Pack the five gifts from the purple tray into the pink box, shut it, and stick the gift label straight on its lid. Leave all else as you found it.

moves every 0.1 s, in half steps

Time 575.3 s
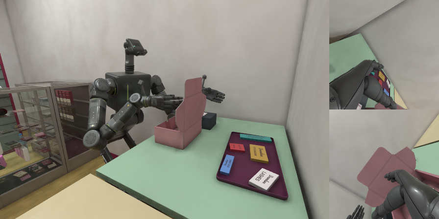C514 R515537455596497529529500404096t515488623i521606624m504606625r487607622l472604602e407588440 L575536488479486403409468525096t515512623i521394624m504394625r487393622l472396602e518597564

R497498501 L497498501
R497492501e503506514 L497492501
R496480502e509514544 L496480502e500482507
R497466505498500499500e511510567 L498464503498500499500e499466512
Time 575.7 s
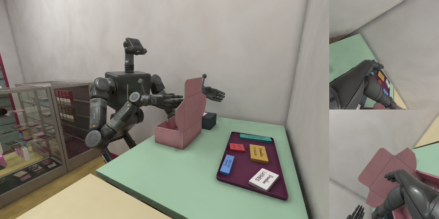C514 R515534455596497529529500404096t515488623i521606624m504606625r487607622l472604602e408589444 L575534488479486403409468525096t515512623i521394624m504394625r487393622l472396602e518595564

R497454505e510496572 L497454505e498452513
R497448501e515484568 L496446502e499446512
R498442499e519476561 L497442501e504444508
R498450499e512470551 L498450499e500448507
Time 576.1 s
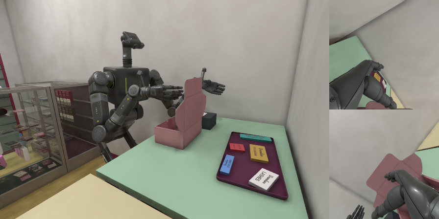C514 R515523456596497529529499404096t515488623i521606624m504606625r487607622l472604602e412586457 L575522489478486403409468525096t515512623i521394624m504394625r487393622l472396602e519584566

R498456499e504468541 L498456499e496450507
R498458499e502466540 L498458499e494452506
R497456501e503464538 L498456499e494452506
R497458501e503462536 L497456501e494452506
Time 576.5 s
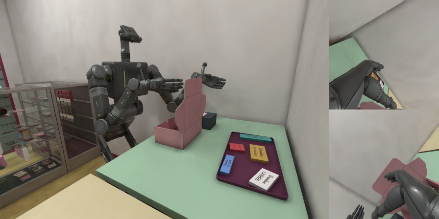C514 R515514456596497529529499404096t515488623i521606624m504606625r487607622l472604602e413579466 L575513488478486403409468525096t515512623i521394624m504394625r487393622l472396602e518574568

R498458499e506462535 L497456501e496452507
R498458499e506462535 L498458499e496452507
R500460500e506462535 L498460499e496454507
R498460499e508462534 L500460500e497454505
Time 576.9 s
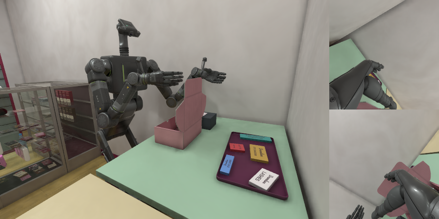C514 R515506456596497529529499404096t515488623i521606624m504606625r487607622l472604602e414571473 L575505488478486403409468525096t515512623i521394624m504394625r487393622l472396602e517564569

R498458499e511462538 L500458500e497454505
R498462499e510462543 L499464497e496456507
R499472497e505466547 L497472498e492460509
R498486499502500501500e507480543 L498486499502500501500e494476508
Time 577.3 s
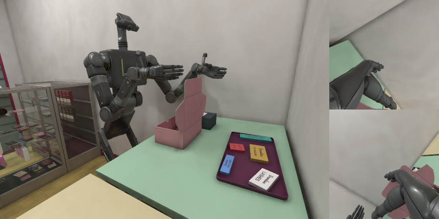C514 R515499455596497529529499404096t515488623i521606624m504606625r487607622l472604602e415563481 L575498488478486403409468525096t515512623i521394624m504394625r487393622l472396602e515555570

R498496499e508494527
hold
hold
hold
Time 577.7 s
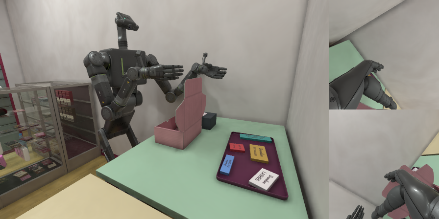C514 R516499455596497529529500404096t515488623i521606624m504606625r487607622l472604602e416562485 L575499488479486403409467525096t515512623i521394624m504394625r487393622l472396602e515554571

R497500498500502500500
R491514492501508506500t500506501i500494501m500494500r500494500l500496502e491502496
R485532483503514514500t500511501i500489501m500488500r500488500l500491504e481504489
R480546472503522521500t500511501i500488501m500488500r500488500e473504482
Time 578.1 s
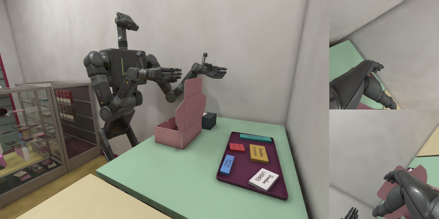C514 R514504453597503522522503402087t515496624i521597626m504598625r488598622l472598605e414563484 L575499488479486403409468525096t515512623i521394624m504394625r487393622l472396602e515554571

R479556467503526524500t500512500i500488500m500488500r500488500e472502477 L497496498
R480560465503526524500t500512500i500489500m500488500r500488500l501495503e472500469
R480560465505526525500t500512500i500489500m500488500r500488500l501491503e476496465
R480558465504528527500t500513500i500489500m500488500r500488500l501486503e479492460
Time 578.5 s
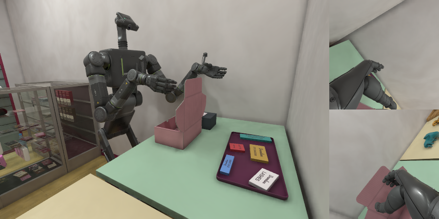C514 R510517445598521503502508400058t515510624i521583626m504583625r488583622l473589609e409563478 L575499488479486403409468525096t515512623i521394624m504394625r487393622l472396602e515554571

R479558467504528527500t500506500i500494500m500493500r500493500l500488501e483488457
R480560465504528527500t500509499i500496499m500498499r500495500l500492500e487486455
R482560466504526527500t500499500i500498500m500498500r500498500l499500500e493486457
R482560466504526527500t500503500i500496500m500496500r500497500l500497500e499486466
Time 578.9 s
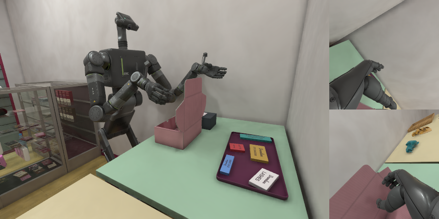C514 R506531437591539485480509402046t515517624i521577625m504578625r488577622l472581609e406560469 L575499488479486403409468525096t515512623i521394624m504394625r487393622l472396602e515554571

R482560466502526526500t500507499i500495500m500497500e504486469
R483560465502528526500t502523496i500488498m500494499e509490482
R483560465504528527500t500501500i500499500m500499500e517496497
R483558467505526525500i500503500e522498507
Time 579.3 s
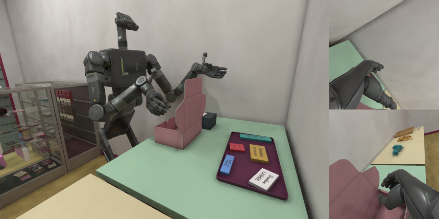C514 R502545429577556469460505408029t516528623i521570625m504573625r488575622l473577609e407558466 L575499488479486403409468525096t515512623i521394624m504394625r487393622l472396602e515554571

R483558467505526525500i500506501e522498507
R486550471504524522500e521498504
R488538478503518517500
R493522488501510510500
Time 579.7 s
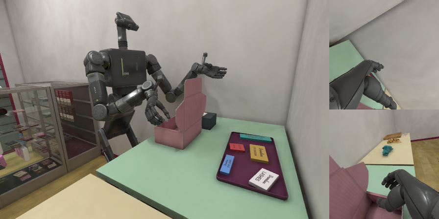C514 R499555423563566460446501416040t515520624i521574625m504574625r488575622l473577609e411558467 L575499488479486403409467525096t515512623i521394624m504394625r487393622l472396602e515554571

R496506495
hold
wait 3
R497496498
hold
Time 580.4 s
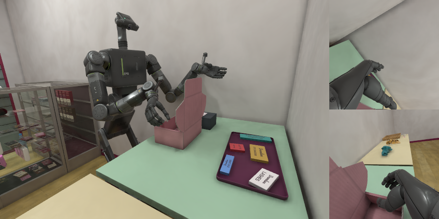C514 R499556423563567460446500416040t515520624i521574625m504574625r488575622l473577609e412558467 L575499488479486403409468525096t515512623i521394624m504394625r487393622l472396602e515554571

hold
R497498501
hold
R500502500r500499500l500499500
R505518496i500499500m500499500
R510536492t500503500i500497500m500498500r500497500l500498500
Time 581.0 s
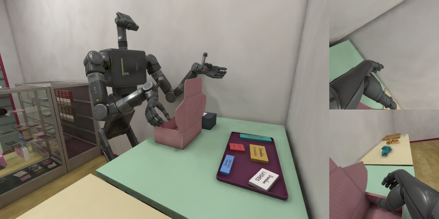C514 R499557422562567460446500416040t515520624i521574625m504574625r488575622l473576609e411558467 L575499488479486403409468525096t515512623i521394624m504394625r487393622l472396602e515554571

R515546488t500502500i500499500m500499500r500496500l500496500
R517548489t500507500i500497500m500499500l500497500
R516544491t500499500i501500500e503498499
R513536492t500503500i500497500m500499500e501494488
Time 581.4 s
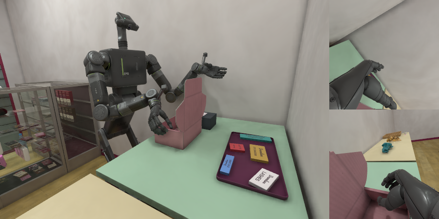C514 R503567420563567460446500416033t515524624i521572625m504573625r488571622l473573609e412558468 L575499488479486403409468525096t515512623i521394624m504394625r487393622l472396602e515554571

R507520493t500499500i500499500m500498500e502494487
Rt500503500m500499500
R497498501t500507499i500497500m500498500
Rt500501500m500498500r500497500l500497500
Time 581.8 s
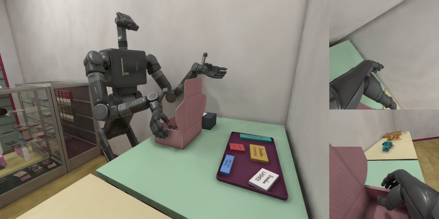C514 R504570419563567460446500416030t515526624i521570625m504571625r488571622l473573609e412558467 L575499488479486403409468525096t515512623i521394624m504394625r487393622l472396602e515554571

Rt500503500i500495500m500496500r500495500l500495500
Rt500502501i500495500m500496500r500495500l500495500
R498498499i500495500m500496500r500495500l500495500
Rt500503500i500495500m500496500r500495500l500495500
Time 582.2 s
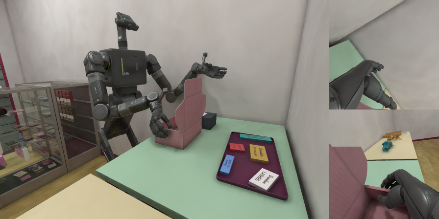C514 R504570419563567460446500416021t515529625i521564625m504567625r488565622l472568609e412558467 L575499488479486403409468525096t515512623i521394624m504394625r487393622l472396602e515554571

Rt500504500i500495500m500496500r500495500l500495500
Rt500505500i500495500m500496500r500495500l500495500
Ri500495500m500495500r500495500l500495500
Rt500505500i500495500m500495500r500495500l500495500
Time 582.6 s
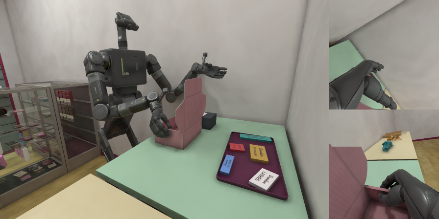C514 R504570419563567460446500416011t515534625i521558626m504562625r488559622l472561609e412558467 L575499488479486403409468525096t515512623i521394624m504394625r487393622l472396602e515554571

Rt500505500m500495500r500494500l500495500
Rt500501500i500500499m500495500r500494500l500495500
Ri500501499m500495500r500500499l500495500
Rm500495500
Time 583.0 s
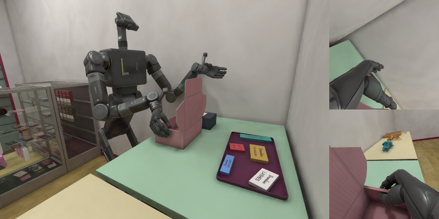C514 R504570419563567460446500416008t515533625i521557625m504556625r487555623l472555609e412558467 L575499488479486403409468525096t515512623i521394624m504394625r487393622l472396602e515554571

Rt500505499i499500500m500500499r500498499
Rt500510497i500497499m500500499r500499500
Rt501515496i500495499m500499499
Rt501515495i500495498m500497498r500498499
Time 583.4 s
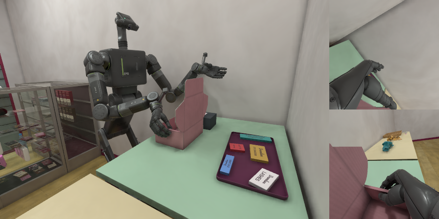C514 R504570419563567460446500416006t516535625i521556625m504556625r487555622l472554609e412558467 L575499488479486403409468525096t515512623i521394624m504394625r487393622l472396602e515554571

Ri499495498m500496498
Rt500513496i499494498
Rr501498499
hold
R497498498
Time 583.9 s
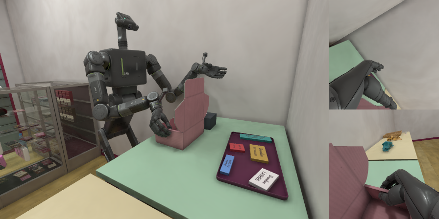C514 R504570419562567460446500416005t516536625i521556625m504556625r488555621l472554609e412558467 L575499488479486403409468525096t515512623i521394624m504394625r487393622l472396602e515554571

R489498491
R481498478
R468498465
R462498453
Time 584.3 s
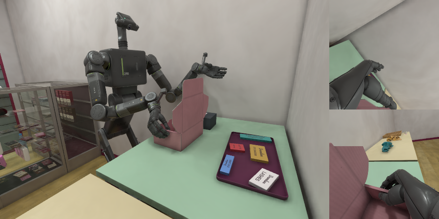C514 R501570415562567460446500416005t515536625i521556625m504556625r488555621l472554609e409558465 L575499488479486403409468525096t515512623i521394624m504394625r487393622l472396602e515554571

R456498447e460492473
R455498446e460490471
R455498446e458490472
R455498446e461492476
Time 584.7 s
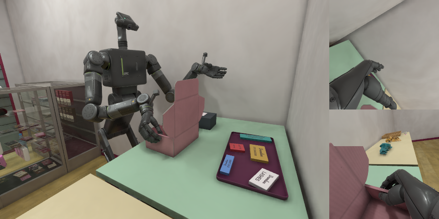C514 R492570404563567460446500416005t516536625i521556625m504556625r488555621l472553609e400556459 L575499488479486403409468525096t515512623i521394624m504394625r487393622l472396602e515554571

R455498446e461490479
R455498446e461488479
R455498446e464486478
R456500447e466486479
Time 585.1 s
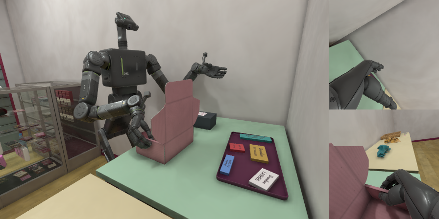C514 R483570392563567460446500416005t516536625i521556625m504556625r488555621l472553609e392554455 L575499488479486403409468525096t515512623i521394624m504394625r487393622l472396602e515554571

R455500446e466484479
R455498446e466484479
R455498446e469484482
R455500446e471482483
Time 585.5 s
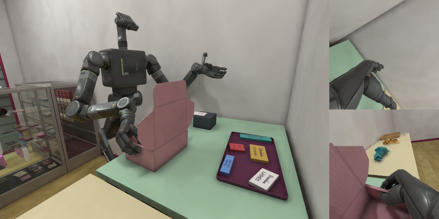C514 R474570381563567460446500416005t516536625i521556625m504556625r488555621l472553609e385550451 L575499488479486403409468525096t515512623i521394624m504394625r487393622l472396602e515554571

R455500446e471480483
R456498447e473480482
R458500451e477482484
R462498453
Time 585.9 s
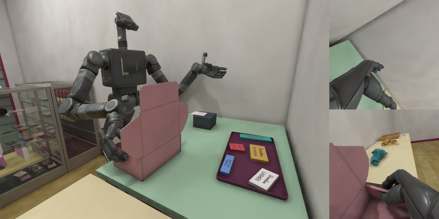C514 R465570369563567460446500416005t516536625i521556625m504556625r488555621l472553609e379546447 L575499488479486403409468525096t515512623i521394624m504394625r487393622l472396602e515554571

R469498463
R479498477
R489498488
hold
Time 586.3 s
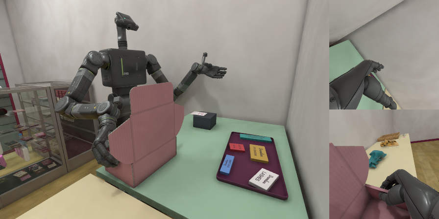C514 R460570363563567460446500416005t516536625i521556625m504556625r488554621l472553609e377544446 L575499488479486403409468525096t515512623i521394624m504394625r487393622l472396602e515554571

hold
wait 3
R502500504
hold
hold
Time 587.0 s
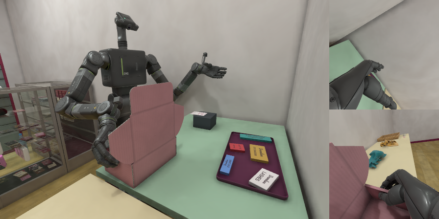C514 R460570364563567459446500416005t516536625i521556625m504556625r488555621l472553609e377544446 L575499488479486403409468525096t515512623i521394624m504394625r487393622l472396602e515554571

hold
Rt500506498i500497499m500499500r500499500
Rt500499500i500499500m500499500r500499500
Ri500501500m500501500r500501500l500501500
Rt500499500i500502500m500502500r500502500l500502500
Rt500499500i500503500m500503500r500503500l500503500
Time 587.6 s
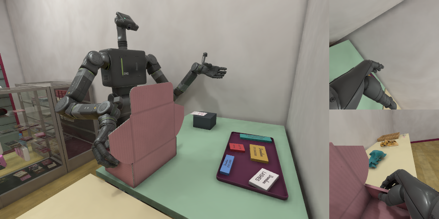C514 R460570364563567460446500416009t516534625i521558625m504557625r488556621l472555609e377544446 L575499488479486403409468525096t515512623i521394624m504394625r487393622l472396602e515554571

Rt500497500i500503500m500503500r500503500l500504500
Rt500492500i500508500m500508500r500509500l500512500
Rt499490499i500511500m500511500r500509500l500512500
Ri500509500r500510500
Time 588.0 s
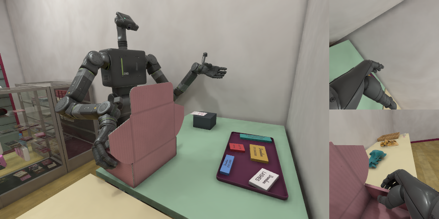C514 R460570364563567460446500416026t515526625i521567625m504567625r488565621l472566609e377545446 L575499488479487403409468525096t515512623i521394624m504394625r487393622l472396602e515554571

Rr500507500l500508500
Rm500502500
hold
R495488504
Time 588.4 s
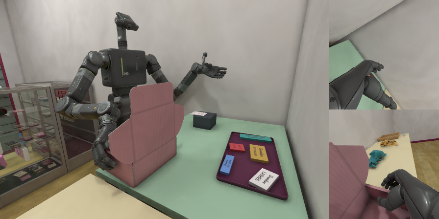C514 R460570364563567460446500416032t515523624i521570625m504570625r488570621l472572609e377544446 L575499488479487403409468525096t515512623i521394624m504394625r487393622l472396602e515554571

R490470508
R483450515
R477434523e466480489
R482430538496500499500e464482496
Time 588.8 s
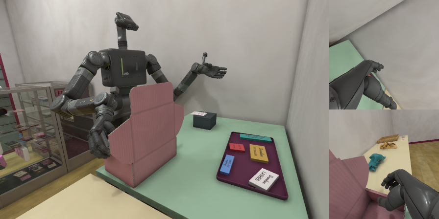C514 R456559367563566459446500416032t515523624i521570625m504570625r488570621l472573609e372542445 L575499488478486403409468525096t515512623i521394624m504394625r487393622l472396602e515554571

R495438562488500499500e473496508
R508448582482500498500e484512521
R517456590479500496500e492522526
R521460595479500496500e503526528
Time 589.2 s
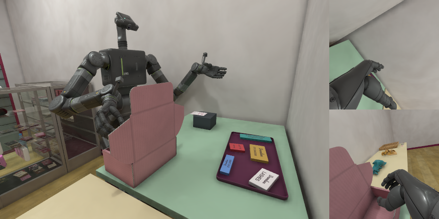C514 R458549384564560451446490417032t515523624i521570625m504570625r488570621l472573609e368543448 L575499488479486403409468525096t515512623i521394624m504394625r487393622l472396602e515554571

R521462595478500497500e510528528
R522462594478502497500e516528527
R522464594478500497500
R522462594479500496500
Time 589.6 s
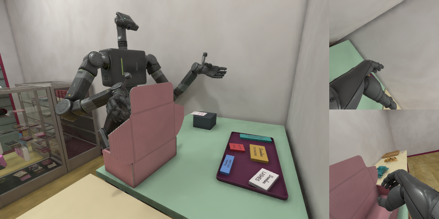C514 R462541403564550442445478420032t515523624i521570625m504570625r488570621l472573609e371549454 L575498488479486403409468525096t515512623i521394624m504394625r487393622l472396602e515554571

R519464590479500496500
R517468579481500497500e528524523
R513476559485500497500e522516514
R508484534491500499500
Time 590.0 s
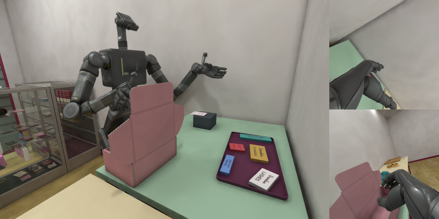C514 R465534418565541436444470423032t515523624i521570625m504570625r488570621l472573609e377554459 L575499488479486403409468525096t515512623i521394624m504394625r487393622l472396602e515554571

R504492515
R501498503
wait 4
R498500499
hold
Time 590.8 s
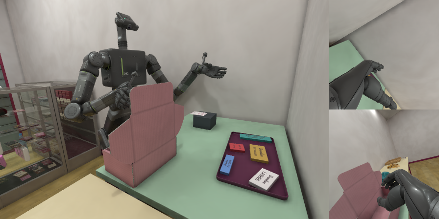C514 R466534419565541436444469423032t515523624i521570625m504570625r488570621l472573609e377555460 L575499488479486403409468525096t515512623i521394624m504394625r487393622l472396602e515554571

R498500499
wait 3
Li499500500m500507500r500502500
Li497500500m500533494r500520501l501508504
Li495500500m501556473r501552487l503537506
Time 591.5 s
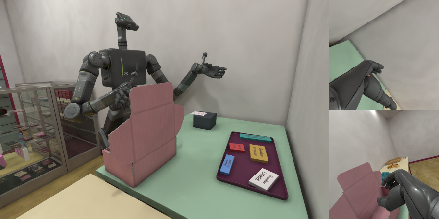C514 R465534418565541436444469423032t515523624i521570625m504570625r488570621l472573609e377555460 L575499488479486403409468525092t515512623i519394624m504415623r487405623l472400605e515554571

Li495500500m502551457r502563458l507561486
Lm501529460r502543447l506555457
Lr502515460l505527453
Lr501501486
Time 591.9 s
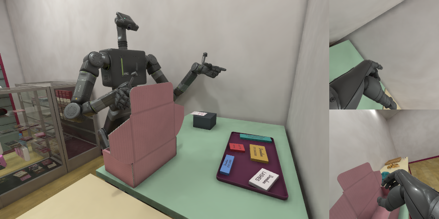C514 R465534418565541436444469423032t515523624i521570625m504570625r488570621l472573609e377555460 L575499488479486403409468525072t515512623i515395624m506456579r490460570l479462565e515554571

Lm501500494r500500498l500499493
Lr500500498l500500498
Ll500500498
Ll500500498
Lr500500498
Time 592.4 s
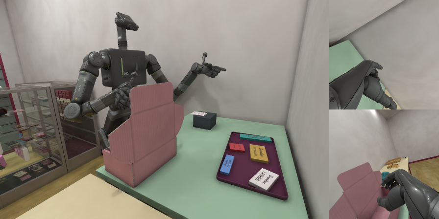C514 R465534418565541436444469423032t515523624i521570625m504570625r488570621l472573609e377555460 L575499488479486403409468525072t515512623i515395624m507456574r490460567l479461560e515554571

Rt500497501i500505501m500497499
Rt500487502i499516502m501484488r500492497l501496499
Rt500475501i496524501m502476471r501477480l505478490
Rt500470498i495529497m502477460r502471459l507467471
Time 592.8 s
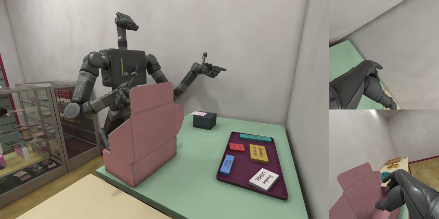C514 R465534418565541436444469423049t515506626i518590627m505549605r488553609l476558604e377555460 L575499488479486403409468525072t515512623i515395624m507456574r490460566l479461560e515554571

Rt501477497m502491465r502480453l505473456
Ri498511497m501498482r501493466l501489464
Rt500495499m500499492l500499479
Rm500499495
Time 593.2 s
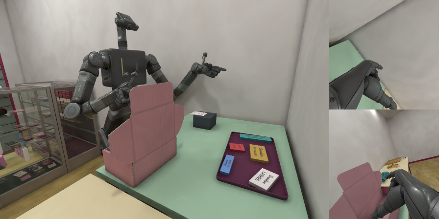C514 R465534418565541436444469423072t515488623i515605623m506543578r490540567l478539562e377555460 L575499488479486403409468525072t515512623i515395624m507456574r490460566l479461560e515554571

Rm500500496r500500498l500501497
Rl501500499
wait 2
B503497498
B510491495
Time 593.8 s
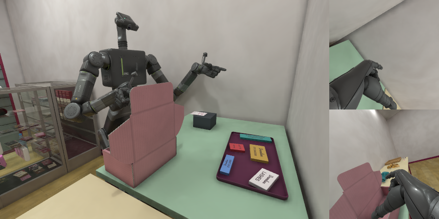C514 R465534418565541436444469423072t515488623i515605623m506544574r490540566l479539560e377555459 L575498488478486403409468525072t515512623i515395624m507456574r490460566l479461560e515554570

B518483491
B526475487
B534468483
B539463480
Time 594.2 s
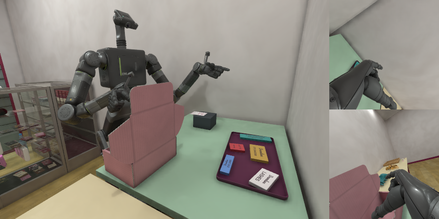C514 R461534403563541434441469425072t515488623i515605623m506544574r490540566l479539560e374555447 L573498468475486404410468528072t515512623i515395624m507456574r490460566l479461560e517554552

R501500496 B543458477
B546455476
B548453475
B548453475
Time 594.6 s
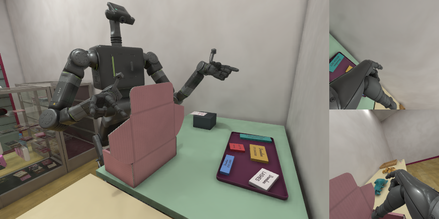C514 R452534373558541429436469430072t515488623i515605623m506544574r490540566l479539560e368555424 L568498431468486406412468535072t515512623i515395624m507456574r490460566l479461560e518554519

B546455475
B545457476
B540462479
B535466482
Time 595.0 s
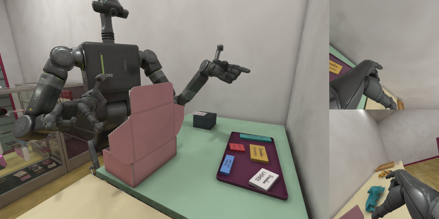C514 R440535345553541426431469434072t515488623i515605623m506544574r490540566l479539560e360555402 L560499393461487409415468541072t515512623i515395624m507456574r490460566l479461560e516554486

B528473485
B522480489
B514487493
hold
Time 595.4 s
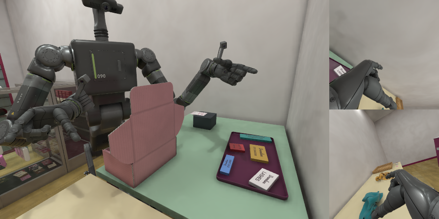C514 R433535331550541424429469437072t515488623i515605623m506544574r490540566l479539560e356555391 L555499375458487410416468544072t515512623i515395624m507456574r490460566l479461560e515554470

hold
hold
hold
hold
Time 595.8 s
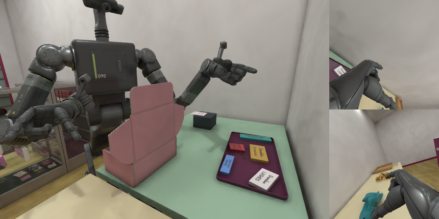C514 R433534332550541424429469437072t515488623i515605623m506544574r490540566l479539560e356555391 L555498377458486410416468544072t515512623i515395624m507456574r490460566l479461560e515554470

hold
hold
hold
hold
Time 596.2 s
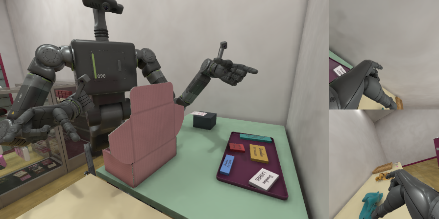C514 R433534331550541424429469437072t515488623i515605623m506544574r490540566l479539560e356555391 L555499376458486410416468544072t515512623i515395624m507456574r490460566l479461560e515554470

hold
hold
hold
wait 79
L507512504509502494500t500497501i500509502
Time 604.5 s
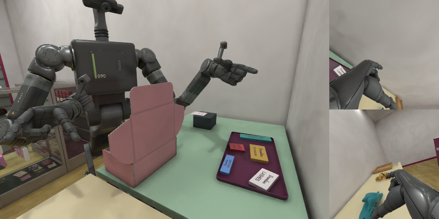C514 R433534331550541424429469437072t515488623i515605623m506544574r490540566l479539560e356555391 L555499376458486410416468544072t515512623i515395624m507456574r490460566l479461560e515554470

L516526508521504487500t500491502i500510502
L527538513531506479500t500489501i500509501
L533546515537506477500t500488500i500505500
L535552516539508473500t500497500i500504500
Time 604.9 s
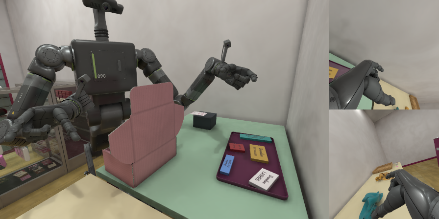C514 R433534331550541424429469437072t515488623i515605623m506544574r490540566l479539560e356555391 L560507378455510411414470541055t515501625i515406625m507456574r490460566l479461560e523550475

L534554513542508473500t500496500i500504500
L533554512542508473500t500494501i500507501r500500499l500500499
L532552514542506473500t500499500i500501500r500499500l500499500
L532552514539506473500t500497500i500505500
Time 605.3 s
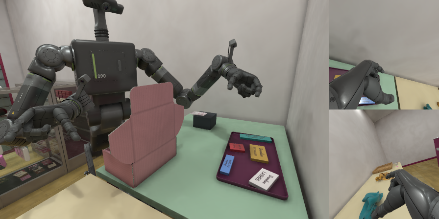C514 R433534331550541424429469437072t515488623i515605623m506544574r490540566l479539560e356555391 L567520382455544422411476537047t515496625i515412626m507456574r490460566l478461559e532542481

L531552511539508473500t500490500i500511500m500500497r500499498l501499498
L531554511542508473500t499500500i500501500m499500500r500501500l501500500
L531554511542508473500i500495500m500500501r500501500
L531556511541506474500t500506499
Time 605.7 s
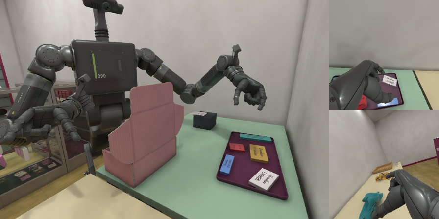C514 R433534331550541424429469437072t515488623i515605623m506544574r490540566l479539560e356555391 L574533385463573442409482536044t515494625i515414626m506456573r490460566l479461559e538536482

L529556510539506473500m500500501
L529554510540508472500
L528556509540508472500
L528556509542508473500
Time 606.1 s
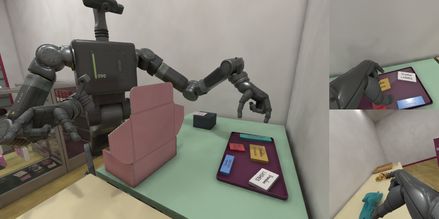C514 R433534331550541424429469437072t515488623i515605623m506544574r490540566l479539560e356555391 L581546388477592468408489537048t515497624i515410626m506456574r490460566l479461559e541531479

L528558509541508474500
L528558509539506473500
L527558511539506473500
L527558511540508472500
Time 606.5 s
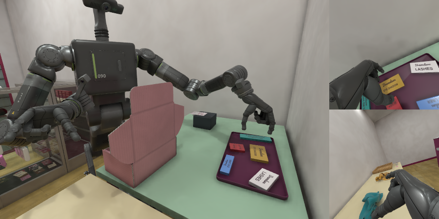C514 R433534331550541424429469437072t515488623i515605623m506544574r490540566l479539560e356555391 L588559391494600498408495540049t515497624i515410626m506456574r490460566l479461559e541529474

L528556509539508473500
L522548507532506478500
L516534506523504484500
L507518504511502491500
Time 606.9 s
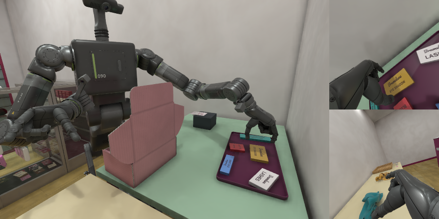C514 R433534331550541424429469437072t515488623i515605623m506544574r490540566l479539560e356555391 L594570394510597522410499543049t515497624i515410626m506456574r490460566l479461559e540529469

hold
hold
L499496502500500500500
hold
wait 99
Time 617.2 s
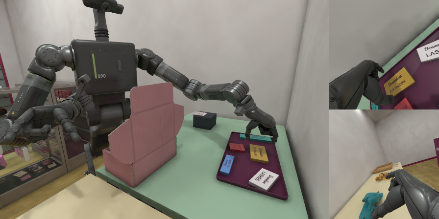C514 R433534331550541424429469437072t515488623i515605623m506544574r490540566l479539560e356555391 L594571394511597523410500544049t515497624i515410626m506456574r490460566l479461559e540529468

L498520499t500499500i500501499
L498542499t500495500i500502500m500500499
L498552499t500499500i500500499m500501500
L500546500m500501500
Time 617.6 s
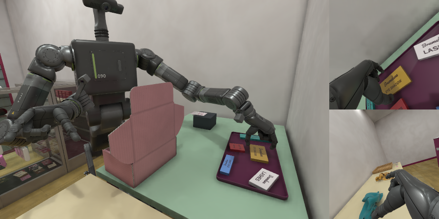C514 R433534331550541424429469437072t515488623i515605623m506544574r490540566l479539560e356555391 L594578394511597523410500544045t515494624i515412625m506456574r490460566l479461559e538531468

L498536499500502500500m500500501
L499528502
L499514502m500499500
Li500500501
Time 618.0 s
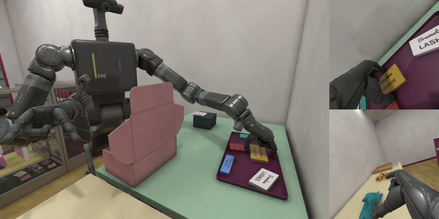C514 R433534331550541424429469437072t515488623i515605623m506544574r490540566l479539560e356555391 L595584394511597523410500544047t515495624i515411625m506456575r490460566l479461559e537533467

hold
Lt500494500i500507500
Li500505500
Li500505500
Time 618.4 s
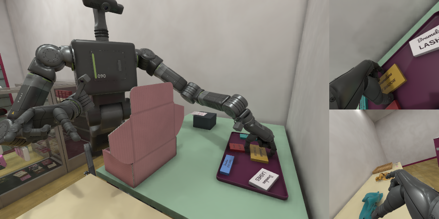C514 R433534331550541424429469437072t515488623i515605623m506544574r490540566l479539560e356555391 L595584394511597523410500544042t515492624i515415625m506456574r490460566l479461559e537533467

Lt500495500i500506500
Lt500495500
hold
Lt500501500i500501500
Lt501495500i501506500m500500499
Lt501489499i501512499m500500497r500500497l500500497
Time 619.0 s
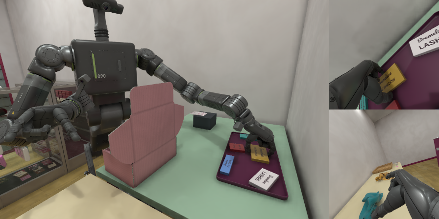C514 R433534331550541424429469437072t515488623i515605623m506544574r490540566l479539560e356555391 L595584394511597523410500544037t515489624i515418625m506456574r490460566l479461559e537533467

Lt501485499i502515499
L499494502m500500497r500500497
L499484502t501485498i502516498m500500497r500500497l501500498
L500468500m500500497r500500497l501499498
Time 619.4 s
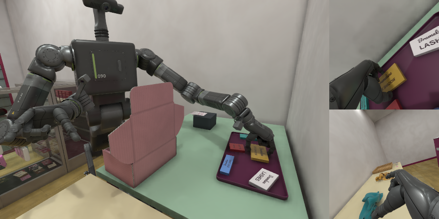C514 R433534331550541424429469437072t515488623i515605623m506544574r490540566l479539560e356555391 L594582394511597523410500544035t515487624i515420625m506456570r490460562l479460556e537533467

L501454498m500500497l501499498
L498452499m500500497r500500497l500500498
L497458501
L497470501m500500497r500499497l500500498
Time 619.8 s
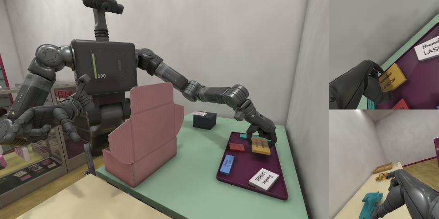C514 R433534331550541424429469437072t515488623i515605623m506544574r490540566l479539560e356555391 L594574394511597523410500544035t515487624i516420625m506456566r491460559l479460553e539531468

L500484500
Lm500500497l500499498
hold
Lm500499498r499499499l500499499
hold
L497496501
Lr500498499
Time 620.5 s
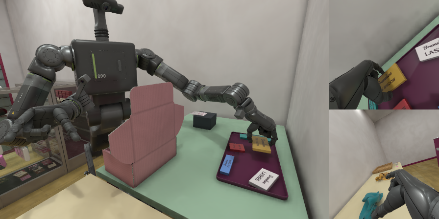C514 R433534331550541424429469437072t515488623i515605623m506544574r490540566l479539560e356555391 L595573394511597523410500544035t515487624i516420625m506455562r490459556l478459551e539530468

L496496502
hold
L497496501
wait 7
Lt502485498
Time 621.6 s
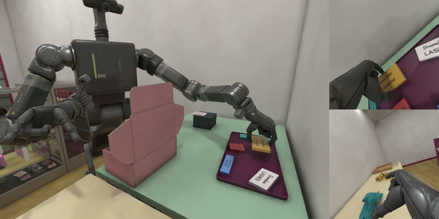C514 R433534331550541424429469437072t515488623i515605623m506544574r490540566l479539560e356555391 L594573394511597523410500544035t515487624i516420625m506455562r490457556l478459551e539530468

hold
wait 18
Lt500485498
hold
hold
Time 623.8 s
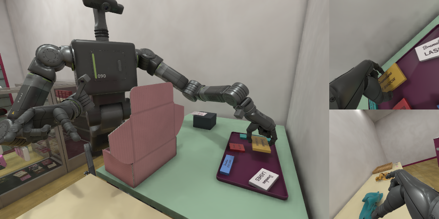C514 R433534331550541424429469437072t515488623i515605623m506544574r490540566l479539560e356555391 L594573394511597523410500544035t516487624i516420625m506455562r490457556l478459551e539530468

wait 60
Lt499485498
hold
hold
hold
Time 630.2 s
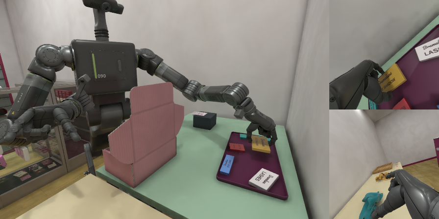C514 R433534331550541424429469437072t515488623i515605623m506544574r490540566l479539560e356555391 L594573394511597523410500544035t514487624i516420625m506455562r490457556l478459551e539530468

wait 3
Lt502485499
hold
hold
L496496502
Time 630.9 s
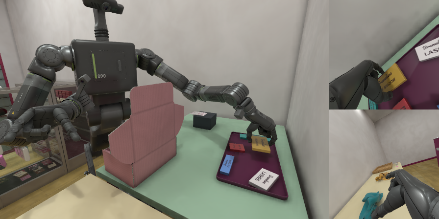C514 R433534331550541424429469437072t515488623i515605623m506544574r490540566l479539560e356555391 L594573394511597523410500544035t515488624i516420625m506455562r490457556l478459551e539530468

L479490513499510502500e511498531
L459484526497524505500
L439476541496536507500
L423472550496544509500
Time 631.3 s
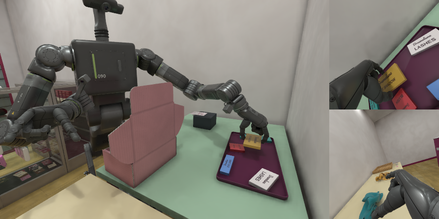C514 R433534331550541424429469437072t515488623i515605623m506544574r490540566l479539560e356555391 L587570398512597520418498557035t515488624i516420625m506455562r490457556l478459551e541530479

L414470553495550511500
L414470553494550513500
L414468553494550513500
L415470552495550511500
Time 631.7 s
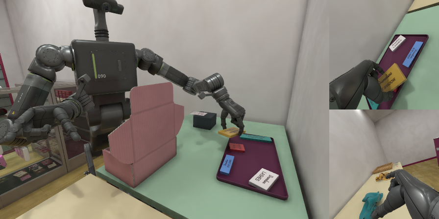C514 R433534331550541424429469437072t515488623i515605623m506544574r490540566l479539560e356555391 L569565409510599512443496582035t515488624i516420625m506455562r490457556l478459551e543526501

L415470552495550511500
L415470552494550513500
L413470550496550514500
L413470550496550514500
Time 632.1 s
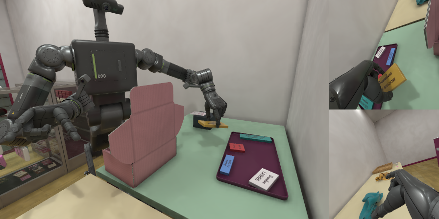C514 R433534332550541424429469437072t515488623i515605623m506544574r490540566l479539560e356555391 L552559420506600505476496597035t515488624i516420625m506455562r490457556l478459551e544512519

L412472549496550517500
L413472548498548521500
L413474543502544526500
L414478539504542529500
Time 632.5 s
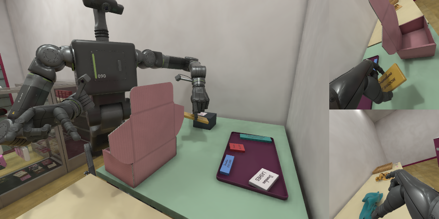C514 R433534332550541423429469437072t515488623i515605623m506544574r490540566l479539560e356555391 L533554430494600504511497599035t515488624i515420625m506455562r490457556l478459551e545491528

L413480536507540533500
L413482533510538535500
L405486521509538533500
L398488502507538526500e499616468
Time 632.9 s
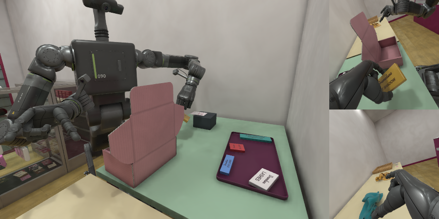C514 R433534332550541424429469437072t515488623i515605623m506544574r490540566l479539560e356555391 L513551437473595514539497592035t515488624i515420625m506455562r490457556l478459551e545493527

L401496465499534509500e498644434
L407502426489526491500e497648397
L421508399481516475500e492630372
L433510388476508467500
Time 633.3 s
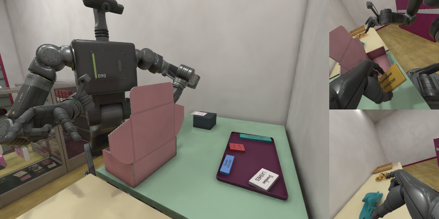C514 R433534332550541423429469437072t515488623i515605623m506544574r490540566l479539560e356555391 L495551425480597514556500583035t515488624i515420625m506455562r490457556l478459551e544522508

L438512384474506463500
L440514385472506462500
L441520386472506462500
L446528394474504466500
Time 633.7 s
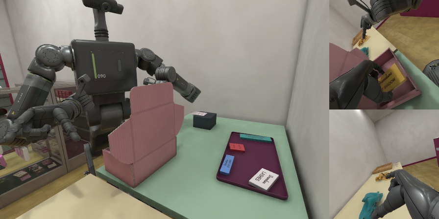C514 R433534331550541424429469437072t515488623i515605623m506544574r490540566l479539560e356555391 L483555400507600496560500580035t515488624i515420625m506455562r490457556l478459551e537536479

L458546419479504474500
L473568446485502483500
L488584475492502490500
L497590493
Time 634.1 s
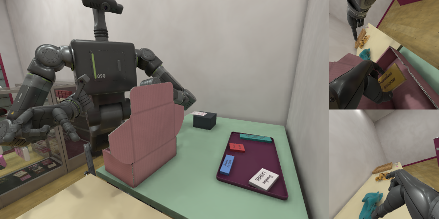C514 R433534331550541424429469437072t515488623i515605623m506544574r490540566l479539560e356555391 L477567386521597485561499579035t515488624i515420625m506455562r490457556l478459551e529543470

L503582502
L502570504
L501550503
L501536503t501488499i500511499
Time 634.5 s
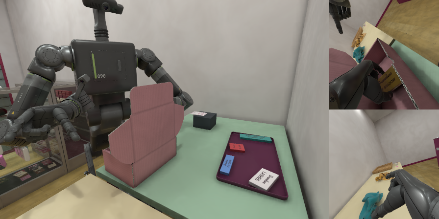C514 R433534331550541424429469437072t515488623i515605623m506544574r490540566l479539560e356555391 L477582387521597485561499579035t515488624i515420625m506455562r490457556l478459551e526547475

L502518501t500496500i500504500
L502506501t500501500i500499500
Lt500501500i501499500
Lt500502500i501498500
Lt500502500i500498500
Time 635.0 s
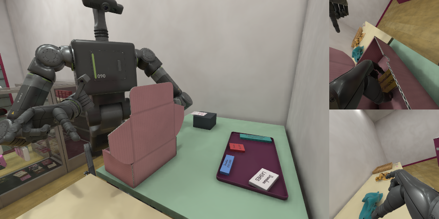C514 R433534331550541424429469437072t515488623i515605623m506544574r490540566l479539560e356555391 L477584387521596484561500579038t515490625i515418625m506455562r490457556l478459551e525548476

Lt500503500i500497500
L502502501i500497500
Lt501504500i501496500
L502500501t501505500i501493500m500501505r500501502l500502502
L502498501m500501506r500503503l501503503
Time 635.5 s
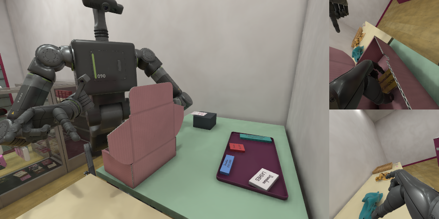C514 R433534331550541424429469437072t515488623i515605623m506544574r490540566l479539560e356555391 L477584387521597484561500579045t516494625i516413625m506456565r490458557l478460552e525548476

Lt500504500i500491500m500500506r500502506l500501505
L501496498t499502500m500500506r500501504l500500504
Lt499500500i499499500m500500505l500501503
L500496500i499503500m500501504r500500502l501501503
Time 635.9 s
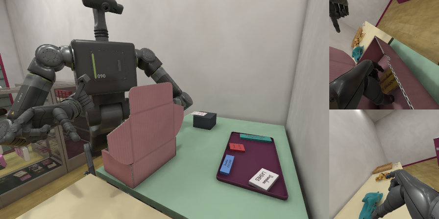C514 R433534331550541424429469437072t515488623i515605623m506544574r490540566l479539560e356555391 L477584387521597485561499579050t515497625i515408625m506456572r490460562l478461557e526547476

Lr500500502l501500502
Lm500500501r500500502l501500502
Lm500500501r500500502
Lr500500502l500500501
L503500499r500500502
hold
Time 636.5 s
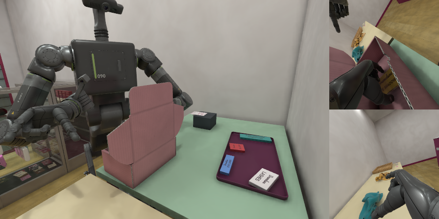C514 R433534331550541424429469437072t515488623i515605623m506544574r490540566l479539560e356555391 L477584387521597485561499579048t515496625i515410625m506457574r490460565l479461559e526547476

hold
hold
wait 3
L502480501
L500458500
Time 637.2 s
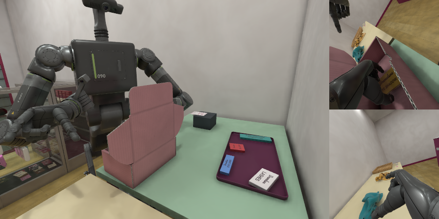C514 R433534331550541424429469437072t515488623i515605623m506544574r490540566l479539560e356555391 L478581387521597485561499579048t515496625i515410625m506457574r490460566l479461559e526547476

L500428500
L501408503t500501500
L510396514504498505500
L519396529509498511500
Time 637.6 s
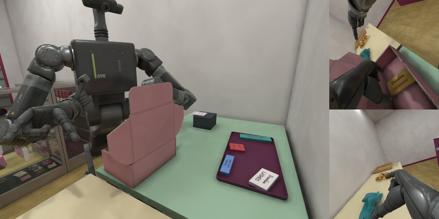C514 R433534331550541424429469437072t515488623i515605623m506544574r490540566l479539560e356555391 L479562389519597486561500579049t515497625i515410625m506457574r490460566l479461559e530542471

L535402552516498520500
L546410572520498528500
L553416583523498530500
L555420587525496531500
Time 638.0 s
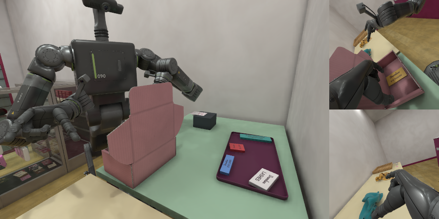C514 R433534331550541424429469437072t515488623i515605623m506544574r490540566l479539560e356555391 L487544404501600500560500580049t515497625i515410625m506457574r490460566l479461559e540532478

L557422588526496534500
L558422587524496533500
L566424578523494527500
L577430565520492521500
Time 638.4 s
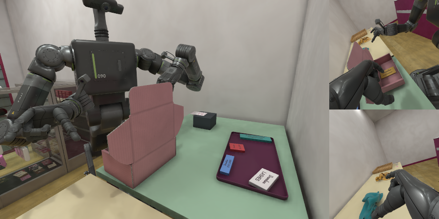C514 R433534332550541424429469437072t515488623i515605623m506544574r490540566l479539560e356555391 L499528422480597515557499582049t515497625i515410625m506457574r490460566l479461559e547520495

L589456525506484502500
L596484482493478481500
L592510448483478467500
L584524436481480461500
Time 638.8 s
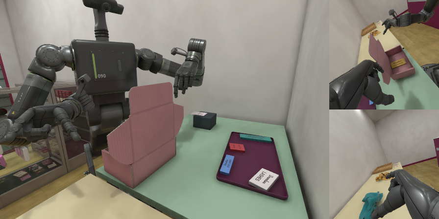C514 R433534332550541424429469437072t515488623i515605623m506544574r490540566l479539560e356555391 L519526418492599507544498590049t515497625i515410625m506457574r490460566l479461559e549513502

L581538436480480458500
L587546442480482458500
L592560456482486462500
L595572472483492467500
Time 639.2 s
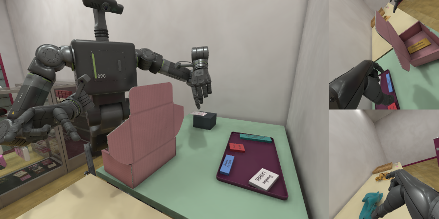C514 R433534331550541424429469437072t515488623i515605623m506544574r490540566l479539560e356555391 L538537407519598495533499594049t515497625i515410625m506457574r490460566l479461559e548516502

L597582488487496472500
L595586498491498474500
L594586503493498478500
L596588504493500478500
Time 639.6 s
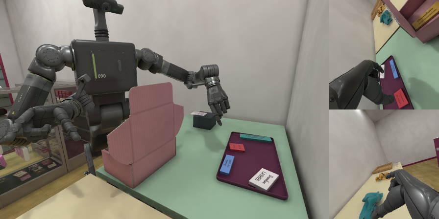C514 R433534332550541424429469437072t515488623i515605623m506544574r490540566l479539560e356555391 L559554406535593489531500595049t515497625i515410625m506457574r490460566l479461559e546518509

L593586504493500478500
L584580503493500478500
L565564503494500484500
L544544503496500488500
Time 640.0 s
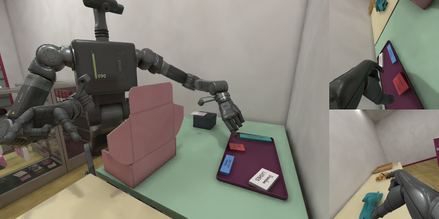C514 R433534332550541424429469437072t515488623i515605623m506544574r490540566l479539560e356555391 L576569407546587485532500595049t515497625i515410625m506457574r490460566l479461559e543522510

L521520502
L506506499
hold
L498498499
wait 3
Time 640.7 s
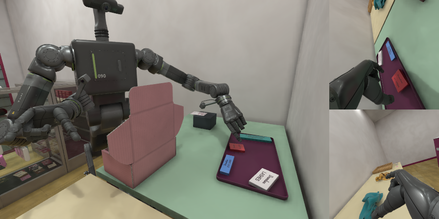C514 R433534332550541424429469437072t515488623i515605623m506544574r490540566l479539560e356555391 L577571407548586484532500595049t515497625i515410625m506457574r490460566l479461559e543523510

L497496498
hold
hold
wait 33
Rt500503501i499491502
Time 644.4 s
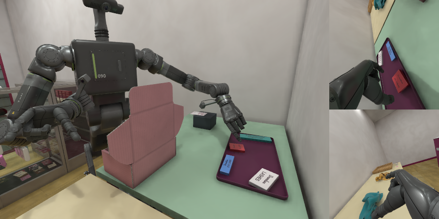C514 R433534332550541424429469437072t515488623i515605623m506544574r490540566l479539560e356555391 L577570407548586484532500595049t515497625i515410625m506457574r490460566l479461559e543523510

Rt500508501i499485502
Rt500511501i500483501
Rt500512500i500487500
Rt500512500i500488500
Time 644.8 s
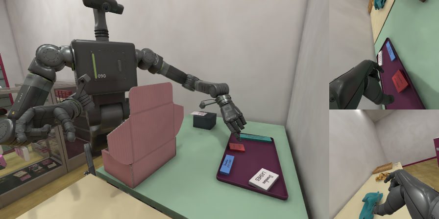C514 R433534332550541424429469437049t515501624i515586625m506544574r490540566l479539560e356555391 L577570407548586484532500595049t515497625i515410625m506457574r490460566l479461559e543523510

Rt500512500i500487500
Rt500514500i500488500
Rt500512500i500495500
Rt500511500i500495500
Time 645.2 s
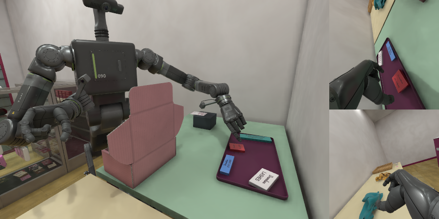C514 R433534332550541424429469437028t515516624i515574625m506544574r490540566l479539560e356555391 L577570407548586484532500595049t515497625i515410625m506457574r490460566l479461559e543523510

Rt500499500i500498500
Rt501502500i501492499m500500498r500500499l500501499
Rt500502500i500499500m499500500r500501500
Rt500505500m500500501r500500501
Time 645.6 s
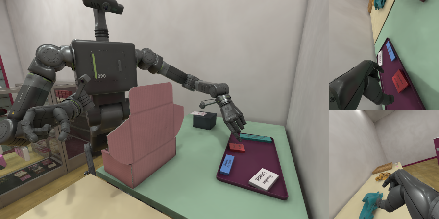C514 R433534332550541424429469437023t515519624i515570625m506544574r490540566l479540559e356555391 L577570407548586484532500595049t515497625i515410625m506457574r490460566l479461559e543523510

Rt500501500i500501500m500500501r500500501
Rt500505499i500495499m500500499r500500499
Rt500502500i499500500m500500499r500500499l500499501
Rt500504500i500498500l500499500
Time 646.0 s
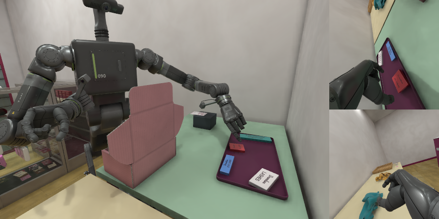C514 R433534332550541424429469437019t515523624i515569625m506543573r490540565l479539559e356555391 L577570407548586484532500595049t515497625i515410625m506457574r490460566l479461559e543523510

Rt500500501i500503501m500500501r500500501
hold
L498502499
L498522499
L498542499
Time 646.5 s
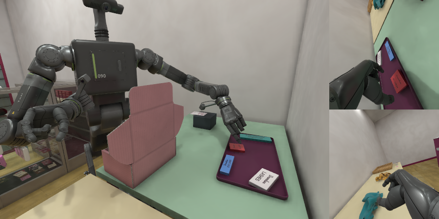C514 R433534332550541424429469437020t515522625i515571626m506543574r490540566l478539559e356555391 L577574407548586485531500595049t515497625i515410625m506457574r490460566l479461559e542523510

L498550499
L498548499499500502500
L498542499
L500530500
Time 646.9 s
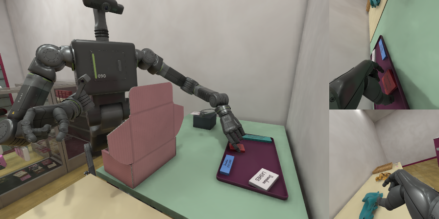C514 R433534332550541424429469437020t515522625i515571626m506543574r490540566l478539559e356555391 L577583407547587484531500595049t515497625i515410625m506457574r490460566l479461559e540527509

L498514499
hold
hold
Lt501498500i500504500
Lt501496500i500506500
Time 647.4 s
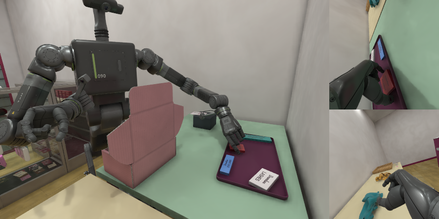C514 R433534332550541424429469437020t515522625i515571626m506543574r490540566l478539559e356555391 L577584407547587484531500595048t514497624i514412625m506457574r490460566l479461559e540528508

hold
Lt502495500i501506500
Lt502495500i501506500
hold
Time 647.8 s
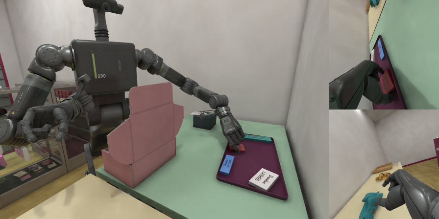C514 R433534332550541424429469437020t515522625i515571626m506543574r490540566l478539559e356555391 L577584407547587484531500595041t514493624i515418625m506457574r490460566l479461559e540528508

Lt501495500i500506500
Lt501495500i500505500
Li500505500
Lt501497500i501502500
Lt501492500i501508500m500500498r500500499l500499499
Lt502487500i502513499m500500497r500500497l501500497
Lt502485499i502515498m500500497
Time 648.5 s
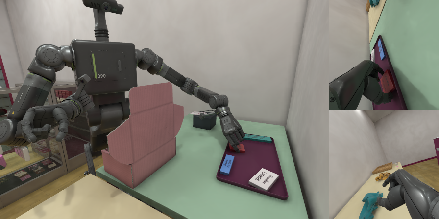C514 R433534332550541424429469437020t515522625i515571626m506543574r490540566l478539559e356555391 L577584407547587484531501595036t514490624i515421625m506457573r490460565l479461558e540528508

L500490500t502484499i502516498m500500497r500500497l501499497
L500478500m500500497r500500497l501500497
L501462498m500500497
L498454499m500500497r500500497l500500498
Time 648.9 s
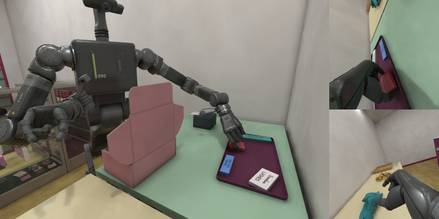C514 R433534332550541424429469437020t515522625i515571626m506543574r490540566l478539559e356555391 L577581407547587484531500595036t515490624i515422626m506456569r490460561l480461555e541527509

L498454499
L498464499m500500497r500499497l500499498
L498480499
Lm500500497l500499498
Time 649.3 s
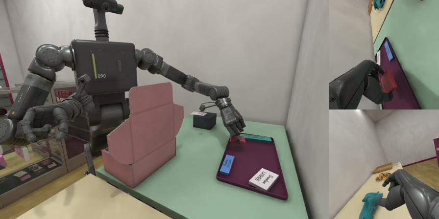C514 R433534332550541424429469437020t515522625i515571626m506543574r490540566l478539559e356555391 L577574407547587484531500595036t515490624i515422626m506456565r491459558l479460553e542524510

L498496499m500499498r499499498
hold
L496496499
L479496510502508501500t500484498m500499499r500498499l500499499
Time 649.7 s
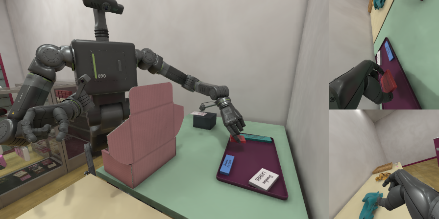C514 R433534332550541424429469437020t515522625i515571626m506543574r490540566l478539559e356555391 L577573407547587484531500595036t515490624i515422626m506456563r490458556l479459551e542524510

L457494524502518501500
L432488541504526505500e501462549
L410482553506530509500
L398476559511528517500
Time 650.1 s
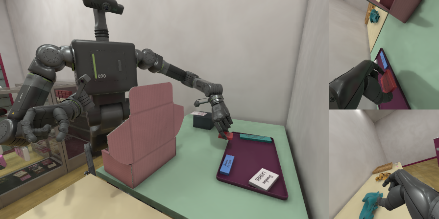C514 R433534332550541424429469437020t515522625i515571626m506543574r490540566l478539559e356555391 L564571414541589479547499588036t514490624i515422626m506455563r490457556l478458550e543516519

L394472562517522526500
L396468558521516533500
L397468557524510535500
L400466556526506537500
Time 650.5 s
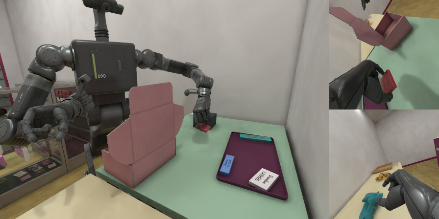C514 R433534332550541423429469437020t515522625i515571626m506543574r490540566l478539559e356555391 L542566427520597487558499582036t514490624i515422626m506455563r490457556l478458550e544501526

L395466553528506538500
L390466532522504532500
L386470506514504522500
L393480465502504504500
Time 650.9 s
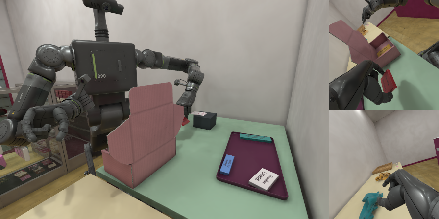C514 R433534332550541423429469437020t515522625i515571626m506543574r490540566l478539559e356555391 L518559435499600502561499580036t514490624i515422626m506455563r490457556l478458550e544498527

L402488430491502489500
L411492407483500479500
L418492400479500474500
L422494397478500471500
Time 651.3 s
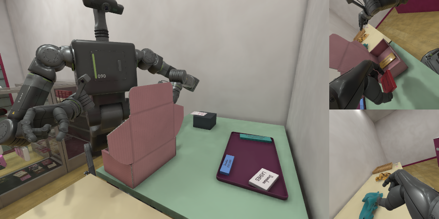C514 R433534332550541424429469437020t515522625i515571626m506543574r490540566l478539559e356555391 L500558418511599492561499579036t514490624i515422626m506455563r490457556l478458550e542526508

L420494396477500473500
L420496396477500473500
L422502400477500473500t502484499
L435522413479500474500
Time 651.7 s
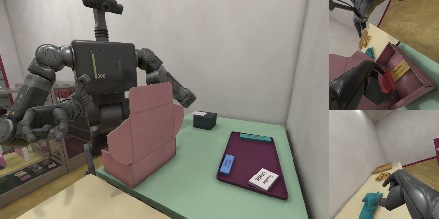C514 R433534331550541424429469437020t515522625i515571626m506543574r490540566l478539559e356555391 L484557396531592477561499579036t514490624i515422626m506455563r490457556l478458550e530544479

L451544433484500480500
L471568461491500489500
L488582485
L500582500
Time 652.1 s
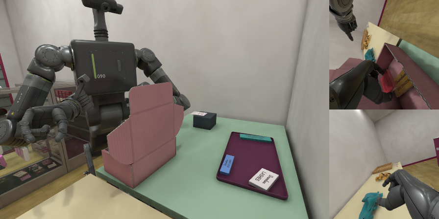C514 R433534331550541424429469437020t515522625i515571626m506543574r490540566l478539559e356555391 L477569386539587471561499579036t515490624i515422626m506455563r490457556l478458550e521551474

L503568502498500499500
L503550502
L502534501t501488499i501512498
L502516501t500496500i500504500
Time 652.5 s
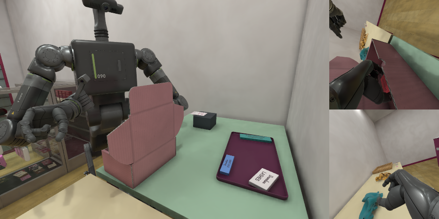C514 R433534331550541424429469437020t515522625i515571626m506543574r490540566l478539559e356555391 L477581386540587470561500579037t515490624i515422626m506455563r490457556l478458550e519553479

L502506501t500501500i500499500
Lt500501500i500499500
Lt500502500i500498500
Lt500502500i500498500
Lt500503500i500497500
Lt500502500i500496500m500501502r500501501l500501501
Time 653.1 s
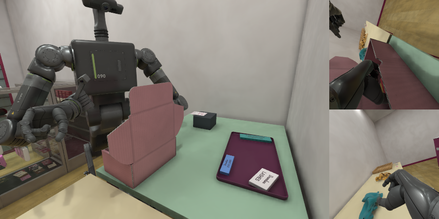C514 R433534331550541424429469437020t515522625i515571626m506543574r490540566l478539559e356555391 L477582386540587470561500579043t515494624i515418626m506455563r490457556l478458550e519553480

L500498500i500495500m500501505r500501502l500501503
L500496500i500495500m500500506r500502506l501502506
Lt500501500i500495500m500500506r500501504l500500504
L500494500t500502500m500500506r500502506l500501502
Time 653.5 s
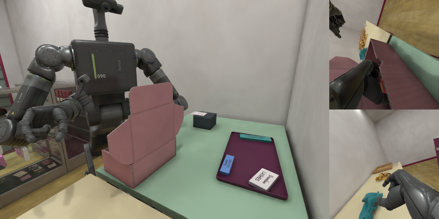C514 R433534331550541424429469437020t515522625i515571626m506543574r490540566l478539559e356555391 L477581386540587470561499579046t515495624i515412626m506456570r490459561l478460555e519553479

L500494500m500501505r500501505l500500502
hold
Ll500500503
Lm500500501r500500501
hold
Ll501500501
Ll501501501
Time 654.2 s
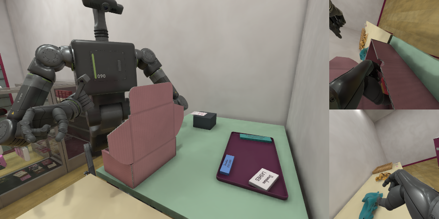C514 R433534331550541424429469437020t515522625i515571626m506543574r490540566l478539559e356555391 L477581386540587470561500579048t515496624i515411626m506456574r490460566l478460559e519553479

L503500499
L504500501
hold
hold
hold
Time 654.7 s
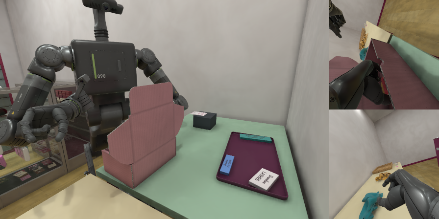C514 R433534331550541424429469437020t515522625i515571626m506543574r490540566l478539559e356555391 L477581386540587470561500579048t515496624i515411626m506456574r490460566l479461560e520553479

L500480500
L500456500
L502426501
L504406505502500504500t500498500i500501500
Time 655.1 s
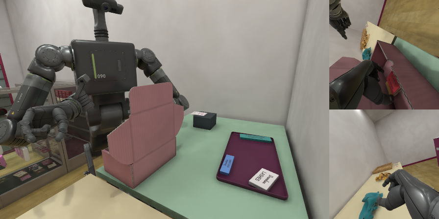C514 R433534331550541424429469437020t515522625i515571626m506543574r490540566l478539559e356555391 L477572386540587470561500579048t515496624i515411626m506456574r490460566l479461560e521551476

L511398517509498516500
L518402531518494527500t500493500i500506500m500500498r500500499l500499499
L526420544524492535500t500498500i500502500m500501500r499500500l500499500
L531432552528492540500t500495500i500504500m500500499
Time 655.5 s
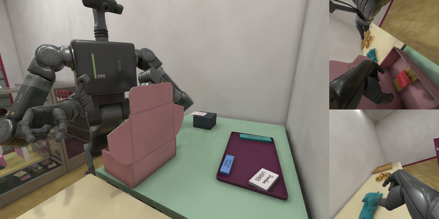C514 R433534331550541424429469437020t515522625i515571626m506543574r490540566l478539559e356555391 L480553392525595480558501581041t515492624i515415626m506456573r490460566l479461559e527545471

L534440557529492543500t500501500i500499500m500500501r500500501l500500501
L538440559529492543500
L552440570526496537500
L568438579521498526500
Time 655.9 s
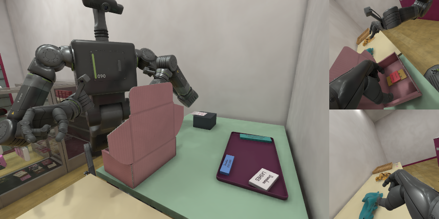C514 R433534331550541424429469437020t515522625i515571626m506543574r490540566l478539559e356555391 L487541406497600500554502584042t515492624i515414626m506456574r490460566l478461560e535539478

L581446580509504508500
L594454575497506493500e534450597
L607466549492498483500e523456588
L616474517488488478500
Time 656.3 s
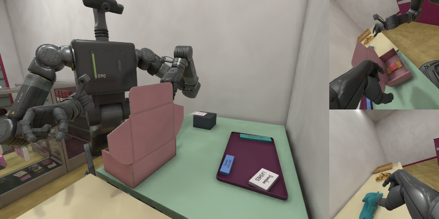C514 R433534332550541424429469437020t515522625i515571626m506543574r490540566l478539559e356555391 L506531420499600500555501583042t515492624i515414626m506456574r490460566l478461560e542529496

L616488477488476478500
L611498445489466481500
L606514424491460484500
L595528415493456486500
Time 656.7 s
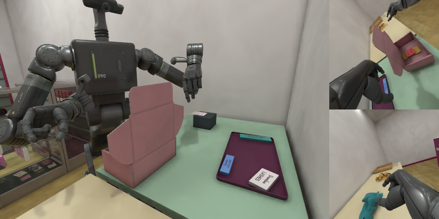C514 R433534332550541424429469437020t515522625i515571626m506543574r490540566l478539559e356555391 L530530412513599494536501593042t515492624i515414626m506456574r490460566l478461560e544526498

L586544411496454488500
L577554410498454492500e485530432
L572564406500452493500
L568568406502452494500
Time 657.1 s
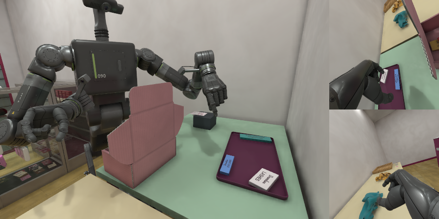C514 R433534332550541424429469437020t515522625i515571626m506543574r490540566l478539559e356555391 L548541394520598499504501600042t515492624i515414626m506456574r490460566l478461560e541531485

L565570406502452494500
L565570406502452494500
L565570406500452493500
L564570408500452493500
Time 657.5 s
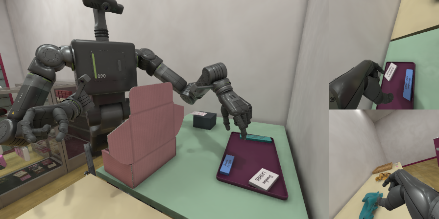C514 R433534331550541424429469437020t515522625i515571626m506543574r490540566l478539559e356555391 L562555375521597508470499595042t515492624i515414626m506456574r490460566l478461560e536534467

L560566413501456496500
L557560418501460496500
L546548435499466494500
L532536452499474494500
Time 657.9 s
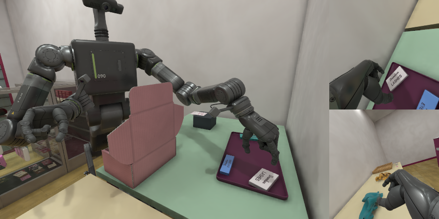C514 R433534331550541424429469437020t515522625i515571626m506543574r490540566l478539559e356555391 L574568359520597515444498583042t515492624i515414626m506456574r490460566l478461560e528530446

L518520473501486496500
hold
hold
hold
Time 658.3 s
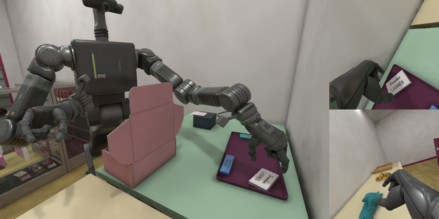C514 R433534331550541424429469437020t515522625i515571626m506543574r490540566l478539559e356555391 L576571355520597517439499579042t515492624i515414626m506456574r490460566l478461560e526527441

L500498500498500499500
hold
L499506502t500499500
L498526503t500494500i500505500m500500499r500500498l501500499
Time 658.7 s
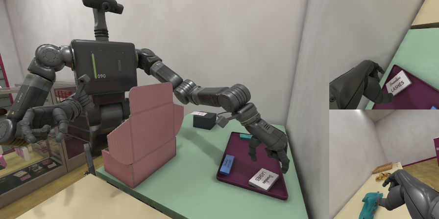C514 R433534331550541424429469437020t515522625i515571626m506543574r490540566l478539559e356555391 L577571355521597516439500579042t515492624i515414626m506456574r490460566l478461560e526527441

L499544504t500499500i501500500m500500501r500500499
L499548504498500499500t500501500m500500501
L498542503i500498500r500500501
L499534502l500500501
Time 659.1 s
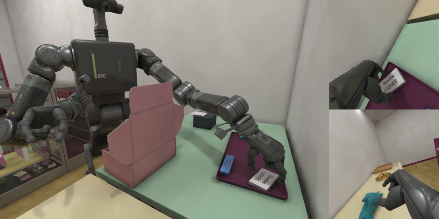C514 R433534331550541424429469437020t515522625i515571626m506543574r490540566l478539559e356555391 L576581355521597516439500579041t515491624i516414626m506456575r490460566l479461559e524530441

L499524502m500500499
L499512502
L499502502
hold
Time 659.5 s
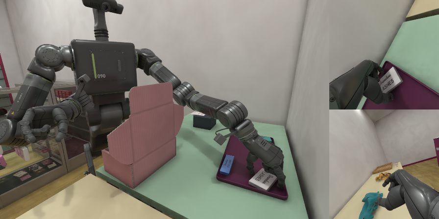C514 R433534331550541424429469437020t515522625i515571626m506543574r490540566l478539559e356555391 L576584355521597516439501579040t514491624i515416626m506456574r490460566l479461560e523530440

Lt501496500i500503500
hold
Li500504500
Lt501496500i501504500
Lt501496500
Lt501496500i501504500
Lt501496500i500505500
Lt501496500
Lt501496500i500505500
Lt501496500i500505500
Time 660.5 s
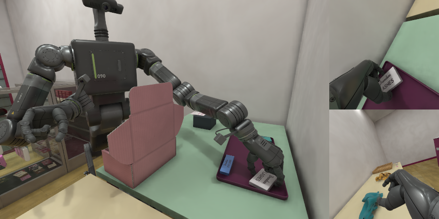C514 R433534331550541424429469437020t515522625i515571626m506543574r490540566l478539559e356555391 L576584355521597515439501579032t514486624i515422626m506457574r490460566l479461560e523530440

Lt501496500i500506500
Lt500496500i500506500
Lt501495500i501505499r500500499l500500499
Lt501490499i501510498m500500497r500500497l500500497
Lt502485498i502514497
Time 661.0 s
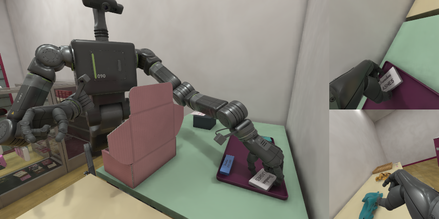C514 R433534331550541424429469437020t515522625i515571626m506543574r490540566l478539559e356555391 L576584355521597516439501579030t514486624i515425625m506457572r490460565l479461558e523530440

Lm500500497r500500497
L501498503t502484498i502514498m500500497r500500497l501499498
L501488503m500500497r500500497l501499498
L499474502m500500497r500500497l501499498
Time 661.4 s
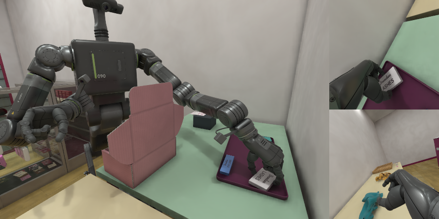C514 R433534331550541424429469437020t515522625i515571626m506543574r490540566l478539559e356555391 L577583355521597516439500579029t515485624i515425625m506456569r490460561l479460555e523530440

L499458502m500500497r500500497l500500498
L501452503
L501456503i501515497m500500497r500499497l500500498
L499468502
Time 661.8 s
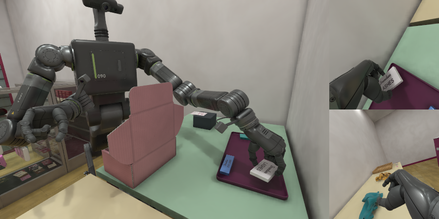C514 R433534331550541424429469437020t515522625i515571626m506543574r490540566l478539559e356555391 L577574356521597516439501579029t515485624i515425625m506456565r490460558l479460553e525529441

L497482501m500499498l500499498
hold
Lm500499498r499499499
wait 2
Lr500498499
L499496502
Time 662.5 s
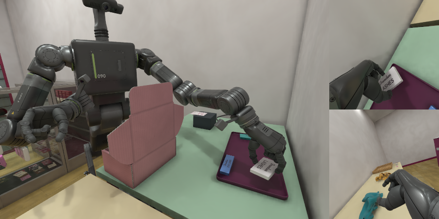C514 R433534331550541424429469437020t515522625i515571626m506543574r490540566l478539559e356555391 L576573355521597516439500579030t515485624i515425625m506455562r490457556l478459551e526529441

L498496503
hold
hold
hold
L493494524499510502500
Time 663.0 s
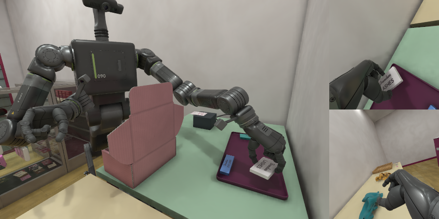C514 R433534331550541424429469437020t515522625i515571626m506543574r490540566l478539559e356555391 L576573356521597516439500579030t515485624i515425625m506455562r490457556l478459551e526529442

L483490551499522502500
L475486584499536502500e538542612
L467482603501546503500e544532633
L464480615501550503500
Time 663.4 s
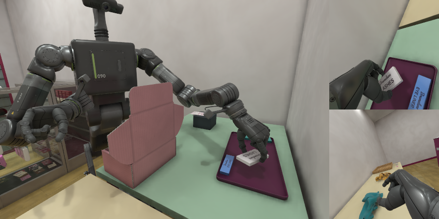C514 R433534331550541424429469437020t515522625i515571626m506543574r490540566l478539559e356555391 L571571370523597510459500591030t515485624i515425625m506455562r490457556l478459551e532536462

L461480616499552504500
L461480616501552506500
L461480616501552506500
L462480614501552506500
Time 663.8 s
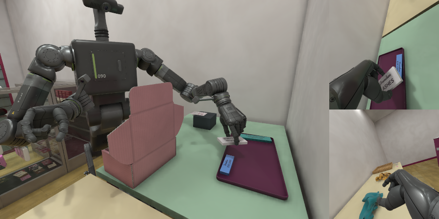C514 R433534331550541424429469437020t515522625i515571626m506543574r490540566l478539559e356555391 L563567394523597501494500600030t515485624i515425625m506455562r490457556l478459551e539535492

L461480616499552504500
L456478613501552503500t500484497
L447478609502550504500
L432476594502544504500
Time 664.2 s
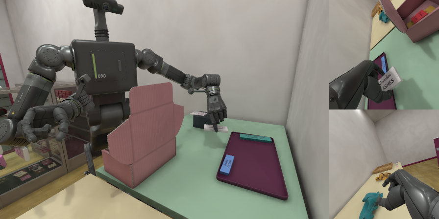C514 R433534332550541424429469437020t515522625i515571626m506543574r490540566l478539559e356555391 L554563417521598494531500595030t514485624i515425625m506455562r490457556l478459551e541520518

L416476579501538503500e499404581
L400474560501530503500e497412558
L386474544502524504500e496434538
L376476531503520507500e496464521
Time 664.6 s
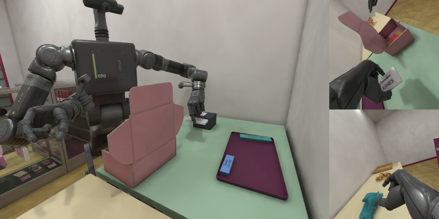C514 R433534332550541424429469437020t515522625i515571626m506543574r490540566l478539559e356555391 L534558431517598490552500586030t514484624i515425625m506455562r490457556l478459551e540503531

L377478522504516508500e500484507
L401482508507510512500e507500486
L434490494512504515500e509534472
L455496484511500517500e499568466
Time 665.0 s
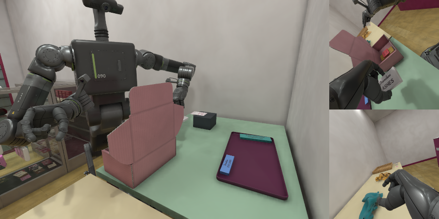C514 R433534332550541423429469437020t515522625i515571626m506543574r490540566l478539559e356555391 L513555433509599493558500581030t514484624i515425625m506455562r490457556l478459551e541503530

L459498482511498517500e493580464
L455498477512498518500e493582452
L446502452514496522500e493600416
L435504425516494523500e489610380
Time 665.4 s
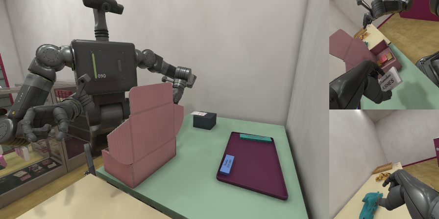C514 R433534332550541424429469437020t515522625i515571626m506543574r490540566l478539559e356555391 L503555428496600502556501583030t514485624i515425625m506455562r490457556l478459551e540522519

L428504402506498509500e482602358
L428502392494502491500e474580355
L428500387482506476500e464562359
L433502391476506467500e458546369
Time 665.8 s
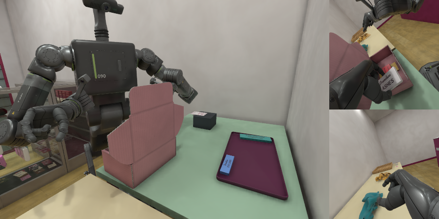C514 R433534331550541424429469437020t515522625i515571626m506543574r490540566l478539559e356555391 L488556407499600501557500582030t514484624i515425625m506455562r490457556l478459551e535540488

L438512399474508466500
L446528411478506471500
L467554442484504480500
L484574470489502491500
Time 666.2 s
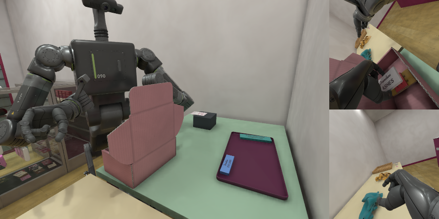C514 R433534331550541424429469437020t515522625i515571626m506543574r490540566l478539559e356555391 L478562388519597486561499579030t514484624i515425625m506455562r490457556l478459551e526546470

L498578492495502497500
L502566501
L503548502
L502534501t501489499i501510499
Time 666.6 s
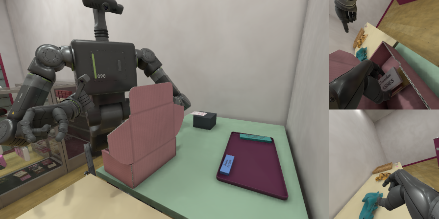C514 R433534331550541424429469437020t515522625i515571626m506543574r490540566l478539559e356555391 L477576386520597484561500579030t514484624i515425625m506455562r490457556l478459551e523550475

L502518501t500497500i500503500
Lt500501500i500499500
Lt500501500i500499500
Lt500502500i500498500
Lt500502500i500498500
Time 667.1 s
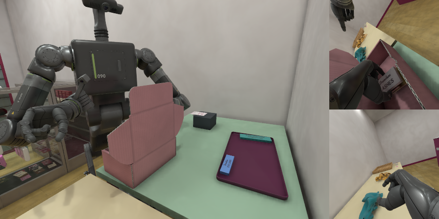C514 R433534331550541424429469437020t515522625i515571626m506543574r490540566l478539559e356555391 L477578386520597484561500579034t514487624i515422626m506455562r490457556l478459551e522550476

Lt500503500i500497500
Lt500501500i500497500m500501502r500501502l500500502
Lt500501500i500497500m500501506r500502504
L500496500t501501500i500497500m500500507r500503505l501502505
Lt501502500i500497500m500500506r500501506l500501503
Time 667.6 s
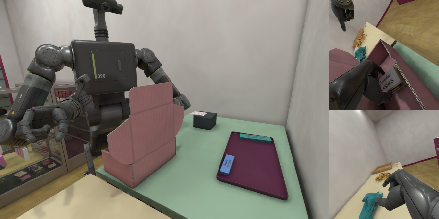C514 R433534331550541424429469437020t515522625i515571626m506543574r490540566l478539559e356555391 L477578387520597484561500579037t514489624i515418626m506456568r490459560l479460555e522550476

L500494500t501504500i501496500m500500506r500500504l500500503
L500494500i500497500r500499503l500500503
Lt500502500i500498500m500500503r500500502l500500502
Lr500500502
Lm500500501l501500501
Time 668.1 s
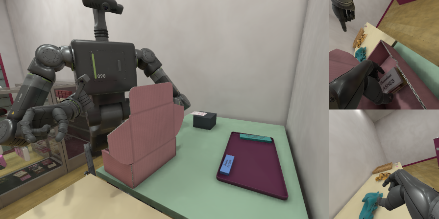C514 R433534331550541424429469437020t515522625i515571626m506543574r490540566l478539559e356555391 L477577386520597484561500579042t515492624i515415626m506456574r490459565l479460559e522550476

Lr500501501
Lr500501501
Ll500501501
L503500499
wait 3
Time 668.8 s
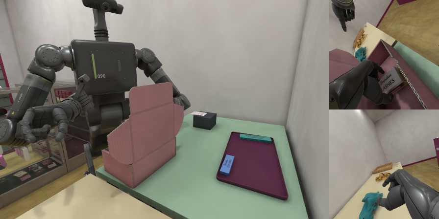C514 R433534331550541424429469437020t515522625i515571626m506543574r490540566l478539559e356555391 L478578386520597484561500579042t515492624i515415626m506456574r490460566l479461560e522550476

L500480500
L502458501
L505430503
L512416515502500501500t500498500i500502500
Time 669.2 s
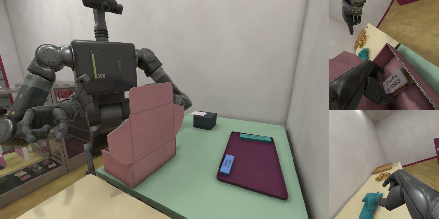C514 R433534331550541424429469437020t515522625i515571626m506543574r490540566l478539559e356555391 L478567387520597484561500579042t515492624i515415626m506456574r490460566l479461560e524548473

L535428545504500505500t500496500i500503500
L560456576506500509500t500498500i500501500
L575484596508500510500t500496500i500503500
L581496602508500510500t500501500i500499500
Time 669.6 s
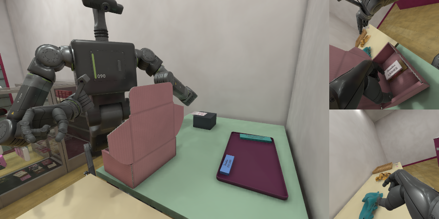C514 R433534331550541424429469437020t515522625i515571626m506543574r490540566l478539559e356555391 L490559403515598488561501579037t515489624i515417626m506456574r490460566l479461560e534540486

L581500602509500511500t500501500
L579500601509500511500i500499500
L579502601509500511500
L577504597511500509500
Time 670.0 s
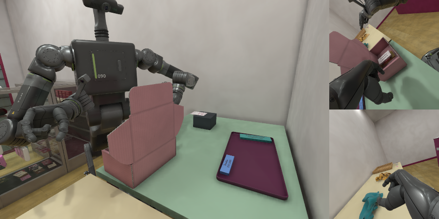C514 R433534332550541424429469437020t515522625i515571626m506543574r490540566l478539559e356555391 L507560425507600494561501579039t515490624i515416626m506456574r490460566l479461560e542520516

L575500589509500508500
L570498578507500507500
L577492547500498500500
L588480501492496487500
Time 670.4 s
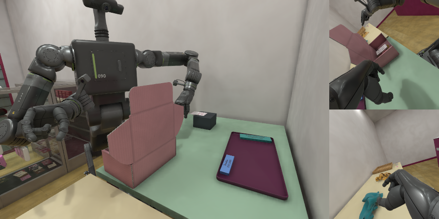C514 R433534332550540423429469437020t515522625i515571626m506543574r490540566l478539559e356555391 L523559438505600496561500580039t515490624i515416626m506456574r490460566l479461560e544484528

L594476459486494478500
L592480434484492477500
L598492440486492481500
L610506461492490487500
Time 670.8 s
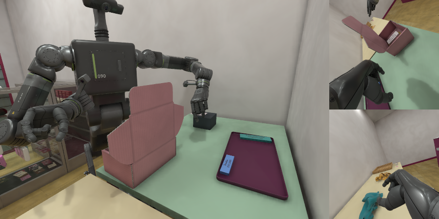C514 R433534332550541424429469437020t515522625i515571626m506543574r490540566l478539559e356555391 L544556427520597486557501582039t515490624i515416626m506456574r490460566l479461560e545493528

L622518483496490492500
L622526497499490497500
L622528504501490498500
L623528507501490498500
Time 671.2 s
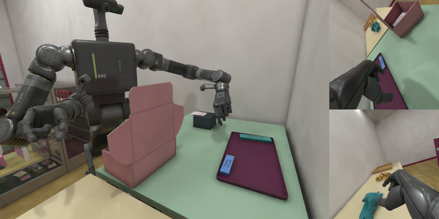C514 R433534332550541424429469437020t515522625i515571626m506543574r490540566l478539559e356555391 L571561427522597486550501586039t515490624i515416626m506456574r490460566l479461560e544506523

L624528508501490498500
L623528507501490498500
L619526505501490498500
L618526504501490498500
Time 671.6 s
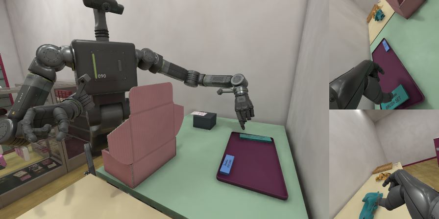C514 R433534332550541424429469437020t515522625i515571626m506543574r490540566l478539559e356555391 L596568429523597488544501590039t515490624i515416626m506456574r490460566l479461560e545516511

L600522504501490498500
L574516504
L544508503501496498500
L519500501
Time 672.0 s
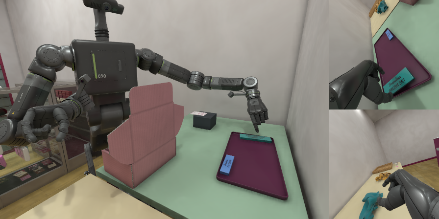C514 R433534331550541424429469437020t515522625i515571626m506543574r490540566l478539559e356555391 L610571429523597489540501591039t515490624i515416626m506456574r490460566l479461560e548518497

hold
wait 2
L498498499
hold
L497498498
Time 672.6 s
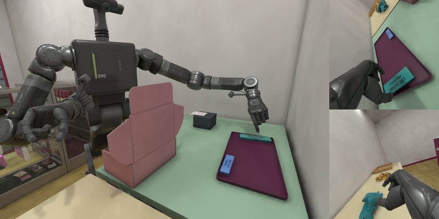C514 R433534331550541424429469437020t515522625i515571626m506543574r490540566l478539559e356555391 L611571429523597489540500592039t515490624i515416626m506456574r490460566l479461560e548518496

hold
hold
L497496501
hold
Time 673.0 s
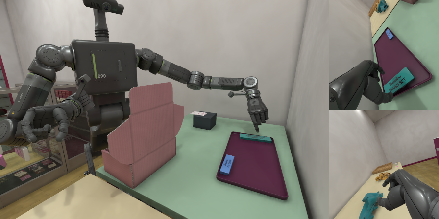C514 R433534331550541424429469437020t515522625i515571626m506543574r490540566l478539559e356555391 L610571429524597489540500592039t515490624i515416626m506456574r490460566l479461560e548518496

L497500498
L493514488493500503500
L488528478487500506500
L487532477486500507500
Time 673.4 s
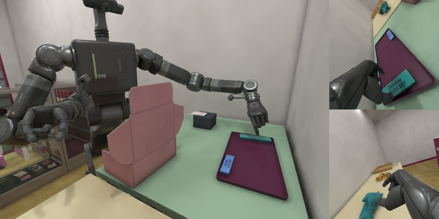C514 R433534332550541424429469437020t515522625i515571626m506543574r490540566l478539559e356555391 L609575426521596484540507591039t515490624i515416626m506456574r490460566l479461560e547520495

L489530483489500505500
L494526491
L496522495
L495512489
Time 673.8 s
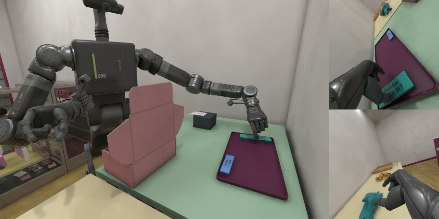C514 R433534332550541424429469437020t515522625i515571626m506543574r490540566l478539559e356555391 L608580424519596480540511591040t514491624i515416626m506456574r490460566l479461560e546523491

L491506484
L488506478
L490504479t502497501
L496494495506500499500t503496501
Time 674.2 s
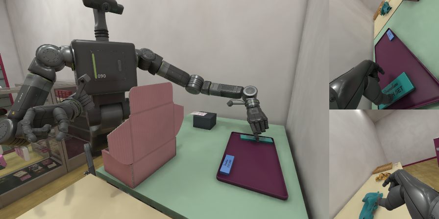C514 R433534332550541424429469437020t515522625i515571626m506543574r490540566l478539559e356555391 L607580421520596481540510591042t513493624i515416626m506456574r490460566l479461560e546524490

L502482511509500497500t503495501
L509474523512500493500t502497500
L508472524511500495500t500500499
L503480517507500497500
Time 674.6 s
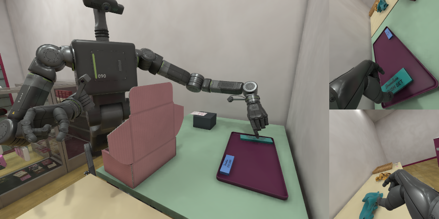C514 R433534332550541424429469437020t515522625i515571626m506543574r490540566l478539559e356555391 L608576425523597489540501592038t516489624i515416626m506456574r490460566l479461560e547521494

Lt499501500
hold
hold
L505510496501500498500t500498500i500501500
L509524497t501493500i501506500m500500499r500500499l500500499
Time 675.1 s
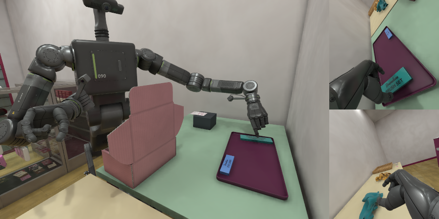C514 R433534332550541424429469437020t515522625i515571626m506543574r490540566l478539559e356555391 L609576426524597489540500592039t515490625i515416626m506456574r490460566l479461560e547521493

L509530497t500499500i500501500m500501500r500499500l501500500
L506528499t500493499i500507499m500500499r500500499l500500499
L501526498t500503500i500498500m500500501r500500501l500500501
L500520500
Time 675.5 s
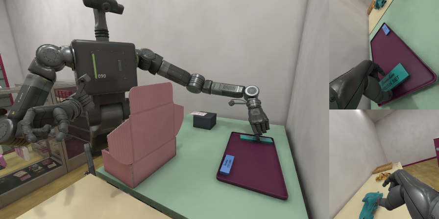C514 R433534331550541424429469437020t515522625i515571626m506543574r490540566l478539559e356555391 L611583425524597490540500592030t515485624i515422625m506457574r490460566l479461559e547522488

L498510499t500504500i500496500
hold
L497502501502500501500t500502500i500498500
Lt500497500i500503500
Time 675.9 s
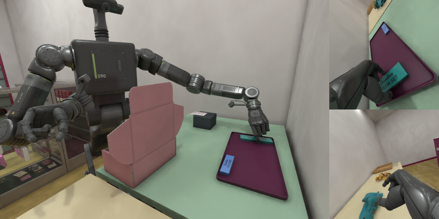C514 R433534332550541424429469437020t515522625i515571626m506543574r490540566l478539559e356555391 L611584425524597490540500592035t515488624i515419625m506457575r490460567l478461560e546523487

Lt500494500i500505500
L497502501t500495500
Lt500495500i500505500
Lt501496500i501505500
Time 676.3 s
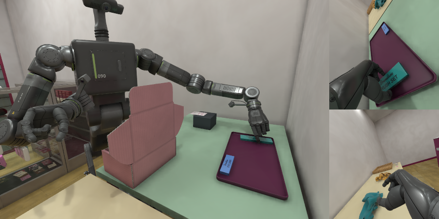C514 R433534332550541424429469437020t515522625i515571626m506543574r490540566l478539559e356555391 L611584425524597490540500592030t514484624i515422625m506457575r490460567l478461560e547522487

Lt501496500
Lt501496500i501505500
Lt500496500i500505500
Lt501498500i501502500r500500499
Lt501493499i501508499m500500498r500500498l501500498
Lt502487498i502513498m500500497r500500497l501500497
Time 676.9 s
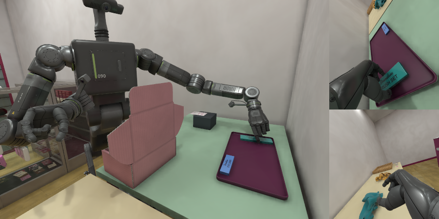C514 R433534332550541424429469437020t515522625i515571626m506543574r490540566l478539559e356555391 L611584425524597490540500592026t514481624i515425625m506456574r490460565l479461559e547522487

Lt502486497i502515497m500500497r500500497
L499500502t501485497i501516497m500500497r500500497l501500497
L499492502m500500497r500500497
L497478501i502515497m500500497r500500497l501500498
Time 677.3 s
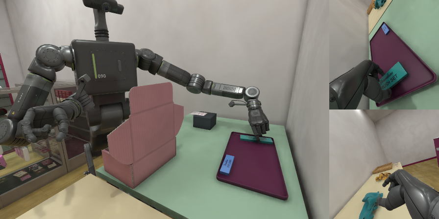C514 R433534331550541424429469437020t515522625i515571626m506543574r490540566l478539559e356555391 L611583425524597490540500592024t515480624i514426625m506456570r490460562l479461556e547522487

L497462501m500500497r500500497l500500498e507484522
L497452501
L498454499m500500497r500499497l500500498
L498464499
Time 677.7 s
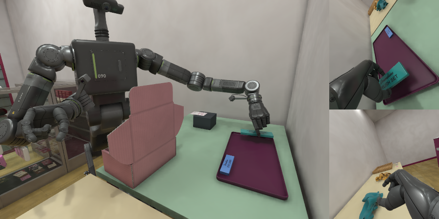C514 R433534332550541424429469437020t515522625i515571626m506543574r490540566l478539559e356555391 L611575425524597490540500592024t515480624i516425625m506456566r491460558l479461553e548519491

L500478500m500500497l500499498
L498490499
Lm500499498r499499499
hold
L496496499m500499499l500499499
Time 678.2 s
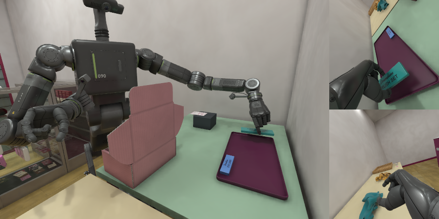C514 R433534331550541424429469437020t515522625i515571626m506543574r490540566l478539559e356555391 L611573425524597490540500592025t515480624i516425625m506455563r490459557l479460552e548518492

L479484496499492497500r500499499
L458470491502484494500
L437454487501478491500
L423444482499474490500
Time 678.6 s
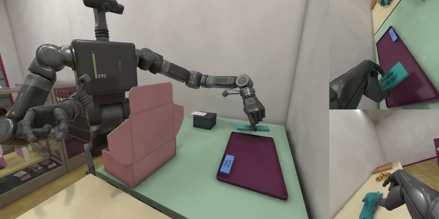C514 R433534331550541424429469437020t515522625i515571626m506543574r490540566l478539559e356555391 L602567423529595494528497596025t515480624i516426625m506455563r490458556l478459551e547518504

L409438478499470490500
L395432473499466490500
L389428472501464488500
L387426471501462488500
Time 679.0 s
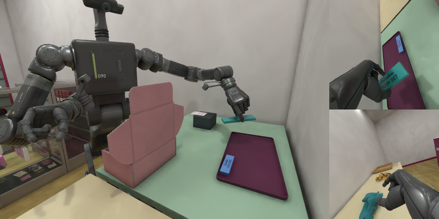C514 R433534332550541423429469437020t515522625i515571626m506543574r490540566l478539559e356555391 L581553419538592503504495600025t515480624i516426625m506455563r490458556l478459551e547509516

L390424470501460488500
L393424470499460487500
L392426471499462487500
L392424471501460488500
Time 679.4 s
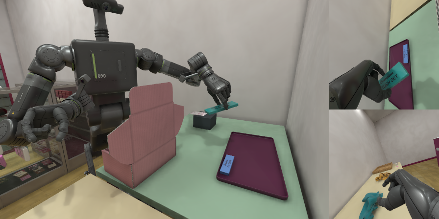C514 R433534332550541423429469437020t515522625i515571626m506543574r490540566l478539559e356555391 L559537414544589514476497597025t515480624i516426625m506455563r490458556l478459551e548515506

L407434477502466489500
L433452482503476492500
L452470489503484495500
L460476492502486497500e504488440
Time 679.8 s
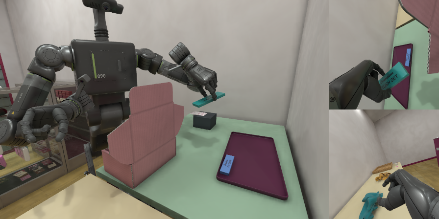C514 R433534331550541424429469437020t515522625i515571626m506543574r490540566l478539559e356555391 L545528411546586522459498591025t515480624i516426625m506455563r490458556l478459551e548520485

L461474491501488496500e519444453
L461474491501488496500e533396462
L460476495502486497500e532368466
L460480502503486495500e522364467
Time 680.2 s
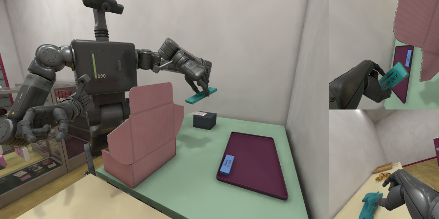C514 R433534331550541423429469437020t515522625i515571626m506543574r490540566l478539559e356555391 L537523410547584528451499587025t515480624i516426625m506455563r490458556l478459551e553502476

L461478505503486495500e508368462
L460480507503486495500t502486498i501515497r500499499l500499500e494378455
Re498500499 L460478507503486495500e483388453
L455478506503486495500e472394448
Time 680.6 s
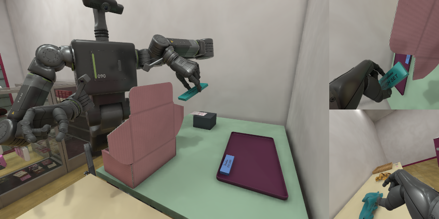C514 R433534331550541424429469437020t515522625i515571626m506543574r490540566l478539559e356555391 L529519411547581534442499582025t515480624i515426625m506455563r490457556l478458551e552476467

L437476516507480493500e447372428
L415472530511472488500e415354407
L398482531511468488500e387366396
L384502519506468492500e366392391
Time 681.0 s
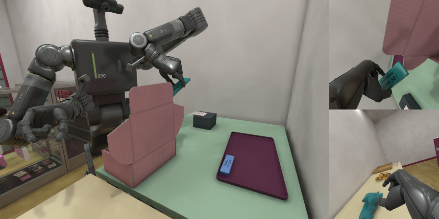C514 R433534331550541423429469437020t515522625i515571626m506543574r490540566l478539559e356555391 L511516417546575548428500569025t516480624i515426625m506455563r490457556l478458551e537449449

L393534494497474501500e370430404
L415562462485484512500e406482421
L435582442479494520500e451530433
L446592433476498522500
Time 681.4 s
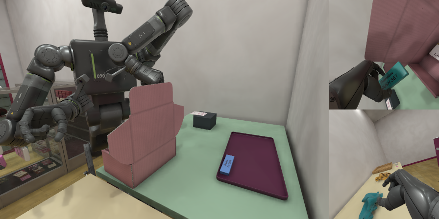C514 R433534331550541424429469437020t515522625i515571626m506543574r490540566l478539559e356555391 L493529409535583544421501561025t516480624i515426625m506455563r490457556l478458551e516443431

L453594430473500523500e492578447
L451592429473502523500e493582452
L451592433474502521500
L455592438475502519500t500486497
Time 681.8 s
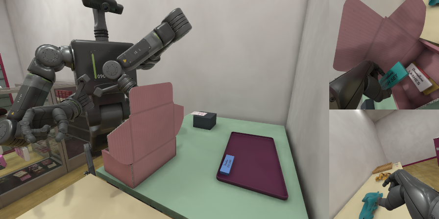C514 R433534331550541424429469437020t515522625i515571626m506543574r490540566l478539559e356555391 L483550394522593528421500561025t516480624i515426625m506455563r490457556l478458551e513459421

L464592452480502516500e500594471
Re500498500 L478590468488502511500e506602480
L492582487493500507500e513600492
L498572496e503580495
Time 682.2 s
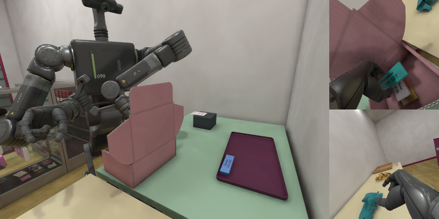C514 R433534331550541424429469437020t515522625i515571626m506543574r490540566l478539559e356555391 L479568387516596521421500561025t515480624i515426625m506455563r490457556l478458551e514478416

L502556501e501558498
L499540502t500488498i502513498e498542499
L501524503t500494499i501506499e502530501
Lt500501500i499500500e503512502
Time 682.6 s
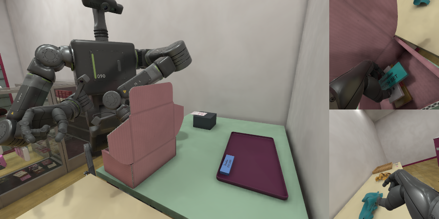C514 R433534331550541424429469437020t515522625i515571626m506543574r490540566l478539559e356555391 L478575387516597521421500561026t514481624i515425625m506455563r490457556l478458551e514487416

Li500499500
Lt501502500i500498500
Lt501502500i501498500
Lt501503500i500497500
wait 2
Lt501506500i500495500m500501503r500502502l500501502
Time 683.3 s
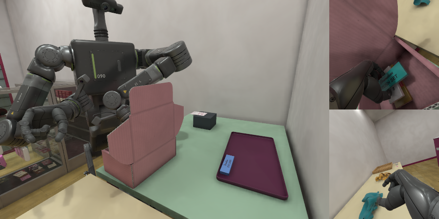C514 R433534331550541424429469437020t515522625i515571626m506543574r490540566l478539559e356555391 L479575387516597520421500561030t514484624i515422625m506455563r490457556l478458551e514488416

L501500503t501504500i500497500m500500506r500501503l500501503
L501498503t502509500i501492500m500501507r500503505l501503504
L501496503t502508500i501493500m500500506r500501506l501501504
Lt501507500i501493500m500501505r500501504l500500503
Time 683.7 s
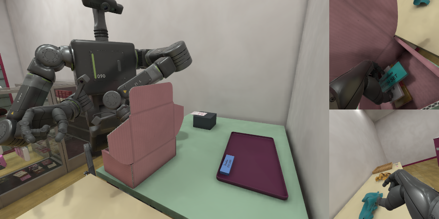C514 R433534331550541424429469437020t515522625i515571626m506543574r490540566l478539559e356555391 L478575387516597521421500561041t516491624i515415625m506456570r490460561l478460555e514488416

Lt499500500i500500501l500500503
L502496501t499497500i499503500m500500502r500500502
Lm500500501r500500502
Lr500500502l501500501
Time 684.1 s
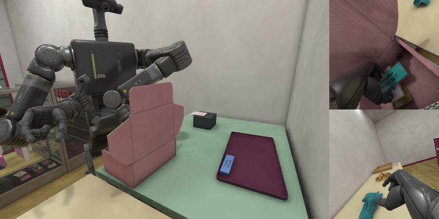C514 R433534331550541424429469437020t515522625i515571626m506543574r490540566l478539559e356555391 L479575387516597521421500561039t515490624i515416625m506457574r490460564l478460558e514487416

L501498503i500501500m500500501r500500502l501500501
hold
L504498505l500501501
hold
hold
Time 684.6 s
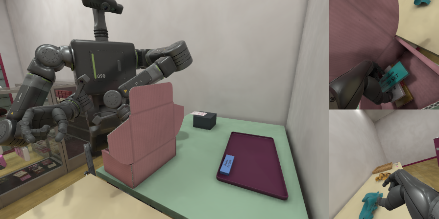C514 R433534331550541424429469437020t515522625i515571626m506543574r490540566l478539559e356555391 L479575388516597521421500561038t515490624i515417625m506457574r490460566l479461560e515487417

L501500503
hold
L501496503
L501478503
L502456504t500497500i500503500
L506428506501500498500t500495500i500505500
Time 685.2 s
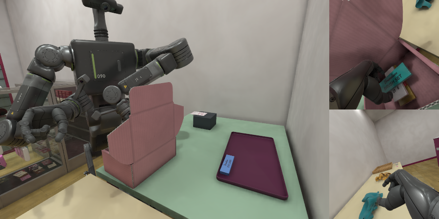C514 R433534331550541424429469437020t515522625i515571626m506543574r490540566l478539559e356555391 L479569388516597521421500561036t515489624i515418625m506457574r490460566l479461560e516485417

L512408518502500497500i500505500e521438516
Re499498502 L528398538507500493500t500496500i500504500e527426525
L541402558511498491500t500499500i500502500e536426536
L549406571514498490500t500495500i501506500m500500499r500500499l500499499e539428545
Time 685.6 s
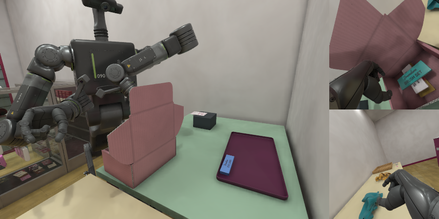C514 R433535331550541424429469437020t515522625i515571626m506543574r490540566l478539559e356555391 L485548397521594526421501561030t515485624i515423625m506457574r490460566l479461560e521471422

L555406575515498488500t500501500i500501500m500499500r499500500l500499500e529406553
L555408575516498487500t500495500i500506500m500500499e522394560
L555408575515496488500t500500501i500498500m500500501r500500501e522404572
L564410569513496492500e538426590
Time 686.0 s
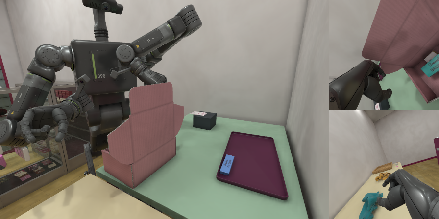C514 R433534331550541424429469437020t515522625i515571626m506543574r490540566l478539559e356555391 L497529413527590535420501560026t515482625i515426625m506457574r490460566l478460559e527451435

L580416553t500501500i500497500l501501500
L596446511490498508500
L608478471473498518500
L610514443465498524500
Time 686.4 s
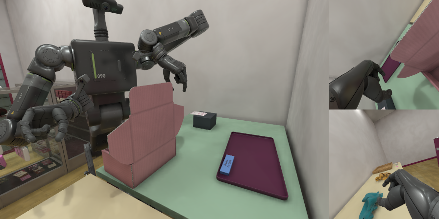C514 R433534331550541424429469437020t515522625i515571626m506543574r490540566l478539559e356555391 L517520412520595525419501558027t515482624i515424625m506456575r490460566l479461560e541448461

L602544433461498527500e559570595
L588568433461498527500e544578570
L577584438462498525500e536578558
L572596442462496525500
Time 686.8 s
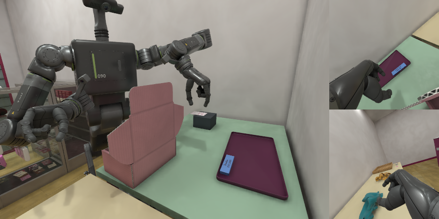C514 R433534331550541424429469437020t515522625i515571626m506543574r490540566l478539559e356555391 L534535398500600499418501557027t515483624i515424625m506456575r490460566l479461560e552463477

L568602445463496523500
L566604448463496523500
Re498500499 L563604448463496523500e510572514
L563604448463496523500e505568503
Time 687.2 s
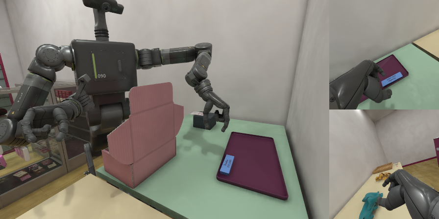C514 R433534331550541424429469437020t515522625i515571626m506543574r490540566l478539559e356555391 L548556386484595474416501554027t515483624i515424625m506456575r490460566l479461560e555479482

L558598450466498523500
L545578461473498518500
L531552472481498511500
L513528484488498507500
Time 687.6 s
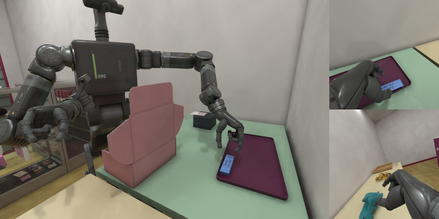C514 R433534331550541424429469437020t515522625i515571626m506543574r490540566l478539559e356555390 L557570379474587458415500553027t515483624i515424625m506456575r490460566l479461560e555491481

hold
hold
hold
hold
hold
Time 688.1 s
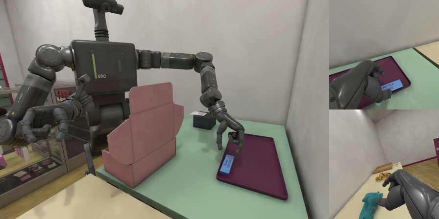C514 R433534331550541424429469437020t515522625i515571626m506543574r490540566l478539559e356555390 L557571378474587457415500552028t515483624i515424625m506456575r490460566l479461560e555492481

L497500498
L495500497
hold
hold
hold
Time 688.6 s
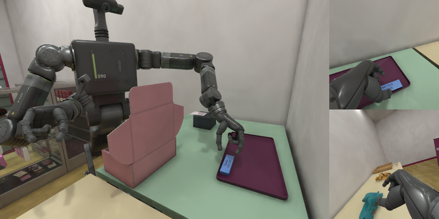C514 R433534331550541424429469437020t515522625i515571626m506543574r490540566l478539559e356555390 L556571378474587457415500552028t515483624i515424625m506456575r490460566l479461560e555493480

L508512496497500493500
L518528491493500488500
L521536487492500487500
L518532488492500490500
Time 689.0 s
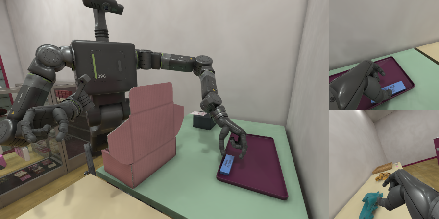C514 R433534331550541424429469437020t515522625i515571626m506543574r490540566l478539559e356555390 L559576376479587454415507552028t515483624i515424625m506456575r490460566l479461560e554498479

L509528494
L504522498e496514492
L505514496e497506491
L510508492e498504489
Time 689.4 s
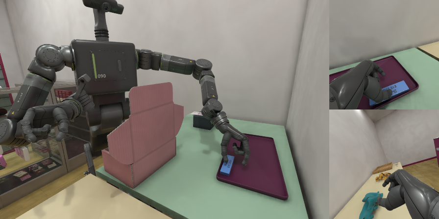C514 R433534331550541424429469437020t515522625i515571626m506543574r490540566l478539559e356555390 L561581375481586453415510552028t516483624i515424625m506456575r490460566l479461560e553502477

L514508493e498504489
L518506491
L519504489t496499500
L516500491t495498500
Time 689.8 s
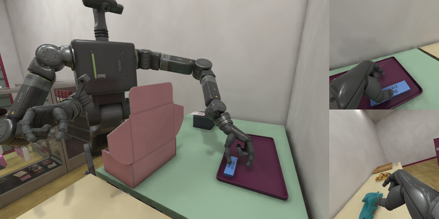C514 R433534332550541424429469437020t515522625i515571626m506543574r490540566l478539559e356555391 L565581373481586453415510552029t518484624i515424625m506456575r490460566l479461560e553502475

L499490502505500503500
L483480511507500507500t495498500
L476472515508500510500
L476474515507500512500t501500500
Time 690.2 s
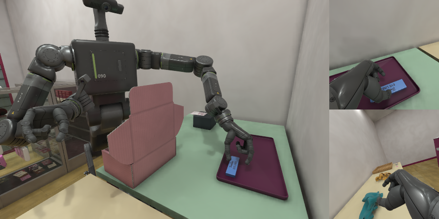C514 R433534331550541424429469437020t515522625i515571626m506543574r490540566l478539559e356555390 L562578374477587456415504552027t513482624i515424625m506456575r490460566l479461560e554497475

L484482509
hold
L499498502
hold
Lt501501500
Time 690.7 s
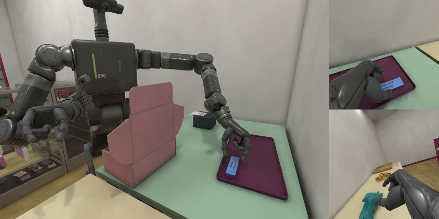C514 R433534331550541424429469437020t515522625i515571626m506543574r490540566l478539559e356555390 L561576375474587457415500553028t515483624i515424625m506456575r490460566l479461560e554494476

hold
hold
L500496500
hold
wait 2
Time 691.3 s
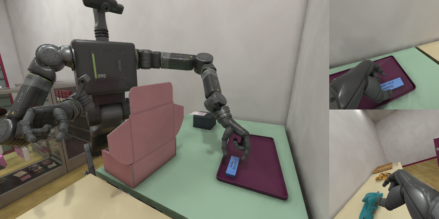C514 R433534331550541424429469437020t515522625i515571626m506543574r490540566l478539559e356555390 L561576375474587457415500553028t515483624i515424625m506456575r490460566l479461560e554494476

L498510499t500497500i500503500m500500499
L498524499t500492499i500507499m500500497r500499498l500499498
L498532499500498500500t500497500i500502500m500500499r500500499l500499500
L498528499t500501500i500498500m500500501r499500500e496518488
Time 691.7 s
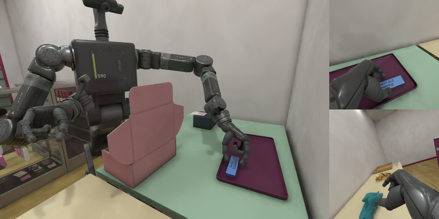C514 R433534331550541424429469437020t515522625i515571626m506543574r490540566l478539559e356555390 L561581375474587457414500552021t515478624i515428625m506457573r490460565l479460559e554497475

L497524501r500500501l500500501
L497518501
L497510501
hold
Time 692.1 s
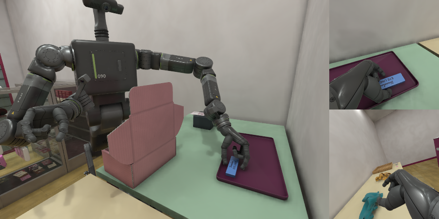C514 R433534331550541424429469437020t515522625i515571626m506543574r490540566l478539559e356555390 L561584375474586457414500552025t516481624i515425625m506456574r490460566l479461559e553499474

hold
Lt499497500i500502500
Lt499495500i500504500
Li500504500
Lt499495500i500504500
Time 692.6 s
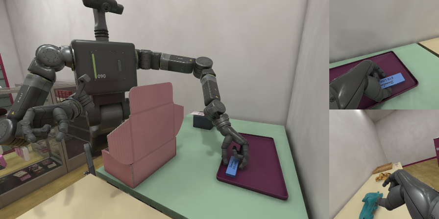C514 R433534331550541424429469437020t515522625i515571626m506543574r490540566l478539559e356555390 L560584375474587457415500552021t516478624i515428625m506456574r490460566l479461559e553499474

Lt499496500i500504500
Lt499496500i500504500
Lt499495500i500504500
Lt499495500i500504500
Lt499499500i499500500
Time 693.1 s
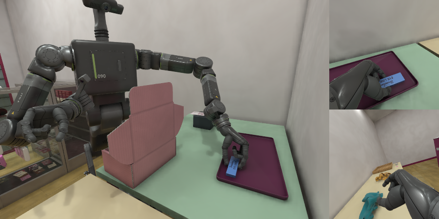C514 R433534331550541424429469437020t515522625i515571626m506543574r490540566l478539559e356555390 L560584375474586457415500552016t517475625i515432626m506456574r490460566l479461559e553499474

Lt499494499i500505499m500500499r500500499
Lt499489497i501511497m500500497r500500497l500500498
Lt500485496i502514496
Lm500500497r500500497l501500497
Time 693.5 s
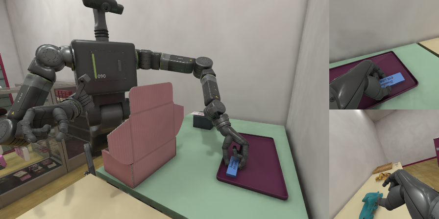C514 R433534331550541424429469437020t515522625i515571626m506543574r490540566l478539559e356555390 L560584375474586457414500552014t517473625i515433625m506456572r490460563l478460558e553500474

L500490500t500485496i502514496m500500497r500500497
L500478500m500500497r500500497l501499498
L500460500t500487497i502512497m500500497r500500497l500500498
L499454502t500492498i501508498m500500497r500500497l500500498
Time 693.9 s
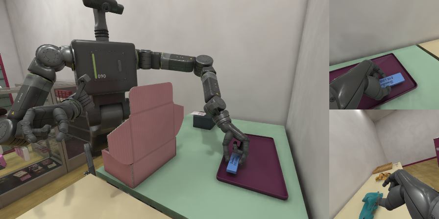C514 R433534331550541424429469437020t515522625i515571626m506543574r490540566l478539559e356555390 L561579375474587457414500552014t516473625i516433625m506456568r490460560l479460555e554497475

L498454499t500493499i501506499m500500497l500500498
L498464499m500500497r500499498l500499498
Lm500499498
L499492502t500493498r499498499
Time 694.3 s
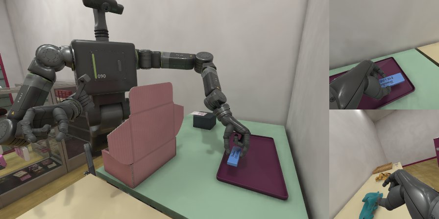C514 R433534331550541424429469437020t515522625i515571626m506543574r490540566l478539559e356555390 L561573375474587457414500552014t516473625i516432625m507456565r490459558l479459553e554493476

hold
hold
L491490521500504500500
L482484545500506500500e506486549
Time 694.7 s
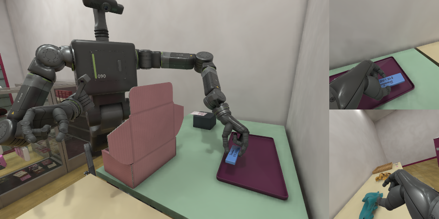C514 R433534331550541424429469437020t515522625i515571626m506543574r490540566l478539559e356555390 L560572378473587458415500553015t515473624i516432626m507455565r490458557l478459553e555492478

L471474577498508499500e506480581
L462468600497510501500e501480607
L458466614497512501500t501493499i500508498e492484620
L455464614497514501500t501491498i500510498
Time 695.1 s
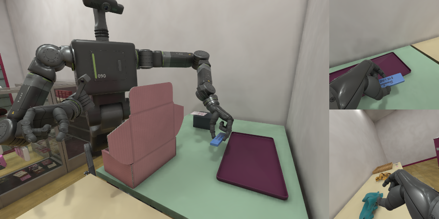C514 R433534331550541424429469437020t515522625i515571626m506543574r490540566l478539559e356555390 L552566399471586458419501559015t516473624i515433625m507455565r490458558l478459553e555488499

L451466614497516501500t501490498i501511497m500500499r500499499l500499499
L444466609499520502500t501488497i502512497
L430472595501528503500t501487497i502513497m500500499
L416478576502536504500t501485496i502514496l500500499
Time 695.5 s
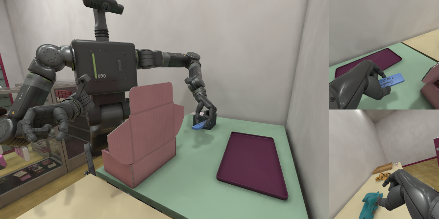C514 R433534332550541424429469437020t515522625i515571626m506543574r490540566l478539559e356555390 L539560420464585463430501571014t516473624i515433625m507455564r490457557l478458552e546487525

L407488549504542505500t502485496m500500499r500500499
L403494527506546506500
L403502512507548507500
L404504503507546507500
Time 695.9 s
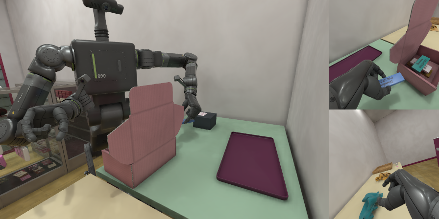C514 R433534332550541424429469437020t515522625i515571626m506543574r490540566l478539559e356555391 L519559427451585480456496590014t516473624i515433625m507455563r490457556l478458551e543488531

L400504496507544504500
L396502491507540504500t500488497i502512497
L401500472505524503500t500492498i501508498
L408498453503506502500t500494499i501506499m500500501r500500501e533524407
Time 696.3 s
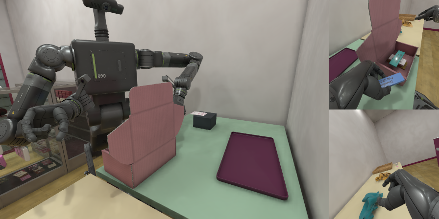C514 R433534332550541423429469437020t515522625i515571626m506543574r490540566l478539559e356555390 L498559424446584495478491597014t516473624i515433625m507455563r490457556l478458551e549488518

L421496438501486498500l501500501e527546405
L441494427499468494500m500500502
L457490416494454494500r500500501
L464490413494450494500t500492498i501509498
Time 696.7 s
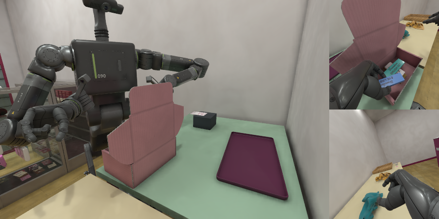C514 R433534332550541424429469437020t515522625i515571626m506543574r490540566l478539559e356555390 L486558408451586482455493589015t516474625i515433626m507455565r490457557l478458552e554499497

L466490415494448494500t500490498i501510498m500500499
L467492416494448494500t500489497i502512497r500500499l500500499
L469508424494452494500t500487497i502513497e454564364
L474532435497458493500t501486496i503514496
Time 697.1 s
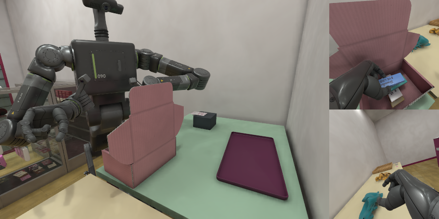C514 R433534331550541424429469437020t515522625i515571626m506543574r490540566l478539559e356555390 L480559391464586464427498569014t516473624i515433626m507455563r490458557l478458551e548514468

L483548457499472494500t501485496i502515495r500499499
L492558480499486497500t501490498i502511497m500499499
L499554497t501491498i501509498
L502542504t501494499i501507499e493514507
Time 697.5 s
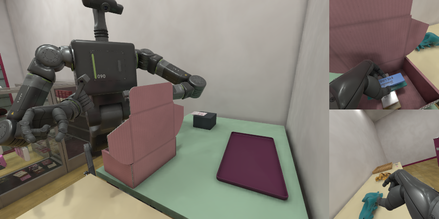C514 R433534331550541424429469437020t515522625i515571626m506543574r490540566l478539559e356555390 L478570387469587461421500561015t516473625i515433625m507455563r490457556l478458551e541524460

L502524504t500496499i500503499m500500501
L500510500t500499500i500501500m500501501
Lt500501500i500499500
Lt500501500i500499500
Lt500502500i500498500
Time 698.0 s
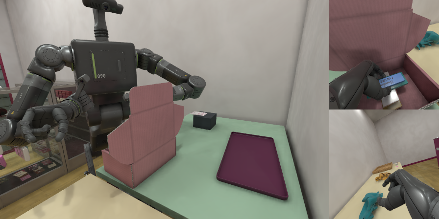C514 R433534331550541424429469437020t515522625i515571626m506543574r490540566l478539559e356555391 L478572387469587461421500561017t516476625i515432625m507455564r490457556l478458551e540524461

Lt500502500i500497500
hold
Li500497500
Li500497500
hold
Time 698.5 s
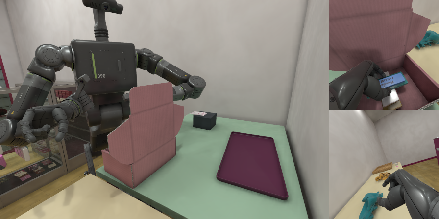C514 R433534331550541424429469437020t515522625i515571626m506543574r490540566l478539559e356555391 L478572387469587461421500561020t516477625i515429625m507455564r490457556l478458551e540524461

Lt500503500i500497500m500500502r500501502l500501501
L500496500m500501506r500502505l501503503
L502494501t500505500i500496500m500501507r500501504l501502505
L502492501m500501507r500503504
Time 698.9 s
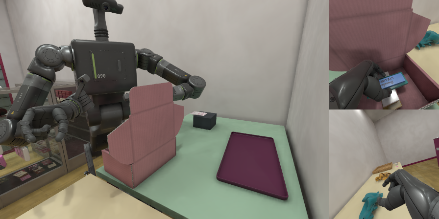C514 R433534331550541424429469437020t515522625i515571626m506543574r490540566l478539559e356555390 L478572387469587461421500561024t516480625i515426625m507456569r490458560l479461554e541524461

Lm500500505r500502504l500500502
Ll500500502
hold
Lr500500502l500500502
hold
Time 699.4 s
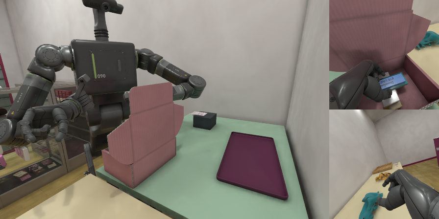C514 R433534331550541424429469437020t515522625i515571626m506543574r490540566l478539559e356555391 L478572387469587461421500561027t516482625i515424625m507457574r490461565l478461558e541524461

Ll500500502
Lr500499501
hold
L500500500
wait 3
L502484501
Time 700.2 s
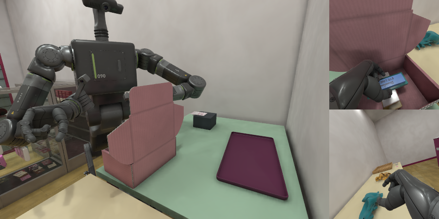C514 R433534331550541424429469437020t515522625i515571626m506543574r490540566l478539559e356555391 L478572387469587461421500561027t516482625i515424625m507457574r490460566l478461559e541524461

L502468501
L500448500
L500438500e508470484
L500438500e508470484
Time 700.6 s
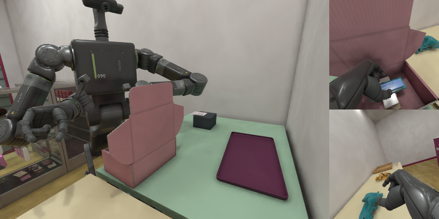C514 R433534331550541424429469437020t515522625i515571626m506543574r490540566l478539559e356555391 L478561387469587461421500561027t516482625i515424625m507457574r490460566l478461559e542520459

L500450500e507474486
L500472500e503488492
hold
hold
hold
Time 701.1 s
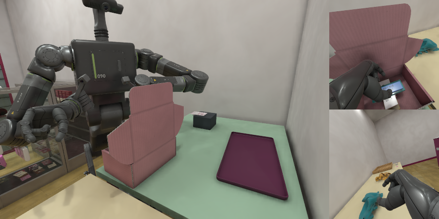C514 R433534331550541424429469437020t515522625i515571626m506543574r490540566l478539559e356555390 L478556387469587461421500561027t516482625i515424625m507457574r490460566l478461559e543517458

B497498501
B488493503
B475487506
B463480509
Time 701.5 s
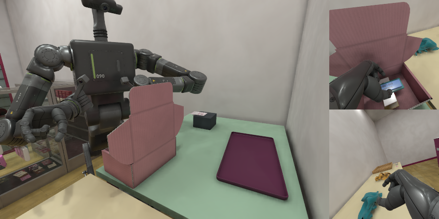C514 R431535333550541424429469436020t515522625i515571626m506543574r490540566l478539559e351555393 L476557389469587461421499561027t516482625i515424625m507456574r490460566l478461559e538517461

B454475511
B448471512
L496498499 B448471512
B451473511
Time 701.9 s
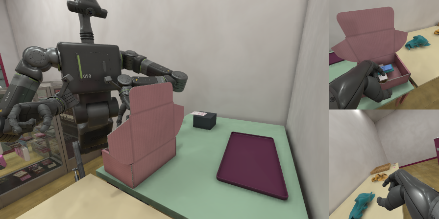C514 R411534346553540426431469434020t515522625i515571626m506543574r490540566l478539559e332555401 L454556403471587459419500558027t516482625i515424625m507456574r490460566l478461559e516517476

B458477510
B468483508
B480489505
hold
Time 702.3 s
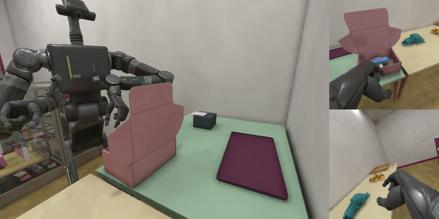C514 R399534353555540427433469432020t515522625i515571626m506543574r490540566l478539559e319555407 L441556412472587459417500556027t516482625i515424625m507456574r490460566l478461559e501517486

hold
hold
hold
hold
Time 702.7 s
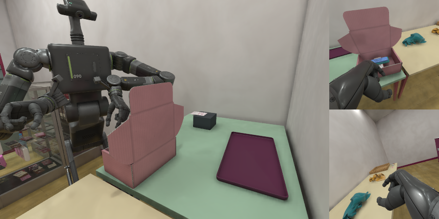C514 R401534353555541427433469432020t515522625i515571626m506543574r490540566l478539559e319555407 L442556411472587459417500556027t516482625i515424625m507456574r490460566l478461559e501517486

hold
hold
hold
hold
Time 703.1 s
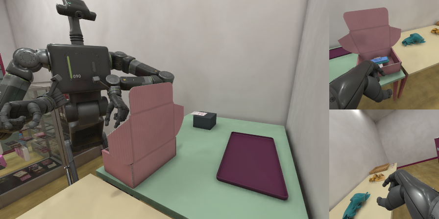C514 R400534353555541427433469432020t515522625i515571626m506543574r490540566l478539559e319555407 L441556411472587459417500556027t516482625i515424625m507456574r490460566l478461559e501517486

hold
Le491530513
Le481556526
Le473566530
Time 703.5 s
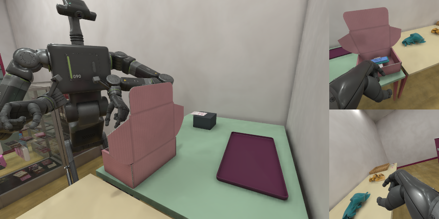C514 R400534353555541427433469432020t515522625i515571626m506543574r490540566l478539559e319555407 L442556411472587459417500556027t516482625i515424625m507456574r490460566l478461559e499523489

Le469564528
Le465562527
Le461560527
Le457560524
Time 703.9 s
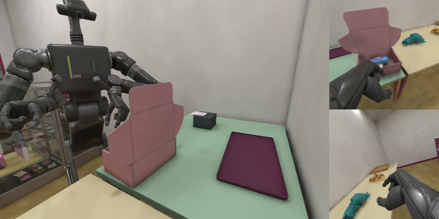C514 R400534353555541427433469432020t515522625i515571626m506543574r490540566l478539559e319555407 L442556411472587459417500556027t516482625i515424625m507456574r490460566l478461559e492536494

Le453558524
Le455550521
hold
hold
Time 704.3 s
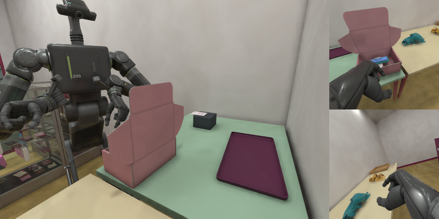C514 R400534353555541427433469432020t515522625i515571626m506543574r490540566l478539559e319555407 L441556411472587459417500556027t516482625i515424625m507456574r490460566l478461559e484545498

hold
hold
R519496493503488502500 L522492503497498501500t500495500i500504500
R537494484507476504500 L547484505495496504500t500496499i500503500
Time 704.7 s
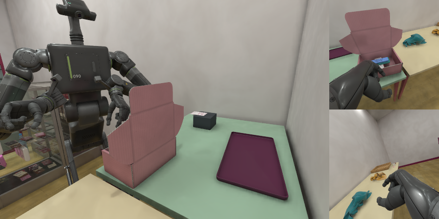C514 R403534352559542431437470428020t515522625i515571626m506543574r490540566l478539559e319554406 L444555411472586457417500555024t516480625i515426625m507457574r490460566l478461559e485544499

R557492476510464507500 L577476508492492504500t500491498i501508499m500500498r500500498l501500499
R569492472513454509500e494464448 L599470511489490505500t499499500i499502500m500500501r499500500l501500500
R573492469513450509500e494456441 L612466512487490506500t500497500i500504500m499500500
R574490468513450509500e498452438 L618464511486488507500t499502501i499499501m499500502r500500501l500500501
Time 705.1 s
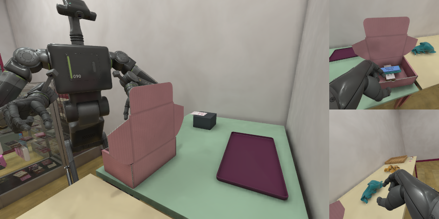C514 R418533347574551456465474410020t515522625i515571626m506543574r490540566l478539559e318548396 L465549413472581449413501549018t515476624i515430625m506457574r490460566l479461559e494537513

R576490469515450510500e505450438 L619464512486488507500i500499500m500500501
R576490469515450510500e511446440 L618464511487488506500
R576492469516450508500e517444442 L616464513488488507500t500501500
R577492467516448508500 L618464511488488507500
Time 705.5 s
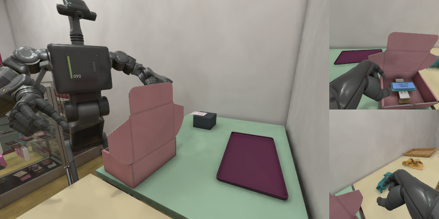C514 R434532342580560491501483401020t515522625i515571626m506543574r490540566l478539559e321537384 L490541415473575439409501542020t515477624i515429625m507457574r490460566l479461560e500525528

R578492466513450509500 L616464513487488506500
R578490466513450509500 L616464513487488506500
R577492467513450509500 L612464512487488506500
R574490468513452509500 L604466509487490506500
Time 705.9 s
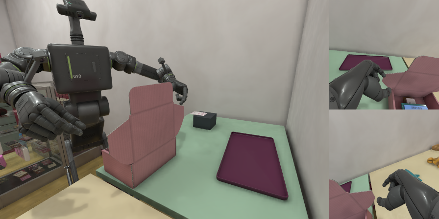C514 R450531336573564525537494407020t515522625i515571626m506543574r490540566l478539559e332524373 L514534417475567431406500534020t515478624i515429625m507457574r490460566l479461560e502516537

R564490473513460506500 L581474508491492503500
R548492482509470504500 L553482507493494503500
R526496491503484502500 L524488504
hold
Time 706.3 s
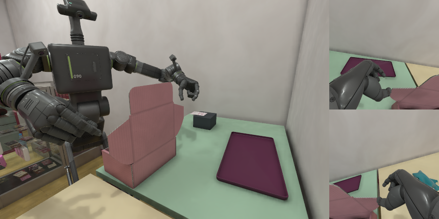C514 R459530333565564541553500415020t515522625i515571626m506543574r490540566l478539559e345517369 L525531418476564427405499531020t515478624i515429625m507457574r490460566l479461560e502513539

L496496502
R494498501500500500500
hold
hold
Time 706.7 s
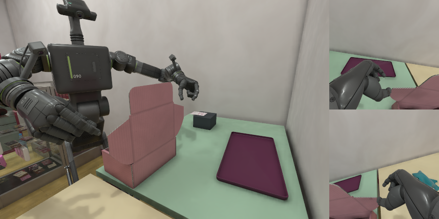C514 R459530333565564541553500415020t515522625i515571626m506543574r490540566l478539559e345517369 L525531418476564427405500531020t515478624i515429625m507457574r490460566l479461560e502512539

hold
hold
L496496499
R494496501 L493496500
hold
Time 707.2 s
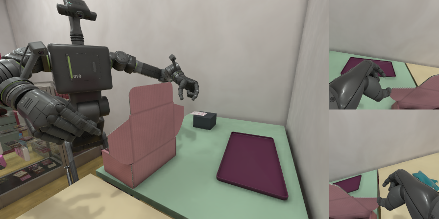C514 R459530333565564541553500415020t515522625i515571626m506543574r490540566l478539559e345517369 L524530418476564427405500531020t515478624i515429625m507457574r490460566l479461560e502513539

L497498501
hold
hold
R507512512t500504499i500497499 L488510489t500499500e501508488
R516524523t500509498i500493498m500500498r500500498l500501499 L481522478t500494499i500504499m500500499r500500499l500500499e499522480
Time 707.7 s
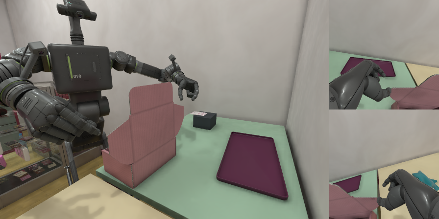C514 R459531334565564541553500415019t515523625i515571626m506543574r490540566l478539559e345518369 L524531417476564427405500531020t515478624i515429625m507457574r490460566l479461560e502513538

R522532529t500506500i500495500m500501500r500500499l501500500 L477528470t500498500i500501500m499500500r500500501l501500500e497532469
R522530529m500500501r500499500 L477528470t500496500i500504500l501500500e494534469
R519528529t500501501i500498501m500500501r500500501 L476526474t500497501r500500501e493530474
R513522523t500501500i500498500 L479522481t500496500i500504500
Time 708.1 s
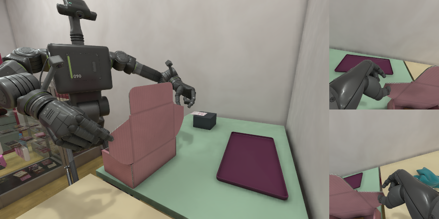C514 R464538340565564541553500415011t515529625i515566626m506543574r490540566l479539559e347521371 L519538411476564427405500531014t515473624i515432625m506457574r490460566l479461559e501520532

R507510512t500508498i500492498m500500498r500501499l500501499 L488512489t500497500i500504500
R501502506t500503499i500498499m500501500r500501500l500501500 Li500504500m501500500
Rt500506499i500495499m500500499r500500499l500500499 Lt500497499i500502499r500500499
Rt500499501i500501501m500500501r500500501l500500501 Lt500492498i500506498m500500498r500500497l500500498
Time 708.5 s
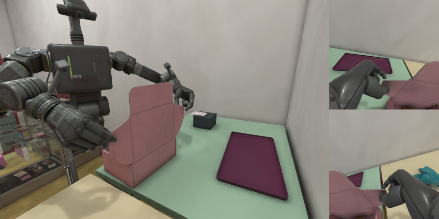C514 R465540342565564541553500415004t515534624i516561624m506544573r490541566l479539559e348522372 L518540410476564427405500531009t515470624i516436625m506457574r490460566l479461559e501522531

Rt500501501i500499501 Lt500496500i500503500m500499500r499500500l499500500
Rt499502501i500498501l500500501 Li500501501r500500501
Rt499504500i500496500 Lt500500501i500500501m500500501l500500501
Rt500505500i501495500 Lt500497501i500503501
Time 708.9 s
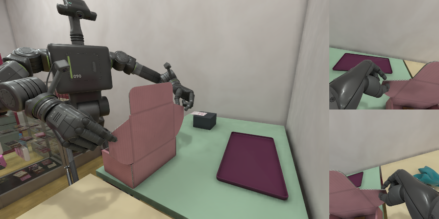C514 R465540341565564541553500415000t515536625i516559626m506544574r490541566l479539560e348522372 L518540410476564427405500531004t515466624i516438625m506456574r490460566l478461559e501522531

Rt500505500i500495500 Lt500496500
Rt500505500i500495500 Lt500495500i500505500
Rt500505500i500495500 Lt500495500i501506500
Rt501504499i501496499 Lt500495500i501506500
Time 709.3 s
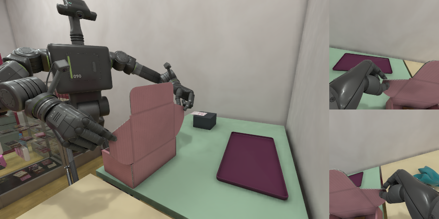C514 R465539341565564541553500415000t515540625i516556626m506544574r490541566l479539560e348522372 L518540410476564427405500531000t515462625i516443626m506457574r490460566l479461559e501522531

Rt501509496i502491496m500500498r500500498l500500498 Lt500495500i501506500
Rt502514494i503486494m500500497r500500497l501500497 Lt500495498i500504498
Rt501515494i502486494m500500497 Lt501490496i502509496m500500498r500500498l500500498
Rm500500497r500500497l501501497 Lt501485494i502514494m500500497r500500497
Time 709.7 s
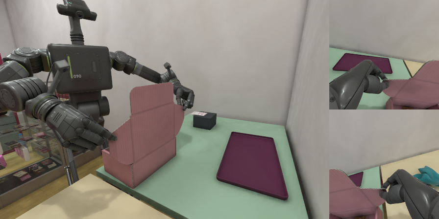C514 R465540342565564541553500415000t515541624i517554625m506544571r490540564l479539557e348522372 L518540410476564427405499531000t515460625i516445626m506457574r490460566l479461559e501522531

Rt502514495m500500497r500500497 Lm500500497l501500497
Rm500500497l500500498 L497496501i502514494m500500497r500500497
Rm500500497r500500497l500500498 Lt502486495m500500497r500500497l501499497
Lm500500497
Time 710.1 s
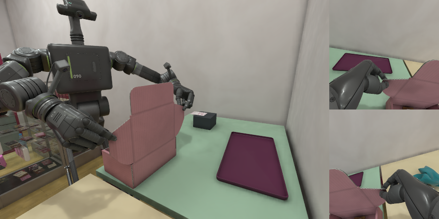C514 R465540342565564541553500415000t515541624i516554625m506544567r490540560l479540554e348522372 L518540410476564427405499531000t515459624i516446625m506456569r491460562l479460555e501522530

Rm500500497r500500497l500501498 Lm500500497r500500497l500500498
Lm500500497r500500497l500500498
L497496501501498498500
R495498504500510500500m500501498r500501498l500501498 L493498503501488498500m500500497r499499497l500499498
R490498508500520500500 L488498507498478499500
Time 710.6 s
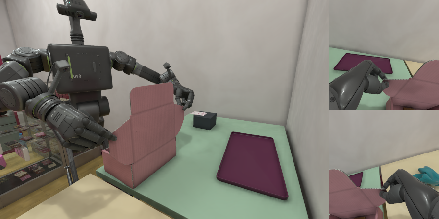C514 R465540342566564539551500414000t515541624i516554625m507544565r490541558l478541552e348523372 L518540410479565427404500528000t515459624i516446625m506456566r490460558l479460553e500523530

R486498514500530500500 L482496509498470499500
R483498518500536500500m500500499r499501499 L479498510500464500500t502485494i502513495m500499498r500499499l500499499
R484498521500540500500 L476498511500460500500
R484498523500540500500 L472498510500460500500
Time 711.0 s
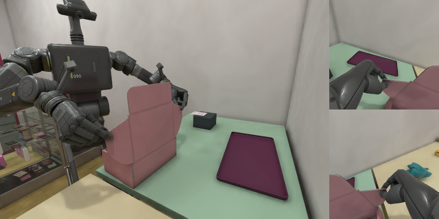C514 R462540344573565522528500404000t514541624i516554625m507545563r490542556l478542551e345528375 L515540411498564423400500503000t514458624i516445626m506455563r490459557l478459551e497531525

R483498529498540499500 L466498508500460500500t504487495r500498499e481540446
R483498539498540499500e515534524 L456498504500462500500e477538437
R489498553501536498500 L446498498500464500500
R496496564501532498500t505512496r500501500 L435496490498468499500
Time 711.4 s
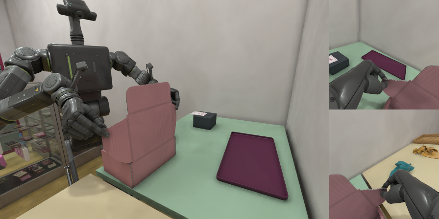C514 R459540350577564500500500400000t514543624i516556626m507545563r490542556l478542551e347536380 L508539413519564426403500475000t514457623i516444626m506455563r490457556l478458551e492539513

R504500570501528496500 L432498479497472498500
R511502567499522494500 L436500474497478498500
R510510564500512493500 L440508474494488498500e466520443
R505518561500504493500 L443518481492496497500e471518471
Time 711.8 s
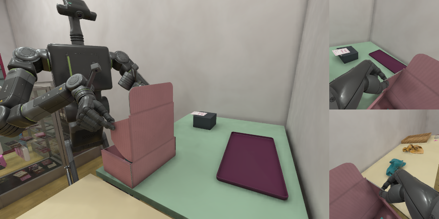C514 R460540362578561487483500401000t517541624i516555625m507545563r490543556l478542551e354543387 L496540409532561428409500459000t517458624i516445626m506455563r490457556l478458551e483546498

R492530552498500492500t500514495 L447530496493500496500e474522499
R479540542498498492500 L455540511493502496500e463532523
R474552536498498492500 L459550518492502497500t499486495e450544543
R476556529500496493500 L466556518492504497500e441546552
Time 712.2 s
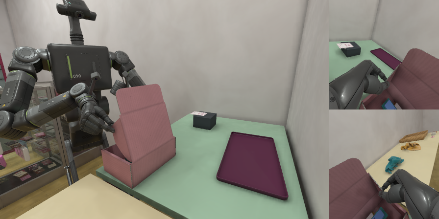C514 R456546370582555484481499402000t517540625i516556626m507545563r490543556l478542551e348549393 L487547411536555425410501457000t517460624i516445626m506455563r490457556l478458551e475552501

R477560521500496493500 L476560518492504497500e456534555
R479562513502496494500 L483560518494504498500
R484558506501496496500e458510513 L491556518496504499500
R487548501501496498500 L497546515
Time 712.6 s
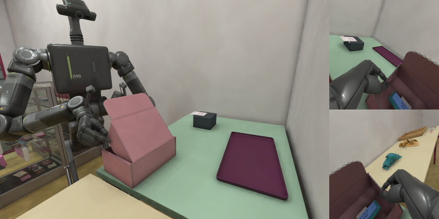C514 R450557373585550483481499402000t515540625i516555626m507545563r490543556l478542551e339552397 L484557416537550422409500458000t516460625i516445625m506455563r490457556l478458551e469557512

R493532500 L500530507500504500500
L500514500
R501506498502498501500
hold
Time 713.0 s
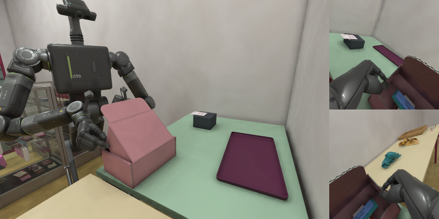C514 R449560373586549484482499402000t515540625i516555625m507545563r490543556l478542551e337553398 L483561417536549421409500459000t515461625i516446625m506455563r490457556l478458551e468557515

hold
L500502500t501488496i502510497
Lt500496499i500503499
L500502500t500501500i500499500
L499500502t500501500
Lt500501500i500498500
R502504501 L499496504t500502500i500498500
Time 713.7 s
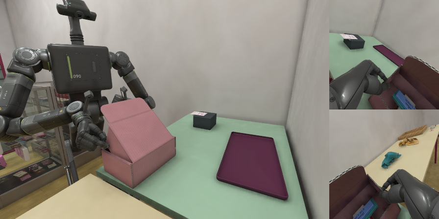C514 R449560373586549484482499402000t515539625i516554625m507545563r490543556l478542551e336553398 L483561417536550421409500459000t516464625i516444625m506455563r490457556l478458551e468557515

L493488517t499506499i499494500m500500502r500501501l500501501
L489478531502500501500t499502499i499498500r500501502l500502502
L502472537506506509500t499506499i499493500m500503504r500503503l501502503
L522474532515516517500t499509499i499490500m500503505r500501505l501501505
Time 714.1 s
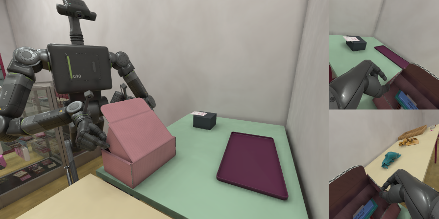C514 R449560373586549484482499402000t515540625i516554625m507545563r490543556l478542551e336553398 L482557423533552421408499461005t515468625i516440625m507456565r490458558l478460553e469557519

L548478518523524527500t500514500i500484500m500500504r500501504
L565480503528530533500t500516500i499482500m500500503
L568482488532534535500t501517500i500482500m500498505r500500502l500500502
L563482477532534538500t500515500i500486500m500500505r500500502
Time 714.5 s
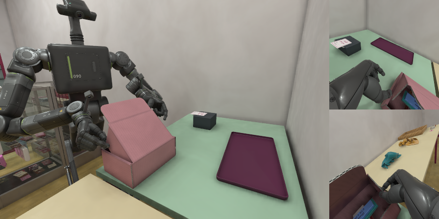C514 R449560373586549484482499402000t515540625i516555625m507545563r490543556l478542551e336553398 L493554425504571429404484478032t515485624i515420626m507457570r490459562l479461557e483547523

L560480468532534538500l500500502
L554480459532534538500r500500502
L549482451532534538500r500500502
L542486441531534537500l500500501
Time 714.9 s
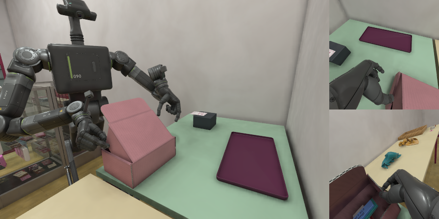C514 R449560373586549484482499402000t515540625i516555625m507545563r490543556l478542551e336553398 L504551417468581451408461495046t515495624i515412626m507457574r490459565l478461559e493537510

L527494427531534537500r500500502
L513504415530532534500
L495512410526528529500
L483520407522524524500
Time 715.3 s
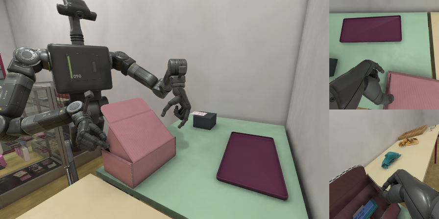C514 R449560373586549484482499402000t515540625i516554625m507545563r490543556l478542551e336553398 L506551401439576478421438505046t515495624i515412626m507457574r490459566l478461560e495527484

L474528413518520519500t500499500
L468532428514514514500t500494500i500505500m500500499r500500499l501500499
L465536448511510509500t500499500i500500499m500499500l501500500
L464536474507504504500t500495500i500505500
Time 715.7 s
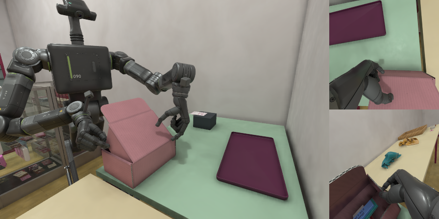C514 R449560373586549484482499402000t515539625i516554625m507545563r490543556l478542551e336553398 L500557386428569495431428506042t515492624i515414625m507457573r490459566l479461559e488518464

L470530494502498501500t500502500i500498500
L482516505500494500500
L493506507499492502500
Lt500501500
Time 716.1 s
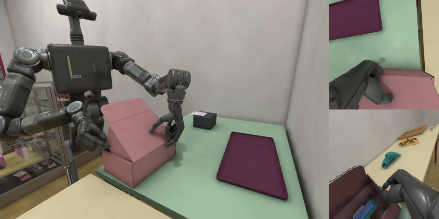C514 R449560373586549484482499402000t515540625i516554625m507545563r490543556l478542551e336553398 L495561386427568494431427504044t515494624i515413625m507456574r490459566l479461559e486521464

hold
Rt501517494i502487495
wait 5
Rt501510496i501492497 L501498503
R499504502t500502500i500499500
R499502502t500499500i500501500
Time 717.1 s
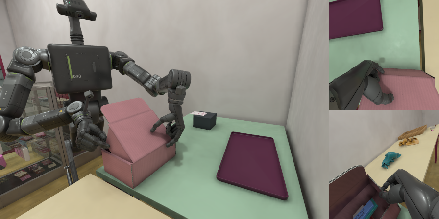C514 R449561373586549484482499402000t515539625i516555625m507545563r490543556l478542551e336553398 L496561386427568493431427503045t515494624i515413625m507456574r490459566l479461559e486521464

R496502502t500499500i500502500
R496500502t500499500i500502500
R493496503t500498500i500503500
R479486506t499492499i499507500m500499503r500499502l500499502
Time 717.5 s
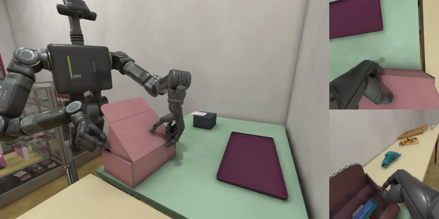C514 R449561373585550485483500402000t515536625i516557626m507545563r490543556l478542551e336553398 L496561386427568493431427503045t515494624i515413625m507456574r490459566l479461559e487521464

R465476510499498502500t500502499i500499500m500499511r500498510l501497509
R465464527492494502500t500508499i500495500
R481454547485488504500t500507500i500495500r500499507e485490490
R504448570474480509500t500506500i501494500e511494488
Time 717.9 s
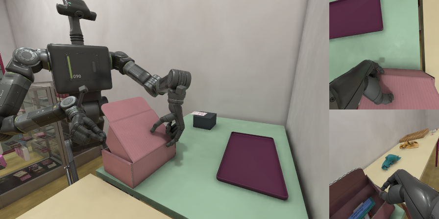C514 R443554378585551486487494401000t515540625i516556626m507544573r490540566l479539559e331551397 L496561386427568493432427503045t515494624i515412625m507456574r490459566l479461559e487521464

R524442586465472513500t500502499i501497499e532496488
R532442589460470514500t500507498i501492498m500500499r500500499l500501499e544496488
R531444580460470514500t501512496i502489496m500500497r500500497l501500497e543488483
R524448564458468516500t500509497i501491497l501500497e535480473
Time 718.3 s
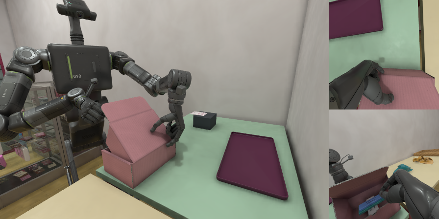C514 R448543396582556489509468406000t515542624i517553626m507544573r490540565l479539559e338550394 L496561386427568493432427503045t515494624i515412625m507456574r490459566l479461559e486521464

R520452549457466514500t500505499i500496499m500500497r500500497l501500497e526472464
R515456532457466514500t500504499i500496499m500500497r500500497l500500498e513462456
R511460519458468516500m500500497l500501498e506452451
R508462513460468514500i501495498r500501498e500446450 Lt499499500
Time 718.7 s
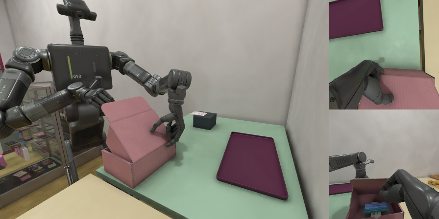C514 R452534403578562489534443425000t515542625i516554626m507544569r490540561l479539555e342542386 L496561386427568493432427503045t515494624i515412625m507456574r490459566l479461559e486521464

R508462510460468514500
R508462510460468514500t501504498
R507462507458468516500i501496499
R506462509458468516500
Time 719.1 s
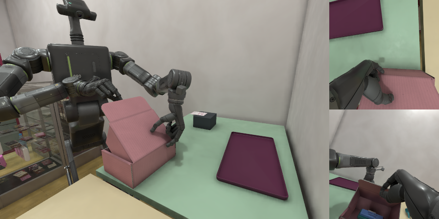C514 R454527405574566487555430455000t515542624i517553626m507544568r490541560l479540555e342530376 L496561386427568493432427503045t515494624i515412625m507456574r490459566l479461559e487521464

R508464510461468515500
R506470509469474511500e502432465 Lt499499499
R504478505478482507500e501448477
R501488503488490504500t500504499
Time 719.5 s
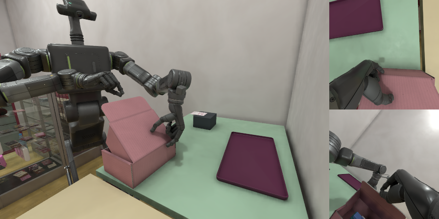C514 R455521406571569485567428483000t515542624i517553626m507544568r490541560l479540555e343517369 L496561386427568493432427503045t515494624i515412625m507456574r490459566l479461559e486521464

Lt500498500
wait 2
Rt500504498
Lt500499501
R501498503
Ri501497499 Lt501499501
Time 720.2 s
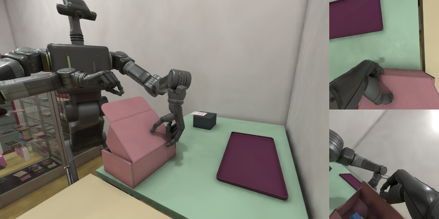C514 R455521406571569485568428486000t515542624i517553626m507544568r490541560l479540555e343516368 L496561386427568493432427503045t515494624i515412625m507456574r490459566l479461559e487521464

Rt501503499
hold
Lt501500500
R500500500 Lt501500500
R512508496502500504500
R523518491503498507500 Lt501500500
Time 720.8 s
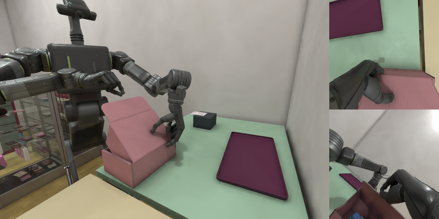C514 R456522406570570485568429485000t515542624i518553626m507544568r490541560l479540555e344516368 L496561386427568493432427503044t517493625i515412625m507456574r490459566l479461559e486521464

R526522493501498506500
R519522496
R504526505498500499500
R489530512499500494500i500497499
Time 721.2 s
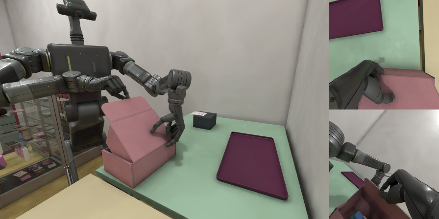C514 R460526405569571486570430486000t515541624i518552626m507544568r490541560l479540555e346518369 L496561386427568493432427503044t518493625i515412625m507456574r490459566l479461559e486521464

R484540513499500494500t500504499 Lt500501500
R486542510497500493500e476538518 Lt498501500
R488546507497502493500e477538521 Lt497500500i499502500
R491548506499502494500t500504498 Li499503500
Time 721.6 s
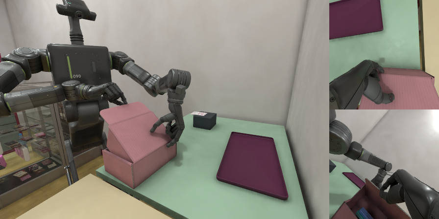C514 R457533408573567485566426487000t515541624i517552625m507544568r490541560l479540555e341526373 L496561386428568493431428504046t517494625i516410625m507456574r490459566l479461559e486521464

R493546503499502494500t500506498i500497499 Li499504500
R496542499499500494500t500508497i500495498
R501530496t500509498 L495502504i499506501
Li498508501
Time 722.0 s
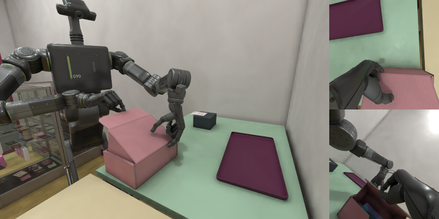C514 R455540409575564486563423487000t515540624i517550624m507544568r490541560l479540555e336532377 L496560386428569492431428504047t515494625i516408625m507456574r490459566l479461559e487521464

Li498510501
Ri501496499m500500499
R509508494498502499500t500508497 Li498512500
R513516492498502496500t500510497 Li498512500
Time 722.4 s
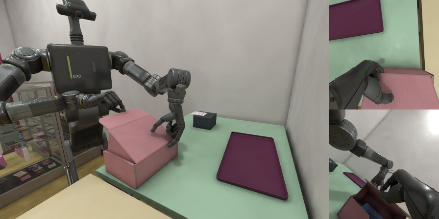C514 R455540409576563485562423488000t516540625i518549625m507544567r490541560l479540555e336532377 L496561386428569492430428504047t515494625i516408625m507456574r490459566l479461559e487521464

R518526488498502492500 Li498513500
R522532486498500489500 Li498514500
R523536487498500489500e501530524 Li498514500
R519536489497500491500 Li499513500
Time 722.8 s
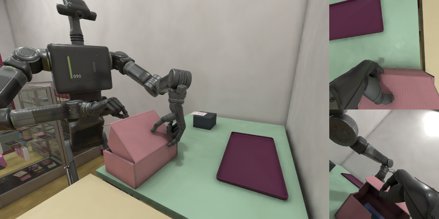C514 R459547407580558485557418489000t515541625i518549624m507544567r490541560l479540555e335538382 L497561386428569492431428504046t516495625i515412625m507456574r490459566l479461559e487521464

R518536488498500492500 Lt500497500i500508500
R520536484499500497500 Lt500492500i501509500m500500498r500500498l500500498
R525536481 Li501507500m500500497r500500497
R528528480501502503500 Lm500500497l500500497
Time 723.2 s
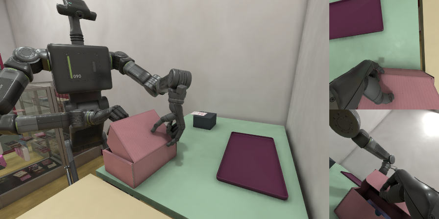C514 R463554404581557485556418489000t514541625i518550625m507544567r490541560l479540555e336543386 L496561386427568493431427504043t517492625i515413625m507456572r490459564l479461558e487521464

R525522481499502504500t502511497i500495498r500501499l500501499 Lt499496500i500505500m500500497r500500497
R516510487i501493497m500500499r500501498 Lt499499500i500503500m500500497r500500497l500500498
R505502496500500500500t503513496i501491497m500501498r500501498l500501498 Lt499500500i500502500l500499498
Rt503514495i502490496m500501497r500501498l500501498 Lt499501500i500501500r500499499l500499499
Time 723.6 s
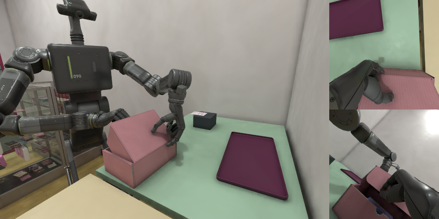C514 R466557402580558484557418489000t513541625i517551625m507544566r490542559l479541553e339543387 L496561386427568493431427503042t517492625i516413625m507456569r490460561l479460555e487521464

Ri501490496r500501498 Lm500500501r500500501l500500501
R500500500m500500498r499501498l500501498 Lt498502500i499501500m500500502r500500502
R500506500501500503500 L494500501500504493500r499500502l500501502
R498514499501502506500t503510497i501494498m500501498r500501498 L494502501498508484500i499500500m500500502r499500502
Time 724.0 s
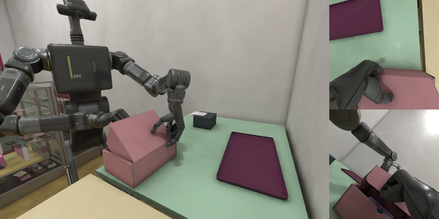C514 R466558402579559484558419488000t513542625i517551625m507545563r490543556l478542551e339544387 L496561386429571494429430505043t516492625i515413625m507456570r490459562l478460557e487521464

R498518499501502506500t503505498i501498499m499500500r500500499l500499500 L492504502498512477500m500501502l500500502
R497520501501502506500m500499502r500499502l501499502e506498499 L491504503499514473500m500500503r500500502
R496518502t502505498i500499499m500499504r500499503l501499503e503500499 L488506504497514472500m500500503r500500502l500500502
R496512502i500499500m500499504r500499503l501499503 L487508506496512471500r500500502
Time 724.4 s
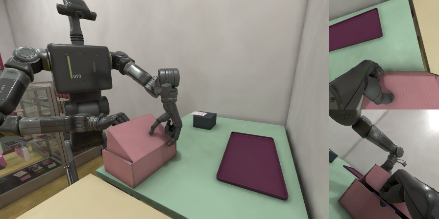C514 R465562402577562484560421487000t513540625i517551625m506544566r490542558l479541553e340543387 L495562386443582498418444513045t517494624i515413625m507456574r490459565l478461559e487523466

R495508504r500499502 L488510507496510473500l501500501
Rt502505498i501499500 L489508505497508479500t497499500
Ri501500500m500500501r500500501l500500501 L492508504499504487500
Lt496498500
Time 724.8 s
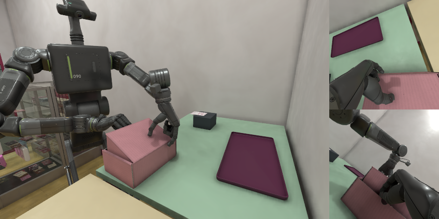C514 R465563402577562484560421487000t513540624i518550625m506544568r490541560l478540554e339544387 L495563387453588498413454517045t517495624i515413625m507456574r490459566l479460559e487525469

Ri500501500 Lt496498500
Rt502507497i500499499 Lt495498500
R499496502t502512496i500494497m500500499r500500499l501500499 L495506504501502496500t496497500
R494494506t502514496i500492497m500501498r500501498l500501498 L492508504499504487500e506504513
R485490512m500500497r500501497 L491510506494504479500i500501500
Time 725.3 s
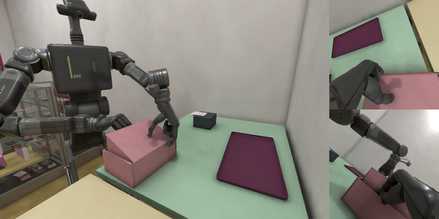C514 R464563403577562484560421487000t513540624i518549624m506544567r490542560l479541554e339544387 L494563386456590499412457518045t516495624i515413625m507456574r490459566l479460559e488525469

R474482521m500500497l500501498 L490512508494504477500t498497500
R464474529m500500497r500501498l500501498 L490512508495504475500
R461464534t504513496m500501498r500501498 L494510506497504476500t499496500i501505500
R462458532t504513496i502490496e479484488 L494508506496502478500t499498500i501500500
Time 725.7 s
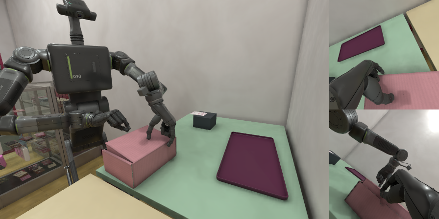C514 R458558408577561484560421487000t512542624i517551625m506544563r490543557l478542551e334543387 L494565387470595496407472522043t517494624i515415625m507456574r490459566l479460559e488528472

R472462524t503505499i501498500m500501499 L494510506496502478500i500499500
R483472515m500500501r500499501l501499501 L495510504494502477500
R492484509i500498499m500499503r500499502l501499502 Lt498498500
Rt502504498m500499504r500499503l501499503 L499504504t498497500
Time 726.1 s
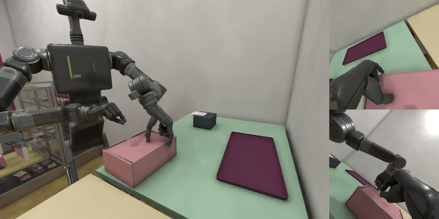C514 R453552411577561484560421487000t513542625i517552626m506545564r490542557l478541552e332541385 L493566387483598493404485523044t517494624i515414625m507456574r490459566l479460559e488529474

Rm500499504r500499503l500499503 L499504504499500497500
Ri501497499l500499502 Lt497497500
hold
L501506503501500498500t497496500
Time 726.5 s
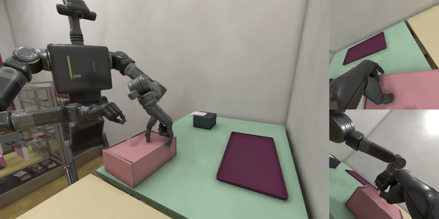C514 R453552411577561484560421487000t513542624i518552625m506544568r490541560l478540555e332541385 L493566387483598492404486523043t517493624i515414625m507456574r490459566l479460559e488529474

Le479524498
Le462544496
Le450552496
Le443550491
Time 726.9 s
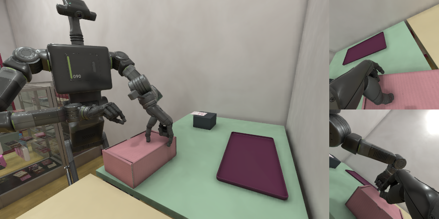C514 R453552411577561484560421487000t513541624i518552625m506544568r490541560l478540555e332541385 L493566387483598493404485523043t516493624i515414625m507456574r490459566l479460559e482536473

Ri500498499 Lt497495500e439546491
Le437542489
Le435536486
Le432532483
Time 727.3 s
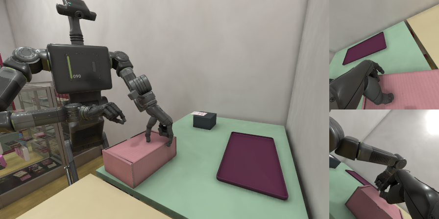C514 R453552411577561484560421487000t513542624i518552625m506544568r490541560l478540555e332541385 L493566387483598493404485523043t516493624i515414625m507456574r490459566l479460559e469544470

Le435526483
L501506506
Le479508498
hold
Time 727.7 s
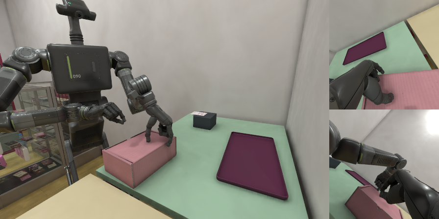C514 R453552411577561484560421487000t513542624i518552625m506544568r490541560l478540555e332541385 L493566387483598493404485523042t516492624i515414625m507456574r490459566l479460559e460547467

Rt502503499 Lt497495500
hold
R502500497499498502500 L504500505t498495500
R505498474499492509500 L507482507
R507496450497482515500 L513464516501500496500t499495500i500505500
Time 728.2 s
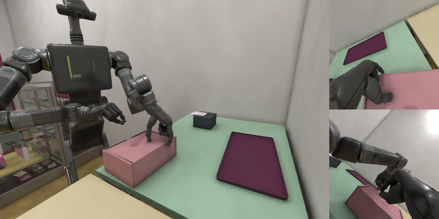C514 R454553409576563485562423489000t513541624i518552625m506544568r490541560l478540555e331539383 L493565388484598493404486523039t514489624i515414625m507456574r490459566l479460559e460547467

R509494425497472522500 L521460538497502491500t501493500i500511500e527506528
R511494408497466527500 L528472567495504482500t501490500i500513500e534524564
R514490399496464528500 L537490597491506474500t501490500i500512500
R514490399497462529500 L541502616489508469500t500491500i500505500
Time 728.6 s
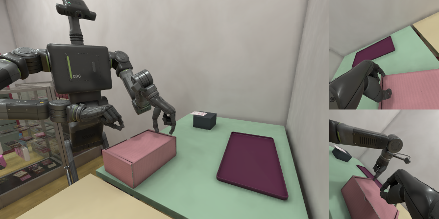C514 R456552391566576500575435507000t513541624i518552625m506544568r490541560l478540555e333516369 L499559400495599490403498526023t515480624i515427625m507456574r490459566l479460559e466551478

R513490401496462531500 L543508623489508469500t500498500i500504500
R514488399496462531500 L545510624489508469500t500498500i500504500
R514488399494464530500e580410488 L548510623489508469500i500502500e510514665
R512490407496466528500e581448501 L544510621491508467500t501494499i501506499m500500498r500500499l500500499e504496671
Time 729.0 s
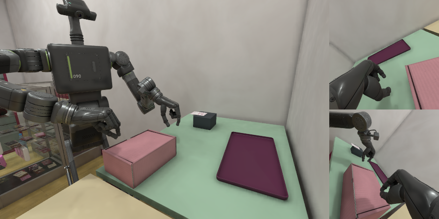C514 R458551370547588513582452530000t513541624i518552625m506544568r490541560l478540555e346492363 L510561425517597482407522530017t515476624i515431625m507456574r490459566l479460559e468558511

R507494428497474522500e575472507 L543510623491508467500t500498500i500501500m499500500r500500501l500501500e493480676
R506494451497482515500e557486509 L542510621491508467500t500497500i500503500r500501500e480464674
R500496478 L542510621489508466500t500502501i500498501m500500501r500500501l500500501e467450665
L541510619488508468500t500501500i500499500e451442650
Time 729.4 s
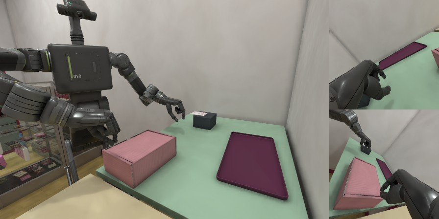C514 R460551359534593517582462542000t513541624i518552625m506544568r490541560l478540555e358488364 L520563450539588473418546533013t515473624i515433625m506456574r490460566l478461559e465551547

R497500501500500500500 L541512619489508469500e432444628
L543512620491506467500e410458599
L544514621489506466500
L544514621489508466500
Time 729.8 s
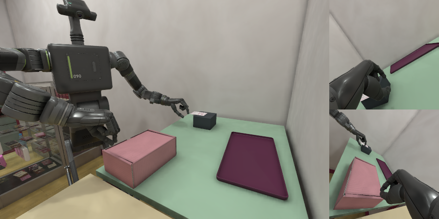C514 R459551359534593517582462542000t513541624i518552625m506544568r490541560l478540555e358488364 L530565474556575464433566533015t515474624i516432625m506456574r490460566l478461560e447542568

L542514617491508467500
Ri500498500 L536514605493506471500
L526514580494504479500
L517510550494504487500
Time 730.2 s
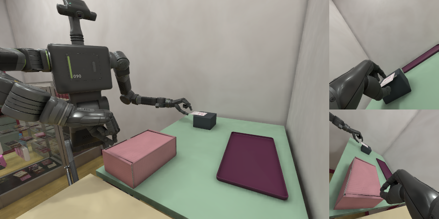C514 R459551359534593517582462542000t513541624i517553626m506544568r490541560l478540555e358488364 L538567496567560457449580532015t515474624i516432625m506456574r490460566l478461560e424552558

L508502520
L501498506499500497500
hold
hold
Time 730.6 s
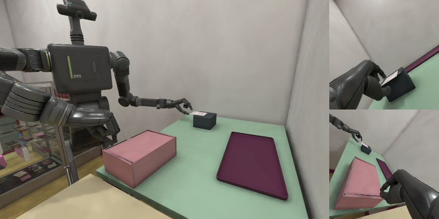C514 R459551359534593517582462542000t513541624i517552626m506544568r490541560l478540555e358488364 L539567499569557456452582531015t515474624i516432625m506456574r490460566l478461560e423555554

R498498499 L499498497
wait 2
R499500497
hold
R498498499
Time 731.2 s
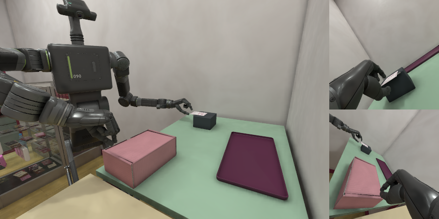C514 R459551359534593517582462542000t513541624i517552626m506544568r490541560l478540555e358488364 L539568499569557456452582531015t515474624i516432625m506456574r490460566l478461560e423555554

hold
Rt502504498i501499499
Rt506503499i500508502m500500502
Rt528516492i499537502m499499520r500496508l501499502
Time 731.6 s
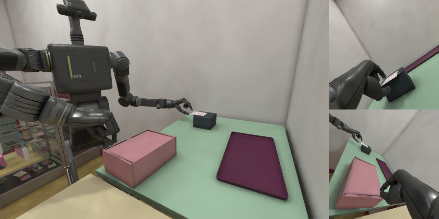C514 R459550359534593517582462542000t514542623i518554626m506544568r490541560l478540555e358488364 L539568499569557456452582531015t515474624i516432625m506456574r490460566l478461560e423555554

Rt543528481i502568490m498529552r498509542l501498519
Rt541539468i509578471m498582549r493554559l492522545
Rt520543460i507556469m499605516r491599533l481565540
Rt501535466i507526479m500578487r494590501l478581512
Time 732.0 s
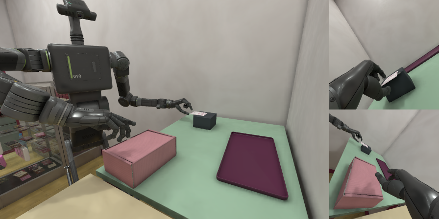C514 R459551359534593517582462542030t563581594i524635606m504615626r484589622l472560600e358488364 L539568499569557456452582531015t515474624i516432625m506456574r490460566l478461560e423555554

Rt496521478i503510489l484559489
Rt497507493i500496505m500503496l496525485
Rt499492506i493471523m499475512r501489507l501503497
Rt492477514i491437531m500423510r503446516l506473514
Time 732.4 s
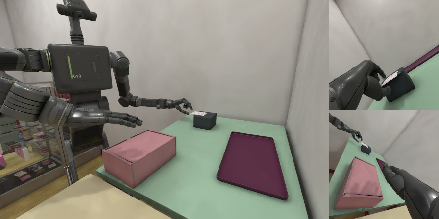C514 R459550359534593517582462542023t559599575i524635606m504640613r483636606l458619589e358488364 L539568499569557456452582531015t515474624i516432625m506456574r490460566l478461560e423555554

Rt481463512i493419520m501407478r506410490l514433505
Rt469455501i497438506m503429453r506421457l517426477
Rt472464495m502470457r502456452l512451459
Rt483480495i500495499r500490471l507484465
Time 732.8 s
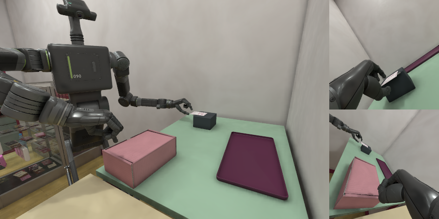C514 R459551359534593517582462542000t531553584i517553626m506545580r489541578l474540576e358488364 L539568499569557456452582531015t515474624i516432625m506456574r490460566l478461560e423555554

Rt492493496i500496499m500498494r501499489l504498488
Rt497498498i500496499r501500494l501500495 Lt500499500
Rt498498498m500500499 L506500494
Ri500497499l500500497 L516502487500502500500t500494499i500505499m500500499r500500499l501500499
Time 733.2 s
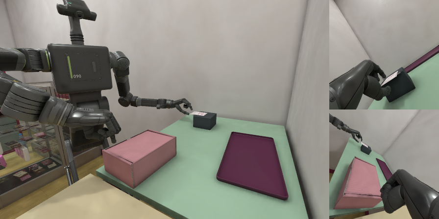C514 R459550359534593517582462542000t522545581i517550625m506543575r490540567l477539561e358488364 L540568499569557456452582531014t515473624i516432625m506456574r490460566l478461560e424555554

L522502481t500497500i500502500m500500501r500501500l501500500
L523502484t500497500i500502500m499500500r500500499
L521500487t500502501i500498501m500500501r500500501
L517500489t500499500i500501500r500499500
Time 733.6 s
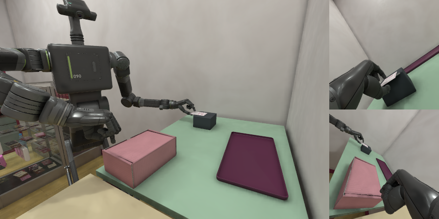C514 R459551359534593517582462542000t522544580i517548625m506544575r490540566l478539559e358488364 L545568496568557455452582532010t515470624i516434625m506456574r490460566l479461560e429556553

L511498491t501493498i501508498m500500498r500500498l500500498
Lt500499500i499500500m499500500r500500499l500501500
Lt500496499i500503499m500500499l500500499
Lt499503501i499497501m500500501r500500501l500500501
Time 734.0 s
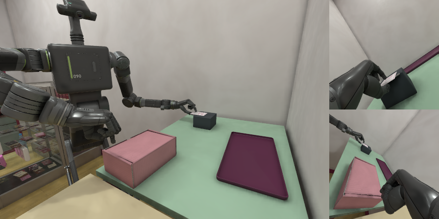C514 R459551359534593517582462542000t522544580i517548625m506544575r490540566l478539559e358488364 L546568494568557455452582532006t516467624i516437625m506456573r490460565l479461559e431556553

Lt500498501i500502501
L498498499
Lt500496500i500504500
Lt500495500i501506500
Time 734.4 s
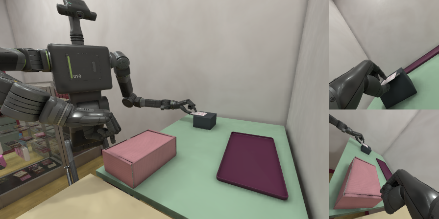C514 R459551359534593517582462542000t522544580i517548625m506544575r490540566l478539559e358488364 L546568494568557455452582532003t515466625i516439626m506456574r490460566l478461560e431556553

Lt499495500i500506500
Lt500496500i501505500
Lt500495500i501506500
Lt500497500
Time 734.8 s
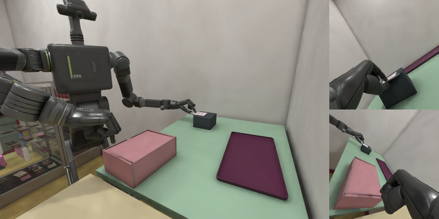C514 R459551359534593517582462542000t522544580i517548625m506544575r490540566l478539559e358488364 L546568494568557455452582532000t515461625i516444626m506456574r490460566l478461560e431556553

Lt501493498i501508497m500500499r500500499l500500499
Lt501488495i502514494m500500497r500500497l501500497
Lt502484493i503517492
Lt501487494i503517492m500500497r500500497
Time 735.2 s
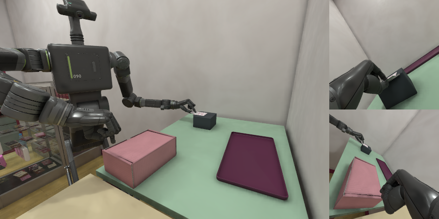C514 R459551359534593517582462542000t522544580i517548625m506544575r490540566l478539559e358488364 L546568494569557455452582532000t515457624i517446626m506456572r490460563l479461557e431556553

Lt502486494i503519492m500500497r500500497l501499497
L498492499t501487495m500500497
L502482497500500500500i503518493m500500497r500500497
L505472496i504518493m500500497r500499497l500500498
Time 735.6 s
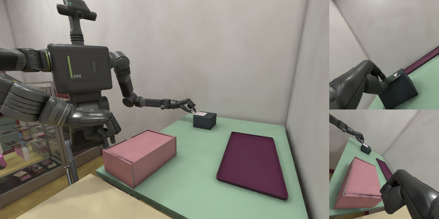C514 R459551359534593517582462542000t522544580i517548625m506544575r490540566l478539559e358488364 L547567494568557455452582531000t515457623i516447625m506456568r490460560l479460554e432555554

L506466494
L507464493m500500497r500499497l500500498
L509460494
L509454494
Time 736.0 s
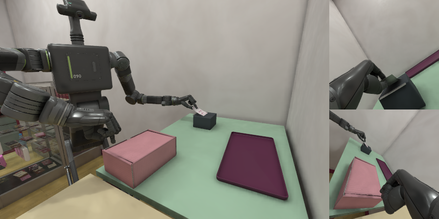C514 R459551359534593517582462542000t522544580i517548625m506544575r490540566l478539559e358488364 L549560493568557455452582531000t515457623i516447626m506456565r490459557l479460552e437551560

L510448492m500499498r499499499l500499499
L502442489
L489436483
L471450464
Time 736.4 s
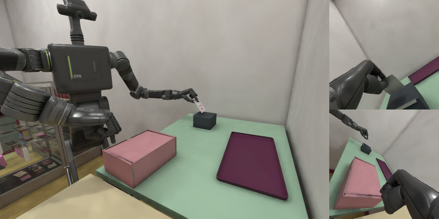C514 R459551359534593517582462542000t522544580i517548625m506544575r490540566l478539559e358488364 L549548491568557455452582531000t515457623i517447626m506455563r490458556l478459551e444541569

L455474441498502499500e518482512
L446490426e515500496
L442494421500502500500e514510486
L442494421e516518479
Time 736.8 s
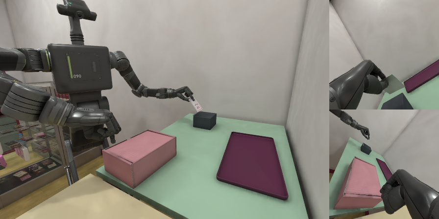C514 R459550359534593517582462542000t522544580i517548625m506544575r490540566l478539559e358488364 L539545477568557454452582532000t515457623i517447626m506455563r490458556l478459551e448540570

R498500499 L444496422500502500500e518522473
L444498422e518526466
L443496423500502500500
L443496423
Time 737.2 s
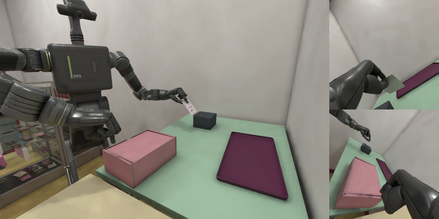C514 R459551359534593517582462542000t522544580i517548625m506544575r490540566l478539559e358488364 L527545461568557454453582532000t515457623i517447626m506455563r490458556l478459551e451546563

L444496422500504500500
L444498422e507538442
L443496423
L443496423500502500500
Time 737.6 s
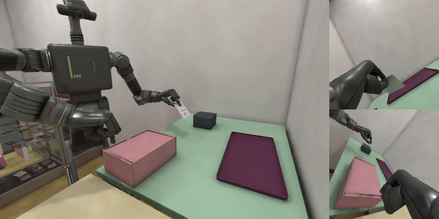C514 R459551359534593517582462542000t522544580i517548625m506544575r490540566l478539559e358488364 L516545444567557453453582533000t515457623i517447626m506455563r490458556l478459551e452554550

L445496425
L443498423500504500500e485534425
L443498423e483530424
L445498425e479526423
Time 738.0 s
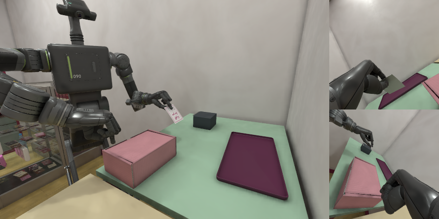C514 R459551359534593517582462542000t522544580i517548625m506544575r490540566l478539559e358488364 L504544428566557452454582533000t515457623i517447626m506455563r490458556l478459551e448562534

L445496425500502500500
L443496423
L445496425500502500500e493510428
L443496423e529500431
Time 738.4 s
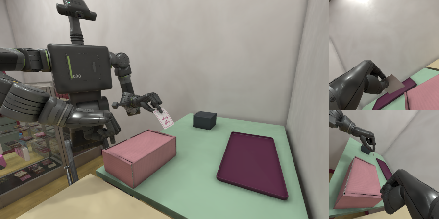C514 R459551359534593517582462542000t522544580i517548625m506544575r490540566l478539559e358488364 L492544411566557451454582534000t515457623i517447626m506455563r490458556l478459551e444566517

L445496427500502500500e550492432
L445498427500504500500e550486425
L445498427e545480422
L451498436e524484427
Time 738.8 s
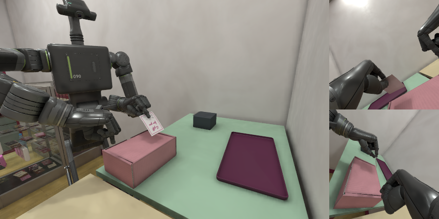C514 R459551359534593517582462542000t522544580i517548625m506544575r490540566l478539559e358488364 L481544395566557450455582535000t515457623i517447626m506455563r490458556l478459551e453563501

L461496450e500490442
L475496469
L491496489
hold
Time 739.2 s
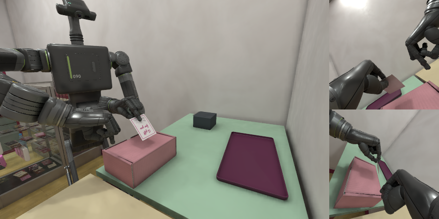C514 R459551358534593517582462542000t522544580i517548625m506544575r490540566l478539559e358488364 L475544387565557450455582535000t515457623i517447626m506455563r490458556l478459551e453562493

hold
L501498503
hold
L501508503495496504500
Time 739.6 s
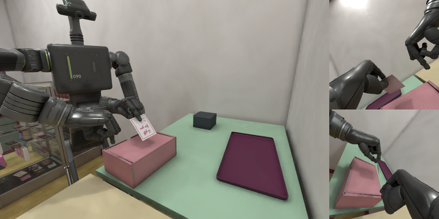C514 R459551359534593517582462542000t522544580i517548625m506544575r490540566l478539559e358488364 L475544388565557450455582535000t515457623i517447626m506455563r490458556l478459551e453562493

L503522507490492508500
L502534508493492507500
L497536508495494504500
L493532507
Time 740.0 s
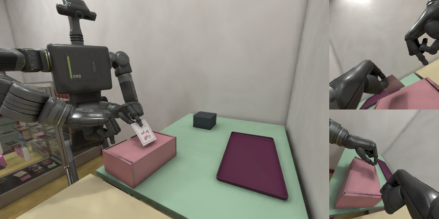C514 R459551359534593517582462542000t522544580i517548625m506544575r490540566l478539559e358488364 L475550388565557450450582528000t515457623i517447626m506455563r490458556l478459551e450563494

L488528511
L487524513
L487524513
R510500514 L489526512
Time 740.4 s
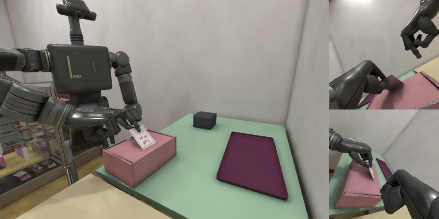C514 R459551359534593517582462542000t522544580i517548625m506544575r490540566l478539559e358488364 L473556390565557450450582528000t515457623i517447626m506455563r490458556l478459551e448564497

R523506527 L491526511
R538512547 L492524509
R549516559499498502500 L493522507
R555518568 L496514507
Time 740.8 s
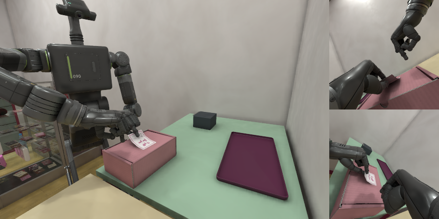C514 R466553367533593517582463543000t521544580i517548625m506544575r490540566l478539559e363489365 L471561392565557451450582528000t515457623i517447626m506455563r490458556l478459551e446565499

R557518567
R548518558
R537520549 L499498502
R525524538
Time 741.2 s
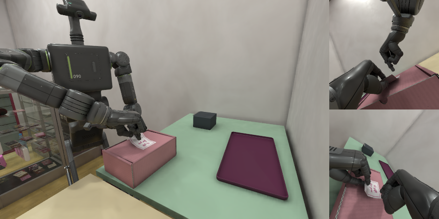C514 R476558379533593517582463543000t521544580i517548625m506544575r490540566l478539559e372492369 L471562392565557450450582528000t515457623i517447626m506455563r490458556l478459551e446565500

R519524532
R513524521
R505522511
R501520503
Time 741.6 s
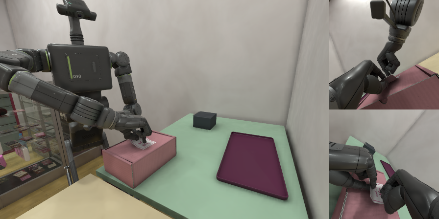C514 R479564383533593517582463543000t521544580i517548625m506544575r490540566l478539559e376496371 L471562392565557450449582528000t515457623i517447626m506455563r490458556l478459551e446565500

R499518502
R497514501
R497514501i500501500
hold
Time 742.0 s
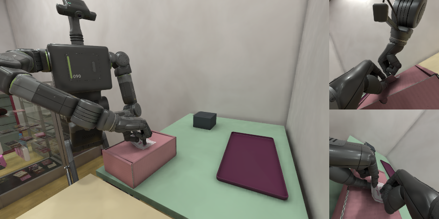C514 R479565383534593517582462543000t521544580i517548625m506544575r490540566l478539559e376497371 L471562392565557451450582528000t515457623i517447626m506455563r490458556l478459551e446565499

hold
Ri500502501 Lt501491497i502512495
Ri499503501 Lt500498499i500503499
Ri499502501 Lt500501500i500499500
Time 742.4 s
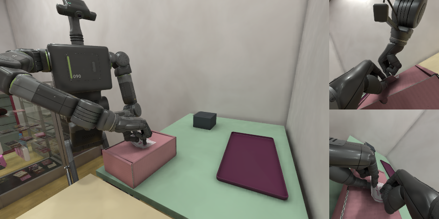C514 R479565383534593517582462543000t521544580i517548625m506544575r490540566l478539559e376497371 L471562392565557450450582528000t515457624i516447626m506455563r490458556l478459551e446565500

Ri500499500 Lt500502500i500499500
Lt500502500i500498500
Lt501502500i500497500
R499512502 Lt500507500i499493500m500500502r500501502l500501502
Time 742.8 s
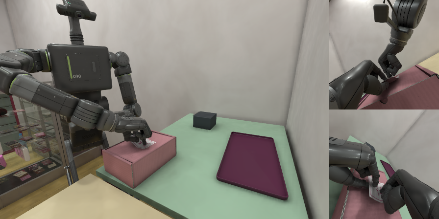C514 R479565383534593517582462543000t521544580i517547624m506544575r490540566l478539559e376497371 L470562392565557450450582528000t515460624i516445626m506455563r490458556l478459551e446565500

Lt500509500m500500504l500501504
Ri500501500 Lt500509500m500501504r500501506l500501503
Lt501507500m500501507r500501504l501501505
Ri499502501 L498498503m500500504
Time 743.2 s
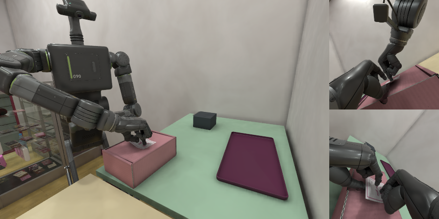C514 R480565383534593517582462543000t521544580i518547624m506544575r490540566l478539559e376497371 L471562392565557450450582528006t515468623i516439626m506456568r490460561l478460555e446565500

Ri500501500 L490498508t501505501m500499504r500500502l501501504
Ri499502501 L482496512m500500502r500500502
L476494518m500500502r500500502
R497514498499500502500i500501500 L475492519m500500502r500500502e494502513
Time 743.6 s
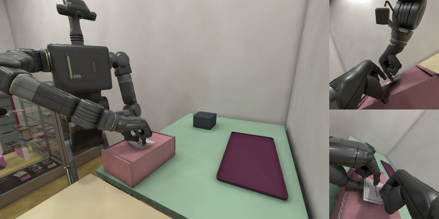C514 R479565384533593518582462543000t521544580i518546624m506544575r490540566l478539559e376497371 L469562394566557450450582528008t516470624i516439626m506456572r490460564l479461559e445565501

L471490522m500500502r500500502e494502513
R499514497 L465484524t498506500i499496500
Ri499503501 L468480527t499507500i499490500
L465474527t500505500i500491500
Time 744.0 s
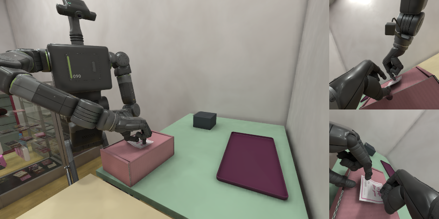C514 R479565384533593518582462543000t521544580i518547624m506544575r490540566l478539559e376497371 L462559399565557450450582528015t515476625i515435626m506456574r490460566l479461559e443566504

Ri499501501 L458466534t500502500
Ri499502501 L454462537
L463468531
L474476521
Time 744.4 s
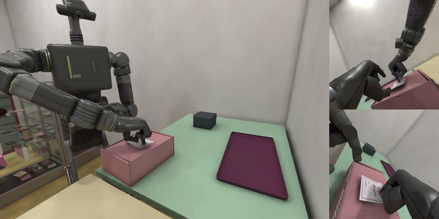C514 R479565383533593518582462543000t521544580i517546624m506544575r490540566l478539559e376497371 L453552406565557450450582528020t515478625i515429626m506456574r490460566l479461559e438567508

Ri499503501 L489488509
Ri499504501 L498496503
hold
hold
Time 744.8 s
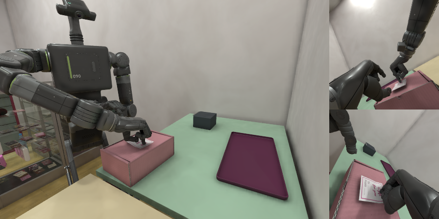C514 R479565383533593518582462543000t521544580i517546624m506544575r490540566l478539559e376497371 L451550407565557450450582528020t515478625i515429626m506456574r490460566l479461559e436567508

Ri499505501
hold
L504502498
L507502497
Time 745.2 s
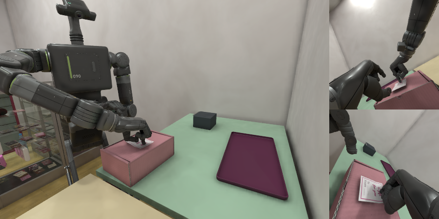C514 R479565383533593518582462543000t521544580i517546624m506544575r490540566l478539559e376497371 L451550407565557450450582528020t515478625i515429626m506456574r490460566l479461559e437567508

Ri499506502
hold
hold
hold
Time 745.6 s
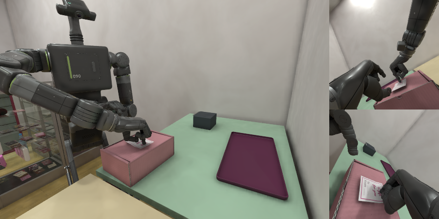C514 R479565383533593518582462543000t521544580i517547624m506544575r490540566l478539559e376497371 L452551407565557450450582528020t515478625i515429626m506456574r490460566l479461559e437567508

R503498499i498506502
R499486502
R487484513500502500500
R470492523i500498499
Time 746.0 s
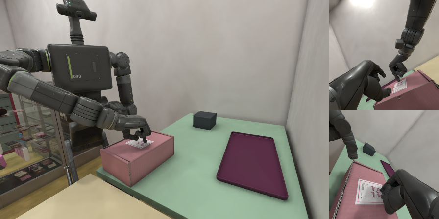C514 R478563384533593517582463543000t521544580i517552626m506544575r490540566l478539559e374495370 L452551407565557451449582528020t515478625i515429626m506456574r490460566l479461559e437567508

R465506524499502502500i501497499
R469512521499502502500
R483520515500502500500
R493524507
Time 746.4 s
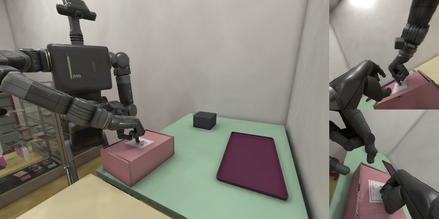C514 R472565388533593516583463541000t521544580i518547624m506544575r490540566l478539559e369494368 L452551407565557450450582528020t515478625i515429626m506456574r490460566l479461559e437567508

R498522503i499502501
R497518505
R496506507
R491494513
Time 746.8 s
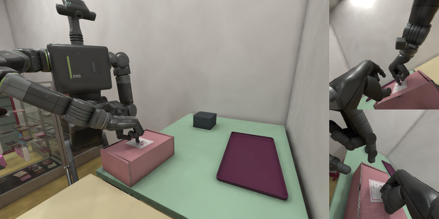C514 R471565388534593517583462541000t521544580i517550625m506544575r490540566l478539559e368495368 L452551407565557450450582528020t515478625i515429626m506456574r490460566l479461559e437567508

R481494521
R472500524i500499500
R478514519i500499500
R489522509
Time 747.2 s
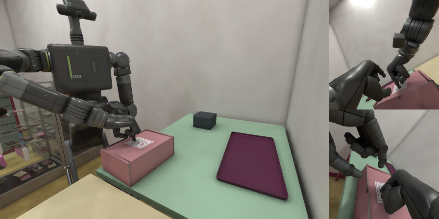C514 R467565392533593517583463541000t521544580i517550625m506544575r490540566l478539559e365493366 L452551407565557450450582528020t515478625i515429626m506456574r490460566l479461559e437567508

R498522503
Ri501497499
Ri501495499 L503500499
hold
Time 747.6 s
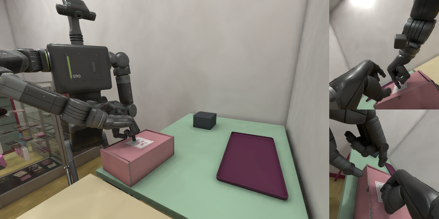C514 R467565392534592517583462541000t521544580i517551625m506544575r490540566l478539559e364494366 L452551407565557450450582528020t515478625i515429626m506456574r490460566l479461559e437567508

Ri501495498
hold
R498518503 L503498499t500501500i500498500
R495504504 L510486492t500507500i500493500
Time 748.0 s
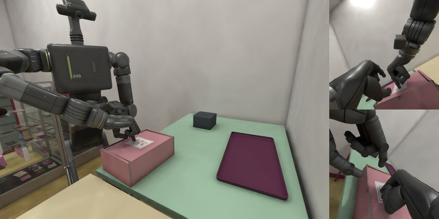C514 R468565392534592517583462541000t521544580i517549625m506544575r490540566l478539559e364494366 L452551407565557450450582528021t515478625i515429626m506456574r490460566l479461559e437567508

R494488501 L519474486t500512500i500487500
R493468496 L524466482t500511500e515496474
R488450489i500499500 L524464482t500507500
R473444479i499504501 L523466484
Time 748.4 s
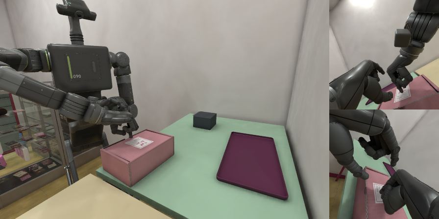C514 R466560391533593517583463541000t521544580i518545623m506544575r490540566l478539559e363488365 L456545403565557451449582528038t515489625i515416626m506456574r490460566l479461559e439566503

R461442469i500501501 L518470488
R454440465i499503501 L510482492
R454444465i500500501
R463456473i500501500
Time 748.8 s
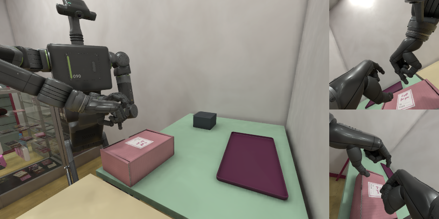C514 R457548384533593517583463541000t521544580i517548625m506544575r490540566l478539559e352479363 L459541401565557450450582528039t515490625i515416626m506456574r490460566l479461559e440566500

R476468482 L501498503
R488484492
R497494498
Ri499502501
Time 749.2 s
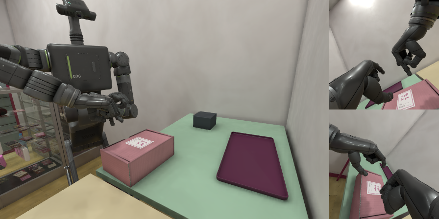C514 R453544381533593517583463541000t521544580i518546624m506544575r490540566l478539559e349476363 L459541401565557450450582528039t515490625i515416626m506456574r490460566l479461559e440566500

hold
hold
hold
R502498504 L499498504
R504498505 L498498506
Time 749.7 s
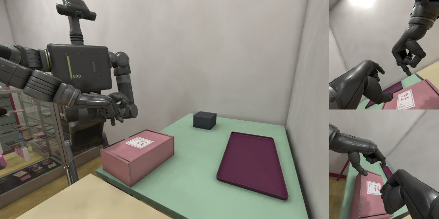C514 R453544381533593517583463541000t521544580i517548624m506544575r490540566l478539559e349476363 L459541401565557450450582528039t515490625i515416626m506456574r490460566l479461559e440566500

hold
hold
hold
R491496489 L512494515t500506500i500495500
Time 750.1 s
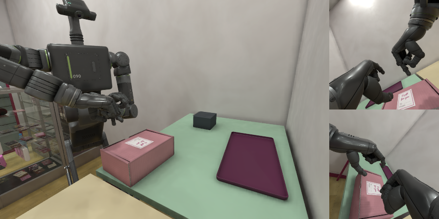C514 R454544381533593517583463541000t521544580i517548624m506544575r490540566l478539559e349476363 L459541402565557450450582528040t515490625i515416626m506456574r490460566l479461559e440566501

R480492472 L525490531t500510500i500490500
R471486457 L540488548
R466484451 L549486559500500500500e541496554
R462482446 L555484565e548492561
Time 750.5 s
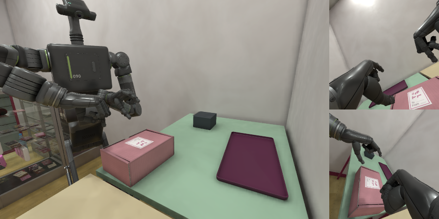C514 R447542372533593517583463541000t521544580i517548624m506544575r490540566l478539559e343476363 L467538412565557450450582528054t515500625i515406626m506456574r490460566l479461559e445566509

R459482442 L557482567t500501500e546488564
R461484443 L555484565e542484567
R465486448 L553484562e543480565
R471488457 L542486549
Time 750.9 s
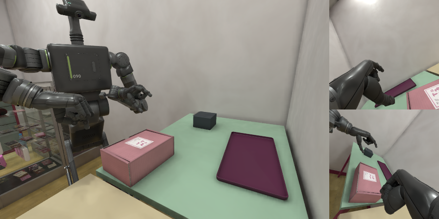C514 R439539360533593517583463541000t521544580i517548624m506544575r490540566l478539559e337476363 L478535425565557450450582528055t515501625i515406626m506456574r490460566l479461559e455562523

R479490467 L531490537
R488494482 L516496520
hold
hold
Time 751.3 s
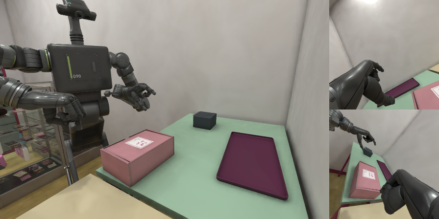C514 R437538356533593517583463541000t521544580i517548624m506544575r490540566l478539559e336476363 L481534428565557450450582528055t515501625i515406626m506456574r490460566l479461559e458560529

hold
hold
Ri500501500
Rt499500508i499509503m500500504r500500501
Rt498492528i499527505m499504521r500498513l501498506
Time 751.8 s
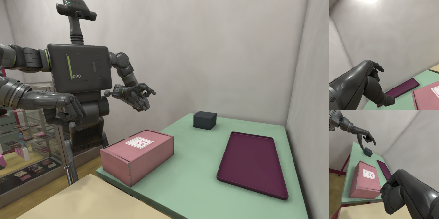C514 R437538356533593517583463541000t521544582i517550625m506543575r490540566l478539559e336476363 L481534428565557451450582528055t515501625i515406626m506456574r490460566l479461559e458560528

Rt495469542i500540503m498526542r498510538l500501527
Rt495447534i504546498m498552545r496546553l497525546
Rt496452516i505532496m499552528r496564541l493561538
Rt499474502i504518496m500535509r499555517l494563516
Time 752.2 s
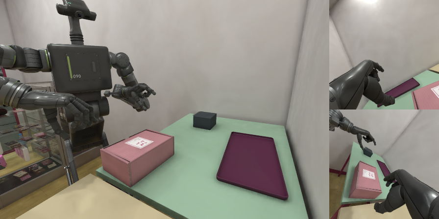C514 R437538356533593517583463541080t516499625i519599626m504588625r487577622l474561607e336476363 L481534428565557451450582528055t515501625i515406626m506456574r490460566l479461559e458560528

Rt500491498i502507498m500517499r501528500l498538498
Rt500496499m500509500r501511498l500514494
Rm500506500l500506497
hold
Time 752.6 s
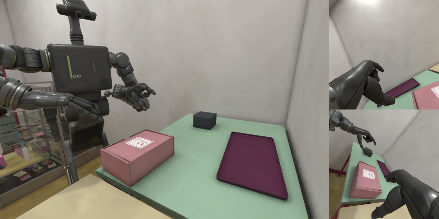C514 R437538356533593517583463541096t515489623i521606624m504606625r487607622l472602604e336476363 L481534428565557451450582528055t515501625i515406626m506456574r490460566l479461559e458560528

hold
hold
hold
hold
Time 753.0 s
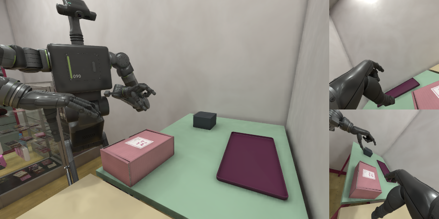C514 R437538356533593517583463541096t515488623i521606624m504606626r487607622l471604602e336476363 L481534428565557451450582528055t515501625i515406626m506456574r490460566l479461559e458560528

hold
hold
hold
hold
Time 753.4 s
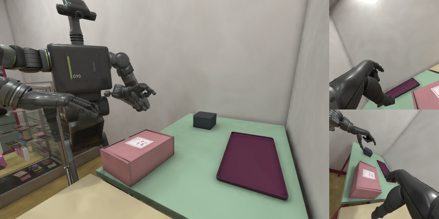C514 R437538356533593517583463541096t515488623i521606624m504606626r487607622l471604602e336476363 L481534428565557451450582528055t515501625i515406626m506456574r490460566l479461559e458560528

done
